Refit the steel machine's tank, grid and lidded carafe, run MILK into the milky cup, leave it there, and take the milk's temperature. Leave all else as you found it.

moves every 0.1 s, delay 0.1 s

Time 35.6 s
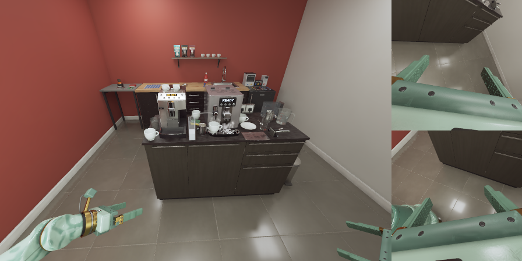C531 R622635304455565562577494563110e613601206 L438635328559552562581459458110e378590230 E507531

hold
L501499500
L502497501501500499500
L506494503502500497500
L509490505502500495500e501502504
L513487507503499493500e501502506
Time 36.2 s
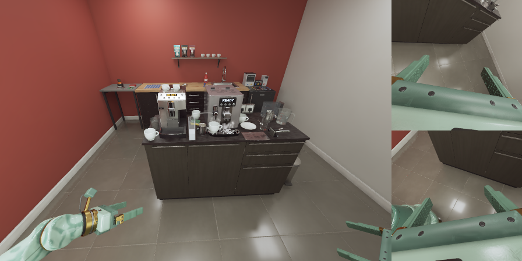C531 R622635304455565562577494563110e613601206 L440633329560549563579457457110e378591231 E507531

L516483510504499490500e502503508
L519478512505499488500e503505509
L520474513505498487500e503506510
L521470514505498486500e504506511
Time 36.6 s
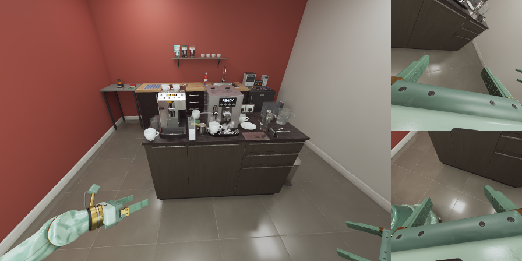C531 R622635304455565561577494563110e613601206 L447625334566536566573448455110e379593234 E507531

L521467515506497484500e505507513
L520465517506496482500e506507514
L519463518505495481500e506507516
L518461519504494481500e507507518
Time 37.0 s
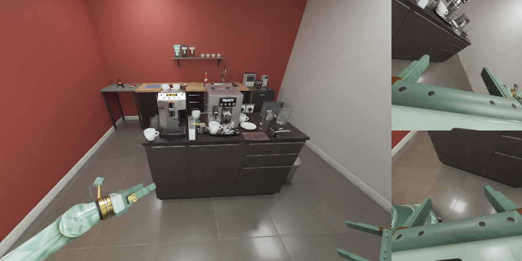C531 R622635304455565561577494563110e613601206 L456611341568514572561435454110e381595241 E507531

L517462519502494481500e508508520
L515464519501493480500e509507521
L513466520499492480500e509505523
L512471520496492482500e509504524
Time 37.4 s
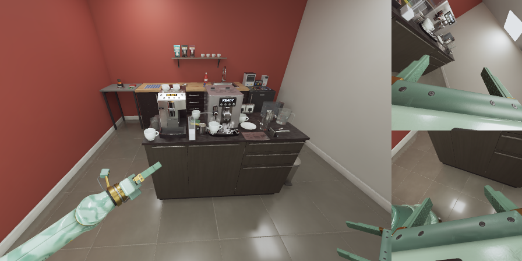C531 R622635304455565561577494563110e613601206 L462595349562493578544421458110e384598251 E507531

L512477519493492484500e509502526
L512483518490492485500e509500527
L514490517487493487500e510498529
L517497514485494491500
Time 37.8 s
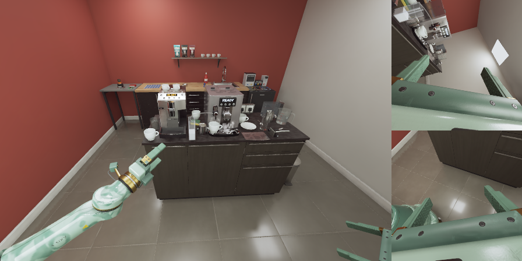C531 R622635304455565561577494563110e613601206 L468586358550489586528408472110e389598262 E507531

L520504511483496495500
L523510506481497498500
L525515500479499502500
L527518494478502506500e509483533
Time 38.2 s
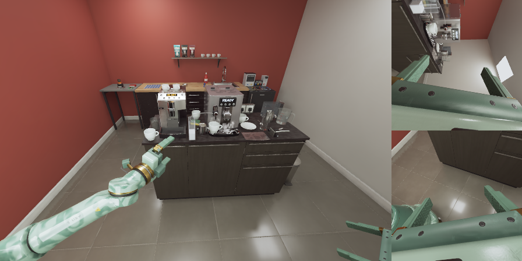C531 R622635304455565561577494563110e613601206 L477589362544509589522403498110e393595275 E507531

L527519489478504510500e508477535
L524519485479506514500e508473535
L520515482480507516500e508468535
L514508483483507516500e507463533
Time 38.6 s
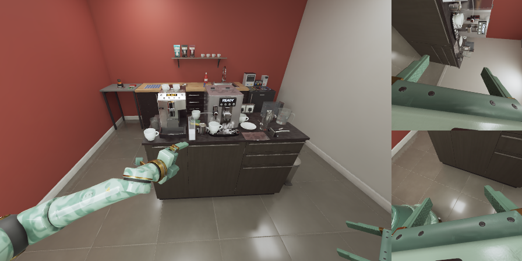C531 R622635304455565561577494563110e613601206 L487596358546538580536409523110e396587286 E507531

L507502486486507516500e506458530
L499497490488505516500e505456526
L493492493489503515500e505453522
L488490494490501515500e503454517
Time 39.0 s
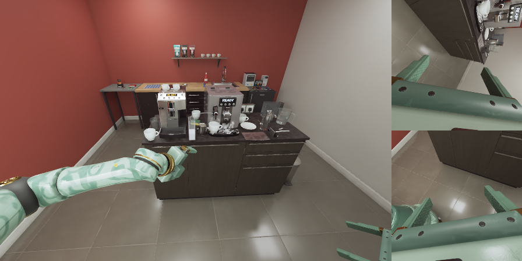C531 R622635304455565561577494563110e613601206 L490597351538567564561430537110e399566301 E507531

L483488494491500515500e504452513
L479486494491499516500e502453509
L475484495492497515500e503454505
L472483495493496515500e500455501
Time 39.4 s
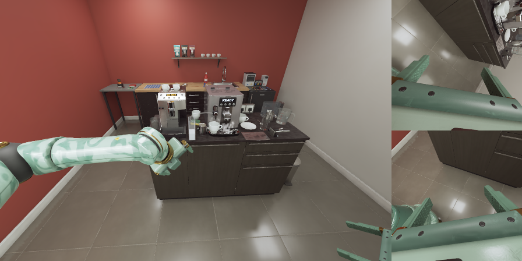C531 R622635304455565561577494563110e613601206 L483592349521581554575451545110e400546305 E507531

L470481494493495514500e500457497
L470480493493494513500e500460495
L471479492493494512500e501462493
L472478492494493511500e500464491
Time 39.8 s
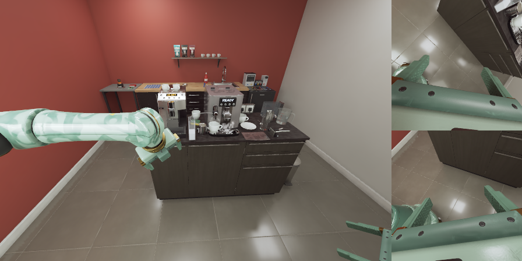C531 R622635304455565562577494563110e613601206 L470585346500588547579471555110e400529303 E507531

L472478491495493510500e499467489
L474478490495493508500e499470488
L476480490495493507500e499474488
L478481490496493506500e500477488
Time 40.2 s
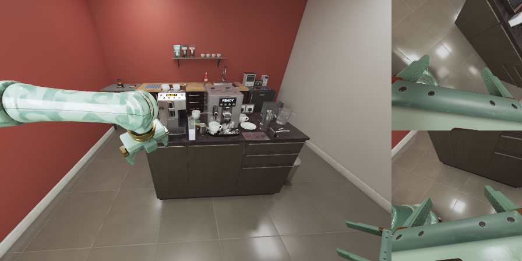C531 R622635304455565561577494563110e613601206 L459577343485590540576485563110e399519299 E507531

L481482491496494506500e500479488
L484484491496495505500e500482489
L487486492497495503500e500485490
L489488493498496503500e499487491
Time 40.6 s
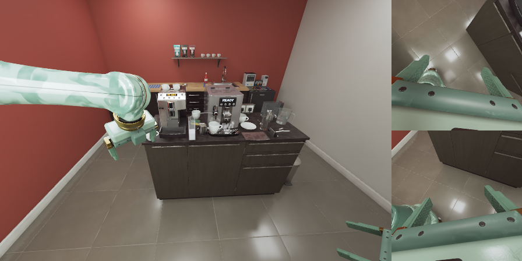C531 R622635304455565561577494563110e613601206 L450568338473591532571496570110e398508293 E507531

L490490494498497502500e500490493
L493493495499497502500
L495495496499498501500
hold
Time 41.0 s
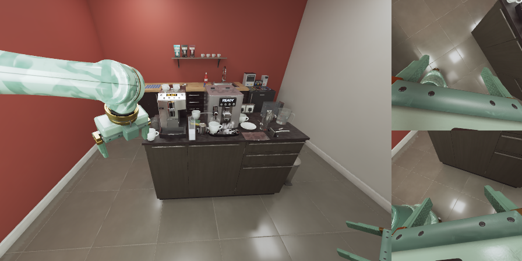C531 R622635304455565561577494563110e613601206 L446565336469590529567500574110e398505290 E507531

hold
hold
R500499500
R499497502501500500500
R497493507503500501500
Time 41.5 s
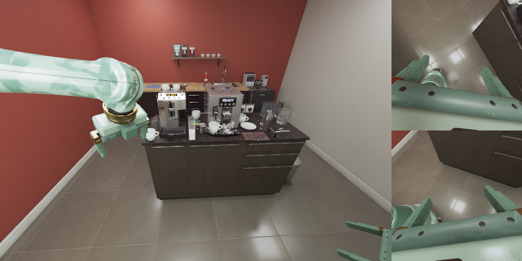C531 R622635304455565562577493563110e613601207 L446564336469591528567500574110e398505290 E507531

R493488513506499501500e501500504
R490483520509499502500e503499506
R488476526512499503500e503500509
R485469530515499504500e502501511
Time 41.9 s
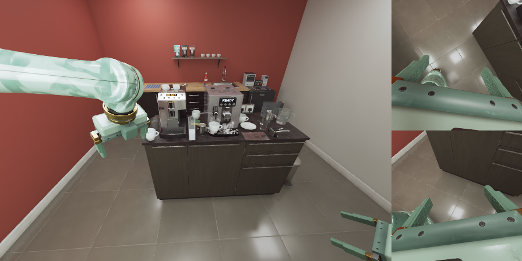C531 R618628313452555569577488563110e614601209 L446564336469591528567500574110e398505290 E507531

R483461533517500505500e502501513
R481454536519500506500e503501515
R479447537521501508500e503500517
R479440537522502510500e503499518
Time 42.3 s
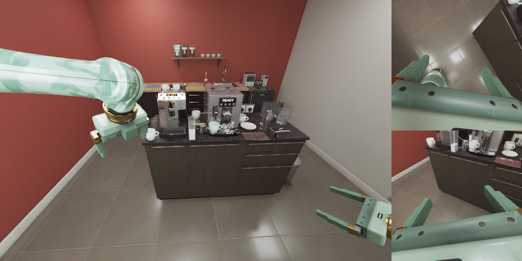C531 R611612326449534579578479559110e615601214 L446564336469591528567500574110e398505290 E507531

R479434535522502513500e504498520
R480430532522503515500e504498522
R482427528521504517500e504497522
R485425524519504520500e504495523
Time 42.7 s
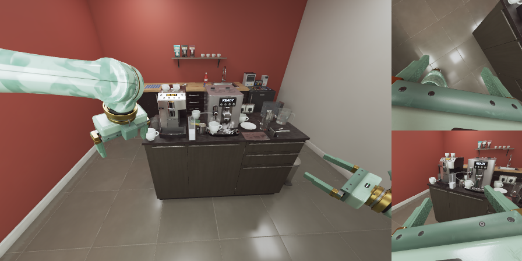C531 R601580342450493586585479548110e617599225 L446564336469591528567500574110e398505290 E507531

R489427521516505522500e504494524
R492432519513506524500e504493525
R495439517509505525500e504491525
R496447516505505526500e504489525
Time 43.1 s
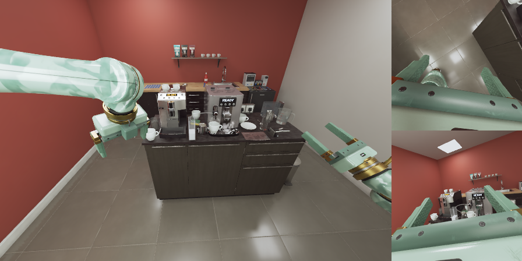C531 R598551351464462586592502539110e620595236 L446564336469591528567500574110e398505290 E507531

R496457517500505526500
R495470518494504525500
R493480518489503523500e506483522
R489491517485502520500e505483521
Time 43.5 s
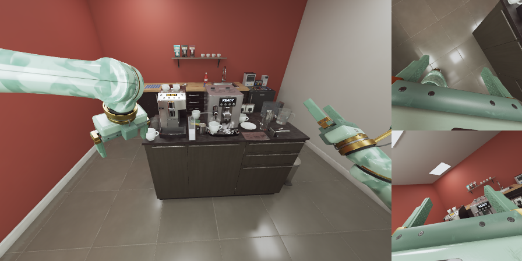C531 R596537359485459590587537532110e622589246 L446564336469591528567500574110e398505290 E507531

R484502515481501517500e505481519
R481510511478500513500e506479517
R477517507475499509500e507477516
R475524501473498505500e507477514
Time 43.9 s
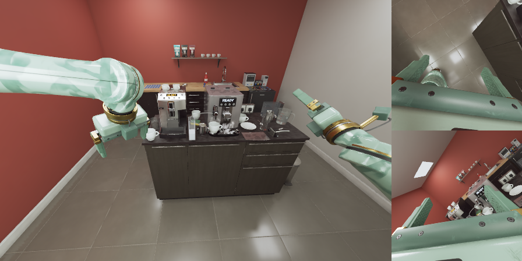C531 R588540364492487599577562515110e624581254 L446564336469591528567500574110e398505290 E507531

R474529495472498502500e507476512
R475533488472497498500e506476511
R477534481472496494500
R480534475472495492500
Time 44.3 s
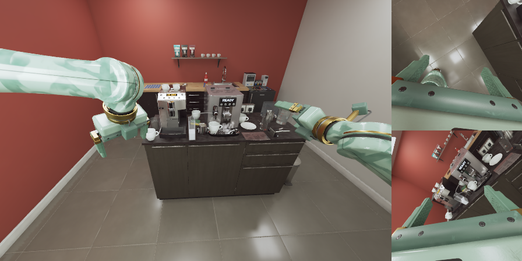C531 R578552361489522597578563495110e626574257 L446564336469591528567500574110e398504290 E507531

R484532471473495490500
R488530468475494488500
R492526467477494487500
R496522466479494487500
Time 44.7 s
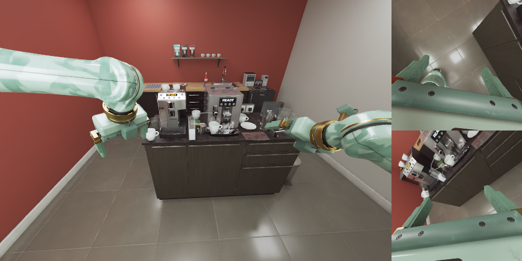C531 R572565348489558581587544480110e627565260 L446564336469591528567500574110e398504290 E507531

R500519467481494486500
R503516469483493487500
R504512472485494488500
R504509475487494489500
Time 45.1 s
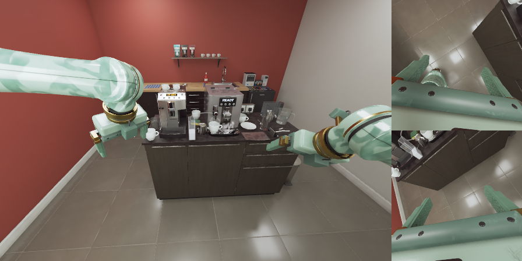C531 R573574333497580560596518481110e629557261 L446564336469591528567500574110e398504290 E507531

R505506478489495490500
R505504482491496492500
R504503486493496494500
R503502490495497495500
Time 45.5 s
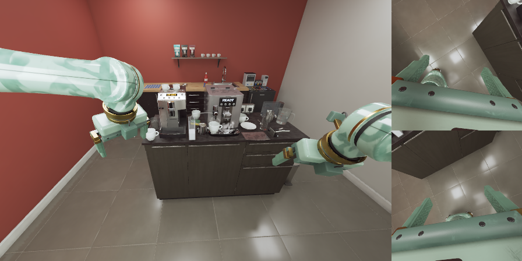C531 R575576325504587549599503486110e630553261 L446564336469591528567500574110e398504290 E507531

R502501494497498497500
R501500497498499499500
hold
hold
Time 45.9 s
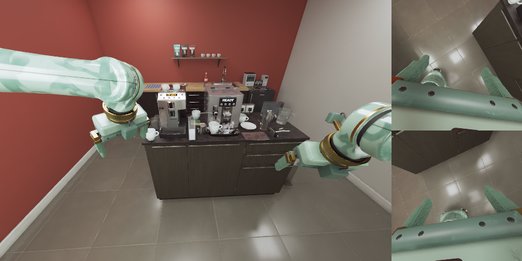C531 R576576323506588546599500488110e630552261 L446564336469591528567500574110e398504290 E507531

hold
R500501500 L500501499
R500506500e500504500 L500505499e500505501
R500511500e501508500 L500511500e500511501
R499516500e501513501 L500517500e500517501
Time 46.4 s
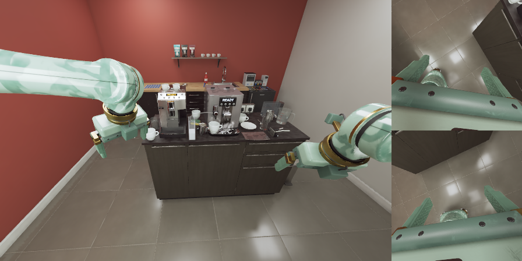C531 R576577323506588546599500488110e630552260 L446565335469591529567500574110e398505290 E507531

R499521500e501517501 L500521500e500521502
R500525500e502520500 L500525500e499524504
R501524500e502520500 L500524500e499523504
R500521499e501519501 L499521500e500521503
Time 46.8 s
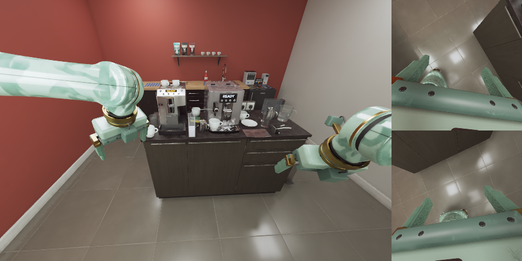C531 R575578322506588546599500488110e630551259 L446566334469591528567500574110e397506290 E507531

R500520499e501518501 L499520500e500520502
R500521500e501518502 L500520500e500521503
R500520500e501518502 L500519500e500520503
R500518500e501517502 L500518500e500519502
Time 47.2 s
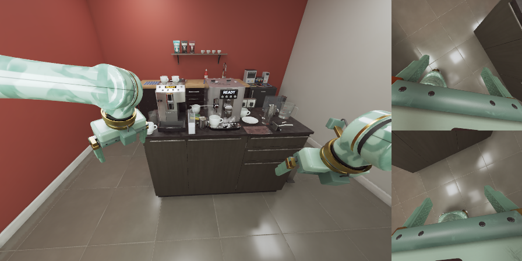C531 R575579321506588546599500488110e631551258 L446566333469591528567500574110e396506289 E507531

R500519500e501518502 L500520499e500520503
R500520499e501519502 L500520499e500520503
R500519499e501518503 L500518500499500500500e500519503
R500519500e501518503 L500519500e500520503
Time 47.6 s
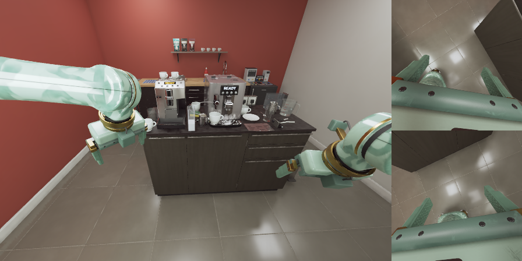C531 R575579319506588546599500488110e631550257 L445566331469591528567500574110e396506288 E507531

R500520500e501519503 L500521500e499521503
R500520500e501520503 L500521499e499521503
R500520499e501519503 L500519499e499520503
R500519499e502518503 L500518499e499519503
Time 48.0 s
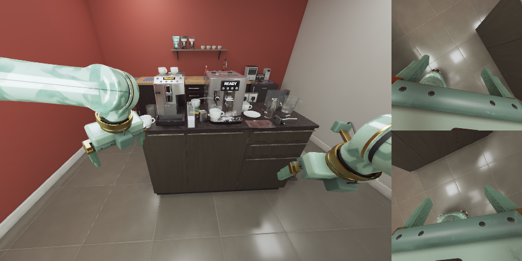C531 R575579316506588547599500488110e632550255 L445566328469591528567500574110e395506287 E507531

R500518499e502518503 L500519500e499519503
R500519500e502518504 L500519500e499519503
R500520500e502519504 L499520499e499520503
R500518499e502518504 L499518499e499520502
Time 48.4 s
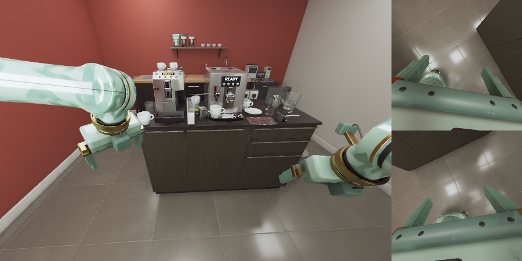C531 R574578313506588546599500488110e632549253 L445566325469591528567500574110e394505285 E507531

R500513499e502516504 L500513499e499517501
R500507499e501510503 L500507499501500500500e500511501
R500502499
hold
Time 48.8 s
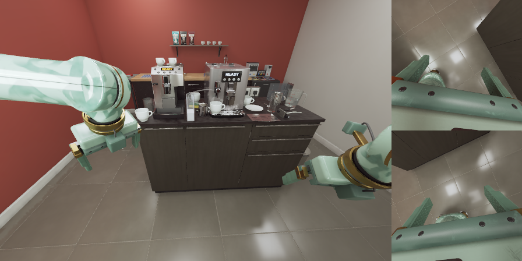C531 R574576311506588547599500488110e632547252 L444563323469591528567500574110e394504283 E507531

hold
L500501499
hold
E502501
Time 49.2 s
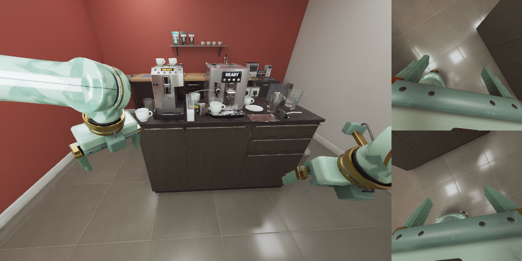C531 R574576311506588547599500488110e632547252 L444564323469591528567500574110e393504283 E507531

E516505
E533511
E543514
E534512
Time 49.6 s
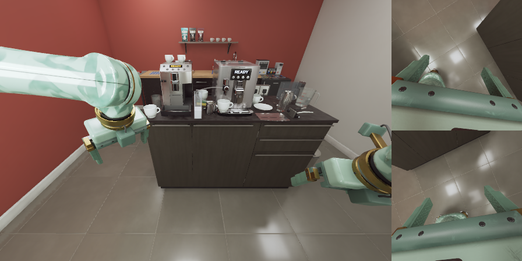C533 R582575303510588546597500478110e634547239 L454563328472591532575500567110e400504294 E513533

hold
hold
hold
hold
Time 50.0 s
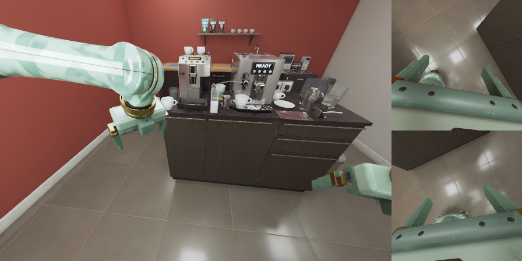C534 R587575297514588545596500471110e634546230 L461562331474591533579500561110e404503301 E517534

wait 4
B501498500
B503496500
B504495500
B504494500
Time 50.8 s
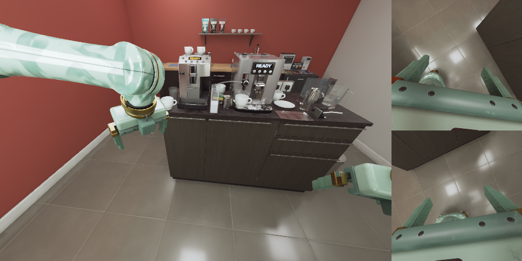C534 R587575297514588545596500471110e634546230 L461562331474591533579500561110e404503301 E517534

B505493500
B507491500
B508489500
B508488500
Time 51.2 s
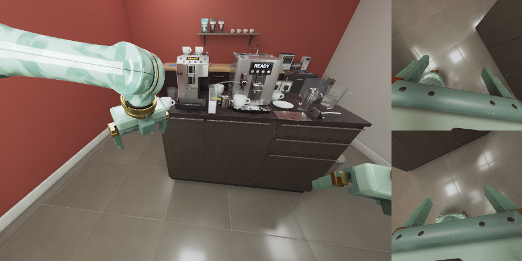C534 R587575297514588545596500471110e634546230 L461563331474591533579500561110e404503301 E517534

B509487500
B511486500
B512484500
B512483499
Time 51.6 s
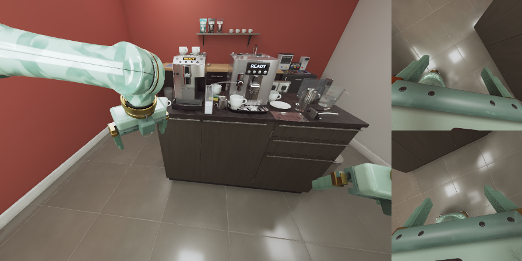C534 R587575297514588545596500471110e635546230 L461563331474591533579500561110e405503301 E517534

B513481499
B515480500
B516479500
B516478500
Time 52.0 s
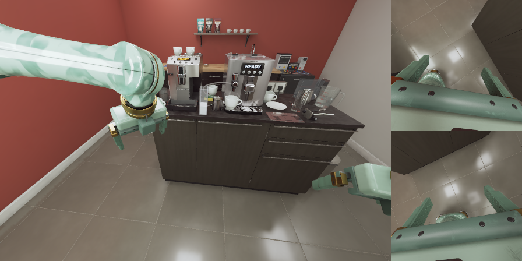C534 R587575297514588545596500471110e634546230 L461563331474591533579500561110e404503301 E517534

B517476500
B518475500
B518474499
B519473499
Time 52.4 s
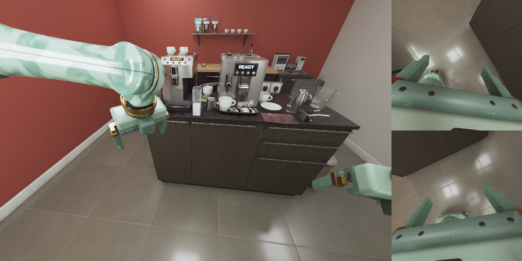C534 R587575297514588545596500471110e634546230 L461563331474591533579500561110e404503301 E517534

B521472500
B522471500
B522470499
B522468499
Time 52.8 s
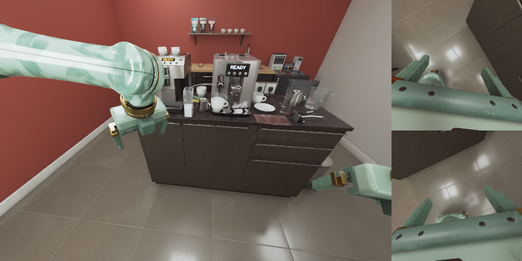C534 R587575297514588545596500471110e632546229 L461563331474591533579500561110e402503301 E517534

B523467500
B524467500
B525466500
B526465499
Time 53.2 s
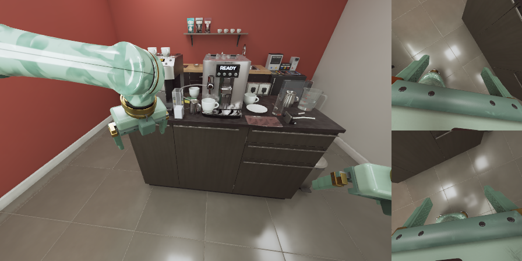C534 R587575297514588545596500471110e634546230 L461563331474591533579500561110e404503301 E517534

B526464499
B526463499
B527462500
B528462500
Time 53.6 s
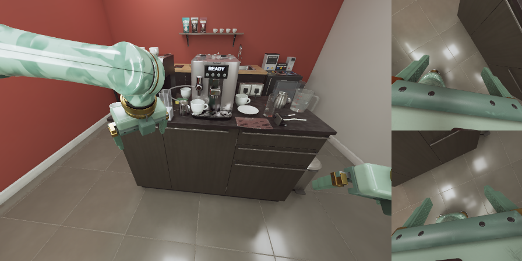C534 R587575297514588545596500471110e634546230 L461563331474591533579500561110e404503302 E517534

B528461500
B528461499
B529460499
B530459500
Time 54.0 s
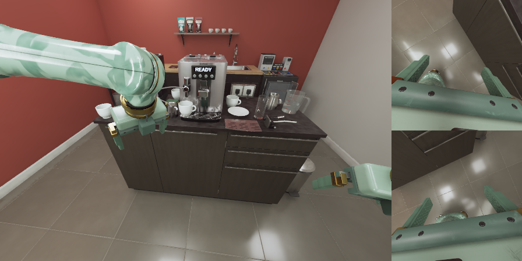C534 R587575297514588545596500471110e632546229 L461563331474591533579500561110e402503300 E517534

B530459500
B530459499
B530458499
B531457500
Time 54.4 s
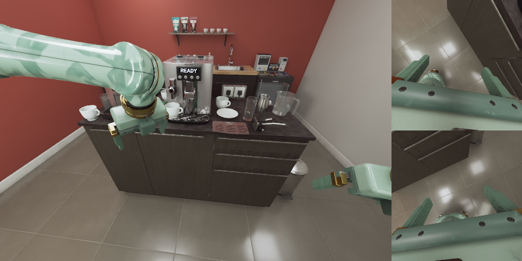C534 R587575297514588545596500471110e632546229 L461563331474591533579500561110e402503300 E517534

B531457500
B531457499
B531457499
B531457500
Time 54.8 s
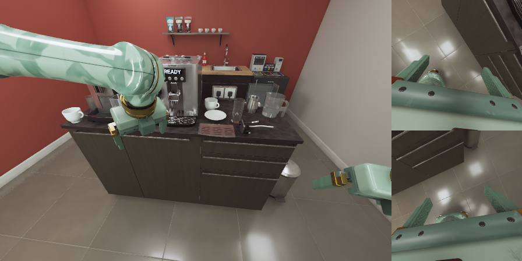C534 R587575297514588545596500471110e634546230 L461563331474591533579500561110e404503301 E517534

B531457500
B532456499
B532456499
B531456499
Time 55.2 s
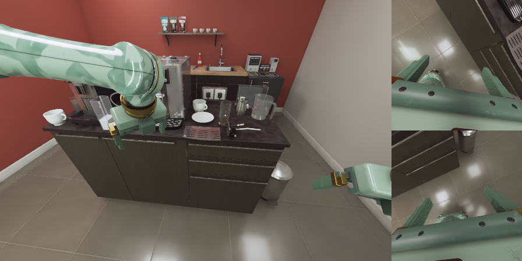C534 R587575297514588545596500471110e634546230 L461563331474591533579500561110e404503301 E517534

B531457500
B532457500
B532457499
B531457499
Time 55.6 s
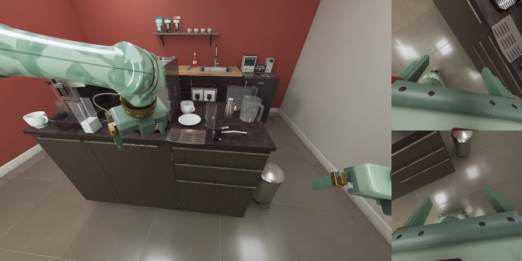C534 R587575297514588545596500471110e632546229 L461563331474591533579500561110e402503300 E517534

B531457500
B531457500
B530457499
B530458499
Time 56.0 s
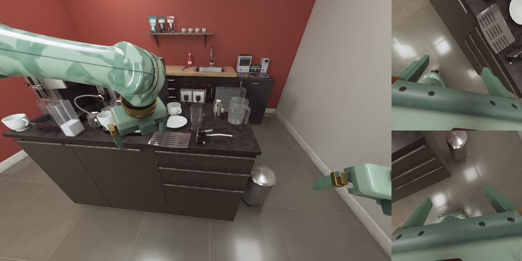C534 R587575297514588545596500471110e632546229 L461563331474591533579500561110e402503300 E517534

B530459500
B530459500
B529460499
B528460499
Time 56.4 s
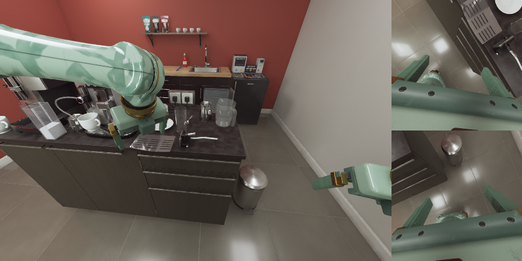C534 R587575297514588545596500471110e634546230 L461563331474591533579500561110e404503301 E517534

B528461499
B528462500
B528462500
B527463500
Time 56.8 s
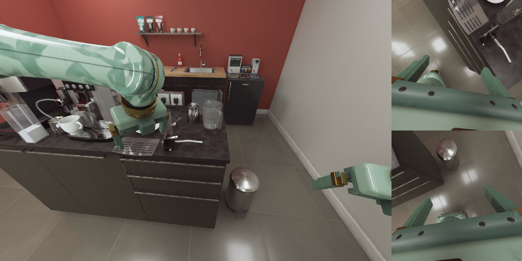C534 R587575297514588545596500471110e634546230 L461563331474591533579500561110e404503301 E517534

B526464499
B525464499
B525465500
B525466500
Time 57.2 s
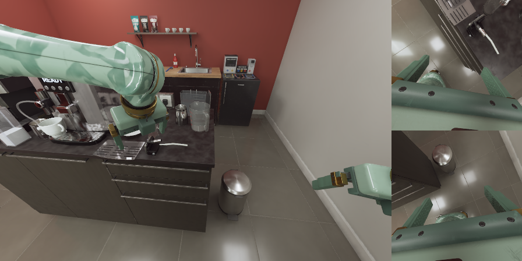C534 R587575297513588545596500471110e634546230 L461563331474591533579500561110e404503301 E517534

B524467499
B523468499
B522470500
B521471500
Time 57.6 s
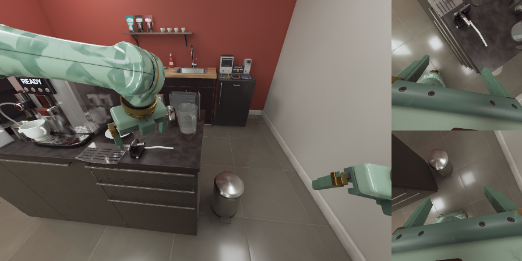C534 R587575297513588545596500471110e634546230 L461562331474591533579500561110e404503301 E517534

B521471500
B520472500
B519473499
B518475499
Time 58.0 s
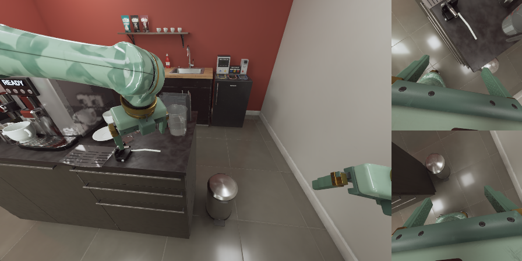C534 R587575297513588545596500471110e634546230 L461563331474591533579500561110e404503301 E517534

B518476500
B517477500
B515478500
B514480500
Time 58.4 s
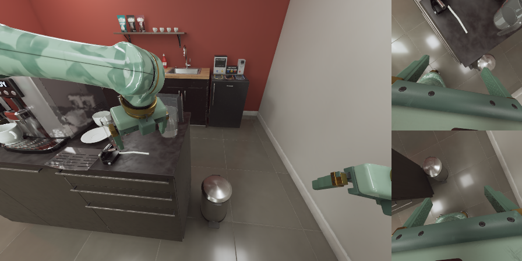C534 R587575297513588545596500471110e634546230 L461563331474591533579500561110e404503301 E517534

B514481500
B513482499
B512484499
B511485500
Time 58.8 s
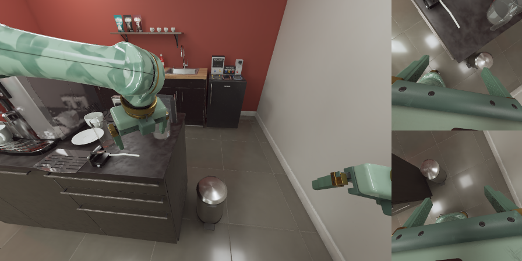C534 R587575297513588545596500471110e634546230 L461563331474591533579500561110e404503301 E517534

B510486500
B509487500
B508489500
B507491500
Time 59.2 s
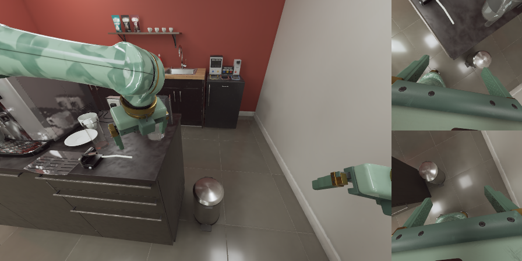C534 R587575297513588545596500471110e633546230 L461563331474591533579500561110e404503301 E517534

B506492500
B505493500
B504495500
B503496500
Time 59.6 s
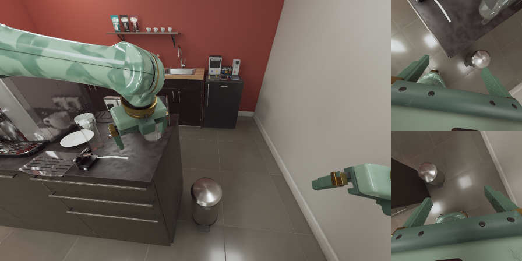C534 R587575297513588545596500471110e634546230 L461563331474591533579500561110e404503301 E517534

hold
B501499500
B501499500
B503498500
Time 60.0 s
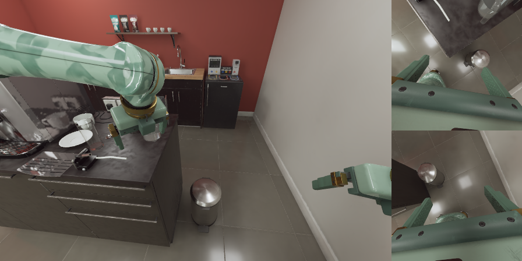C534 R587575297514588545596500471110e634546230 L461563331474591533579500561110e405503301 E517534

B506497500
B509496500
B511496500
B513495500
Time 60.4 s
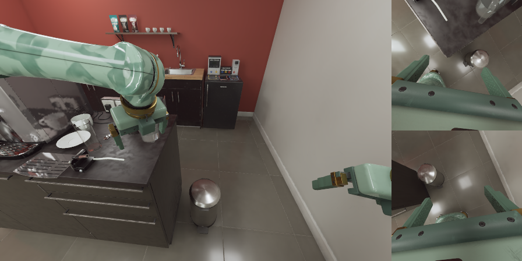C534 R587575297513588545596500471110e634546230 L461563331474591533579500561110e404503301 E517534

B515493500
B518492500
B520491500
B522490500
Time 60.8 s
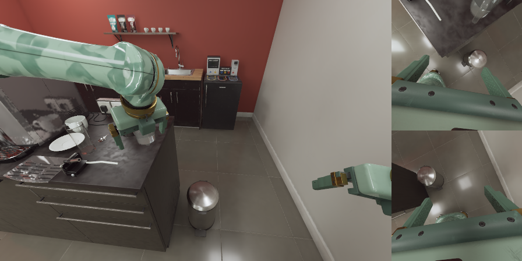C534 R587575297514588545596500471110e634546230 L461563331474591533579500561110e404503301 E517534

B523490500
B524489500
B526488500
B528488500
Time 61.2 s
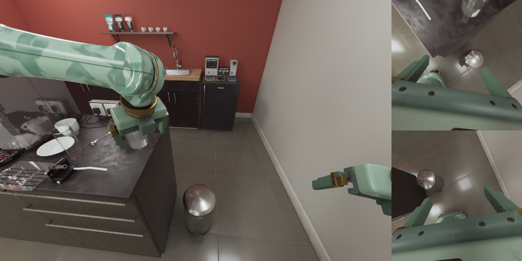C534 R587575297514588545596500471110e633546229 L461563331474591533579500561110e404503300 E517534

B528488500
B529487500
B530487500
B530487500
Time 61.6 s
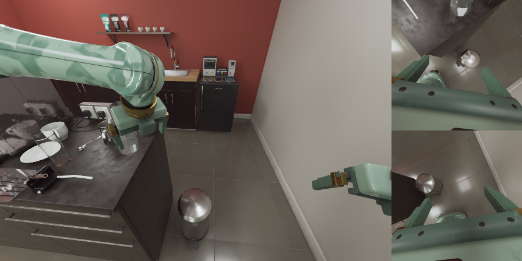C534 R587575297514588545596500471110e633546229 L461563331474591533579500561110e403503300 E517534

B529487500
B529487500
B529487500
B529487500
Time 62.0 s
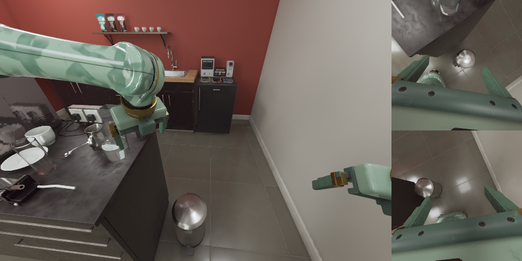C534 R587575297514588545596500471110e634546230 L461563331474591533579500561110e404503301 E517534

B528487500
B527488500
B526489500
B524489500
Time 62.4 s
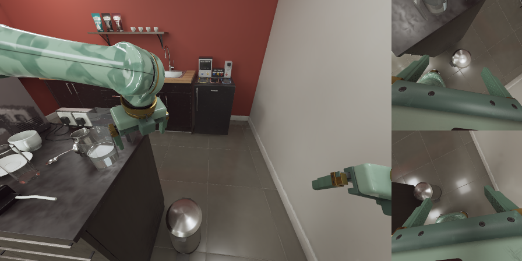C534 R587575297513588545596500471110e634546230 L461563331474591533579500561110e404503301 E517534

B522490500
B521491500
B519492500
B517492500
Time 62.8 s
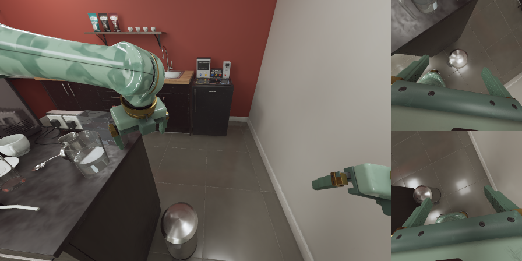C534 R587575297513588545596500471110e633546229 L461563331474591533579500561110e404503301 E517534

B514493500
B512495500
B510496500
B507497500
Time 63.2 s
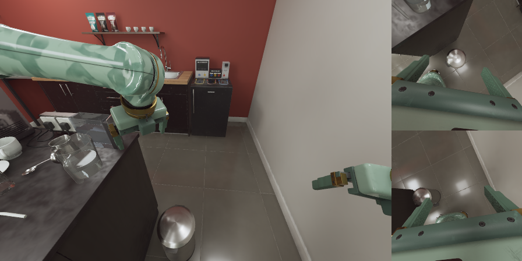C534 R587575297513588545596500471110e634546230 L461563331474591533579500561110e404503301 E517534

B505498500
hold
hold
hold
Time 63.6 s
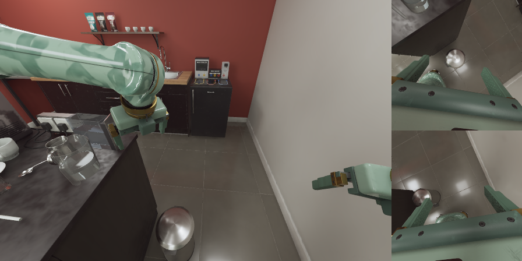C534 R587575297513588545596500471110e634546230 L461563331474591533579500561110e404503301 E517534

hold
hold
L485499517501493502475
L470499533502486504500
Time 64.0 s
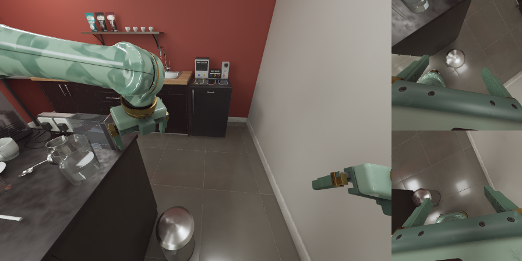C534 R587575297513588545596500471110e634546230 L461562332474591533578500562105e404503301 E517534

L463500540503483505500
L463500541503483505500
L463499540503484506500
L463498540504484506500
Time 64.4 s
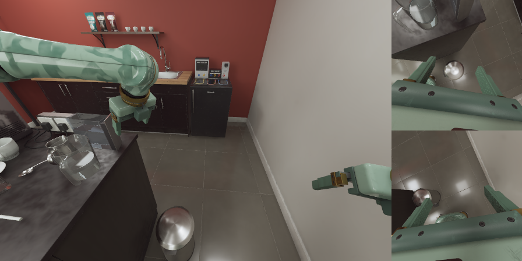C534 R587575297513588545596500471110e634546230 L444562351458587527558503581085e403507303 E517534

L464498539504483506500e504512510
L464499538504483505500e506514512
L464500535504484505500e508511511
L464500531503485505500
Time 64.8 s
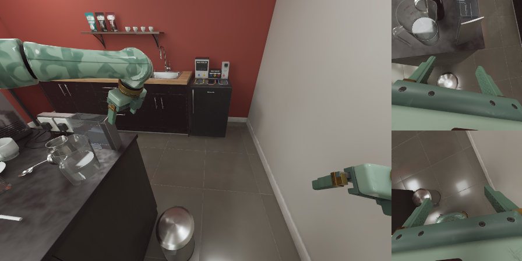C534 R587575297514588545596500471110e634546230 L430562366448583520539503592085e405510306 E517534

L464501526503486505500
L463503523503488505500e502519510
L463504520503489505500
L465505516503489504500
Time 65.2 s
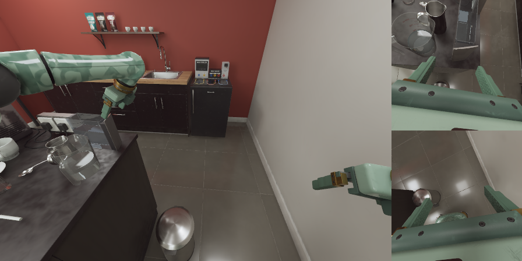C534 R587575297514588545596500471110e634546230 L413564378438578510518502598085e408518311 E517534

L478502509502493502500
L492500503
hold
hold
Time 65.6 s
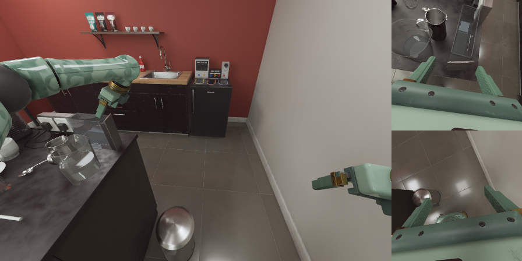C534 R587575297513588545596500471110e634546230 L407565380436577507512500599085e408519312 E517534

L485509505500500495500
L471517509499501489500
L465522510498501486500
L467523509498501486500
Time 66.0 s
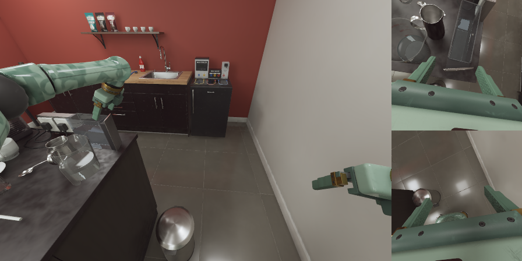C534 R587575297514588545596500471110e635546230 L398571384447585506513500599085e404525311 E517534

L475522506499501490500
L482521504500501494500
L486522503500501496500
L488523501
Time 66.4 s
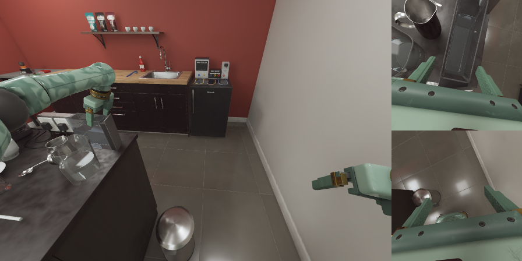C534 R587575297513588545596500471110e634546230 L389580386457590506514500599085e401531311 E517534

L489524501500500498500
L491522501500500498500
L495513500
hold
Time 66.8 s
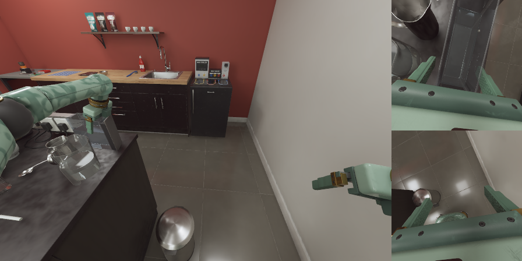C534 R587575297514588545596500471110e634546230 L386589386459591505514500599085e400535311 E517534

hold
hold
hold
L500500500500500500460
L500500500500500500460
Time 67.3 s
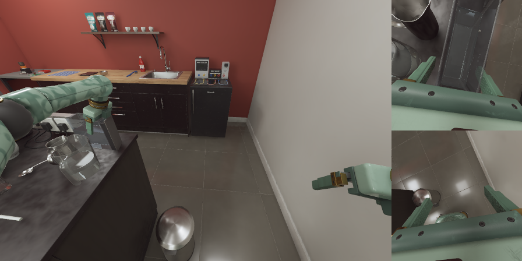C534 R587575297514588545596500471110e634546230 L386589386459591505514500599085e400535311 E517534

L500499500500500500460
L499499499500500500490
L499499499500500499490
L499499499500500499490
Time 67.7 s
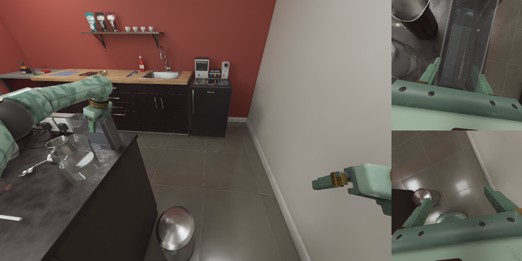C534 R587575297513588545596500471110e634546230 L386589386459591506514500599061e399535311 E517534

hold
hold
hold
hold
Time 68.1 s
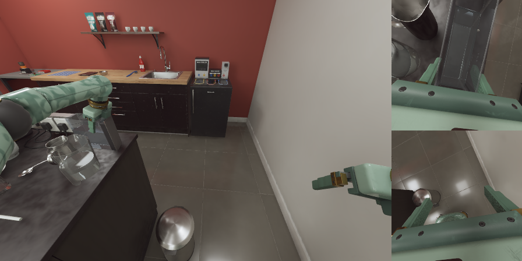C534 R587575297513588545596500471110e634546230 L386589386459591506514500599061e399535311 E517534

L505486498500499501500
L512474497500500503500
L523468497501503503500e503482500
L534469496501506503500e502483498
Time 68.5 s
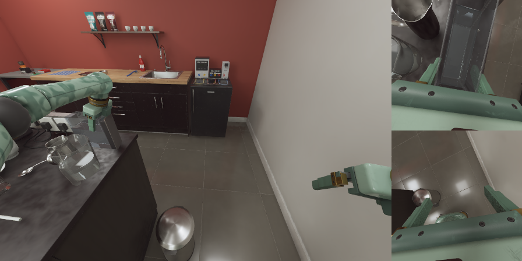C534 R587575297514588545596500471110e635546229 L389584385458591505514501599061e400531310 E517534

L541475495501508502500e504486499
L544481495501509502500e504488499
L545484494501509501500e506488501
L545484491501509501500e507488501
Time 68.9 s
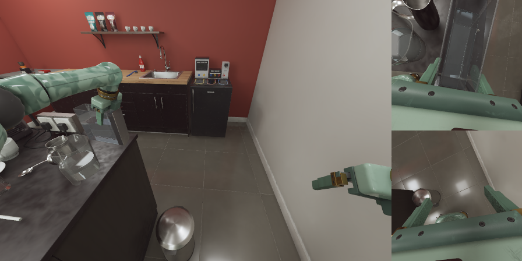C534 R587575297514588545596500471110e634546229 L406576383458590510525501597061e402526310 E517534

L545485487501511501500e504489499
L543487484501515501500e499492497
L542490479501519501500e494494494
L540492475501522501500e492495493
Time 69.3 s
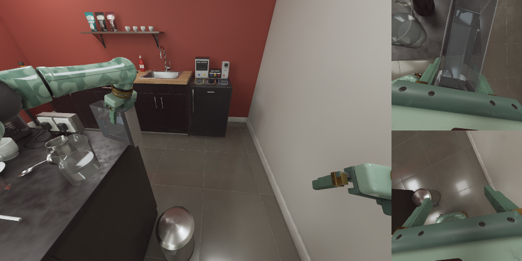C534 R587575297514588545596500471110e634546229 L422573379461590516539500592061e402524310 E517534

L540493472501524501500e492495493
L540493470501524501500e493496494
L539494468501524501500e495496495
L539494468501524501500e497497497
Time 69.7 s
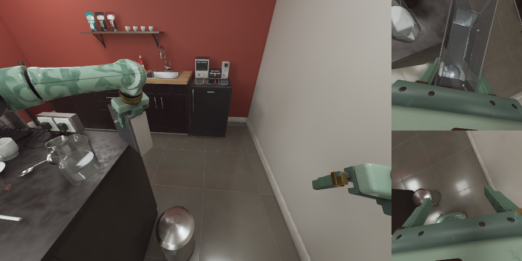C534 R587575297514588545596500471110e634546230 L440572366470590530571500570061e398523306 E517534

L539494468501524501500e500497499
L540494468501525501500e503496501
L540494468501525501500e506496503
L540494468502524501500e507495504
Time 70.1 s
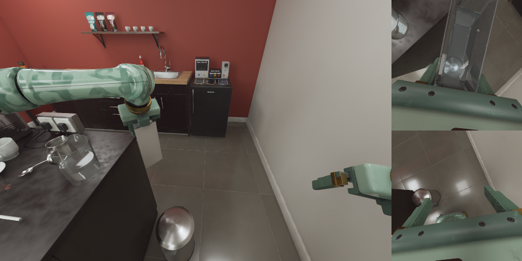C534 R587575297514588545596500471110e634546230 L457572353483591539591500541061e398522307 E517534

L540494467502524500500e510495505
L540494467502524500500e514496507
L540494467502524501500e516493508
L539495466502524500500e518493508
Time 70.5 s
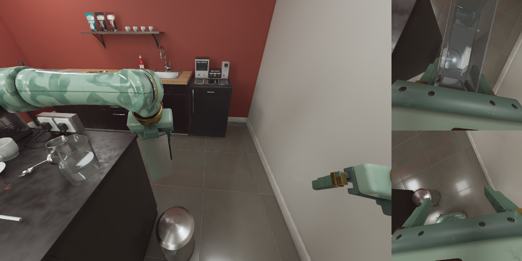C534 R587575297514588545596500471110e634546230 L471572341496590542599500511061e401521309 E517534

L539494466502524500500
L536494468501522500500
L524495480502514500500
L509495492
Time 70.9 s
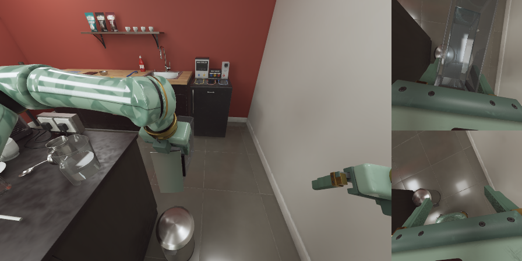C534 R587575297514588545596500471110e634546230 L487572327510591541597500476061e409520313 E517534

L501494499502501500500
hold
hold
L500496498503500499500
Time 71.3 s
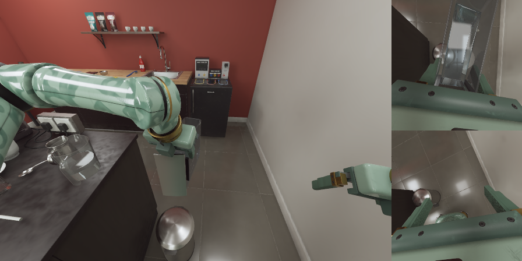C534 R587575297514588545596500471110e634546230 L489572326512591540596500472061e411520314 E517534

L500496498
B498501500
B492502502
B483505504
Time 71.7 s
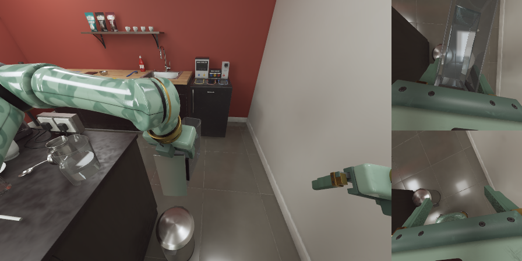C534 R587575297513588545596500471110e634546229 L489572325512590541596500472061e411520313 E517534

B474507506
B465510507
B458512509
B451514510
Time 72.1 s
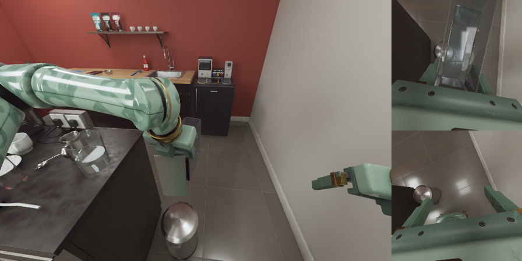C534 R587575297513588545596500471110e633546228 L489572325512590541596500472061e409520311 E517534

B445516511
B440517512
B437518513
B434518514
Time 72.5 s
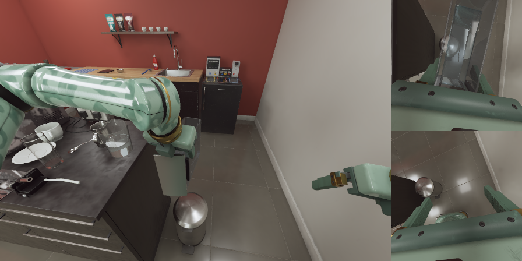C534 R587575297513588545596500471110e634546229 L489572325512590541596500472061e411520313 E517534

B433519514
B433519514
B434518514
B436517514
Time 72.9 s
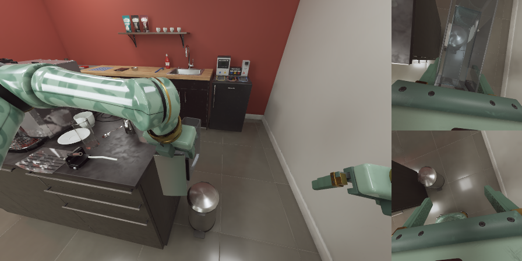C534 R587575297514588545596500471110e632546227 L489572325512590541596500472061e409520310 E517534

B440517513
B446516511
L500496500502500499500 B452514510
B458512509
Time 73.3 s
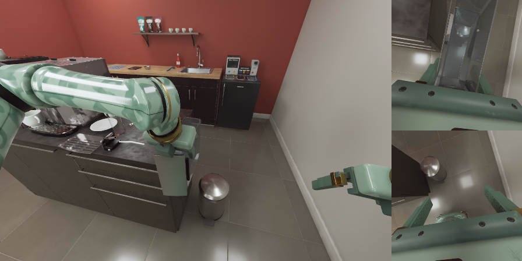C534 R587575298514588545596500471110e635546230 L489572325512590542596500472061e411520314 E517534

B466510507
B475507505
B483505503
hold
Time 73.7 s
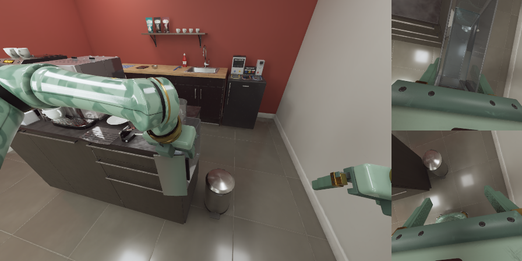C534 R587575298514588545596500471110e635546230 L490571326513590542596500472061e411520314 E517534

B498502500
B500503500
B500506501
B500510501
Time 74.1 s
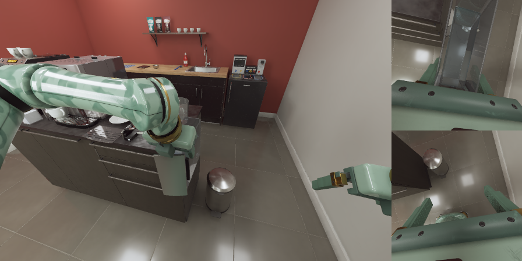C534 R587575297513588545596500471110e633546230 L489572325512590542596500472061e410520313 E517534

B499513500
B499516500
B499519500
B498522501
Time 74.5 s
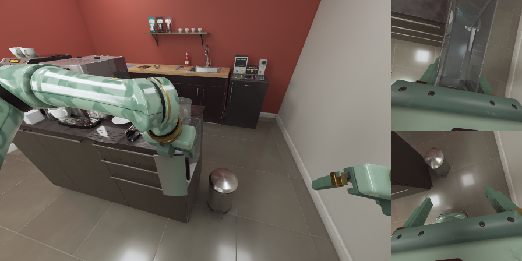C534 R587575297513588545596500471110e634546230 L489572325513590542596500472061e411520313 E517534

B498524501
B498527501
B498530500
B498533500
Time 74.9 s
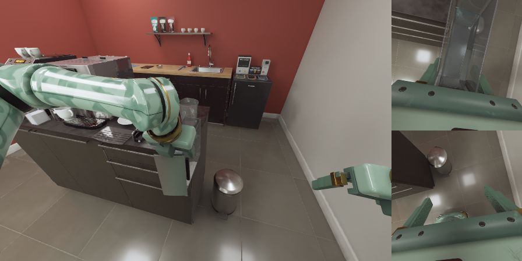C534 R587575297513588545596500471110e632546230 L489571325513590542596500472061e409520314 E517534

B498535501
B497538501
B497540501
B497543501
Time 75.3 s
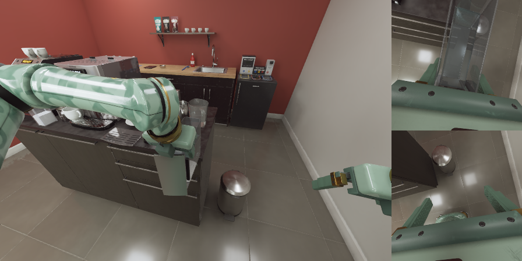C534 R587575297513588545596500471110e632546230 L489572325513590542596500472061e408520314 E517534

B497545501
B497547501
B497549501
B497551501
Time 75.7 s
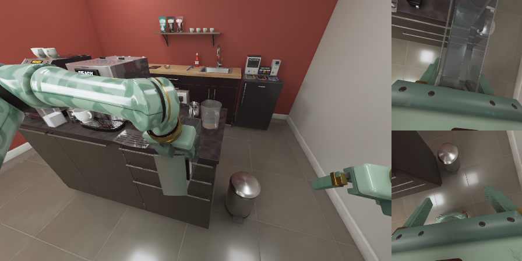C534 R587575297513588545596500471110e632546230 L489572325513590542596500472061e408520314 E517534

B497552501
B496554502
B496556502
B496557501
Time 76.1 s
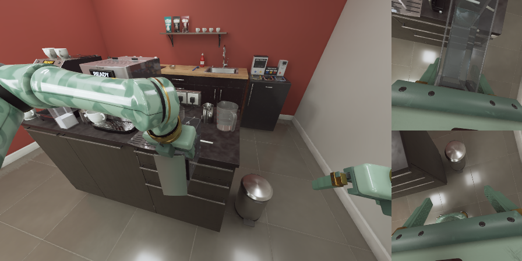C534 R587575297513588545596500471110e634546230 L489572325513590542596500472061e411520313 E517534

B496558501
B496560501
B496561501
B496561502
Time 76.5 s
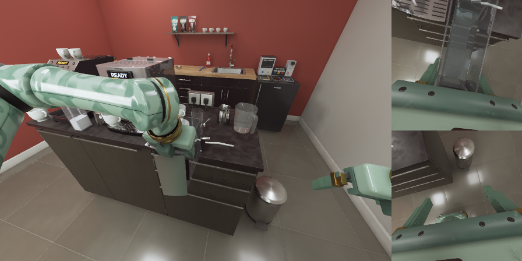C534 R587575297513588545596500471110e631546230 L489571325513590542596500472061e407520314 E517534

B496562502
B496563501
B496563501
B496563502
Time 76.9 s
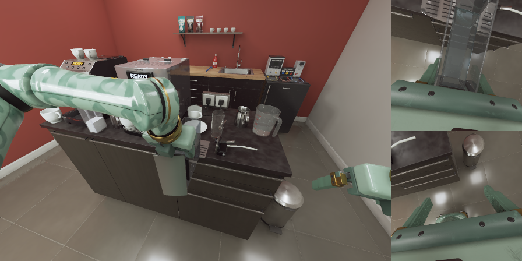C534 R587575297513588545596500471110e631546230 L489572325513590542596500472061e407520314 E517534

B496563502
B495563501
B495563501
B496563501
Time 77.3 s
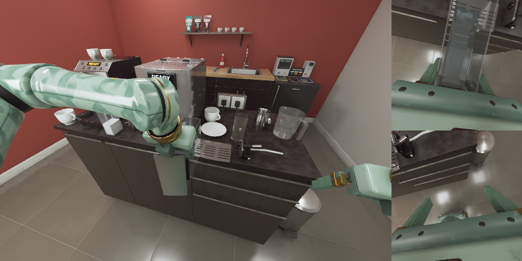C534 R587575297513588545596500471110e631546230 L489572325513590542596500472061e407520314 E517534

B496563502
B496562502
B496561501
B496560501
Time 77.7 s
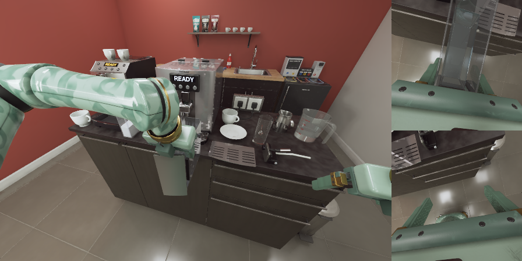C534 R587575297514588545596500471110e634546229 L489572325513590542596500472061e411520313 E517534

B496559501
B496557502
B496556502
B496555501
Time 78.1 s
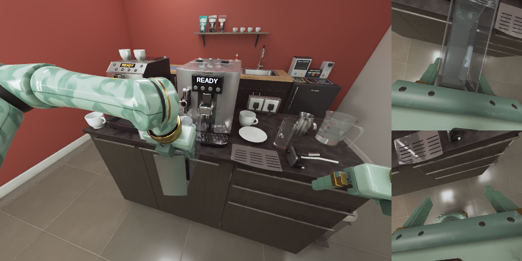C534 R587575297514588545596500471110e631546230 L489572325513590542596500472061e408520314 E517534

B497553501
B497551501
B497550501
B497548501
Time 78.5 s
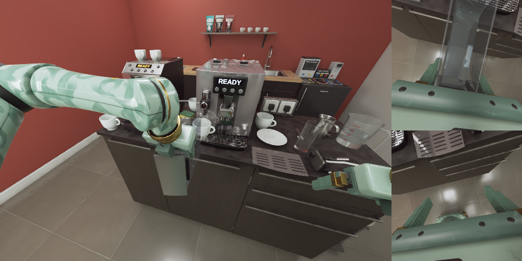C534 R587575297514588545596500471110e634546230 L489572325513590542596500472061e411520313 E517534

B497546501
B497543501
B497541501
B497538501
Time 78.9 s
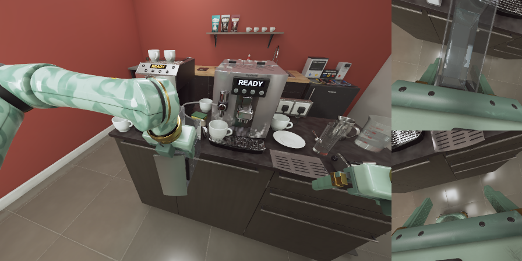C534 R587575297514588545596500471110e635546230 L489572325513590542596500472061e411520313 E517534

B497536501
B498534501
B498531501
B498528501
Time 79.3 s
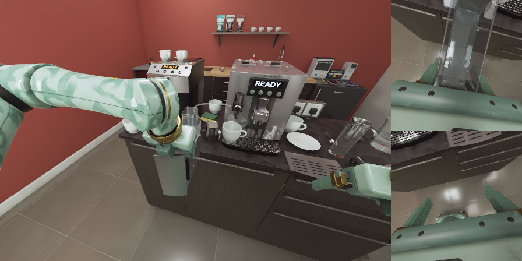C534 R587575297514588545596500471110e633546230 L489571325513590542596500472061e410520314 E517534

B498526500
B499523500
B499520500
B499516501
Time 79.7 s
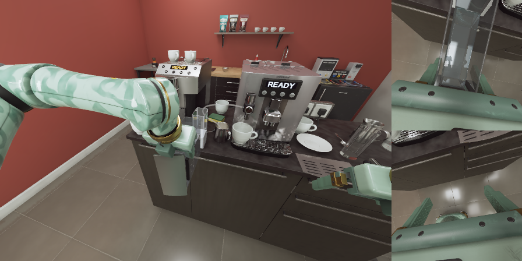C534 R587575297514588545596500471110e634546230 L489572325513590542596500472061e410520314 E517534

B499513501
B499511500
B499508500
B500505500
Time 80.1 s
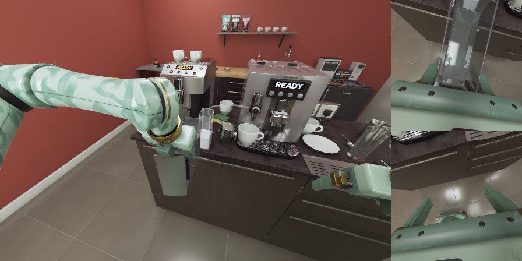C534 R587575297514588545596500471110e634546230 L489572325513590542596500472061e411520313 E517534

hold
B503504500
B507510500
B512517500
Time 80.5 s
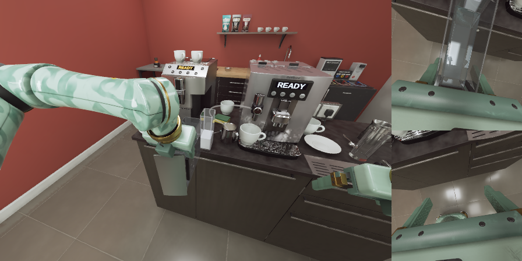C534 R587575298513588545596500471110e633546231 L489571326512590542596500472061e410520315 E517534

B516524500
L498497501 B520529500
B523533500
B525535500
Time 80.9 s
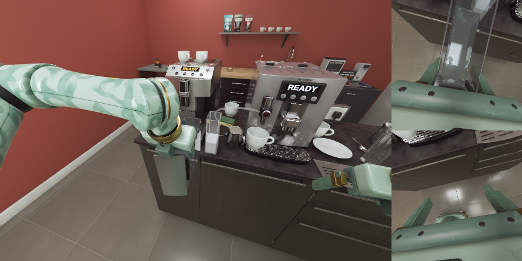C534 R587575297513588545596500471110e633546232 L489572326513590542596500472061e409520315 E517534

B526537500
B526537500
B525536500
B523533500
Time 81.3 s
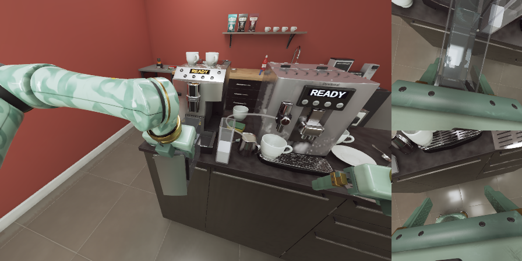C534 R587575297514588545596500471110e633546231 L489572326513590542596500472061e410520315 E517534

B520529500
B517524500
B513518500
B508512500
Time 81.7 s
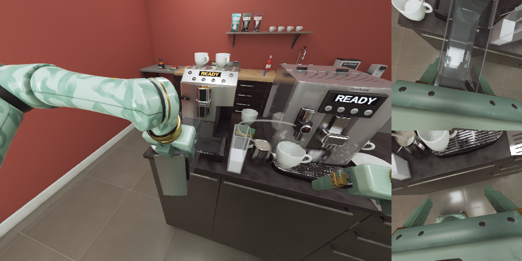C534 R587575297514588545596500471110e634546230 L489572325513590542596500472061e411520314 E517534

hold
hold
hold
hold
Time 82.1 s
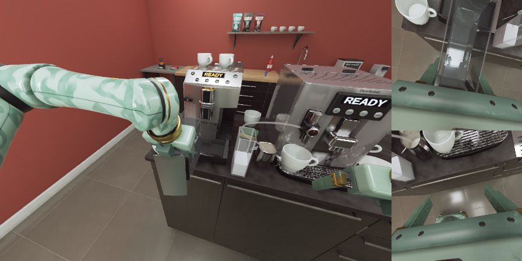C534 R587575297514588545596500471110e634546230 L489572326513590542596500472061e411520313 E517534

hold
hold
hold
hold
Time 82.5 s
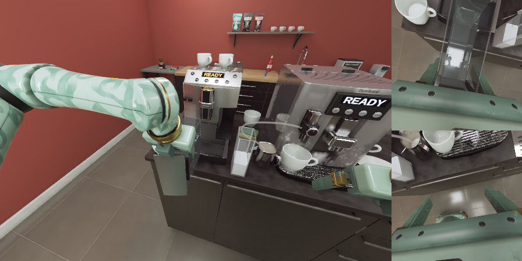C534 R587575297514588545596500471110e634546230 L489572326513590542596500472061e411520313 E517534

L517496501
L534496504
L543495505
L542494505
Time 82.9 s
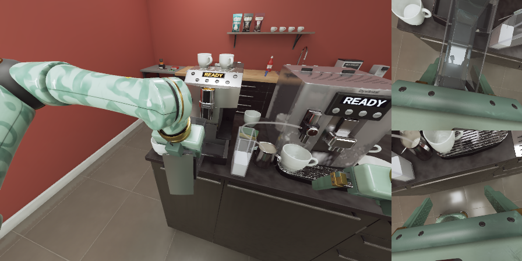C534 R587575297514588545596500471110e634546230 L499572327512590542596500472061e423518317 E517534

L538494507
L533495509
L527495514
L522495519
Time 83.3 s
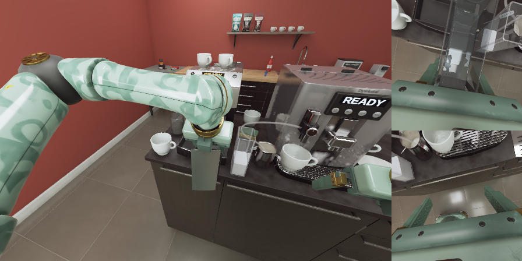C534 R587575297514588545596500471110e634546230 L513571330513590542596500472061e434518319 E517534

L517496523
L512497523502500500500
L506496515
hold
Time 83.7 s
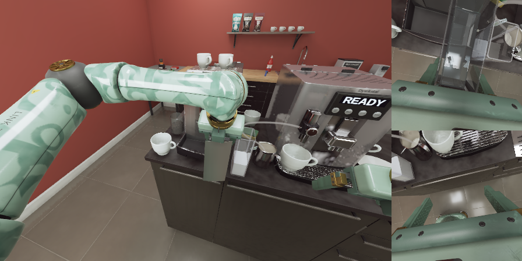C534 R587575297514588545596500471110e634546230 L521572339513590541596500471061e441521321 E517534

hold
hold
L500495499
hold
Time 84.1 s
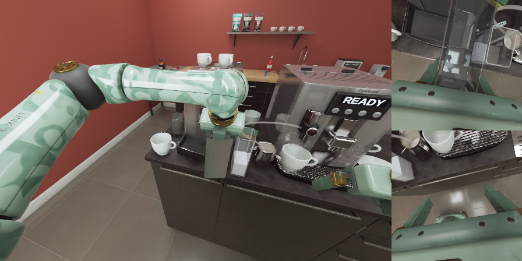C534 R587575297513588545596500471110e634546230 L521571341512590542596500472061e442521321 E517534

L500498502
L502503507501500500500
L503506511500500500500
L504505514
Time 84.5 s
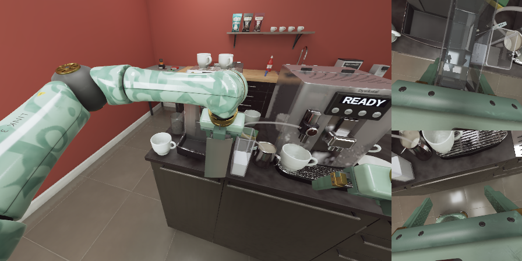C534 R587575297514588545596500471110e634546230 L522573343512590541596500471061e443524322 E517534

L504501515501500500500
L504498515
L503495513
L503492510
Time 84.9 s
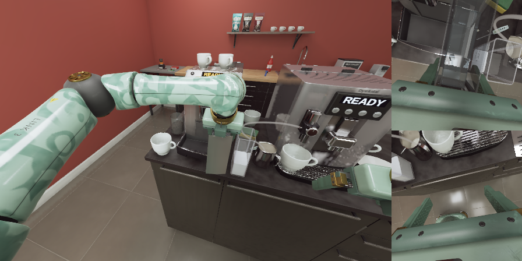C534 R587575297514588545596500471110e634546230 L524576350512591540596500471061e445526322 E517534

L502491508
L502491508
L503492511
L504493514
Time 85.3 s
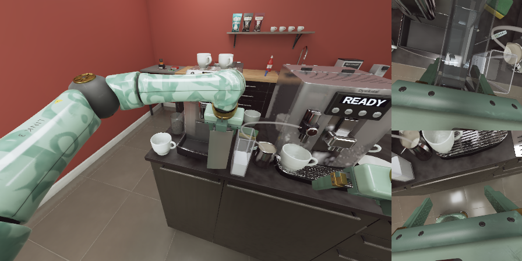C534 R587575297514588545596500471110e634546230 L525574355512591539596500471061e447527322 E517534

L505494517
L506495519
L506497521
L506499521
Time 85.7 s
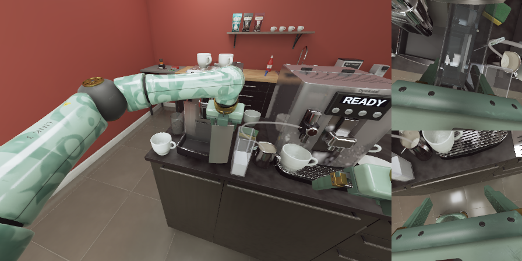C534 R587575297514588545596500471110e634546230 L528574363512591539596500471061e452530322 E517534

L504501517
L503502511501500500500
L502501505
L501498501501500500500
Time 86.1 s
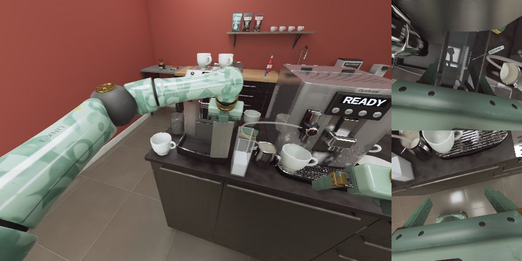C534 R587575297514588545596500471110e634546230 L530576370512591540596500471061e456533322 E517534

hold
hold
L499500499499500500515
hold
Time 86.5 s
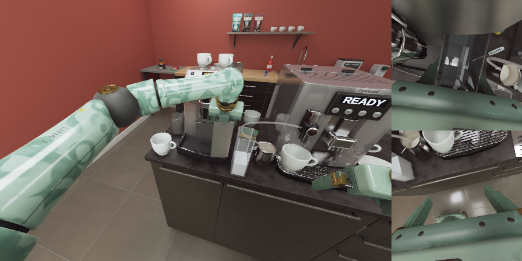C534 R587575297513588545596500471110e634546230 L530577371512591540596500471061e456533322 E517534

hold
L500501499
L500499498
L498488494502500500500
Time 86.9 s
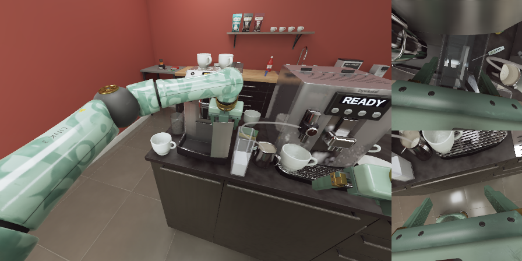C534 R587575298513588545596500471110e634546230 L530577371512591539596500471076e456533322 E517534

L496476489503500500500
L496470486503500499500
L496469486503500499500
L496470487503500499500
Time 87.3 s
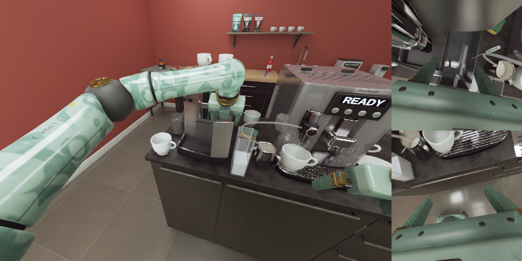C534 R587575298513588545596500471110e634546230 L529567366513589543596500471076e452526322 E517534

L496472487503500499500
L497482491
hold
hold
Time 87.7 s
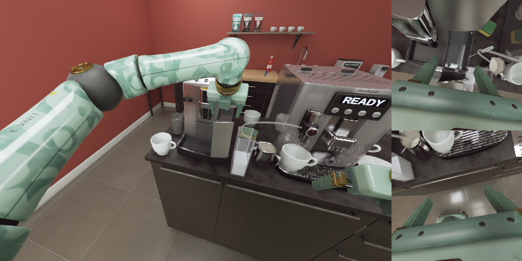C534 R587575298513588545596500471110e634546230 L527558362514588546596500471076e450521321 E517534

hold
L497500487507503498460e485496500
L493500475514507495460
L491501470516509494460
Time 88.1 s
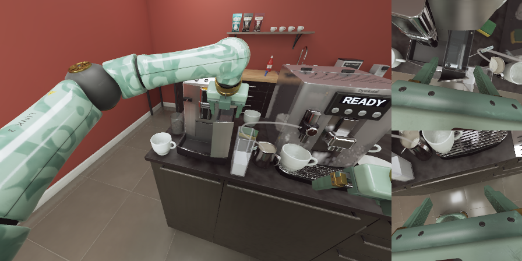C534 R587575297513588545596500471110e634546230 L526558359517584552595500468047e443521321 E517534

L492504472515508494464
L495513478515508493500
L497521483516508493500
L498528487515509492500
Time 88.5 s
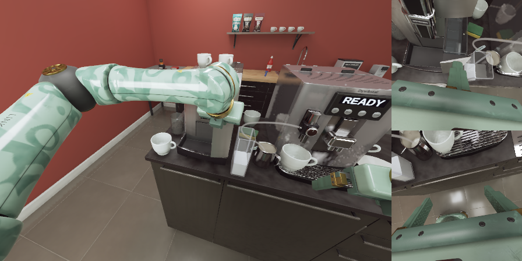C534 R587575298513588545596500471110e634546230 L524560349530570565591500458000e435524322 E517534

L500531493514508492500
L503526504510506495500
L506516514506503497500
L508508523
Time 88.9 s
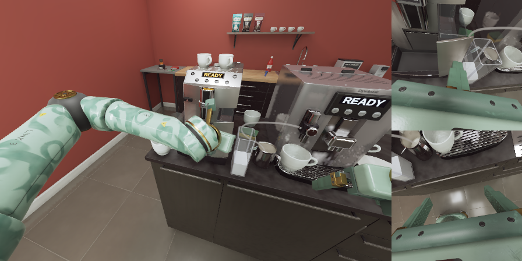C534 R587575298514588545596500471110e634546230 L524573347544551573586500448000e430539323 E517534

L509504527
L509502529500500500500
L509501531
L509501531
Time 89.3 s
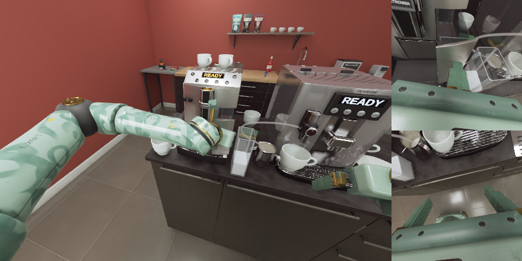C534 R587575298514588545596500471110e634546230 L528575357545550574585500448000e431540324 E517534

L510500530
L510501532
L510501532
L507501526
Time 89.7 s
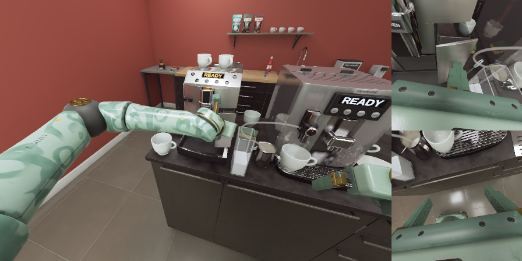C534 R587575298514588545596500471110e634546230 L532575371545550574585500448000e436541325 E517534

L506501519
L504500513
L504500512
L503501512
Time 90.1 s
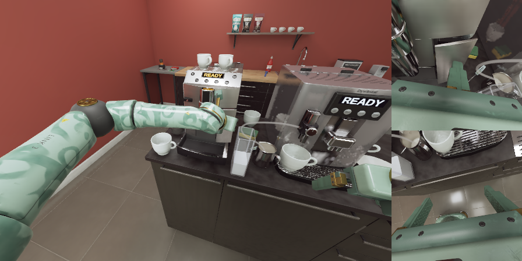C534 R587575298514588545596500471110e634546230 L535574377545550574585500448000e439541325 E517534

L503501511500500500500
L502502509
hold
hold
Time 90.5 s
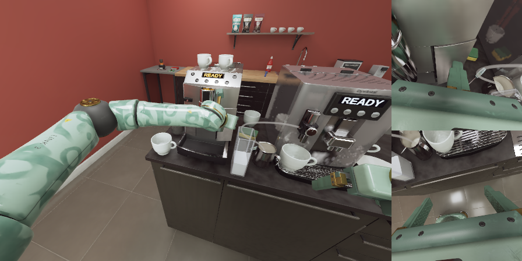C534 R587575298514588545596500471110e634546230 L536574379546549574585500447000e440541325 E517534

hold
L501502507
L501502508
hold
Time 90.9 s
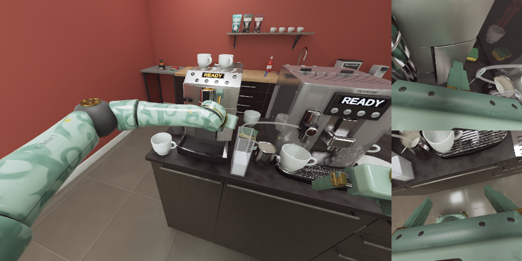C534 R587575298514588545596500471110e635546231 L536574380546549574585500447000e440541325 E517534

L501502508
hold
hold
L493501491499497498540
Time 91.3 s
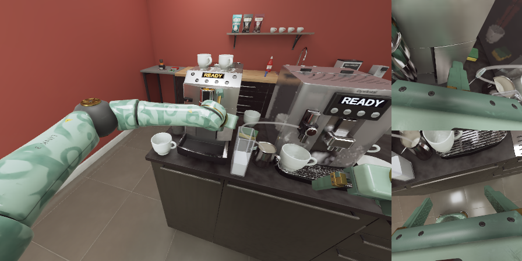C534 R587575298514588545596500471110e635546231 L536574380546550574585500447000e440541325 E517534

L486499474498494496500
L482496462498494495500
L481494458498493494500
L483497460496488488500e491503499
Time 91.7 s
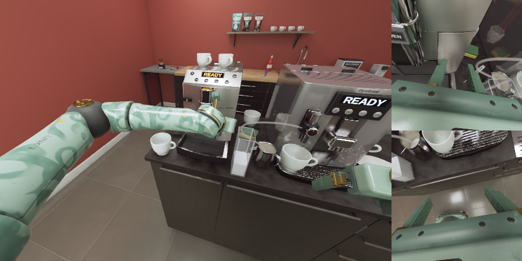C534 R587575298513588545596500471110e634546230 L530573368543549576588494454040e433542324 E517534

L486501464493484482500
L487502465491481479500
L487502465490480478500
L488503465491480478500
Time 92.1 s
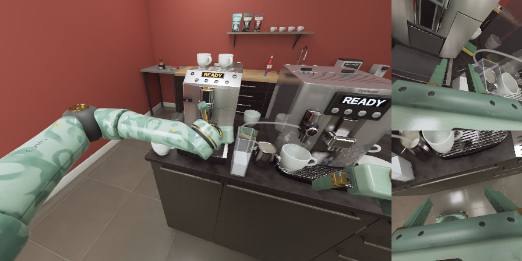C534 R587575298513588545596500471110e634546230 L524574353537547581592467478040e433547324 E517534

L489504466491480478500
L492506468491479478500e519518500
L498509470491480478500e524519499
L507515470490481477500e530523497
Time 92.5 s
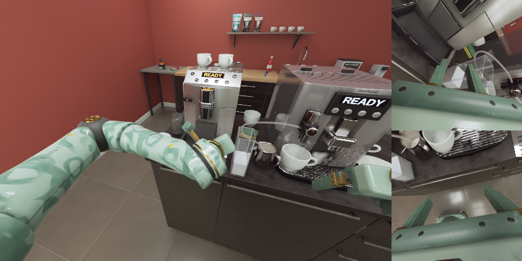C534 R587575298514588545596500471110e634546230 L520576339527548584578438510040e440555324 E517534

L516521470489482476500
L526526474489483476500
L534530477489484476500
L537532478489485476500
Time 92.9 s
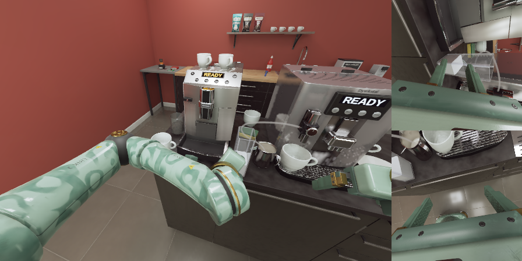C534 R587575297514588545596500471110e634546230 L528586328523552582546420538040e456568319 E517534

L534531479490486477500
L521519486494491485500
hold
L500500499
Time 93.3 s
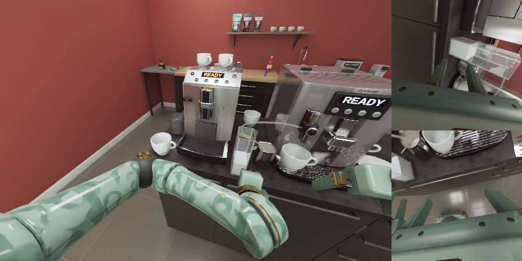C534 R587575297514588545596500471110e634546230 L539596321523556580517417553040e465576314 E517534

hold
hold
B500497500
B500493500
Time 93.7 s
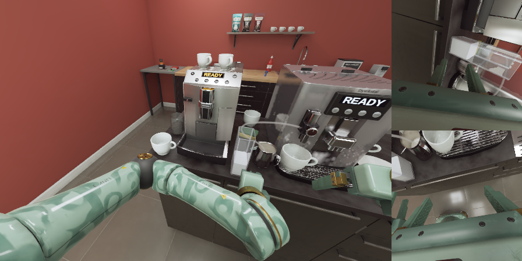C534 R587575297513588545596500471110e634546230 L540596321524556580516417553040e465576314 E517534

B500488500
B500483500
B500478500
B501474500
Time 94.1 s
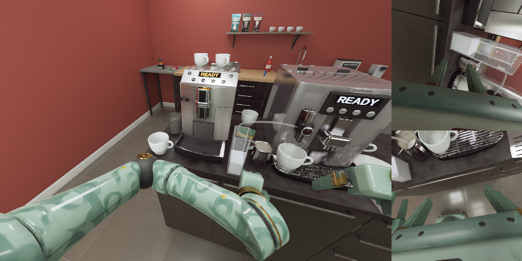C534 R587575297514588545596500471110e634546230 L540596321524556580516417553040e465576314 E517534

B501470500
B500465500
B500461501
B501458501
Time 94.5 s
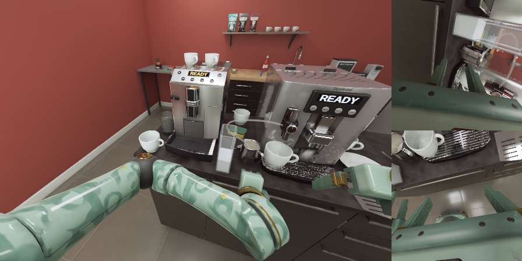C534 R587575297514588545596500471110e637546229 L540596321524556580516417553040e467576313 E517534

B501455500
B501451500
B500449500
B500447500
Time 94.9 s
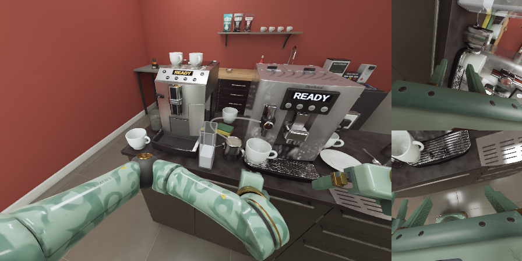C534 R587575297514588545596500471110e635546230 L540596321524556580516417553040e465576313 E517534

B501445500
B501444500
B501443500
B501443500
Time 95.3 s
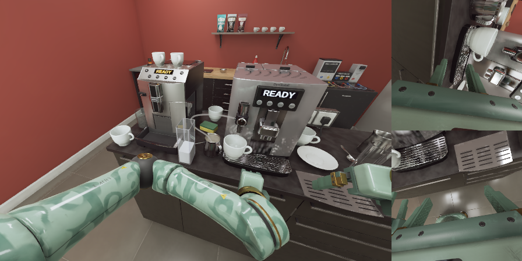C534 R587575297513588545596500471110e637546229 L540596321524556580516417553040e468576313 E517534

B501443501
B500443501
B500444500
B501446500
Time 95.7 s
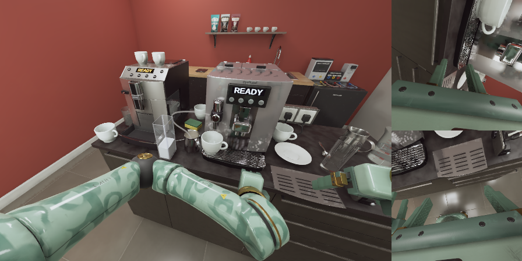C534 R587575297513588545596500471110e637546229 L540596321524556580516417553040e468576313 E517534

B501448500
B501450500
B501453500
B501456500
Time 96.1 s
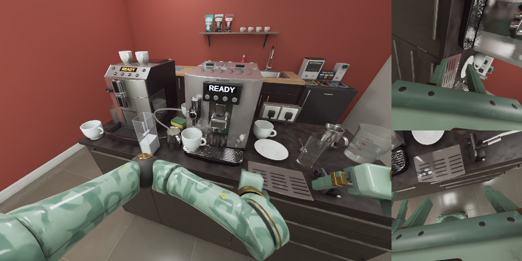C534 R587575297513588545596500471110e636546229 L540596321524556580516417553040e467576313 E517534

B500459500
B500462500
B500466500
B500471500
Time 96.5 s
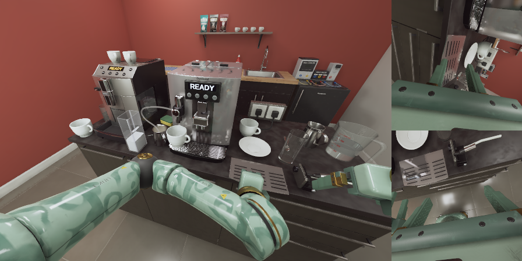C534 R587575297513588545596500471110e634546230 L540596321524556580516417553040e465576314 E517534

B501476500
B501480501
B500485501
B500490500
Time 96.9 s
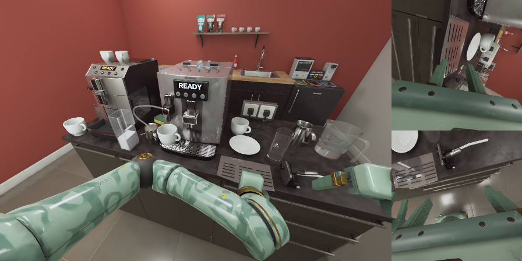C534 R587575297513588545596500471110e634546230 L540596321524556580516417553040e465576314 E517534

B500495499
hold
hold
hold
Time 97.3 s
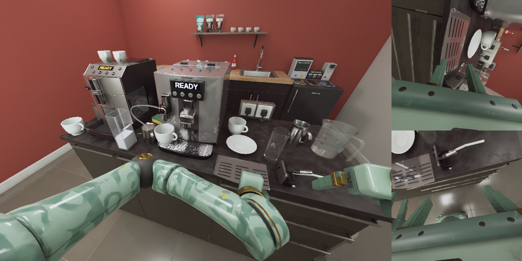C534 R587575297513588545596500471110e634546230 L540596321524556580516417553040e465576314 E517534

hold
R500500501500502500500 L500501500501500500500
R501502509501512498500 L501510501509500497500
R503503517502522497500 L502519502517500495500
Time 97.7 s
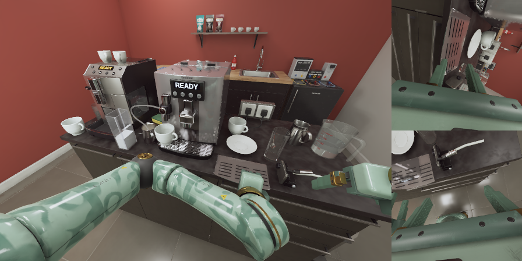C534 R587576299518588544593499464110e633546233 L540598321525551582515414549040e465577314 E517534

R503504522502527496500 L502524503520500494500
R503504521502528496500 L502524503521500493500
R503504520502528496500 L502524502521500493500e508510491
R502504520503528496500 L502523501520500494500e510511489
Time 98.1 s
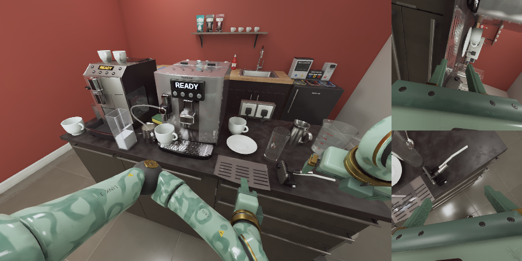C534 R589578308539585535571496430110e627540249 L541609323527521594506402520040e467581310 E517534

R502504520503528496500 L503519504517501495500
R502504519502528496500 L503514507514501496500
R501504518502528496500 L503509511508500498500
R501504518502528496500 L504506514
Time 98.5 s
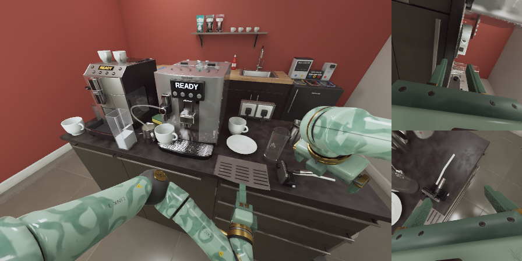C534 R590580317556581517536495407110e616530262 L543616326528500596500400500040e471585306 E517534

R500505518503528496500 L505503517
R500506517503528496500 L505502516
R499506516502527496500 L503500513
R499507515502526496500e468500523 L502499509e504491504
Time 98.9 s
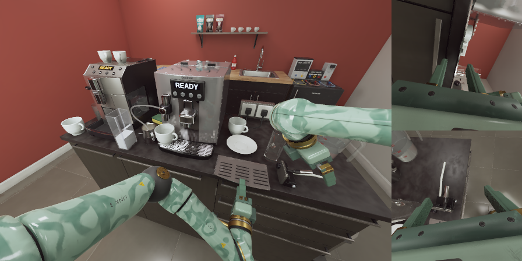C534 R590582324564577494494497400110e601525274 L544617332528500596500400500040e473581308 E517534

R498510517502521497500
R498515520502514498500
R498519522501507499500
R497524522
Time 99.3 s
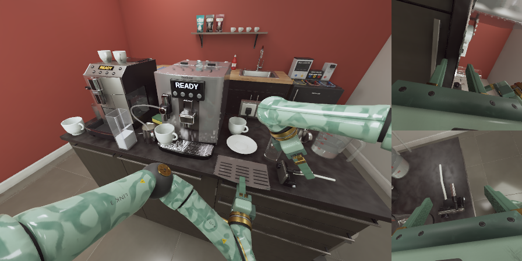C534 R589588333563575480471500404110e589531282 L545617333528500596500400500040e473580308 E517534

R497526521
R497525518
R498516511
hold
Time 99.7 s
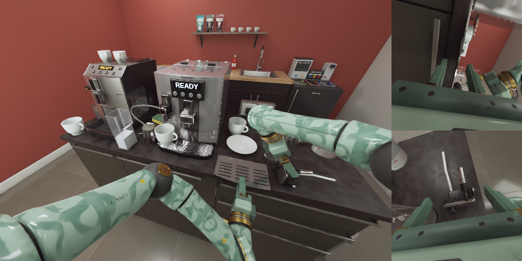C534 R588597340563575480470500405110e583540285 L545617333528500596500400500040e473580308 E517534

R500501500
hold
L501500500500500500460
L501500501
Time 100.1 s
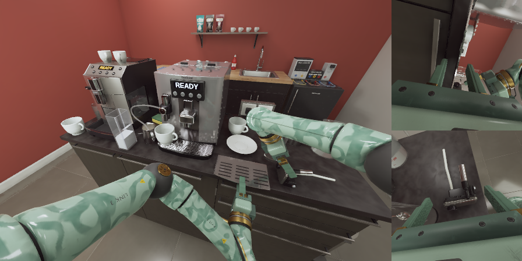C534 R588598340563575481471500404110e582541286 L545617333528500596500400500036e474580308 E517534

hold
hold
hold
hold
hold
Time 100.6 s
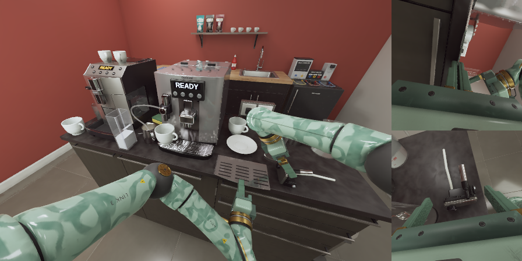C534 R588598340563575481471500404110e582541286 L545617334528500596500400500002e474580309 E517534

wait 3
R499506500500500500485 L499492498
R499512500 L497483493
R498515499 L492475485
R497515499 L486471479
R497515499 L481470477e481507504
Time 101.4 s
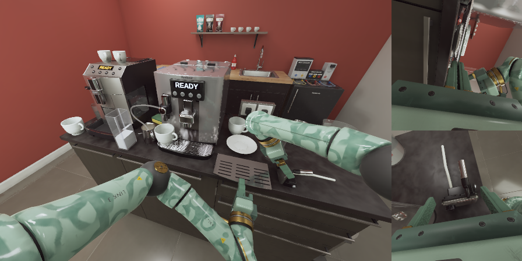C534 R588603340563575481471500404095e581545286 L542609329528501596501400501002e468580310 E517534

R497514499 L477472481501501499500e478508503
R498512499 L469478491e466511504
R498509500 L460483501e456510504
R498509501 L455486508
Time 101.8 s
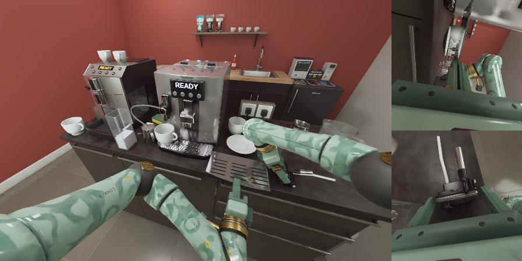C534 R587609340563575481471500404095e579549286 L531599323530501596500400501002e454583312 E517534

R498508501 L453487511
R499504500 L453488512501499500500
L453488512e454480508
R500500499 L453488512e455475507
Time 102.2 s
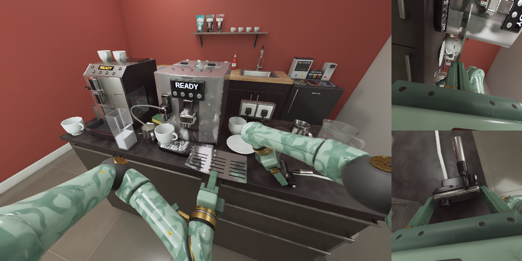C534 R586612340563575481471500404095e578551286 L511593328529501596500400501002e434578316 E517534

L452489512e455471504
L452488512
L456489511e453473493
L472493507e469485492
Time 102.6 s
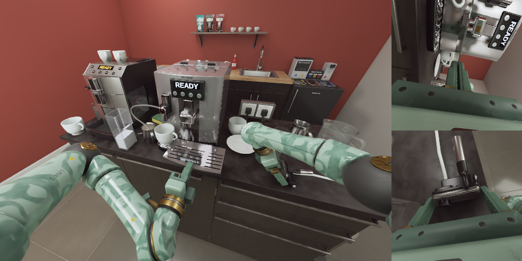C534 R586612340563575481471500404095e579551286 L491588333529501596500400501002e414565316 E517534

hold
L499499500
hold
R500499499500500500460
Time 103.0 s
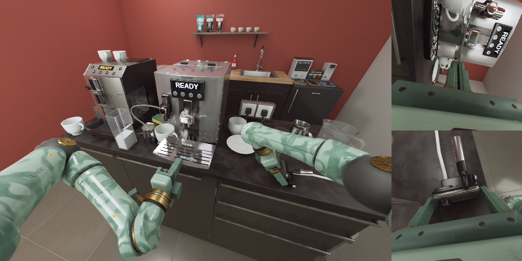C534 R586612340563575481471500404095e578551286 L487588334529500596500400500002e411563315 E517534

R500499499500500500460
R500499500500500500460
R500499500500500500490
R500499499500500500490
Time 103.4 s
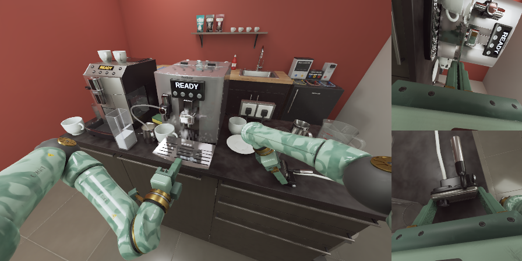C534 R586612340563575481471500404083e578551286 L486588334529500596500400500002e411563315 E517534

R500499499500500500490
hold
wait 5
R499498499
hold
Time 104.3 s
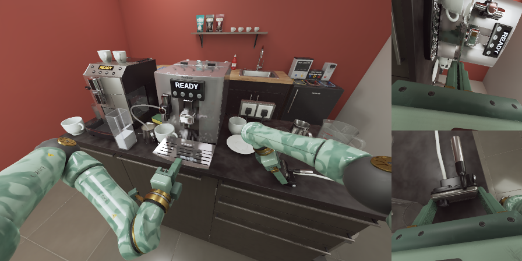C534 R586612340563575481471500404083e579551286 L487588334529500596500400500002e411563315 E517534

hold
hold
R499486497501500503500
R497473494502500506500
R497467492503500508500
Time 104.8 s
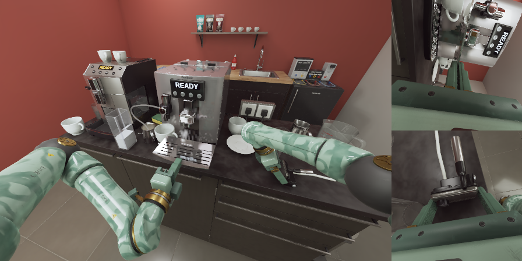C534 R586608339561577482472500404083e583546285 L487588334529500596500400500002e411563315 E517534

R495467491502500509500
R493464489503501512500
R490461487505501517500
R487458483507500522500
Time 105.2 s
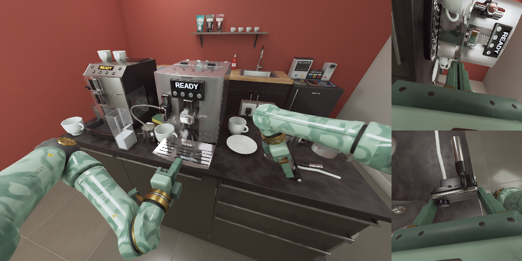C534 R583594336548587486471500404083e595534280 L487588334529500596500400500002e411563315 E517534

R484456479507500525500
R483454478507500527500
R483453479508500527500
R483452478508500527500
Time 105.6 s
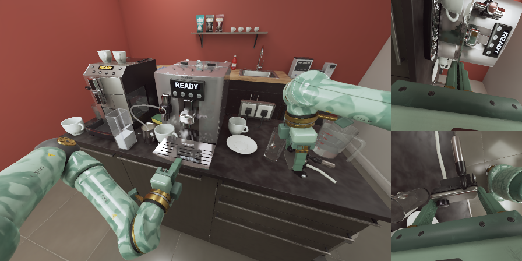C534 R576576328513599497472500404083e610527267 L487588334529500596500400500002e411563315 E517534

R483452478508500527500
R482451478507500527500
R482451478507500527500
R483450478508500527500
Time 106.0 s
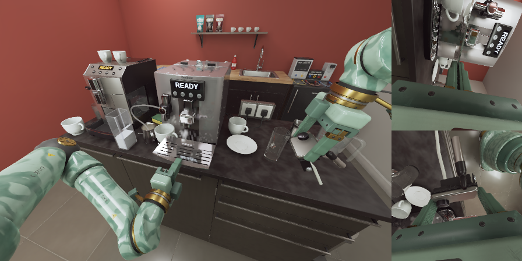C534 R570559320479598507471500404083e619526257 L486588334529500596500400500002e411563315 E517534

R483449478508500527500
R483448478508500527500
R485451480507500526500
R491469487505499517500
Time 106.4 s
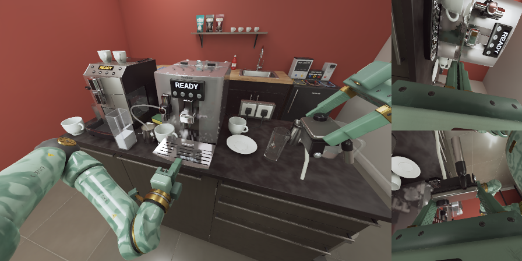C534 R563538311444581517471500404083e626527247 L486588334529500596500400500002e411563315 E517534

R496488494
hold
hold
hold
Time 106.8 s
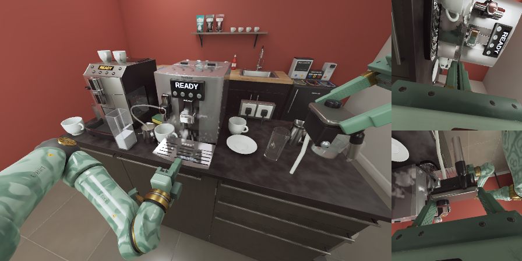C534 R560530308432571520472500404083e628529243 L487588334529500596500400500002e411563315 E517534

B497505500
B491512500
B485521500
R496497498 B480528501
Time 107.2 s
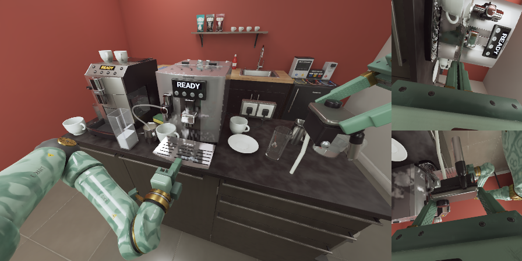C534 R560530308432571520472500404083e628529243 L486588334529501596500400500002e410563315 E517534

B476534501
B474537501
B474537501
B475536501
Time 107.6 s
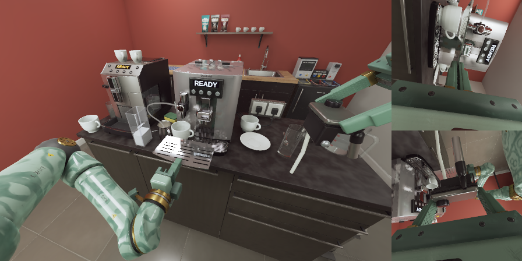C534 R561530308432571520472500404083e628529243 L487588334529500596500400500002e411564315 E517534

B478532500
B482526500
B486519501
B492511501
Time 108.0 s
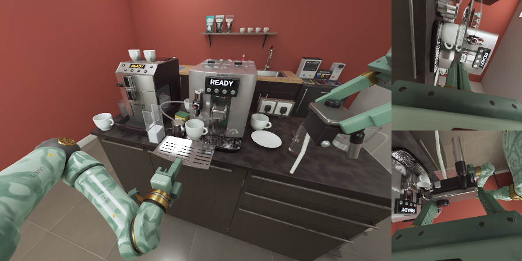C534 R561530308432571520471500404083e630529244 L487588334529500596500400500002e413563316 E517534

B498505500
B501507500
B500514500
B500523500
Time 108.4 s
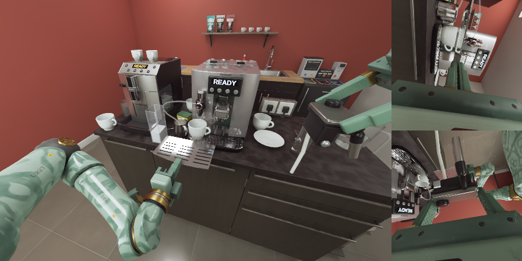C534 R560530308432570520472500404083e627529243 L486588334529501596500400500002e410564315 E517534

B500531500
B500537500
B500543500
B500548500
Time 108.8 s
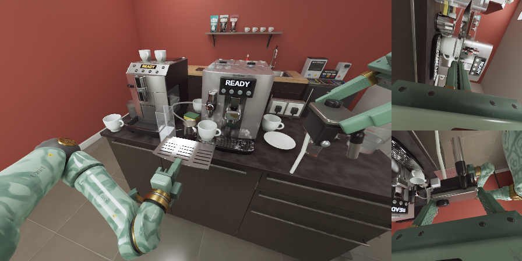C534 R560530308432571520472500404083e628529243 L486588334529500596500400500002e411564315 E517534

B500553499
B500556500
B500559500
B500560500
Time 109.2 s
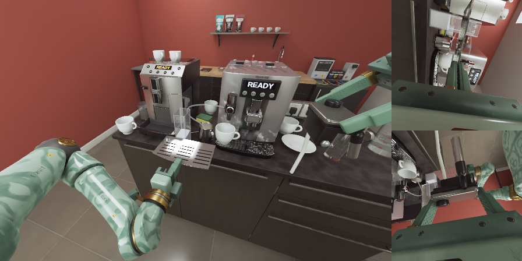C534 R561530308432571520472500404083e628529243 L486588334529500596500400500002e411564315 E517534

B500560500
B500559500
B500557500
B500554500
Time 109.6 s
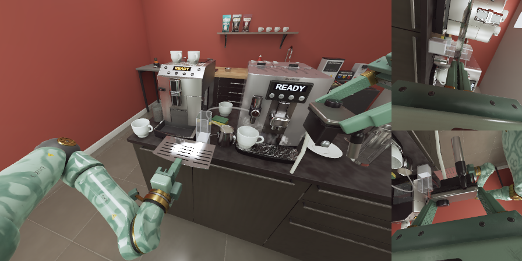C534 R561530308432571520472500404083e628529243 L487588334529500596500400500002e411563315 E517534

B500550500
B500545500
B500539500
B500532500
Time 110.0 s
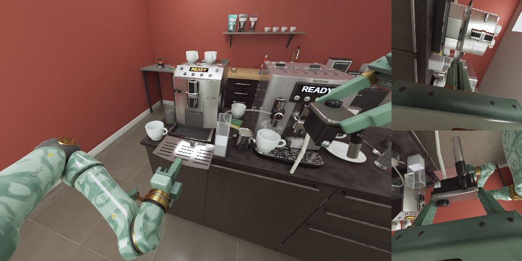C534 R561530308432571520472500404083e629529243 L487588334529500596500400500002e411563315 E517534

B500525500
B500518500
B500510500
B501504500
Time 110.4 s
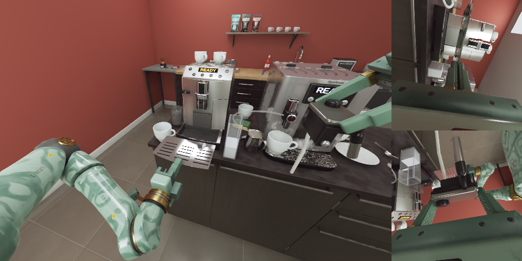C534 R561530308432571520472500404083e629529243 L487588334529500596500400500002e412563315 E517534

B505501500
B510502500
B515503500
B519504500
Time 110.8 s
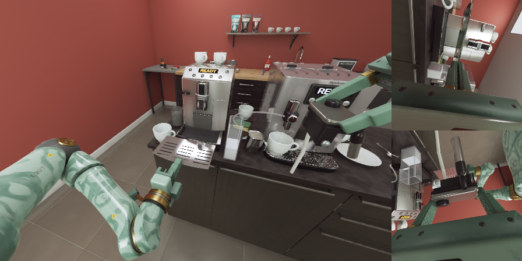C534 R561530308432571520471500404083e628529243 L486588334529500596500400500002e411564315 E517534

B522505500
B523506500
B524506499
B523505500
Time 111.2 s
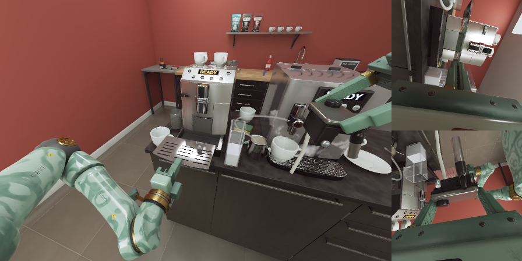C534 R561530308432571520472500404083e628529243 L487588334529500596500400500002e411563315 E517534

B521504500
B517504500
B513503500
B507502500
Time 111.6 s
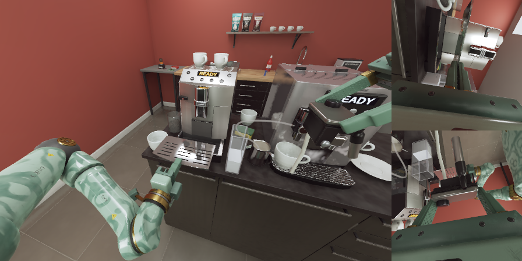C534 R561530308432571520472500404083e628529243 L486588334529500596500400500002e411563315 E517534

hold
hold
hold
hold
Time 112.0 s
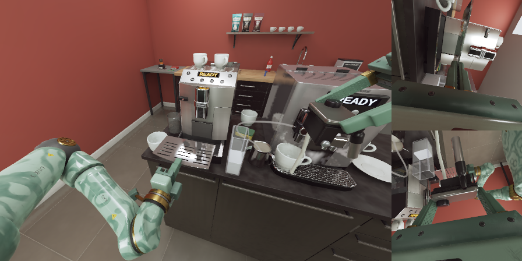C534 R561530308432571520472500404083e628529244 L486588334529500596500400500002e411564315 E517534

hold
hold
hold
L506502508500500500500
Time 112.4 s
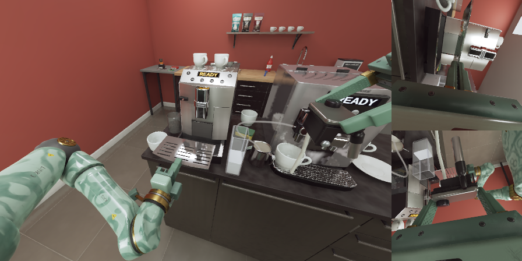C534 R561530308432571520472500404083e628529243 L486588334529500596500400500002e411564315 E517534

L511506518499500500500
L514507522498500500500
L514507521498500501500e514490508
L512508519
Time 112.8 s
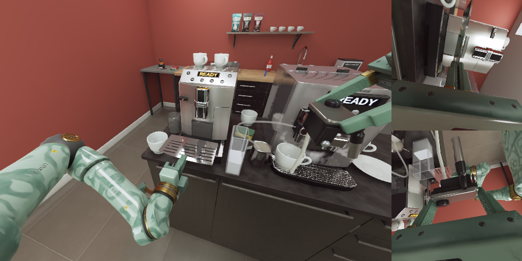C534 R561530308432571520472500404083e628529243 L492591343529503596501400503002e416560318 E517534

L510510516499500501500
L507512513498500500500
L504513510
L503514509499500500500
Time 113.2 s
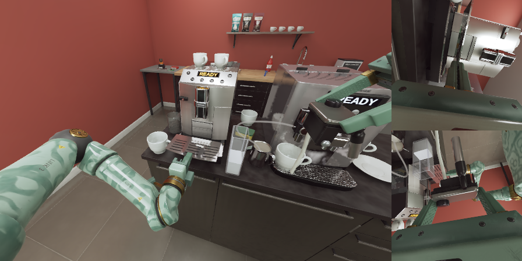C534 R561530308432571520472500404083e628529243 L495596349528505596501400505002e419560319 E517534

L503513509499500501500e508499502
L503511507499500501500
L502509506
L501506505499500500500
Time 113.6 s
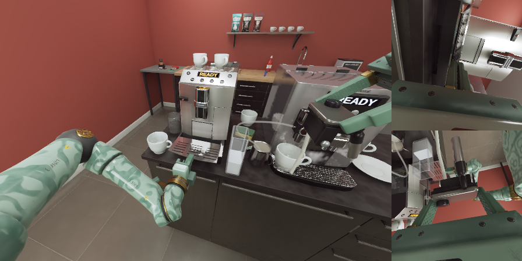C534 R561530308432571520472500404083e628529243 L497601352528507596502400507002e422560320 E517534

L500504505
L499503505
L498502506
L497501507500500501500
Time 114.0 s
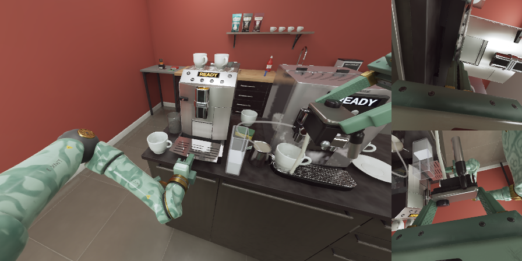C534 R561530308432571520472500404083e628529243 L497603355529507596501400507002e422560320 E517534

L498501508
L501500509501500500500
L503500509
L503500509501499500500e502504500
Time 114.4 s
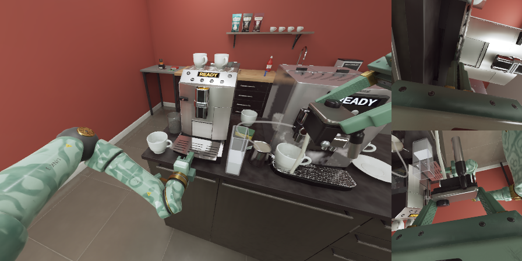C534 R561530308432571520472500404083e628529243 L497604358529506595502400506002e423559320 E517534

L503500508e500505499
L502500505e499503499
hold
hold
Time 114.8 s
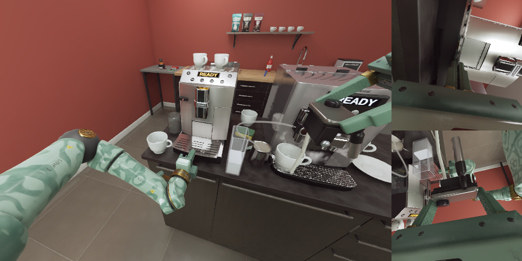C534 R561530308432571520472500404083e628529243 L498604361529506596501400505002e423560320 E517534

hold
L499500499500500500540
L499500499500500500540
L500499499500500501540
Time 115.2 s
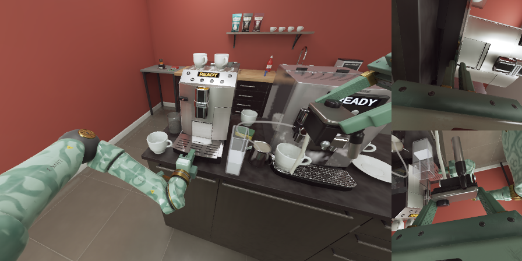C534 R561530308432571520472500404083e628529243 L498604361528505596501400505041e423560320 E517534

L500499500500500501517
L500499500500500500500
hold
L499500499495500501500
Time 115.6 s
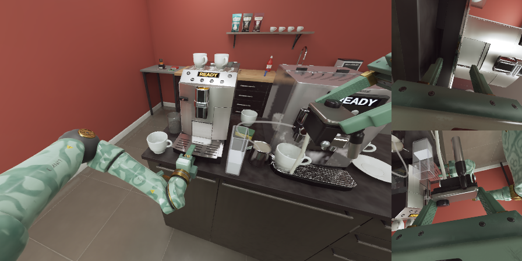C534 R561530308432571520472500404083e628529243 L498604361528506596502400505058e423560320 E517534

L499502500486500504500
L499502500479500506500e495472503
L500502499476500507500
L499502498476500507500
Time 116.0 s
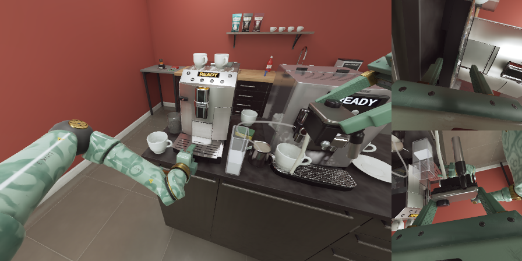C534 R561530308432571520472500404083e628529243 L498605361527533590509406532058e421550321 E517534

L499502497477500507500e499467501
L498502497477500507500
L498501497476500508500
L499501496476499507500
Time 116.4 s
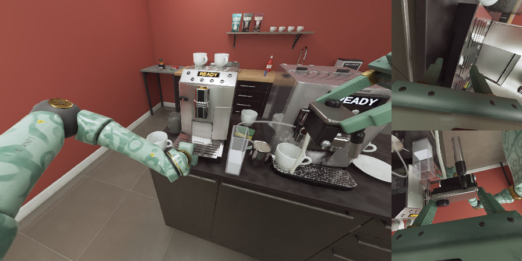C534 R561530308432571520472500404083e628529243 L497606360522564573519423561058e420537321 E517534

L499502495477499507500
L499503497482500505500
L500504499
L500506501
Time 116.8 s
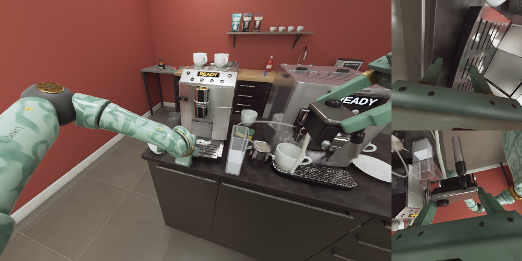C534 R560530308432571520472500404083e628529243 L497607359517582555524442578058e422531321 E517534

L500506503
L501504506
L501503508
L501503510
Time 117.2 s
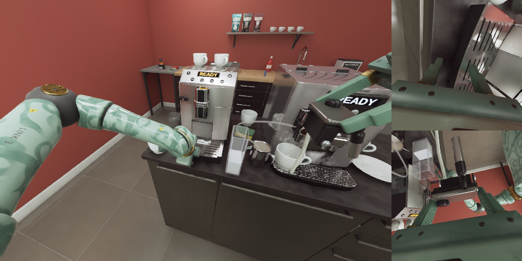C534 R561530308432571520472500404083e628529244 L498608361517581556523442578058e423532321 E517534

L502503511
L502503511
L502503510
L502501508
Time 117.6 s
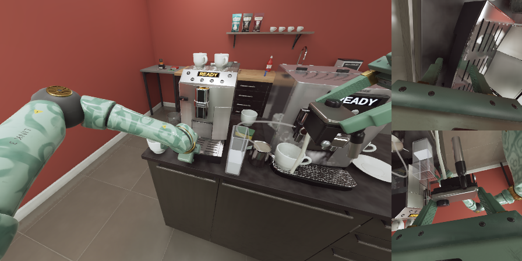C534 R561530308432571520472500404083e628529243 L499609366517581555524442578058e425533322 E517534

hold
hold
hold
R493492509 L498493495500500501531
R487485519 L497486489501501501500
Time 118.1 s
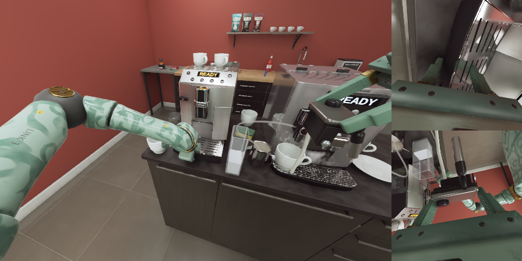C534 R559528309432571520472500404083e627528245 L499608366517582555524442578072e425533322 E517534

R483482523 L499484482506506504500e498486497
R483482522 L502485476513511509500
R485483521 L505486472518515511500
R486484522 L506487470520517512500
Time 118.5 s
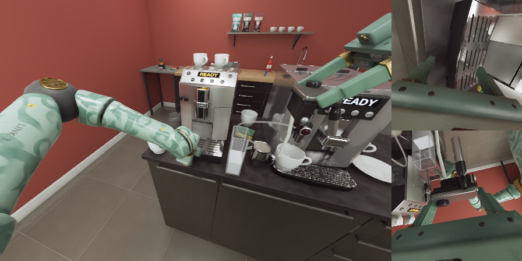C534 R554522318432571520472500404083e621524253 L499603358517575564538435566088e425529321 E517534

R485487525 L507488471520517513500
R484490526 L510488472520517514500e518507504
R485493526 L515490476520516515500e525511505
R486495527e474500524 L520492480519514517500e535505505
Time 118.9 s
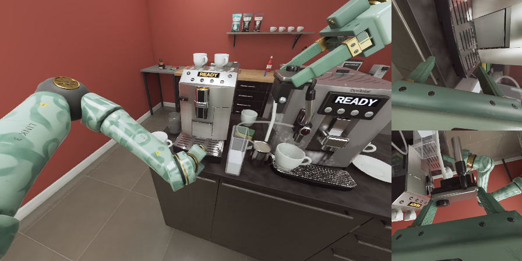C534 R546517330433571520472500404083e610518265 L504597345523555580567431528088e433529323 E517534

R487497528e471506527 L525494484517512520500e547499502
R487499530500500501500e470505524 L529496487516511522500e554498498
R487499530e467501523 L532497490517510522500e557499494
R487500527e465501521 L533498491517510522500
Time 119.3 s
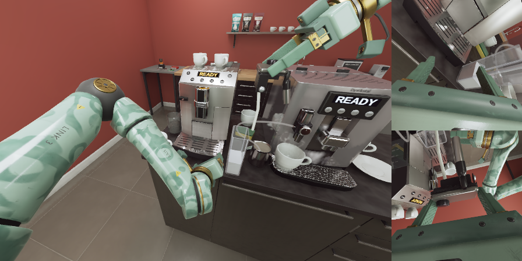C534 R541516343432571519472499404083e596519275 L516595339523540589588452499088e455529322 E517534

R491500516e478503512 L535497491517510522500
Re494501503 L535497490516510522500
R501499499 L536496489516510522500e535511488
L533497490515510521500e527515490
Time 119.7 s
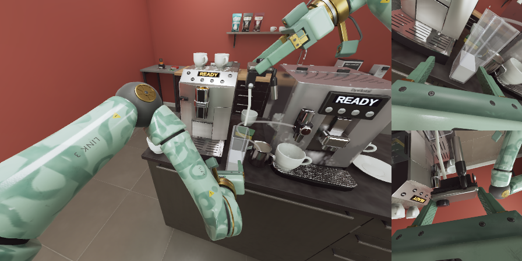C534 R538517347432571520472500404083e590519279 L531594336525526593597487477088e474531317 E517534

L519499495510506513500e514510495
L506499499
L500499499
hold
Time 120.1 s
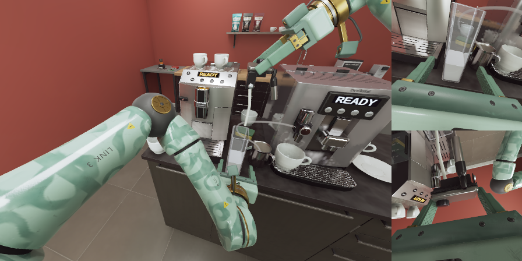C534 R538517347432571520472500404083e590520278 L536594334528521594596500472088e478534315 E517534

R500501500 L500499501
R500513500 L502500509e492505505
R500525500 L503502516501500500500e489511507
R501532501 L505503520502500499500e492509505
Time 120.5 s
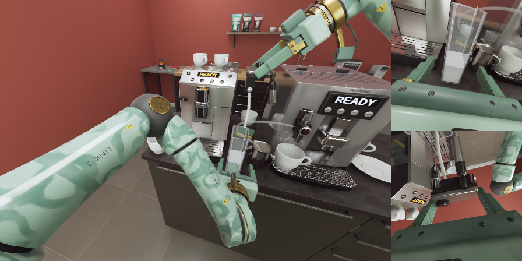C534 R538523347432571520472500404083e593524279 L537594338528520594596500472088e476536317 E517534

R501532501 L505502521e493508504
R500532500 L505501520502501500500e491510505
R499532500 L505501519502501500500
R501529501 L504501516
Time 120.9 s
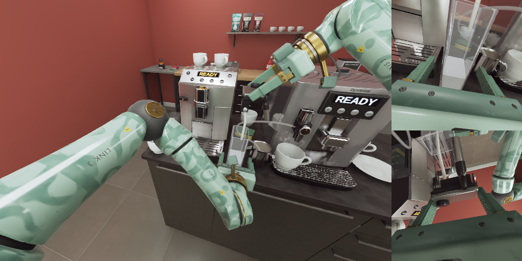C534 R538537348432571520472500404083e598534278 L539595347528518594596500471088e473539318 E517534

R502526502 L504500512e495504502
R501522502 L503500510e493507503
R500521503 L502501509e496506502
R501521504 L501501506
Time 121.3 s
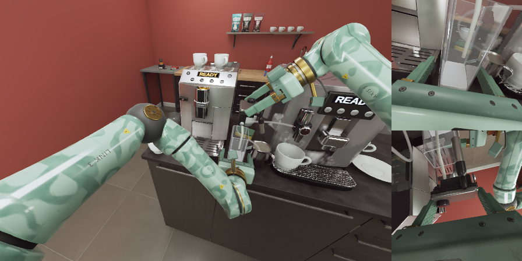C534 R539546349432571520472500404083e599540278 L541596352528517594596500471088e472541319 E517534

R502518504
R501510502
R499503499
hold
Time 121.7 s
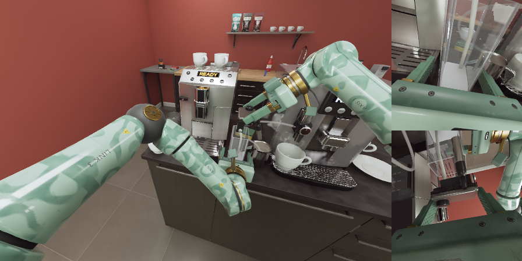C534 R539553350432571520472500404083e599545278 L541596353528517594596500471088e471541319 E517534

hold
hold
hold
L499499499
L499499498
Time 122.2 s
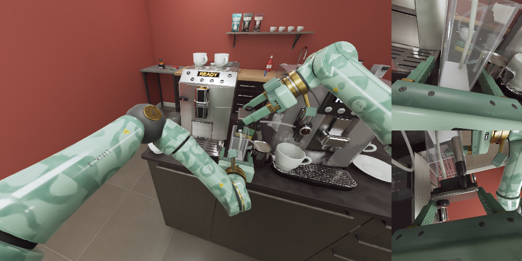C534 R539553350432571520472500404083e599545278 L541596353528517594596500471088e471541319 E517534

hold
L500499499
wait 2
L500500499500500500460
L500500499500500500460
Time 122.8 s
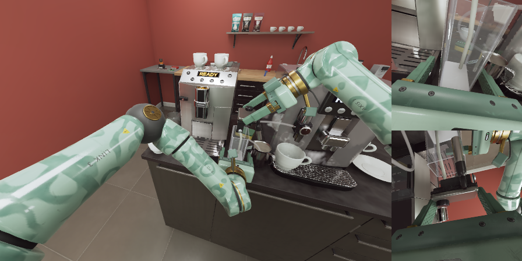C534 R539553350432571520472500404083e599545278 L541596352528517594596500471086e471541319 E517534

L500499500500500500460
L500499500500500500490
L500499500500500500490
L499499499500500500490
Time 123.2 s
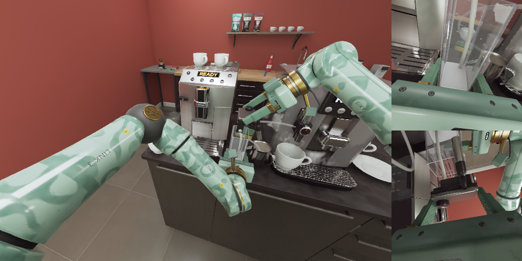C534 R539553350432571520472500404083e599545278 L541596352528518594596500471057e471541319 E517534

hold
hold
R500499499
hold
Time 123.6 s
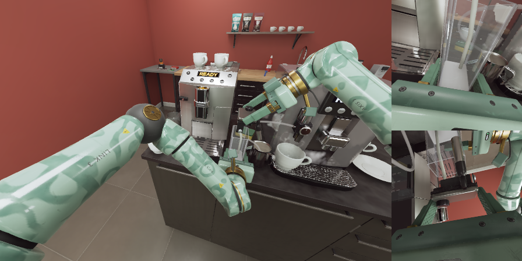C534 R539553350432571519472500404083e599545278 L541596352528517594596500471057e471541319 E517534

hold
R499504502
R499509504501500499500
R499511505 L500499500
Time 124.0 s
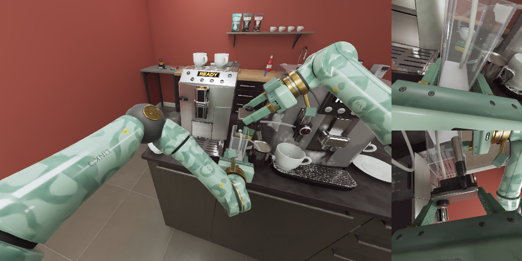C534 R539554351432571519472500404083e599546278 L541596352528518594596500471057e471541319 E517534

R499509504502500499500
R499508503
R499507501 L500499499
R499504499
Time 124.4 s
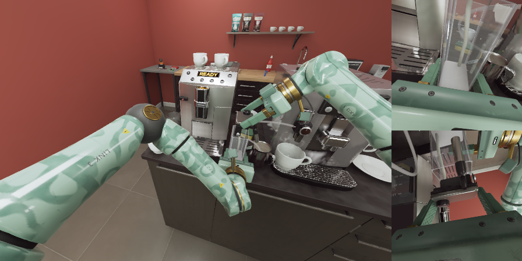C534 R539559353433571521472502404083e598548278 L541596352528518594596500471057e471541319 E517534

R499502497
hold
R500501497
R499501497
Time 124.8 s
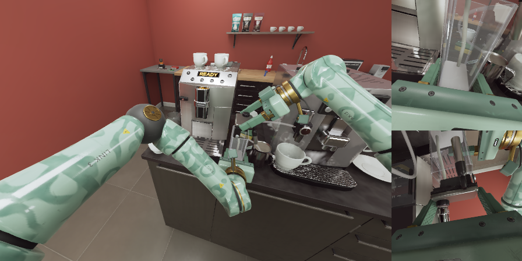C534 R539560352433571521472502404083e599549278 L541596352528517594596500471057e471541319 E517534

R499501497
R500501498500500500500
R500501499
R500502500
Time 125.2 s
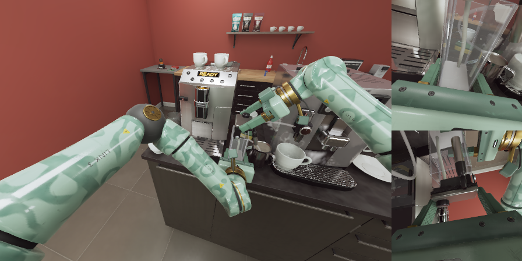C534 R539560351433571521472502404083e599550277 L541596352528517594596500471057e471541319 E517534

R500503500
R500502500
hold
hold
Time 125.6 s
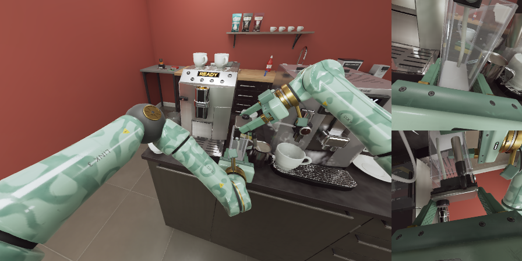C534 R539562352433571521472502404083e599550278 L541596352528518594596500471057e471541319 E517534

R499503499
R498507500
R497509500
R497508500
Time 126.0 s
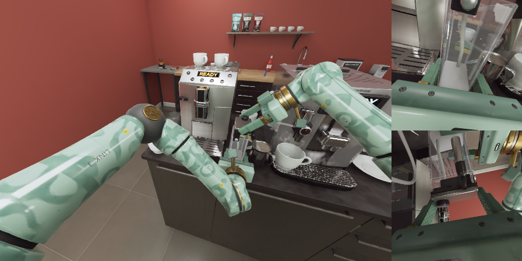C534 R538564352433571521472502404083e599552278 L541596352528518594596500471057e471541319 E517534

R499507499
R500505499
R500505499
R499504499
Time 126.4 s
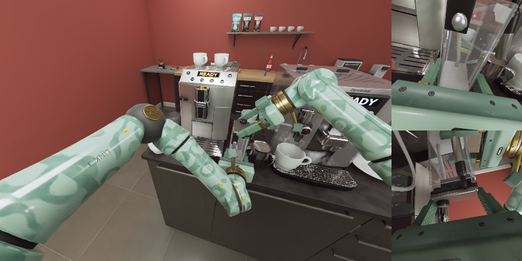C534 R538567352433571521472502404083e599554277 L541596352528518594596500471057e471541319 E517534

R500502499
hold
hold
hold
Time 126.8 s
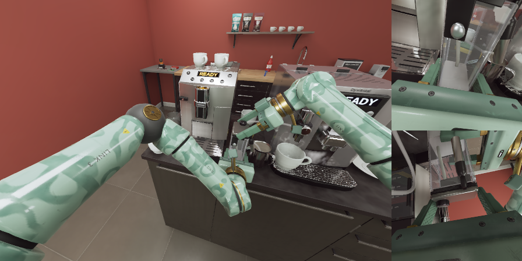C534 R538568352433571521472502404083e599555277 L541596352528518594596500471057e471541319 E517534

R500502499
R500505499
R501506499
R501509500
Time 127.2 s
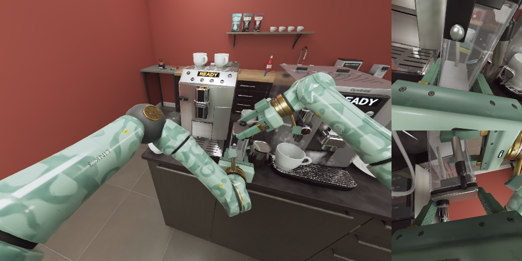C534 R538569352432571521472502404083e599555277 L541596352528518594596500471057e471541319 E517534

R501510500
hold
R501507500
R501503499
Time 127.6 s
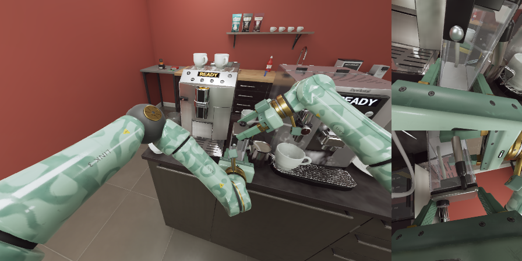C534 R538569352432570521472502404083e599556277 L541596353528517594596500471057e471542319 E517534

R501499499
R501496499
R501495499
hold
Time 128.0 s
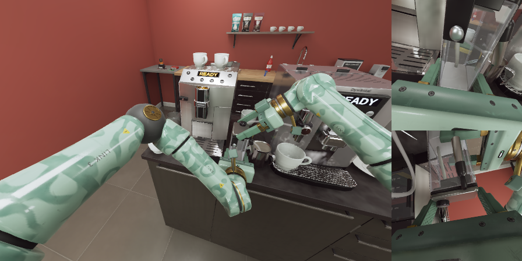C534 R538569352432571521472502404083e599555277 L541596352528517594596500471057e471541319 E517534

hold
hold
R501497499500500500517
hold
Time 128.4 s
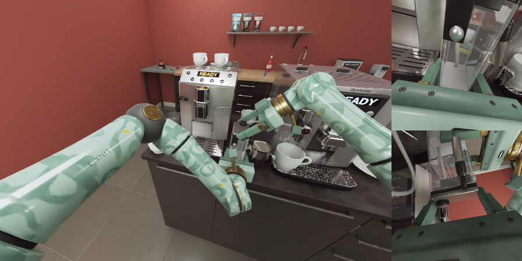C534 R538568352433571521472502404085e599555277 L541596352528517594596500471057e471541319 E517534

R500499499500500499500
hold
R506493497
R519480492
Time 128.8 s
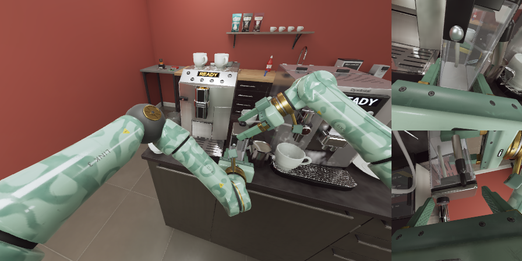C534 R538568352433571521472502404100e600554277 L541596352528518594596500471057e471541319 E517534

R526474484501498498500
R524477475503494495500
R518486465505490490500 L500498499
R513493454507486486500 L500497499
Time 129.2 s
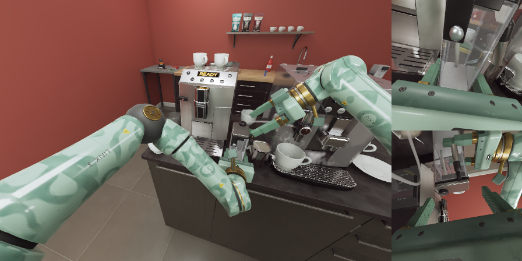C534 R548558344436574520477506403100e608549271 L541596352528518594596500471057e471541319 E517534

R510498447508483484500 L499489498
R509500445508482483500 L498476497
R509500445508482482500 L496468496
R509500445508482482500 L493467497501501499500
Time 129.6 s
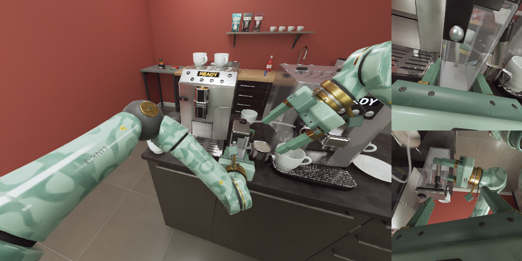C534 R553557323450585516504521402100e618545261 L540590352528518594596500471057e468536319 E517534

R509500446508482483500 L486472499
R509500446508482483500 L477479502e479482503
R511502450508482482500 L467487505e472483504
R514505457507482482500 L458493508
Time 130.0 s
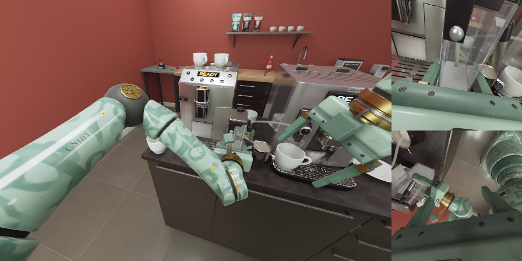C534 R557557300469593518534529411100e626540251 L533580352530518594595500470057e459528321 E517534

R518510469508481482500 L452498510500500500500e453498506
R523516482508480481500 L451500510e442512506
R528521494509480481500 L451500510e439516502
R531525502509480480500 L451499510e440517496
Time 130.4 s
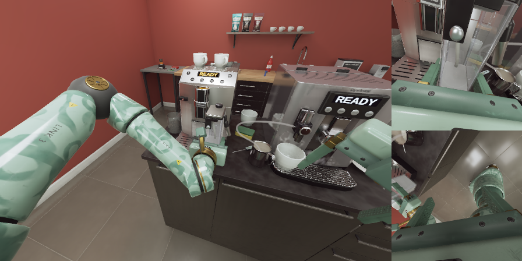C534 R566562289488596525565526428100e630542243 L513580356530518594595500470057e435531323 E517534

R534527507510481480500 L452499509e437520490
R535527510510481480500 L452499509e436520484
R534528510510480480500 L462498507e455509485
R534528510510480480500 L481498503e481501492
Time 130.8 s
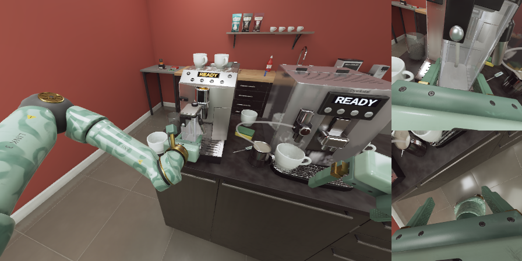C534 R581574293507592538588513454100e632556234 L493580360530518594595500470057e411537317 E517534

R529521508508485485500 Le497500498
R515510503504493492500
R503502500
hold
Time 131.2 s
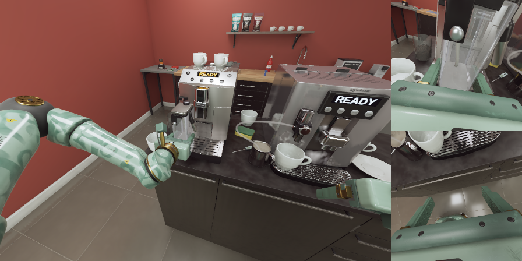C534 R590581296514587548596500471100e632564227 L490579361530518594595500470057e409537317 E517534

hold
hold
hold
R499500499 L500498499
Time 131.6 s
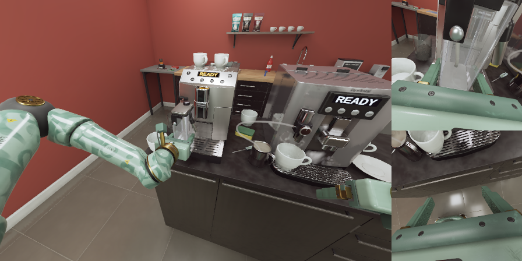C534 R590581296515587548596500471100e632564227 L490579361530518594595500470057e410537317 E517534

hold
hold
hold
L492500510e489507495
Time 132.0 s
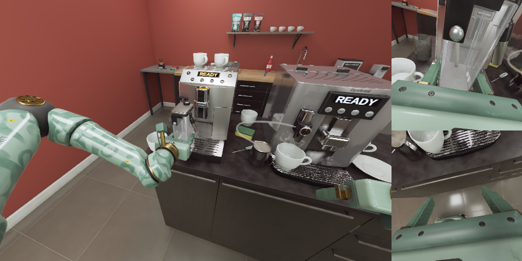C534 R590581296515587548596500471100e632564227 L490579361530518594595500470057e410537317 E517534

L484501520e482507491
L480502524e481504490
L482502522e482507490
L489503519e489508494
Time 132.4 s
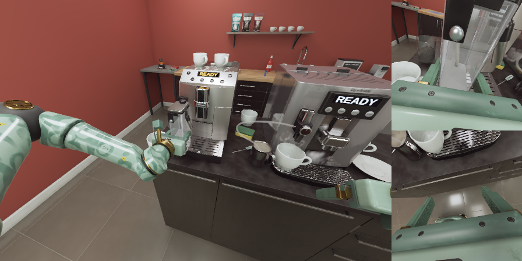C534 R590581296515587548596500471100e632563227 L484581369530518594595500470057e402539313 E517534

L494503517
L499504516
L502504514
L503502512
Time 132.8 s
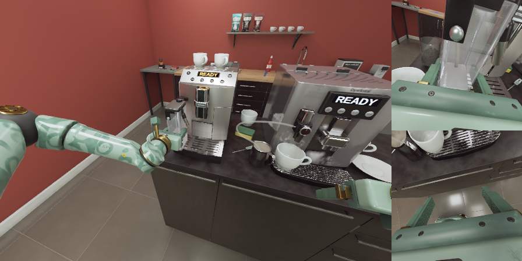C534 R590581296515587548596500471100e632564227 L482583376530518594595500470057e402541313 E517534

L502500510
L501499508
L501499507
L502499507
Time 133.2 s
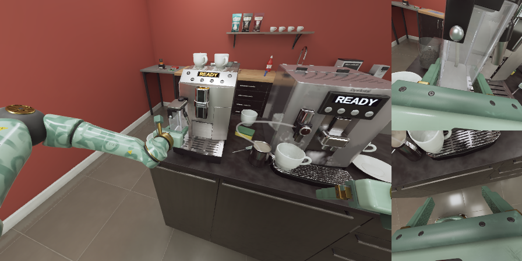C534 R590581296515587548596500471100e632564227 L483584381530518594595500470057e404541314 E517534

L502499506
L502500505
L501499504
R500500500
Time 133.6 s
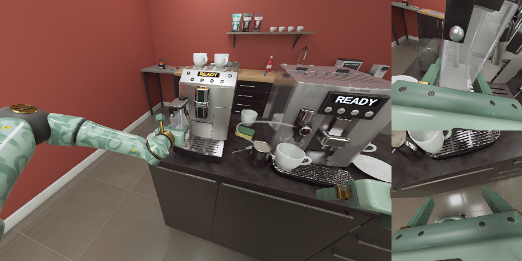C534 R590581296515587548596500471100e632564228 L484584384530517594595500470057e406541315 E517534

L500500503
hold
hold
L501499503
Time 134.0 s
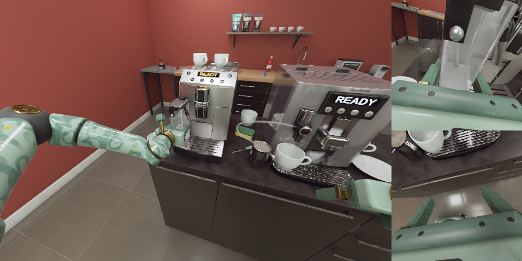C534 R590581296515587548596500471100e632564228 L484584384530517594595500470057e406541315 E517534

L501499505
L502500506
L502500507499499501500
L502500509
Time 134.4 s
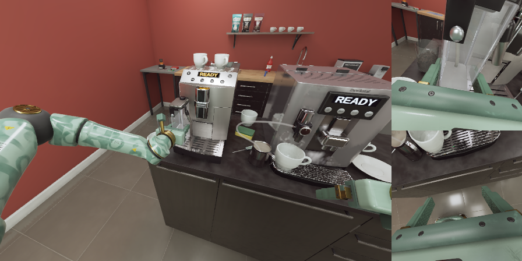C534 R590581296515587548596500471100e632564228 L485584385530516594595499470057e407541316 E517534

L502500510
hold
hold
hold
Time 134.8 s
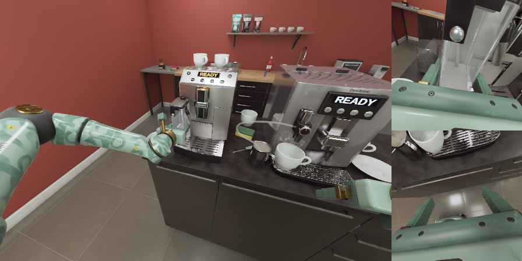C534 R590581296515587548596500471100e632564228 L485584386530517594595499470057e407541317 E517534

L501500505
L500500503
L500500501
L499500499
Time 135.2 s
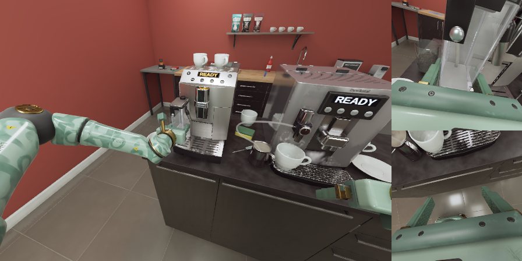C534 R590581296515587548596500471100e632564228 L485584386529517594596499470057e407541316 E517534

L499500497
L499500495
hold
L499499497
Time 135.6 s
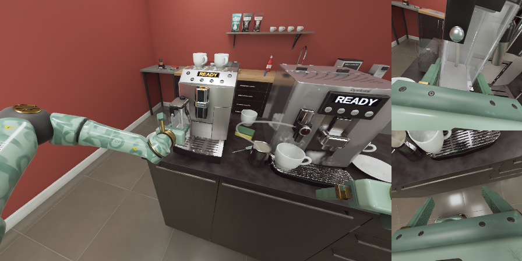C534 R590581296515587548596500471100e632564227 L484584385529518594596500471057e406541315 E517534

hold
hold
L499500497501500500518
hold
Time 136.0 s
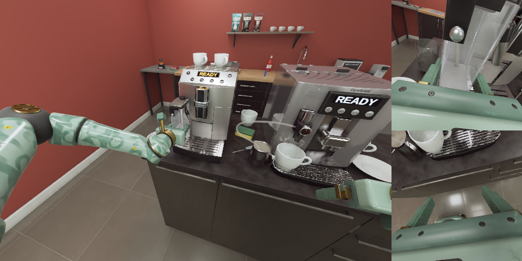C534 R590581296515587548596500471100e632564227 L484584385529518594595499470057e406541315 E517534

hold
hold
L498499494e498497499
L495498482
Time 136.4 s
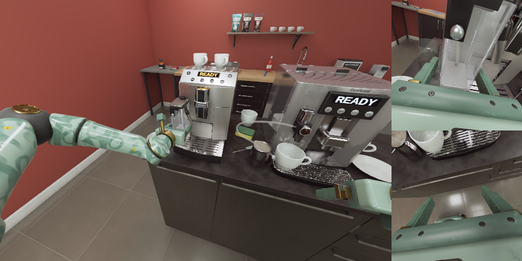C534 R590581296515587548596500471100e632564227 L484584384529517594595500470075e406541315 E517534

L492498474
L491498472
L490499474
L489499476
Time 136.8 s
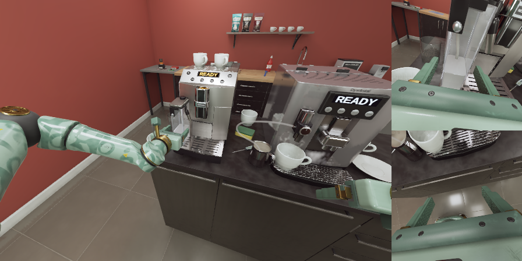C534 R590581296515587548596500471100e632564228 L481583373529517594595500470075e400542312 E517534

L486501480496504503500
L481504486489510509500e467492473
L476506491485514512500e461493464
L473507494484516513500e462495461
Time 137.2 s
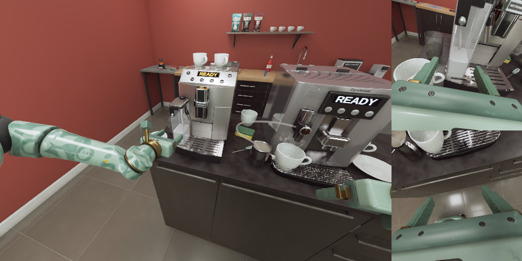C534 R590581296515587548596500471100e632564227 L475584367534526590593503464075e391541305 E517534

L472507495483516513500e469497464
L472506495484516512500e478497471
L473505495485516512500e484495479
L473505495485515512500e490497485
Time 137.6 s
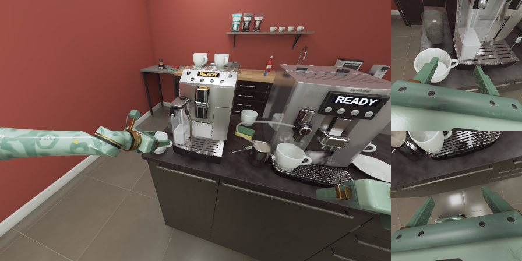C534 R590581296515587548596500471100e632564227 L462588364546556569579508440075e376539288 E517534

L477504495486513510500
L488502496492509506500
hold
hold
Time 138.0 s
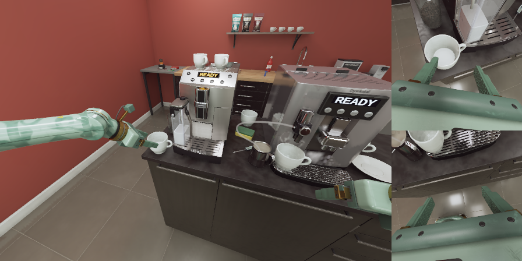C534 R590582296515587548596500471100e632564227 L455589363549570552568507427075e375539286 E517534

hold
hold
hold
L499501499
hold
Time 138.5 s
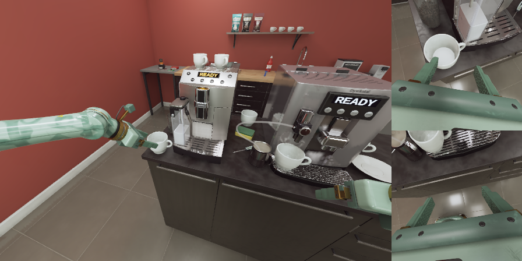C534 R590582296515587548596500471100e632564227 L454589363548570552568507427075e375538286 E517534

hold
hold
L506506505500500500465
L512513510e511499515
L514515513
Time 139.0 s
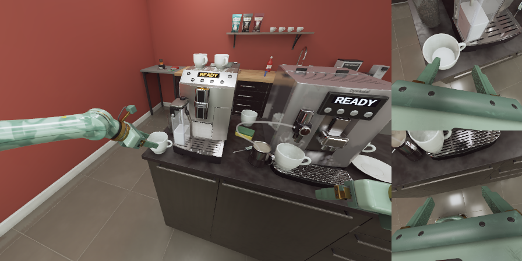C534 R590581296515587548596500471100e632564228 L457592365548571552568507427040e377538289 E517534

L513515513
L512513511
L510512509
L508510508
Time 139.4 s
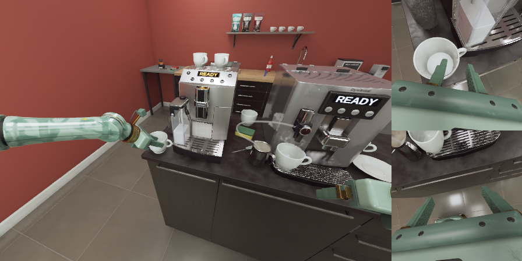C534 R590581296515587548596500471100e632564228 L461597369548571552568507427040e382537295 E517534

L506509507
L506508505
L505507505
L503504503
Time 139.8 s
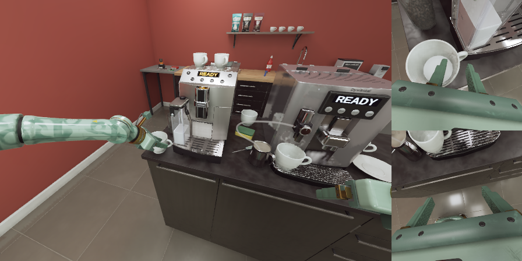C534 R590581296515587548596500471100e632564228 L465602372548571552568507427040e386537300 E517534

L501501501
hold
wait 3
L499499500
hold
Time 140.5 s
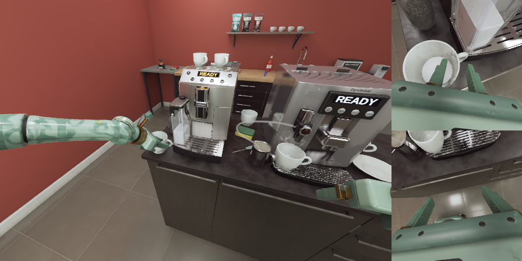C534 R590581296515587548596500471100e632564227 L465602373548570552568507427040e386537300 E517534

hold
L500499500
hold
L500499500500500500460
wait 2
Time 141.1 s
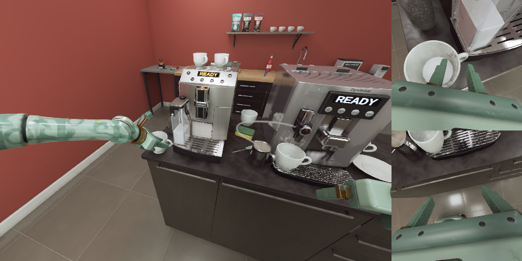C534 R590581296515587548596500471100e632564227 L465602373548571552568507427014e386537300 E517534

hold
hold
hold
L501492496
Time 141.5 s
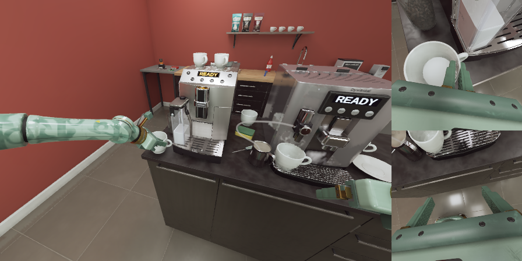C534 R590581296515587548596500471100e632564227 L465602373548571552568507427008e387537300 E517534

L501484493
L502479491
L503479487
L506478478
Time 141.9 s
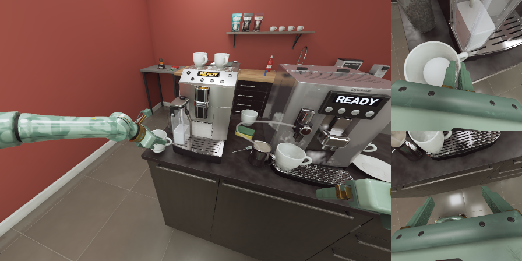C534 R590581296515587548596500471100e632564227 L465596370548571552568507427008e384536298 E517534

L508478469
L510478464
L510479465
L506487478
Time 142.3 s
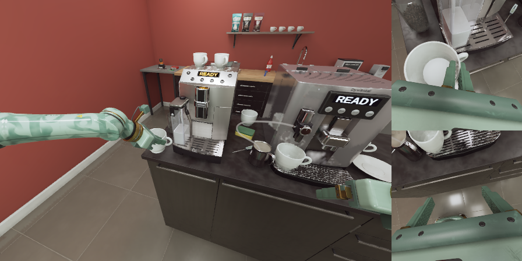C534 R590581296515587548596500471100e632564227 L469587357548571552568507427008e380535292 E517534

L502495492
hold
hold
hold
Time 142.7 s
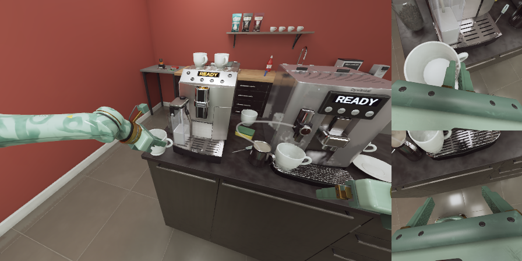C534 R590581296515587548596500471100e632564227 L470585353548571551568507427008e379535291 E517534

hold
hold
hold
hold
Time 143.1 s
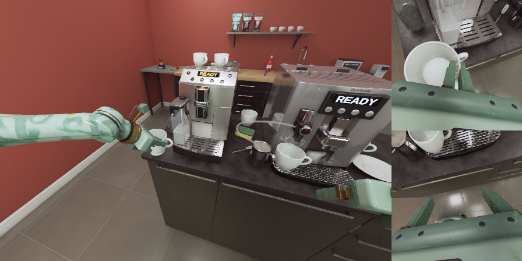C534 R590581296515587548596500471100e632564227 L470585353548571552568507427008e379535292 E517534

hold
hold
hold
hold
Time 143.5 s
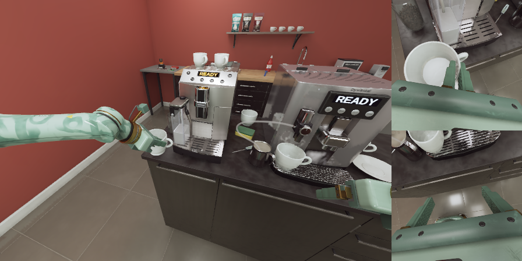C534 R590581296515587548596500471100e632564227 L470585353548571552568507427008e379535292 E517534

hold
R489485510503497500460 L518498495501495500500
R478471520505495499460 L535498491501489500500
R475465525506494499460 L543499490500487500500e540480538
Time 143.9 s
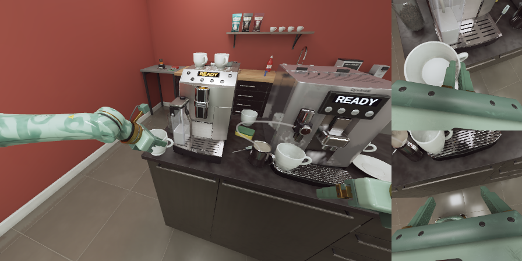C534 R587577299514585551596500474065e631561235 L475585352546571554572507431008e385533298 E517534

R475465525507494499460 L543499490500487500500e547480538
R474464524507493499460 L541498493501487500500e551482535
R474464524507493499470 L538498497501488499500e553486529
R474465524507493500500 L533500506501491499500
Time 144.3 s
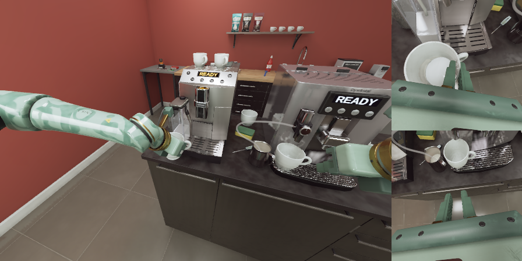C534 R577564308511581558598500481020e626556248 L490585349535571561582507444008e401527310 E517534

R474465524507494500500 L528501513500494500500
R474466525507494499500 L523501519500495500500
R474469526507494499500 L520501524501496500500
R475474528506494499500e473499529 L519502527501497500500
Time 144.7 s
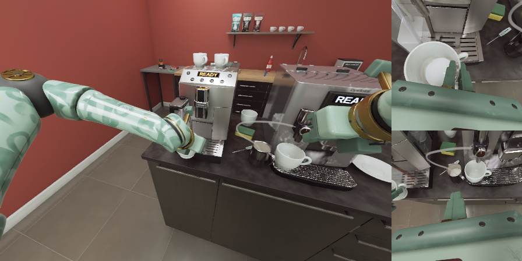C534 R566549319506575566600500491000e618549261 L503586354529571565588507453008e419524318 E517534

R477478529505495500500e471503528 L517502528500497500500
R479484530504496500500 L512502524
R480487530504497500500 L507502519501499500500
R480490531504497500500 L504502515
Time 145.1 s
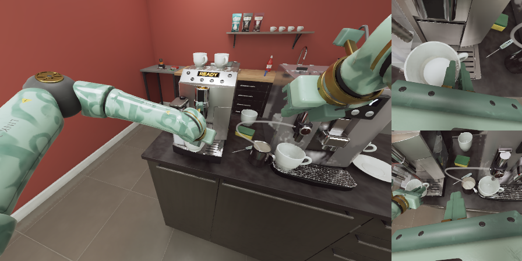C534 R554539333501570571600500499000e603548275 L511588366526571566590507457008e429527321 E517534

R481493532504497501500 L503503512
R482494534504497501500 L502504508
R482495534504497500500 L501503505
R481494534504498500500e466506513
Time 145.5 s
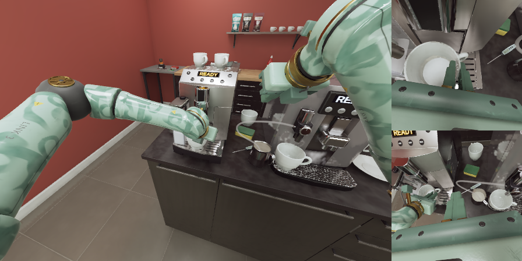C534 R546536348497567574600500503000e589552283 L513590371526570566590507457008e431529322 E517534

R480493533504498500500 L499500499
R481494534503497500500
R482495534504497501500
R482494534504498501500
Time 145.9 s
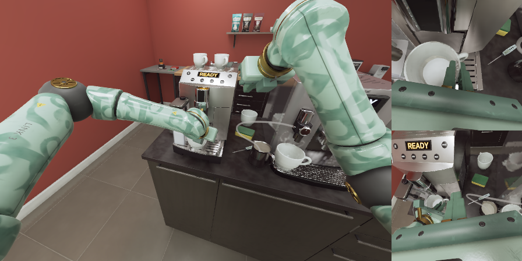C534 R538534361495564576600500507000e579551286 L513590372526570566590507457008e431529322 E517534

R481494534504498500500
R480493534504497500500
R481493534504497501500
R482493534504497501500
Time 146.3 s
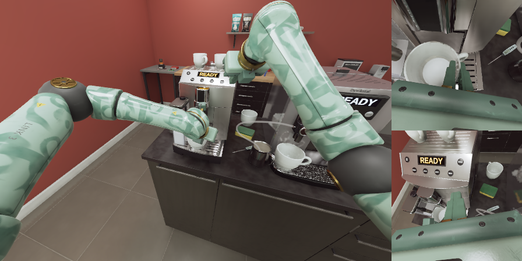C534 R529531378491561579599500511000e566542289 L513590372526570566590507457008e431529322 E517534

R483494532504498501500
R489496520503499500500
hold
hold
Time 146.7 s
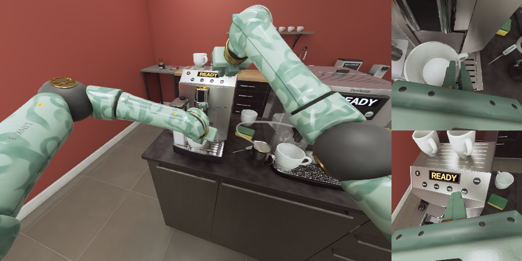C534 R523530388489558581599499514000e559535289 L513590372526570566590507457008e431529322 E517534

hold
hold
hold
R500502502 L500501500500500500528
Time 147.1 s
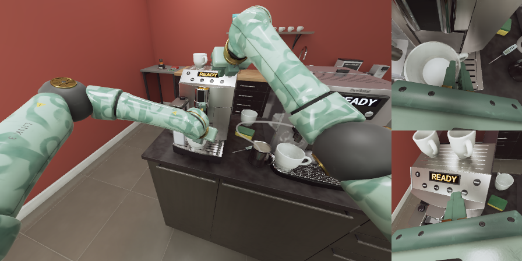C534 R523530388489557581599500514000e559535289 L513590372526570566590507457008e431529322 E517534

R500504504 L499500499
R500505505 L498493494
R500504505 L496486488
R501504504 L495483485
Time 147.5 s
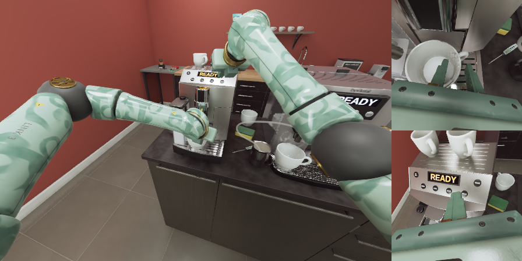C534 R523532390489557581599500514000e558535289 L512589370526571566590507457036e429527321 E517534

R501504504 L494483485
R501505505 L493484485
R500504505 L493485484499499500500
R500504504 L491486483498499500500
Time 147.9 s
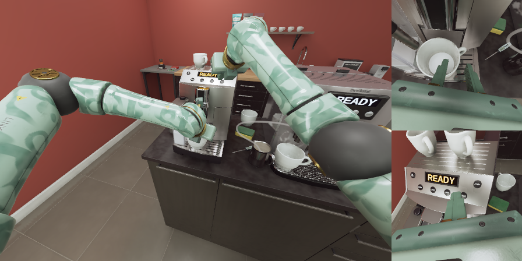C534 R524533392489557581599500514000e557535289 L510583365526570566590507457036e426524320 E517534

R501505503 L488488481497498500500
R501506504 L483491479495496500500
R502506504 L479493477494495500500
R501505504 L477495475493494500500
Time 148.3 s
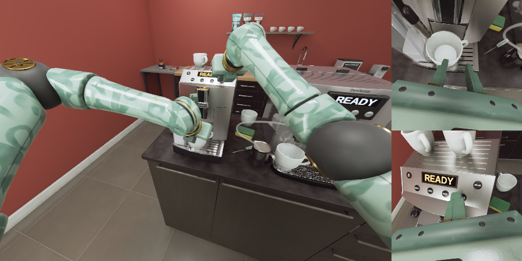C534 R524536395489557581599500514000e555535289 L503578355523574563592504461036e419518316 E517534

R502505504 L475496475492494500500e483486488
R502505504 L475497476492494500500e483489488
R501505503 L477498479492494500500e483492489
R500500499 L486499487
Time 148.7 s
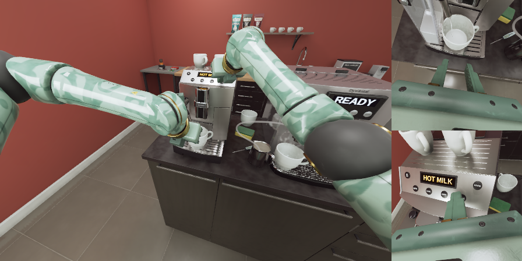C534 R524537396489557581599500514000e555534290 L493576345519580557595500469036e412514312 E517534

R499493494
R497487490 L500501500499499501500
R497483487
R497488490 L500499499
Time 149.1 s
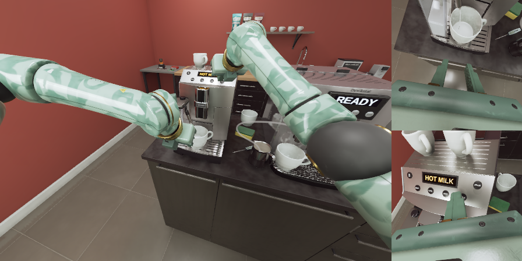C534 R523533392489557581599500514000e557535289 L490576342517582555596500471036e411513311 E517534

hold
hold
hold
hold
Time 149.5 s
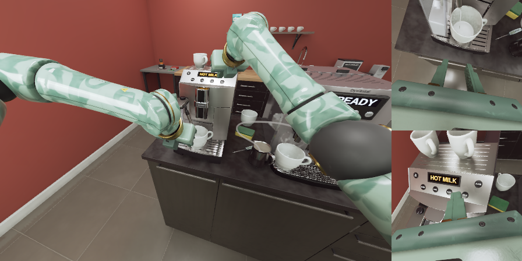C534 R523531391489557581599500514000e557535289 L490576342516582555596500471036e411513311 E517534

hold
hold
hold
hold
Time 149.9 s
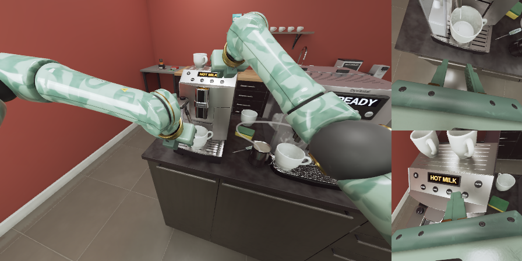C534 R523531391489557581599500514000e557535289 L490576342516582555596500471036e411513311 E517534

hold
hold
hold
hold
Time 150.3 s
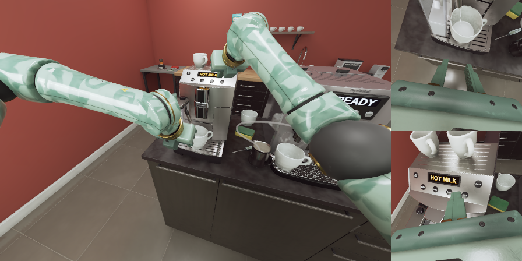C534 R523531391489557581599500514000e557535289 L490576342516582555596500471036e411513311 E517534

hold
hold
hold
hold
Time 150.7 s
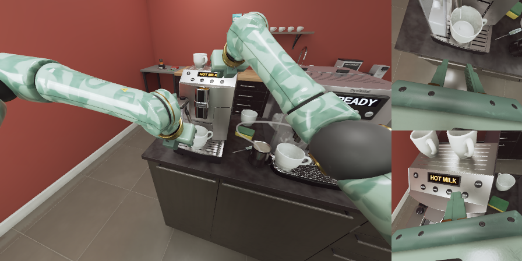C534 R523531391489557581599500514000e557535289 L490576342516582555596500471036e411513311 E517534

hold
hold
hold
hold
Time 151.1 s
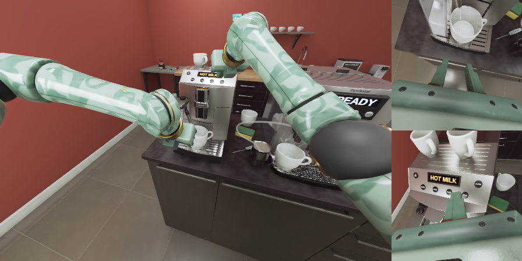C534 R523531391489557581599500514000e557535289 L490576342516582555596500471036e411513311 E517534

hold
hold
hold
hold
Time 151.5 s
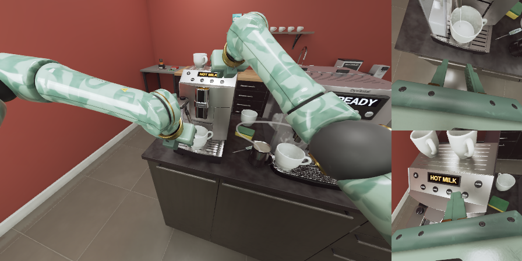C534 R523531391489557581599500514000e557535289 L490576342516582555596500471036e411513311 E517534

R507502480496513512540 L484503494498500500500
R515506460492526523540 L467506488497500501500
R518507451490532527540 L460508485496500501500
R518508451489533528524 L460508484496500501500
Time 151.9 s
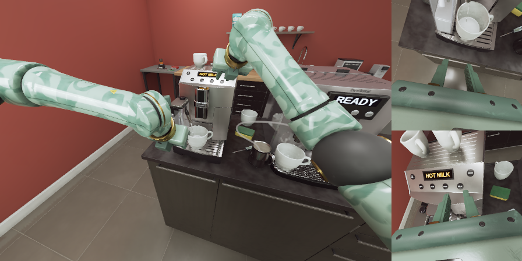C534 R527533380495561579597521489052e563545289 L482578339516584553596500471036e400517306 E517534

R520510453489533528500 L460509485496500501500
R522512454490534527500e509520498 L463508487496500502500
R524514456493534525500e529510496 L477505492
R526516457496534524500e553496491 L492501496
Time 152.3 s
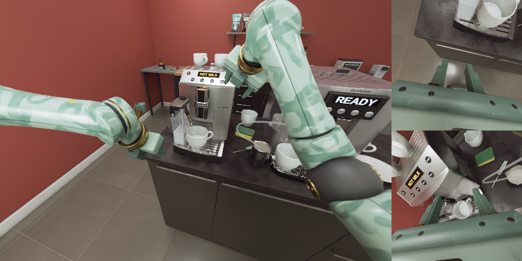C534 R534536362503570571571549449064e565552289 L467581334515586548596499471036e388523298 E517534

R529518458496534524500e569478484
R530522457495534524500e573463476
R530524457495535525500e567463469
R531523457495535525500e554474468 L499500500
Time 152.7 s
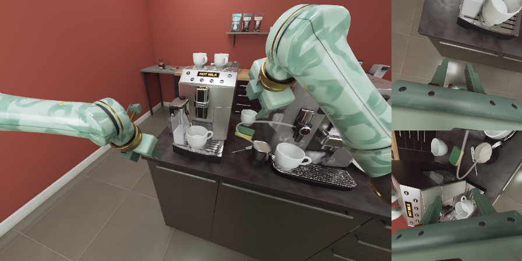C534 R547545343512576564510563423064e597542279 L465581333515587548596500471036e386524296 E517534

R530523457495535525500
R529523457495535525500
R529524458496536525500
R529525458497537524500e533498463 L500499499
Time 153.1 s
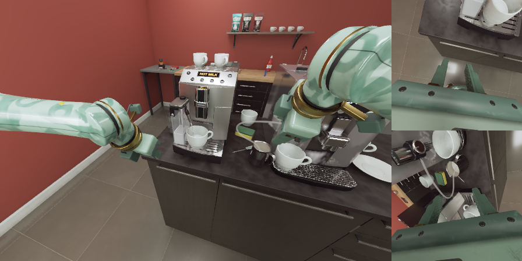C534 R560555325512584554449552431064e615537265 L465581333514587548596500471036e386524296 E517534

R528526459497538522500e529500463
R528528461496539520500e526502463
R528529462496540519500
R527530462497540519500
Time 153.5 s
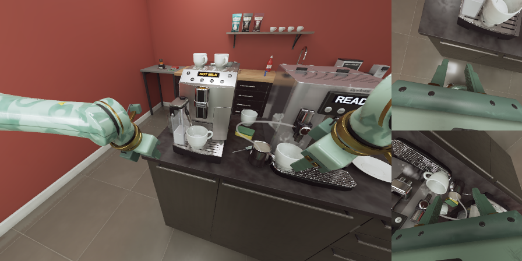C534 R572567308512589544408527472064e627538249 L465581333515587548596500471036e386524297 E517534

R526530462497540519500
R525528464497538517500
R516517477497524511500
R506506491498509505500
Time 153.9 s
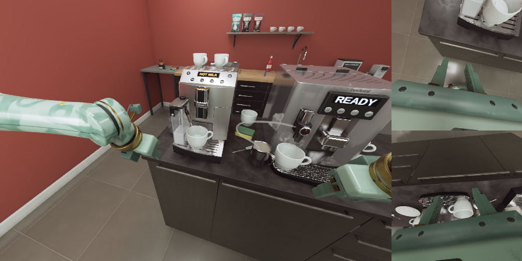C534 R582578295511593535402504521064e633541234 L465581333514587548596500471036e386524297 E517534

hold
hold
hold
hold
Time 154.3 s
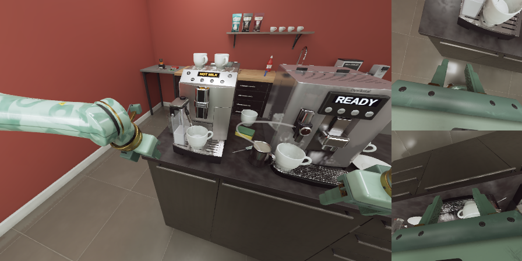C534 R583579293509594532404500529064e634541231 L465581333514587548596500471036e386524297 E517534

hold
hold
R500499499 L500498500
R500494499501500499500e499494499 L500494499e498501499
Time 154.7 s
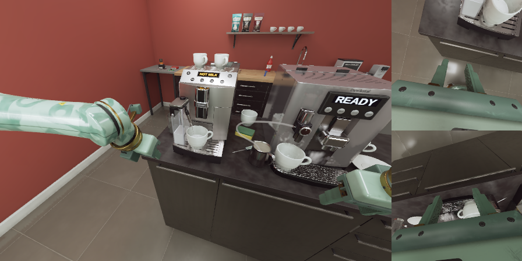C534 R583579293510594532404500529064e634541231 L465581333514587548596500471036e386524297 E517534

R499487499e499486498 L500487499e498498500
R499480499e498478496 L499480499e498493499
R499475499e498473495 L499475499e498488498
R500472499e497471496 L500472499e498485498
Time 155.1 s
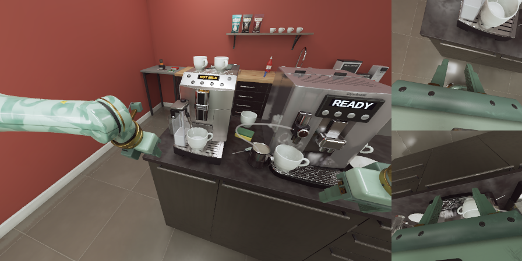C534 R584579294510594533404500529064e634538232 L466580335515587548596500471036e386527298 E517534

R500472500e498472496 L500472500e499483498
R500475500e498475496 L500476500e500484498
R500477500e498476496 L500478499e500484498
R500477500e498475497 L500477499e500483498
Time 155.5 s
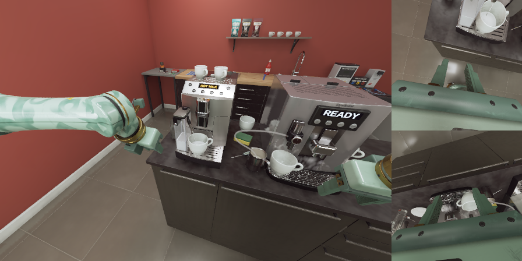C534 R585577297510594533404500529064e634538233 L466579338514587548596500471036e387531300 E517534

R500480499e498478497 L500479500e499485498
R500482499e499481497 L500482500e500487499
R500482500e499481498 L500483500e500486499
R500482500e498481498 L500482500e500487499
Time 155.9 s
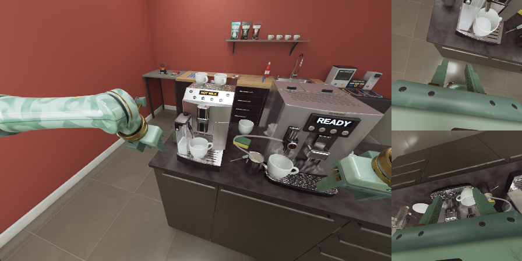C534 R586577300510594533404500529064e634536235 L467579341514587548596500471036e388532302 E517534

R500481500e499480498 L500481500e501488500
R500482500e499479498 L500483500e500489500
R500487500e499481498 L500487500e500489500
R500494500e499491499 L500493500e500497500
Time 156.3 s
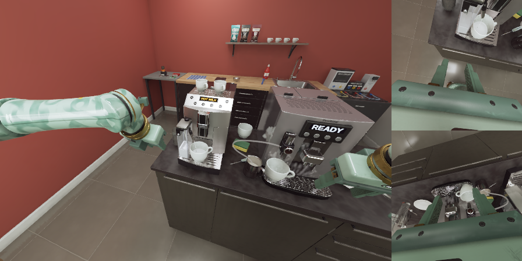C534 R586578302510594533404500529064e634536236 L468580343514587548596500471036e389536304 E517534

R499498500500500501500e499497499 L500498500e500503500
hold
R500498500500500500500
hold
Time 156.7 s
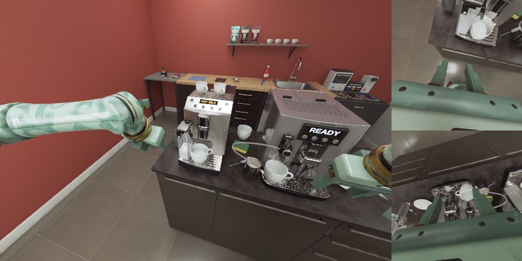C534 R586579302510594533404500529064e634537236 L468581343515587548596500471036e389539304 E517534

hold
hold
hold
B502502500
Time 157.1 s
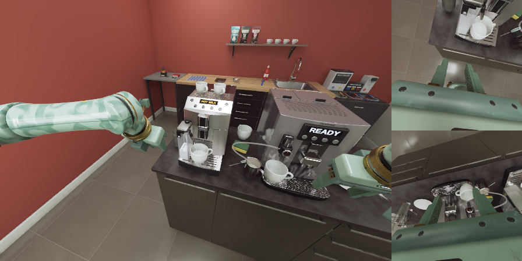C534 R586579302510594533404500529064e634537236 L468581343515587548596500471036e389539304 E517534

B505506500
B510511500
B514516500
R499500502 B518520500
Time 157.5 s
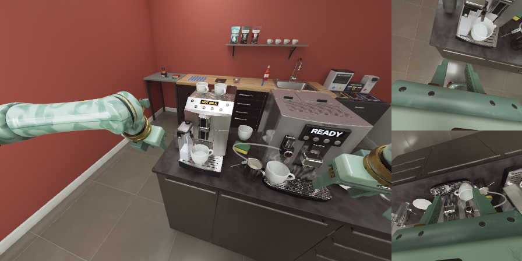C534 R586579302510594533404500529064e633537238 L468581343514587548596500471036e388539306 E517534

B521524500
B524528500
B526530500
B528532500
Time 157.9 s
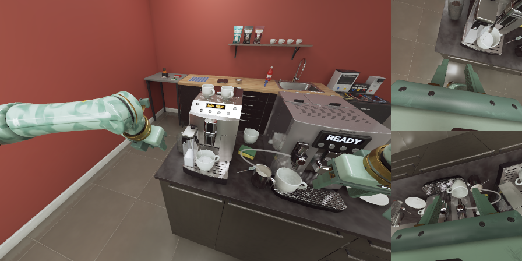C534 R586579302510594533404500529064e632537238 L468581343514587548596500471036e387539307 E517534

B529533500
B530533500
B529532500
B528532500
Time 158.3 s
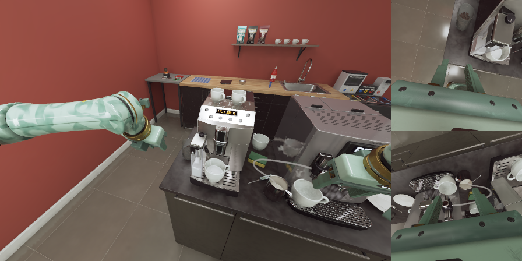C534 R586579302510594533404500529064e634537236 L468581343515587548596500471036e389538304 E517534

B525530500
B523526500
B520522500
B517519500
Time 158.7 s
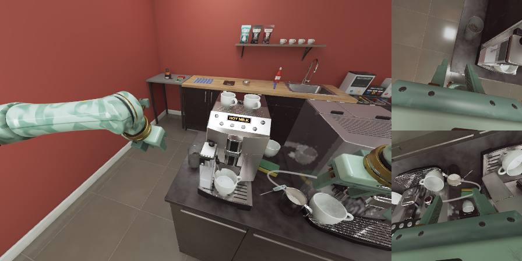C534 R586579302510594533404500529064e634537237 L468581343515587548596500471036e389538305 E517534

B512515500
B508509500
B504504500
hold
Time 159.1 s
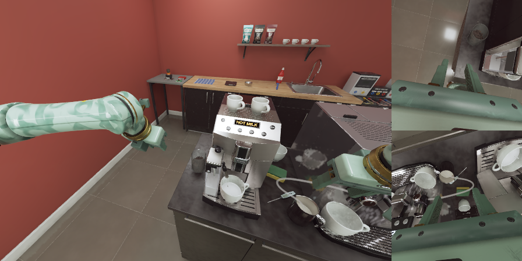C534 R586579302510594533404500529064e634537235 L468581343515587548596500471036e389538304 E517534

hold
hold
hold
hold
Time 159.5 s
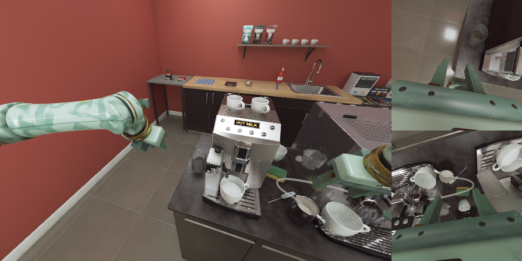C534 R586579302510594533404500529064e634537236 L468581343514587548596500471036e389539304 E517534

hold
hold
hold
hold
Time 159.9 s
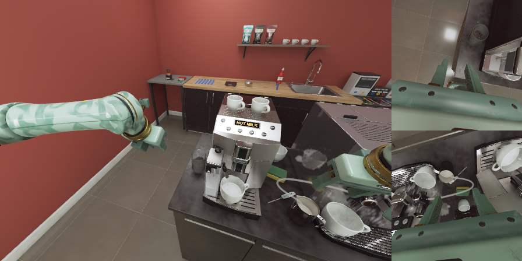C534 R586579302510594533404500529064e634537236 L468581343514587548596500471036e389539304 E517534

hold
hold
hold
hold
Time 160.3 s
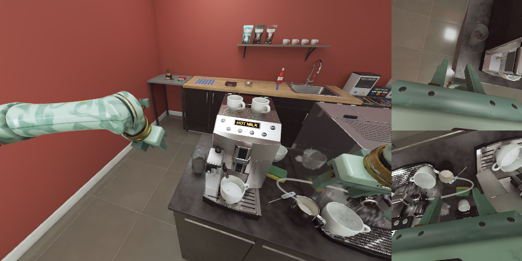C534 R586579302510594533404500529064e634537236 L468581343515587548596500471036e389539304 E517534

hold
hold
hold
hold
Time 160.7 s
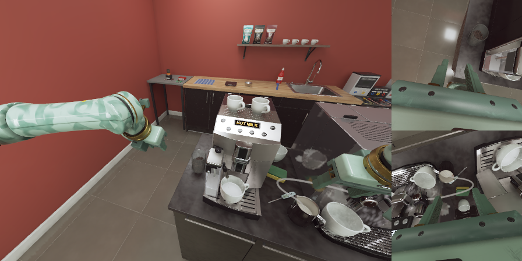C534 R586579302510594533404500529064e634537236 L468581343515587548596500471036e389539304 E517534

hold
hold
R507503519498507501497
R515506538496514502497
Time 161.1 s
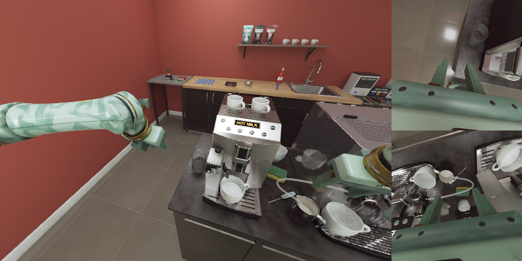C534 R586579302510594533404500529064e634537236 L468581343515587548596500471036e389539304 E517534

R518508546495517503500
R518508546495518503500
R518509543495518503500
R518510540495518502500
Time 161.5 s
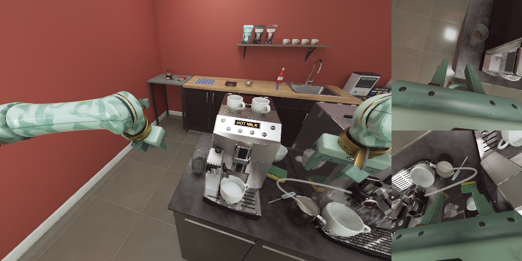C534 R594583322513597522415500553061e627537252 L468581343514587548596500471036e389538304 E517534

R518512536494522503500
R517514532493526504500
R517516528493527504500
R516519523493527503500
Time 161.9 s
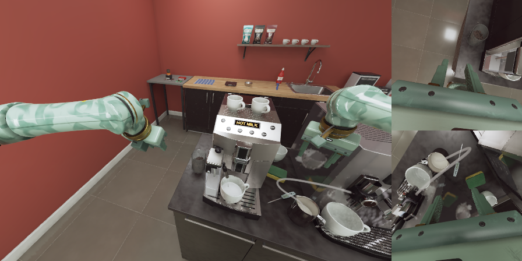C534 R602589337513599507438503578061e616538266 L468581343514587548596500471036e389538304 E517534

R513523518494523503500
R509527514496518502500
R506532508498512501500
R503536503499508501500
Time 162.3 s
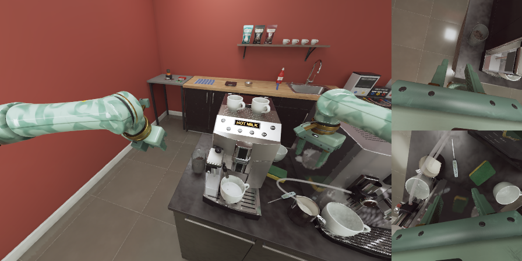C534 R607599344509599495464508593061e607543275 L468581343514587548596500471036e389538304 E517534

R501537500499505500500
R500535500
R500534500500501500500
R500534500
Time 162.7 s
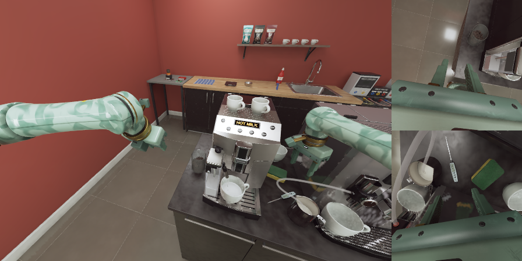C534 R607615345508599492470510595061e604552277 L468581343514587548596500471036e389539304 E517534

R500533500
R500530499
R500519499
hold
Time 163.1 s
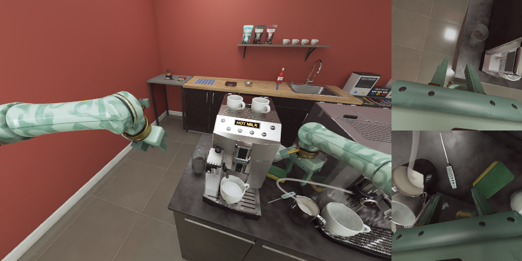C534 R607627345508599492470510595061e601557278 L468581343515587548596500471036e389538304 E517534

hold
hold
hold
hold
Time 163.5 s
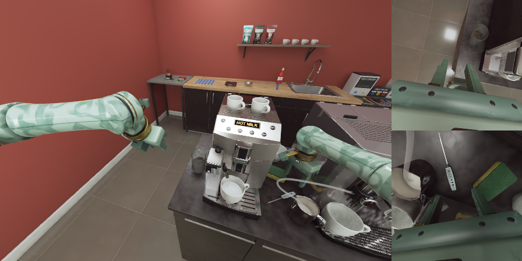C534 R607629345508599493470509595061e601558278 L468581343515587548596500471036e389539304 E517534

hold
hold
hold
hold
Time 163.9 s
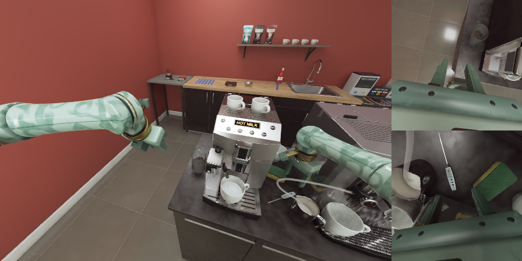C534 R607629345508599493470509595061e601558278 L468581343515587548596500471036e389539304 E517534

hold
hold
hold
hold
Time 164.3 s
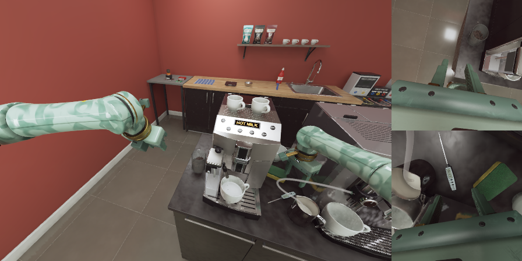C534 R607629345508599493470509595061e601558278 L468581343515587548596500471036e389538304 E517534

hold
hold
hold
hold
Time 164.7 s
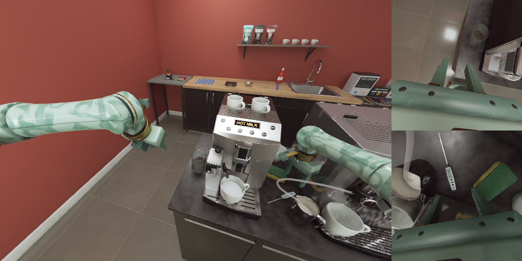C534 R607629345508599493470509595061e601558278 L468581343515587548596500471036e389538304 E517534

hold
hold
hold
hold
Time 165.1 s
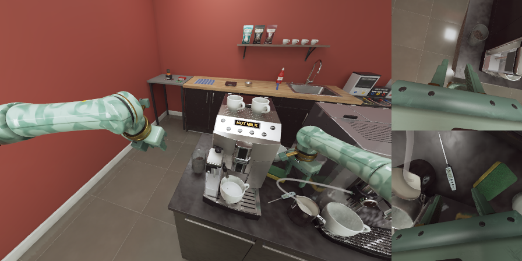C534 R607629345508599493470509595061e601558278 L468581343515587548596500471036e389538304 E517534

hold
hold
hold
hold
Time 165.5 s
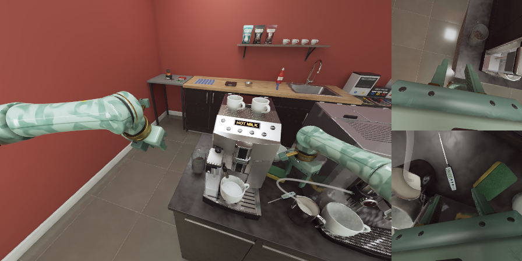C534 R607629345508599493470509595061e601558278 L468581343515587548596500471036e389538304 E517534

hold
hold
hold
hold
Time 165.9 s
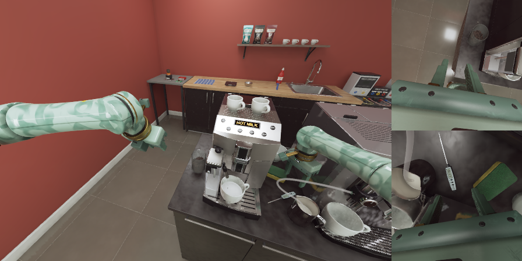C534 R607629345508599493470509595061e601558278 L468581343515587548596500471036e389538304 E517534

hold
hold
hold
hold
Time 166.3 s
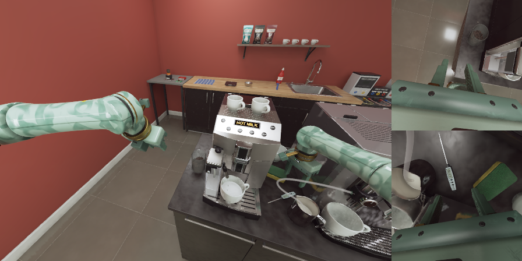C534 R607629345508599493470509595061e601558278 L468581343515587548596500471036e389538304 E517534

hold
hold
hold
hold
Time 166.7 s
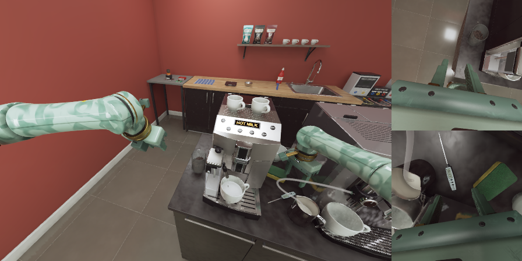C534 R607629345508599493470509595061e601558278 L468581343515587548596500471036e389538304 E517534

R500511499500500501503
R500522499
R501526498500500501500
R500525498500499501500
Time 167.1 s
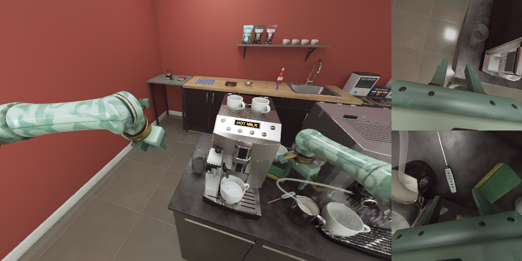C534 R607634345507599493470509595064e599561279 L468581343515587548596500471036e389538304 E517534

R500524498
R499523499
R500519499
R500517499
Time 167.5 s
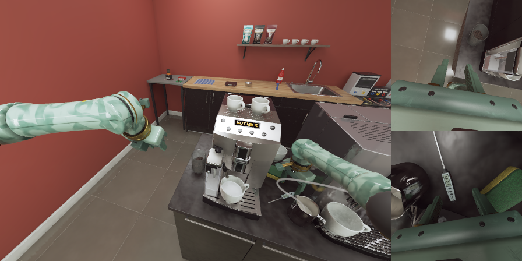C534 R607645344506600492469509595064e591568281 L468581343514587548596500471036e389538304 E517534

R500514499
R499511498e478506506
R499506499e486503504
hold
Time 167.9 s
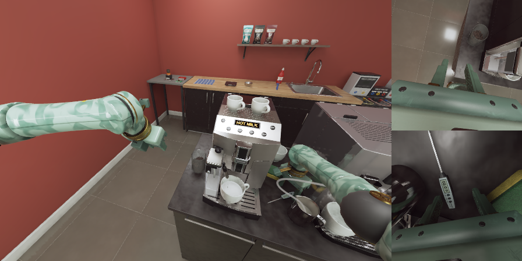C534 R607651343506600492469509595064e583571283 L468581343514587548596500471036e389539304 E517534

hold
hold
hold
hold
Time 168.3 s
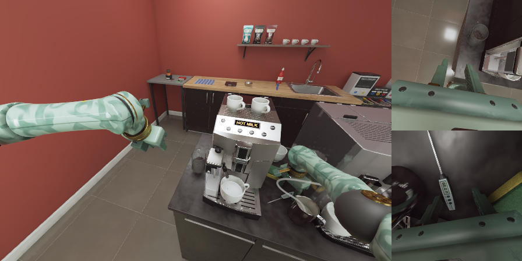C534 R607651343506600493469509595064e583571283 L468581343515587548596500471036e389539304 E517534

R500500499500501500460
R500500499500501500460
R500500499500500500460
R500500500500500500482
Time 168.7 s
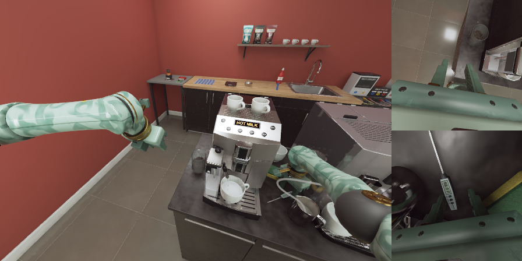C534 R607651343506600492469509595024e583571283 L468581343515587548596500471036e389538304 E517534

hold
hold
hold
hold
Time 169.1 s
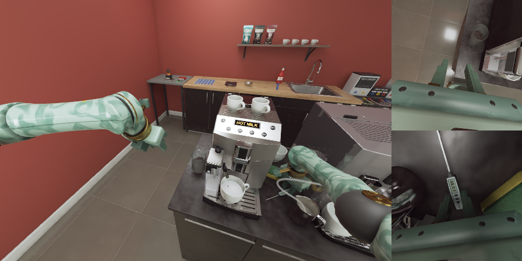C534 R607651343506600493469509595020e583571283 L468581343515587548596500471036e389539304 E517534

hold
hold
hold
hold
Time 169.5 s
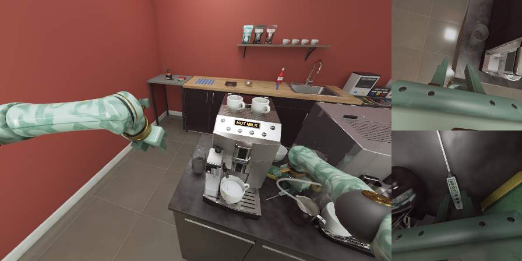C534 R607651343506600493469509595020e583571283 L468581343515587548596500471036e389539304 E517534

hold
hold
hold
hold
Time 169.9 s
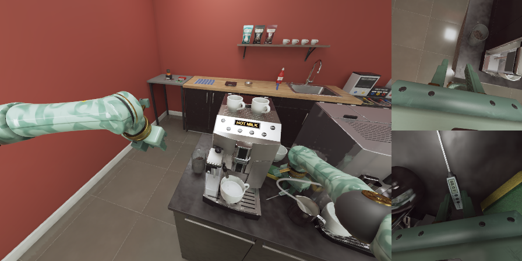C534 R607651343506600493469509595020e583571283 L468581343515587548596500471036e389539304 E517534

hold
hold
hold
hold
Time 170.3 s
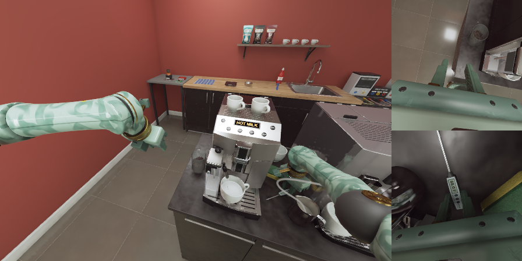C534 R607651343506600493469509595020e583571283 L468581343515587548596500471036e389539304 E517534

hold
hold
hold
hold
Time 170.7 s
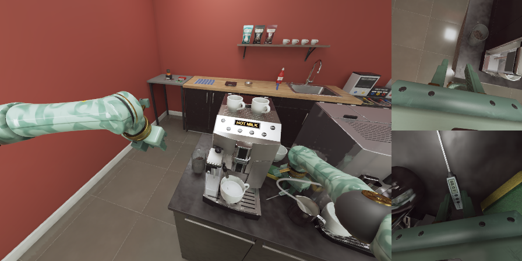C534 R607651343506600493469509595020e583571283 L468581343515587548596500471036e389539304 E517534

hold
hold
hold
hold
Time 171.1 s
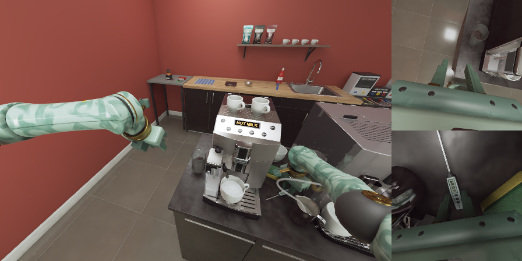C534 R607651343506600493469509595020e583571283 L468581343515587548596500471036e389539304 E517534

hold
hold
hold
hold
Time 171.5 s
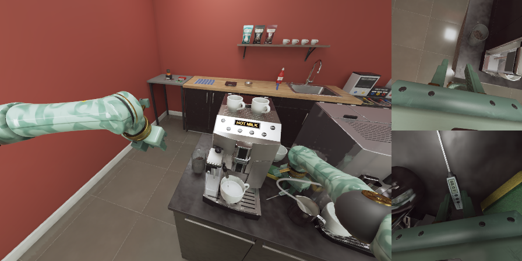C534 R607651343506600493469509595020e583571283 L468581343515587548596500471036e389539304 E517534

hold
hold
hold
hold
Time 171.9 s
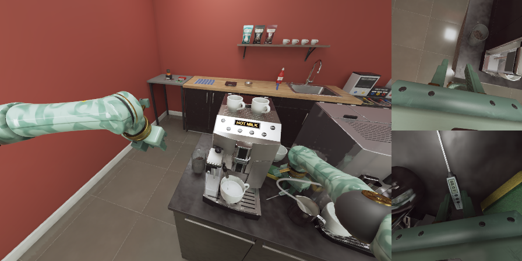C534 R607651343506600493469509595020e583571283 L468581343515587548596500471036e389539304 E517534

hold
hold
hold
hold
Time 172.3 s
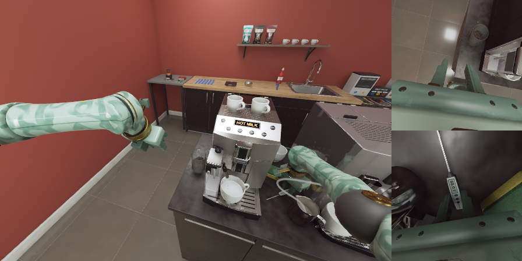C534 R607651343506600493469509595020e583571283 L468581343515587548596500471036e389539304 E517534

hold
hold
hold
R501489503e508494499
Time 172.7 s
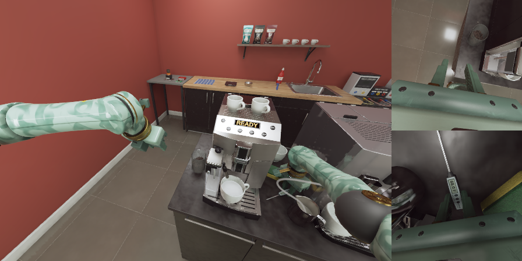C534 R607651343506600493469509595020e583571283 L468581343515587548596500471036e389539304 E517534

R502477505500500499500e521487498
R503468504499500498500e528482493
R502463502e527481492
R501457502e524478492
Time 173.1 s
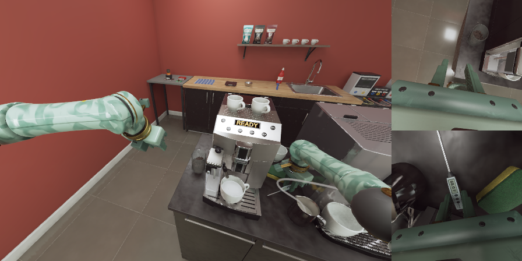C534 R608641345508599492470510595020e593564281 L468581343515587548596500471036e389538304 E517534

R501452502e520475494
R501451501e515475496
R500451501500499500500e512475497
R500451501e509475498
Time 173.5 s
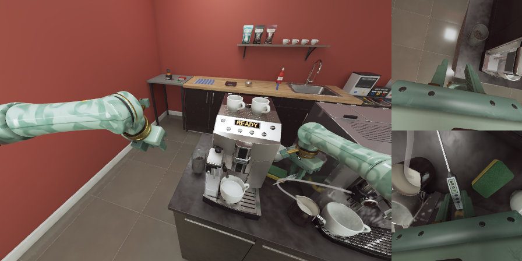C534 R608621346508599492470510595020e601553279 L468581343515587548596500471036e389538304 E517534

R500452501
R499453499
R497455496500497500500
R495462491504486498500
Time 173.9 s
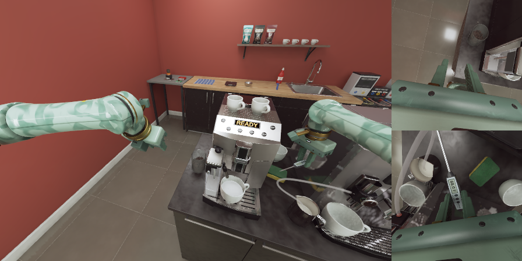C534 R608603346508599493469510595020e603546278 L468581343515587548596500471036e389538304 E517534

R492470486508475496500
R489475482509469495500
R485477480509468495500
R482482478511470495500
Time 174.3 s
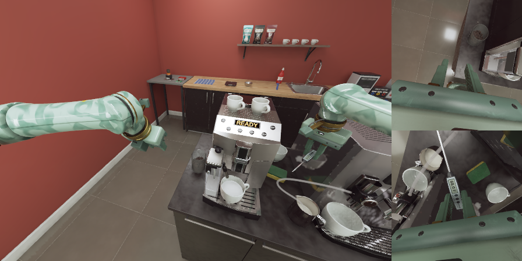C534 R604588340514599508437503577020e618539265 L468581343515587548596500471036e389539304 E517534

R480486476513471494500
R477490474515471493500
R474494474516472493500
R472497476517473493500
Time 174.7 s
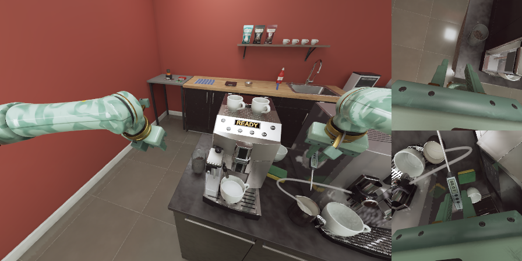C534 R596582332515594531413498549020e626541254 L468581343515587548596500471036e389538304 E517534

R470500480518474493500
R467504488522479494500
R465506495527485496500
R462508502530488498500
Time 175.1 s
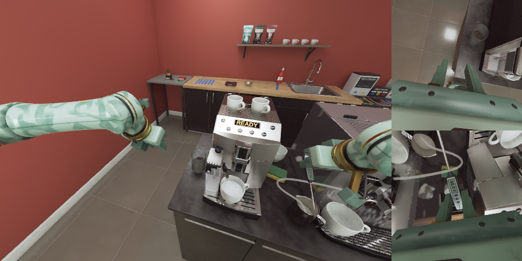C534 R582583323507576564401500511020e632551240 L468581343515587548596500471036e389539304 E517534

R460508506531490499500
R459507507531492499500
R458505505530495499500e483544510
R457502502527499499500
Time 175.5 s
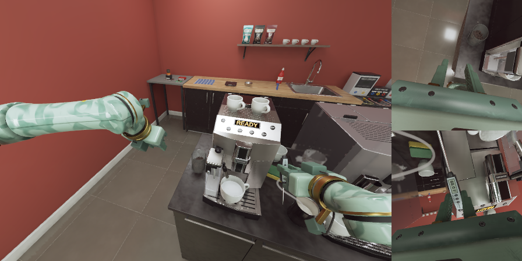C534 R565586325498541591400500497020e628568241 L468581343515587548596500471036e389538304 E517534

R457500499525503500500
R458498498524504501500
R459498497522504500500e460542518
R468504497517504500500e467530513
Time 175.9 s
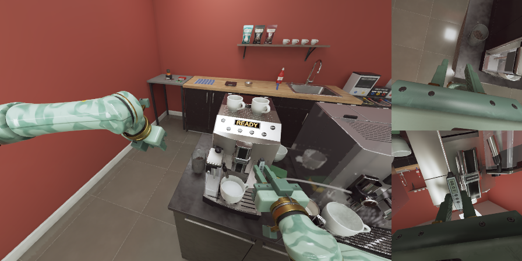C534 R546586325501506600400500501020e613588249 L468581343514587548596500471036e389538304 E517534

R479511498512502500500
R490518499
R497522500
R499524501500500500500
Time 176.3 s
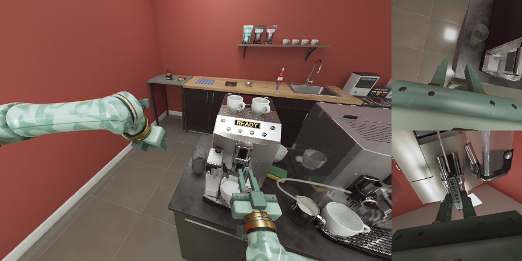C534 R538592324503491600400500503020e606595249 L468581343514587548596500471036e389539304 E517534

R499524502e496505499
R499524502e496504500
R500522502e496504499
R500514500
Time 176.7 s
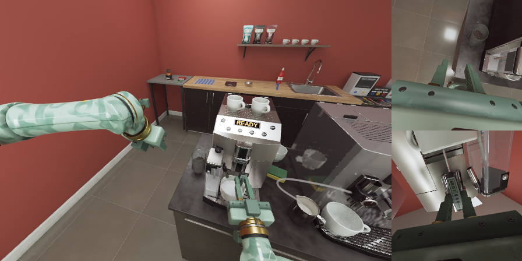C534 R538602325503491600400500503020e604597248 L468581343515587548596500471036e389538304 E517534

hold
hold
hold
hold
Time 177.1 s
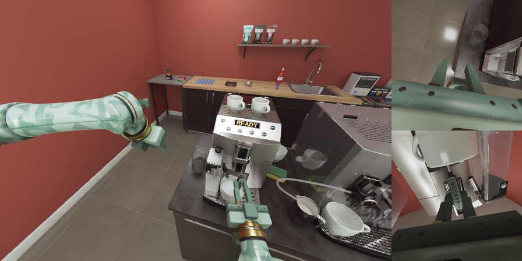C534 R538604325503491600400500503020e604597248 L468581343515587548596500471036e389538304 E517534

hold
R500499500
R500499501
hold
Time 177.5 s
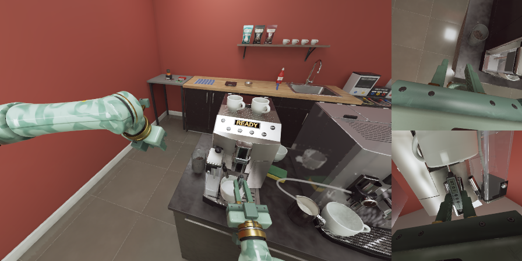C534 R538604325503491600400500503020e604597248 L468581343515587548596500471036e389538304 E517534

hold
hold
hold
hold
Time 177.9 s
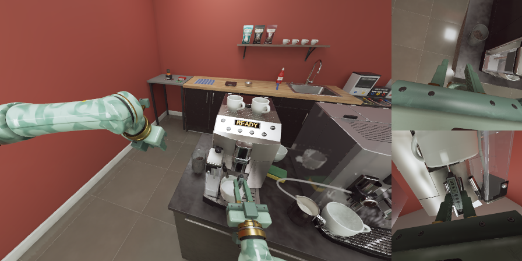C534 R538604325503491600400500503020e604597248 L468581343515587548596500471036e389538304 E517534

hold
hold
hold
hold
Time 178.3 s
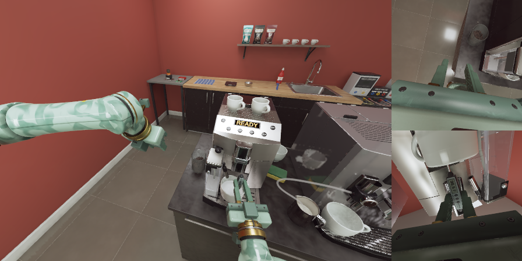C534 R538604325503491600400500503020e604597248 L468581343515587548596500471036e389538304 E517534

hold
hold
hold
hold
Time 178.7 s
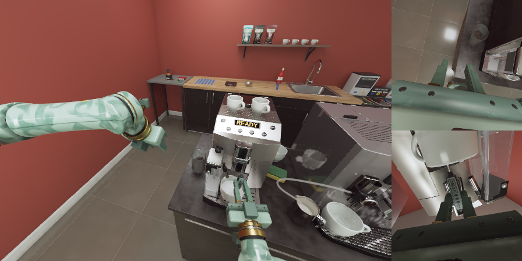C534 R538604325503491600400500503020e604597248 L468581343515587548596500471036e389538304 E517534

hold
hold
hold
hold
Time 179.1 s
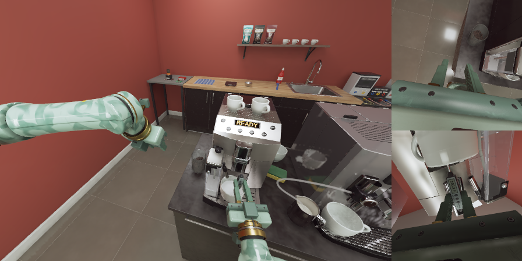C534 R538604325503491600400500503020e604597248 L468581343515587548596500471036e389538304 E517534

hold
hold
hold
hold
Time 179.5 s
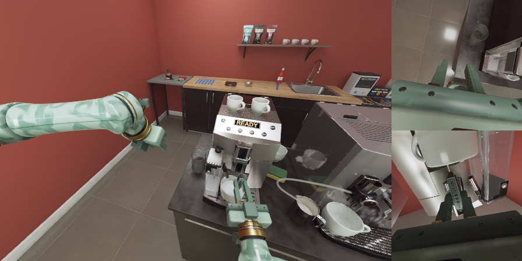C534 R538604325503491600400500503020e604597248 L468581343515587548596500471036e389538304 E517534

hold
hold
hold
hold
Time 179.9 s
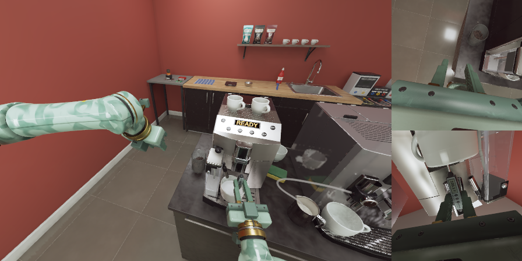C534 R538604325503491600400500503020e604597248 L468581343515587548596500471036e389538304 E517534

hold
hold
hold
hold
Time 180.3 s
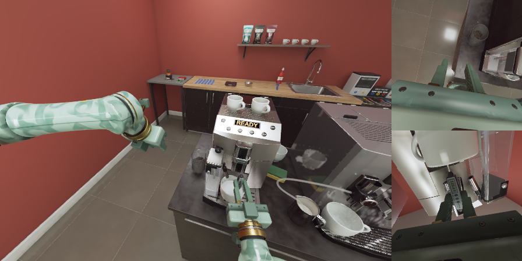C534 R538604325503491600400500503020e604597248 L468581343515587548596500471036e389538304 E517534

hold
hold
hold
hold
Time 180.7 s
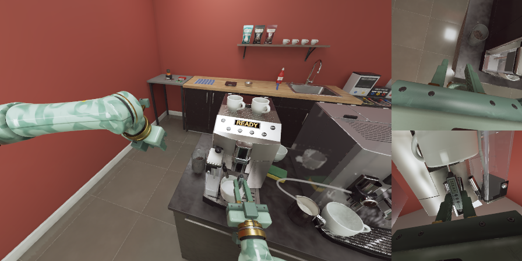C534 R538604325503491600400500503020e604597248 L468581343515587548596500471036e389538304 E517534

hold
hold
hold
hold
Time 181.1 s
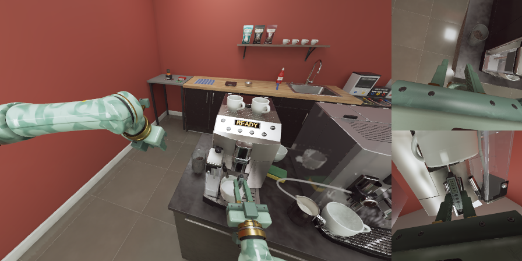C534 R538604325503491600400500503020e604597248 L468581343515587548596500471036e389538304 E517534

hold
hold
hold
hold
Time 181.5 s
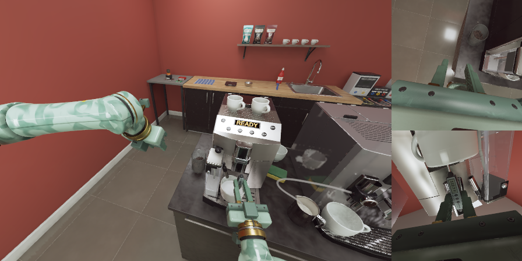C534 R538604325503491600400500503020e604597248 L468581343515587548596500471036e389538304 E517534

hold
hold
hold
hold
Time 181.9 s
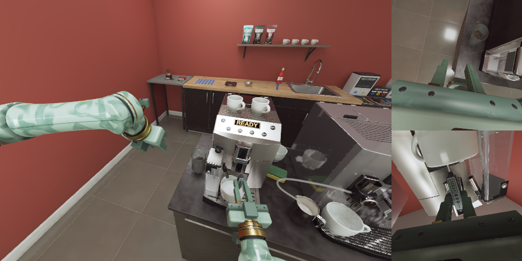C534 R538604325503491600400500503020e604597248 L468581343515587548596500471036e389538304 E517534

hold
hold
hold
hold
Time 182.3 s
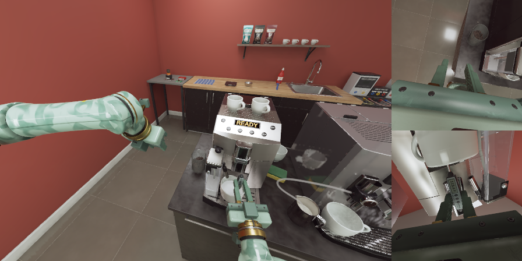C534 R538604325503491600400500503020e604597248 L468581343515587548596500471036e389538304 E517534

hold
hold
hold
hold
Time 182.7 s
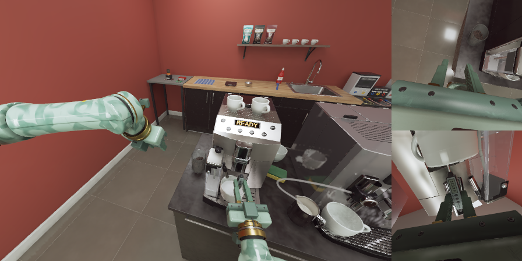C534 R538604325503491600400500503020e604597248 L468581343515587548596500471036e389538304 E517534

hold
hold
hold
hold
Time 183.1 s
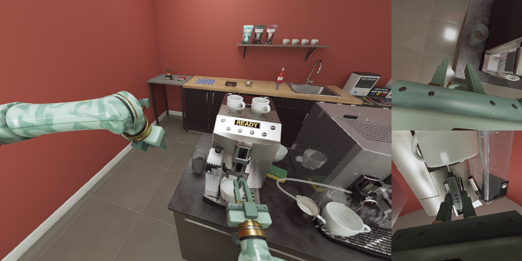C534 R538604325503491600400500503020e604597248 L468581343515587548596500471036e389538304 E517534

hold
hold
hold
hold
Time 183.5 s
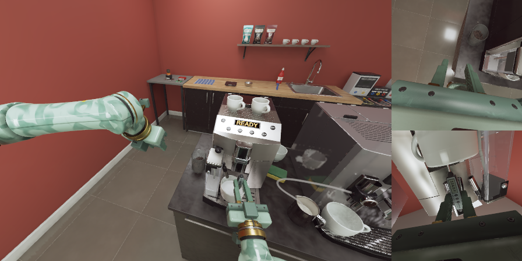C534 R538604325503491600400500503020e604597248 L468581343515587548596500471036e389538304 E517534

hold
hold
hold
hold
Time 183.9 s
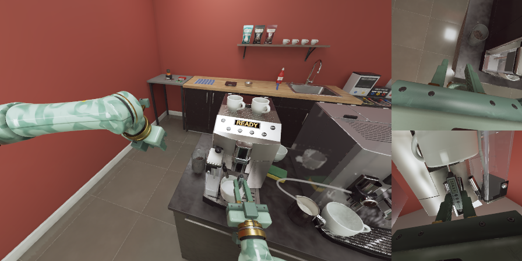C534 R538604325503491600400500503020e604597248 L468581343515587548596500471036e389538304 E517534

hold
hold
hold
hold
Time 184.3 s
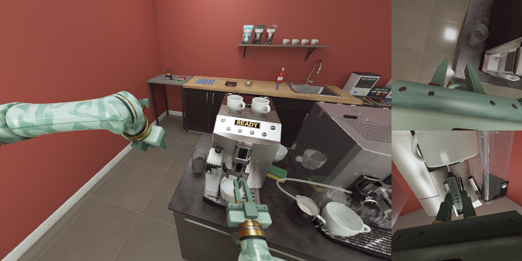C534 R538604325503491600400500503020e604597248 L468581343515587548596500471036e389538304 E517534

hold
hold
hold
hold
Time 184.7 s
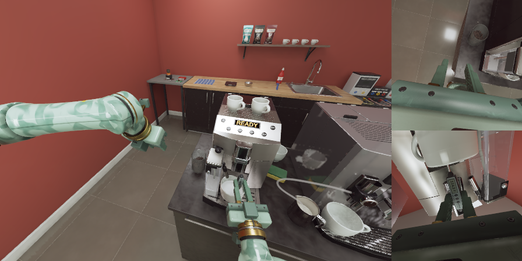C534 R538604325503491600400500503020e604597248 L468581343515587548596500471036e389538304 E517534

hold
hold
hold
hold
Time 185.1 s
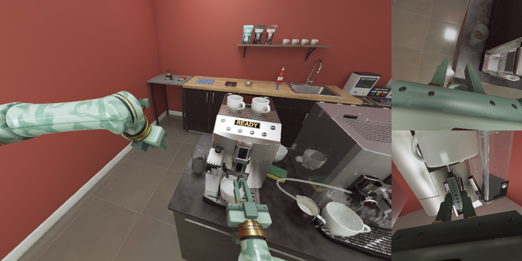C534 R538604325503491600400500503020e604597248 L468581343515587548596500471036e389538304 E517534

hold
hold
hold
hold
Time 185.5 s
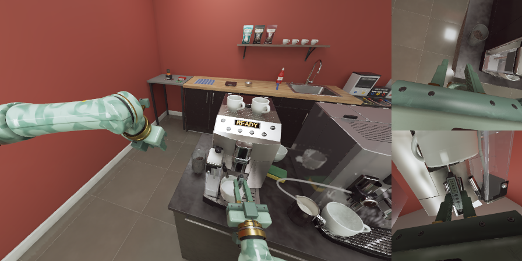C534 R538604325503491600400500503020e604597248 L468581343515587548596500471036e389538304 E517534

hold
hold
R501486498
R501473497
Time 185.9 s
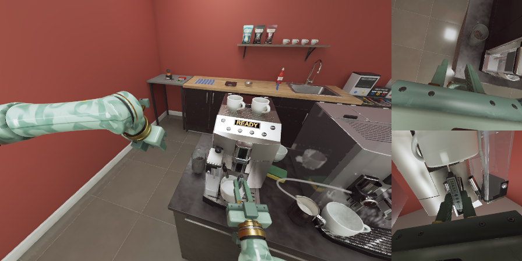C534 R538603325503491600400500503020e605597248 L468581343515587548596500471036e389538304 E517534

R501468498e505492505
R502469498e505491506
R506472498498500500500e508490504
R511476499495499500500e513487500
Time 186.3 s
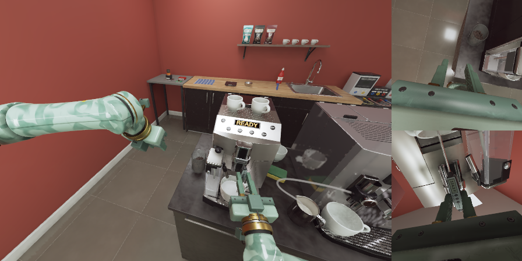C534 R539590324503492600400500503020e608593250 L468581343515587548596500471036e389539304 E517534

R524486502488498500500e525477494
R536496503482497500500e536465487
R541501502478496500500e540456482
R543501501476496500500e537451479
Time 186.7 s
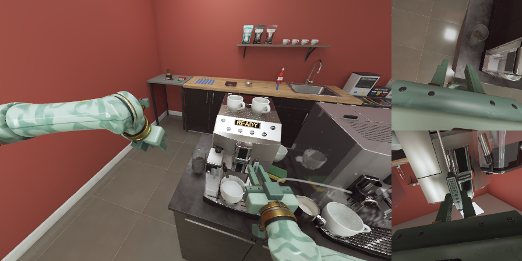C534 R550586325500512599400501500020e621579245 L468581343515587548596500471036e389538304 E517534

R543500499474498500500e531450480
R542497497473501501500e523451484
R541494494470505501500
R540492492468509501500
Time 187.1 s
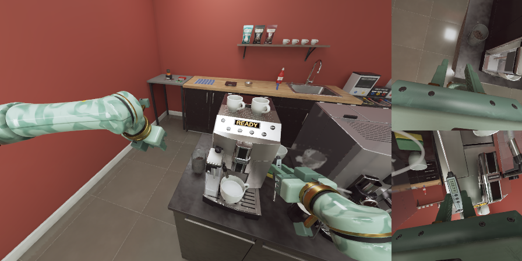C534 R569585325499548588400499499020e632559238 L468581343515587548596500471036e389538304 E517534

R538492494467511502500
R536494500468512503500
R534496508473517506500
R531499515478524507500
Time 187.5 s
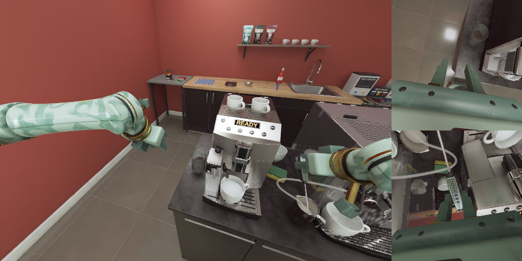C534 R584582324507579561401499513020e632548241 L468581343515587548596500471036e389539304 E517534

R529502521481527507500
R526505525482528507500
R524509525483528507500
R521513524485529506500
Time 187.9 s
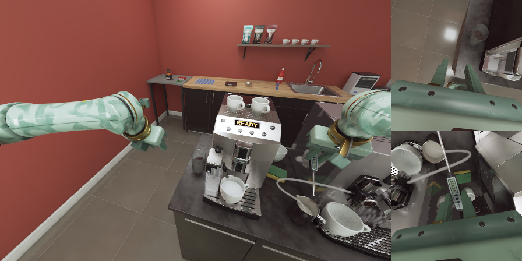C534 R597583332514595530413497549020e626541254 L468581343514587548596500471036e389538304 E517534

R519518523488531505500
R516522521490532505500
R513526518490532504500
R510529514491530504500
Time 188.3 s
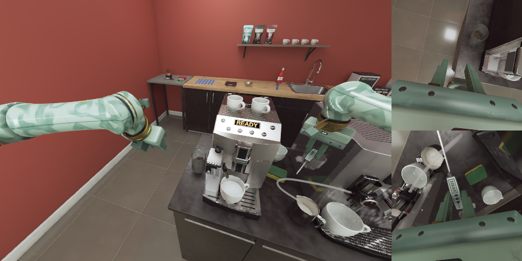C534 R605589342512599504443504582020e614540269 L468581343514587548596500471036e389538304 E517534

R506537509494519502500
R504544505498507500500
R502549501
R500551498
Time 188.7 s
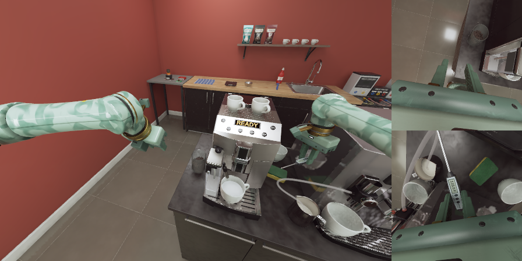C534 R608606347507599492469510595020e602549279 L468581343514587548596500471036e389538304 E517534

R499552498
R499551498500500500500
R499550497
R498548497
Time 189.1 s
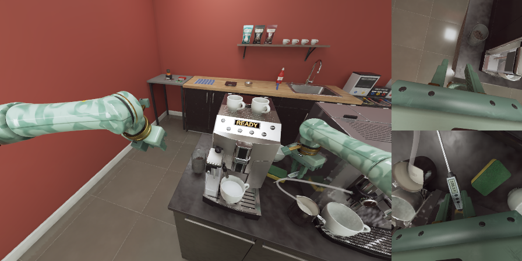C534 R608625346507599492469510595020e598558280 L468581343514587548596500471036e389538304 E517534

R498542497501500500500
R498534496
R498526496501500501500
R498519497
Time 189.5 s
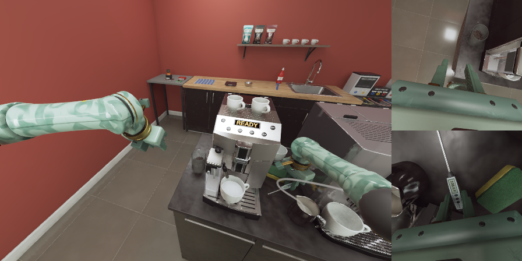C534 R607645344507599492469510595020e589568281 L468581343514587548596500471036e389538304 E517534

R499513499e477505506
R499509498e470504509
R499504499e478502506
R499502498
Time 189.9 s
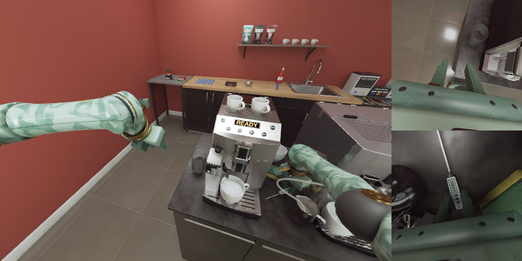C534 R607650344506600493469509595020e581570283 L468581343514587548596500471036e389538304 E517534

hold
hold
hold
hold
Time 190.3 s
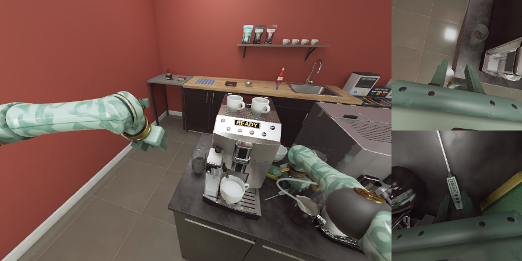C534 R607651343506600493469509595020e579571284 L468581343514587548596500471036e389538304 E517534

R500499499500500500518
hold
hold
hold
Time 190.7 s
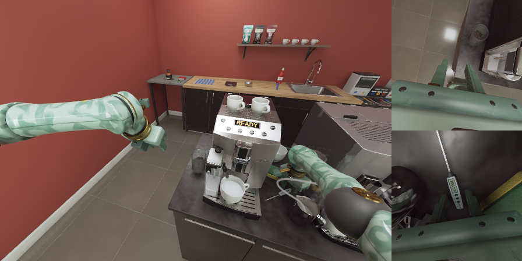C534 R607651343506600493469509595038e578570284 L468581343515587548596500471036e389538304 E517534

hold
hold
R501495502e520498494
R501485502e541494489
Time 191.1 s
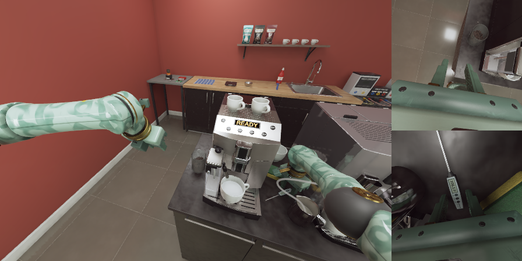C534 R607651343506600493469509595038e578570284 L468581343515587548596500471036e389538304 E517534

R502477500499500499500e540490487
R502470501e529487490
R500465502500500499500
R500456502
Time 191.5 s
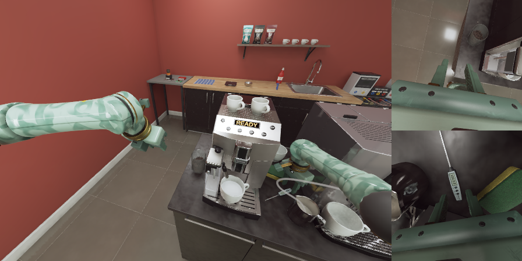C534 R607640344508599492469510595038e595565279 L468581343515587548596500471036e389538304 E517534

R500449501
R501445500
R501445500
R500445500
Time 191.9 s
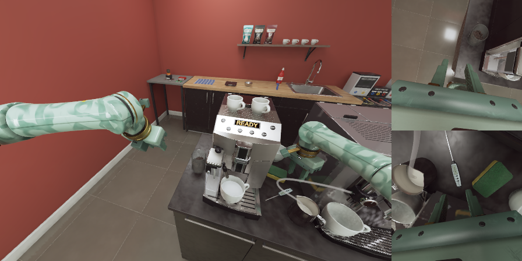C534 R608619345508599493469510595038e603554277 L468581343515587548596500471036e389539304 E517534

R498446499
R495451493502492499500e516474490
R491458486505482497500e527477479
R486465477507474496500e533485470
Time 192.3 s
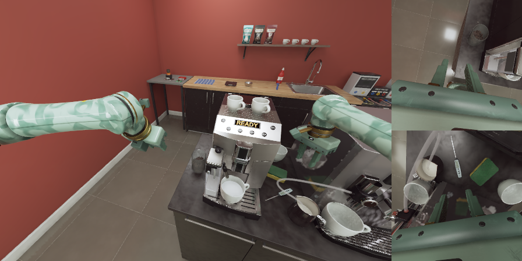C534 R607599344509599494465508593038e607546275 L468581343515587548596500471036e389538304 E517534

R482470471508470496500
R481474467509470496500
R480479463508471496500
R480485458507473496500
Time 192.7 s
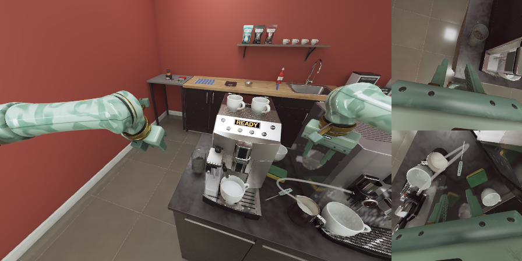C534 R599584331515598514427501569038e624541257 L468581343515587548596500471036e389538304 E517534

R480489454507475496500
R480492452506476497500
R480494452505477497500
R486497467503485498500
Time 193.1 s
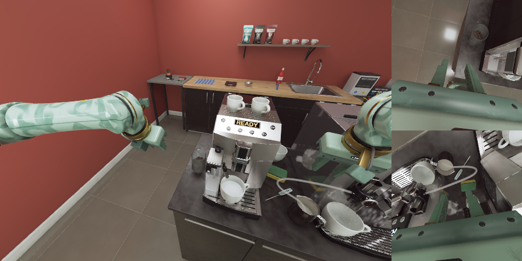C534 R590579312512595530408500538038e632541241 L468581343515587548596500471036e389538304 E517534

R494499486501494500500
hold
R499501501
hold
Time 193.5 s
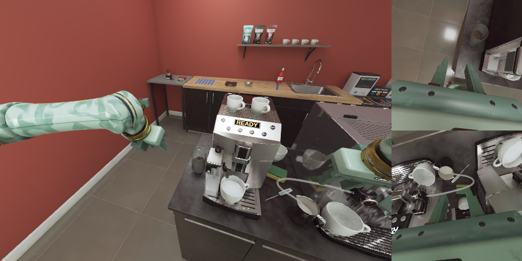C534 R588579306510594533404500529038e633541238 L468581343515587548596500471036e389538304 E517534

hold
hold
hold
hold
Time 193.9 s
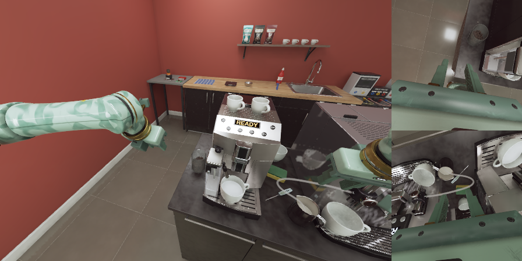C534 R588579306510594533404500529038e633541238 L468581343515587548596500471036e389538304 E517534

hold
hold
hold
hold
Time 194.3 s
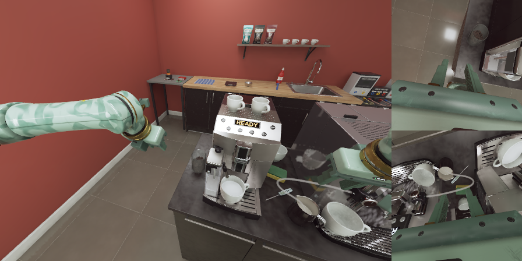C534 R588579306510594533404500529038e633541238 L468581343515587548596500471036e389538304 E517534

hold
hold
hold
hold
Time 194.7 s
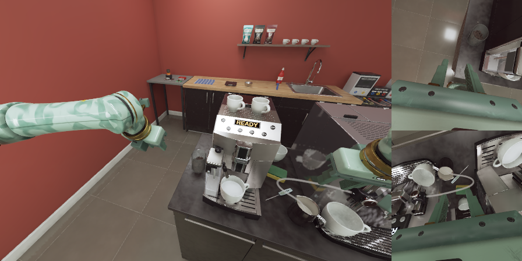C534 R588579306510594533404500529038e633541238 L468581343515587548596500471036e389538304 E517534

hold
hold
hold
hold
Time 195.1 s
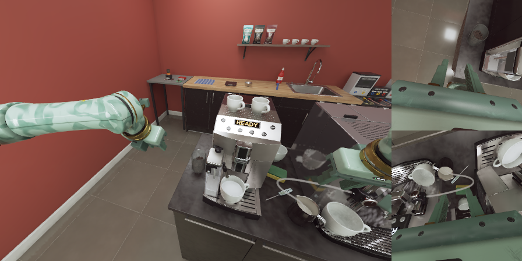C534 R588579306510594533404500529038e633541238 L468581343515587548596500471036e389538304 E517534

done
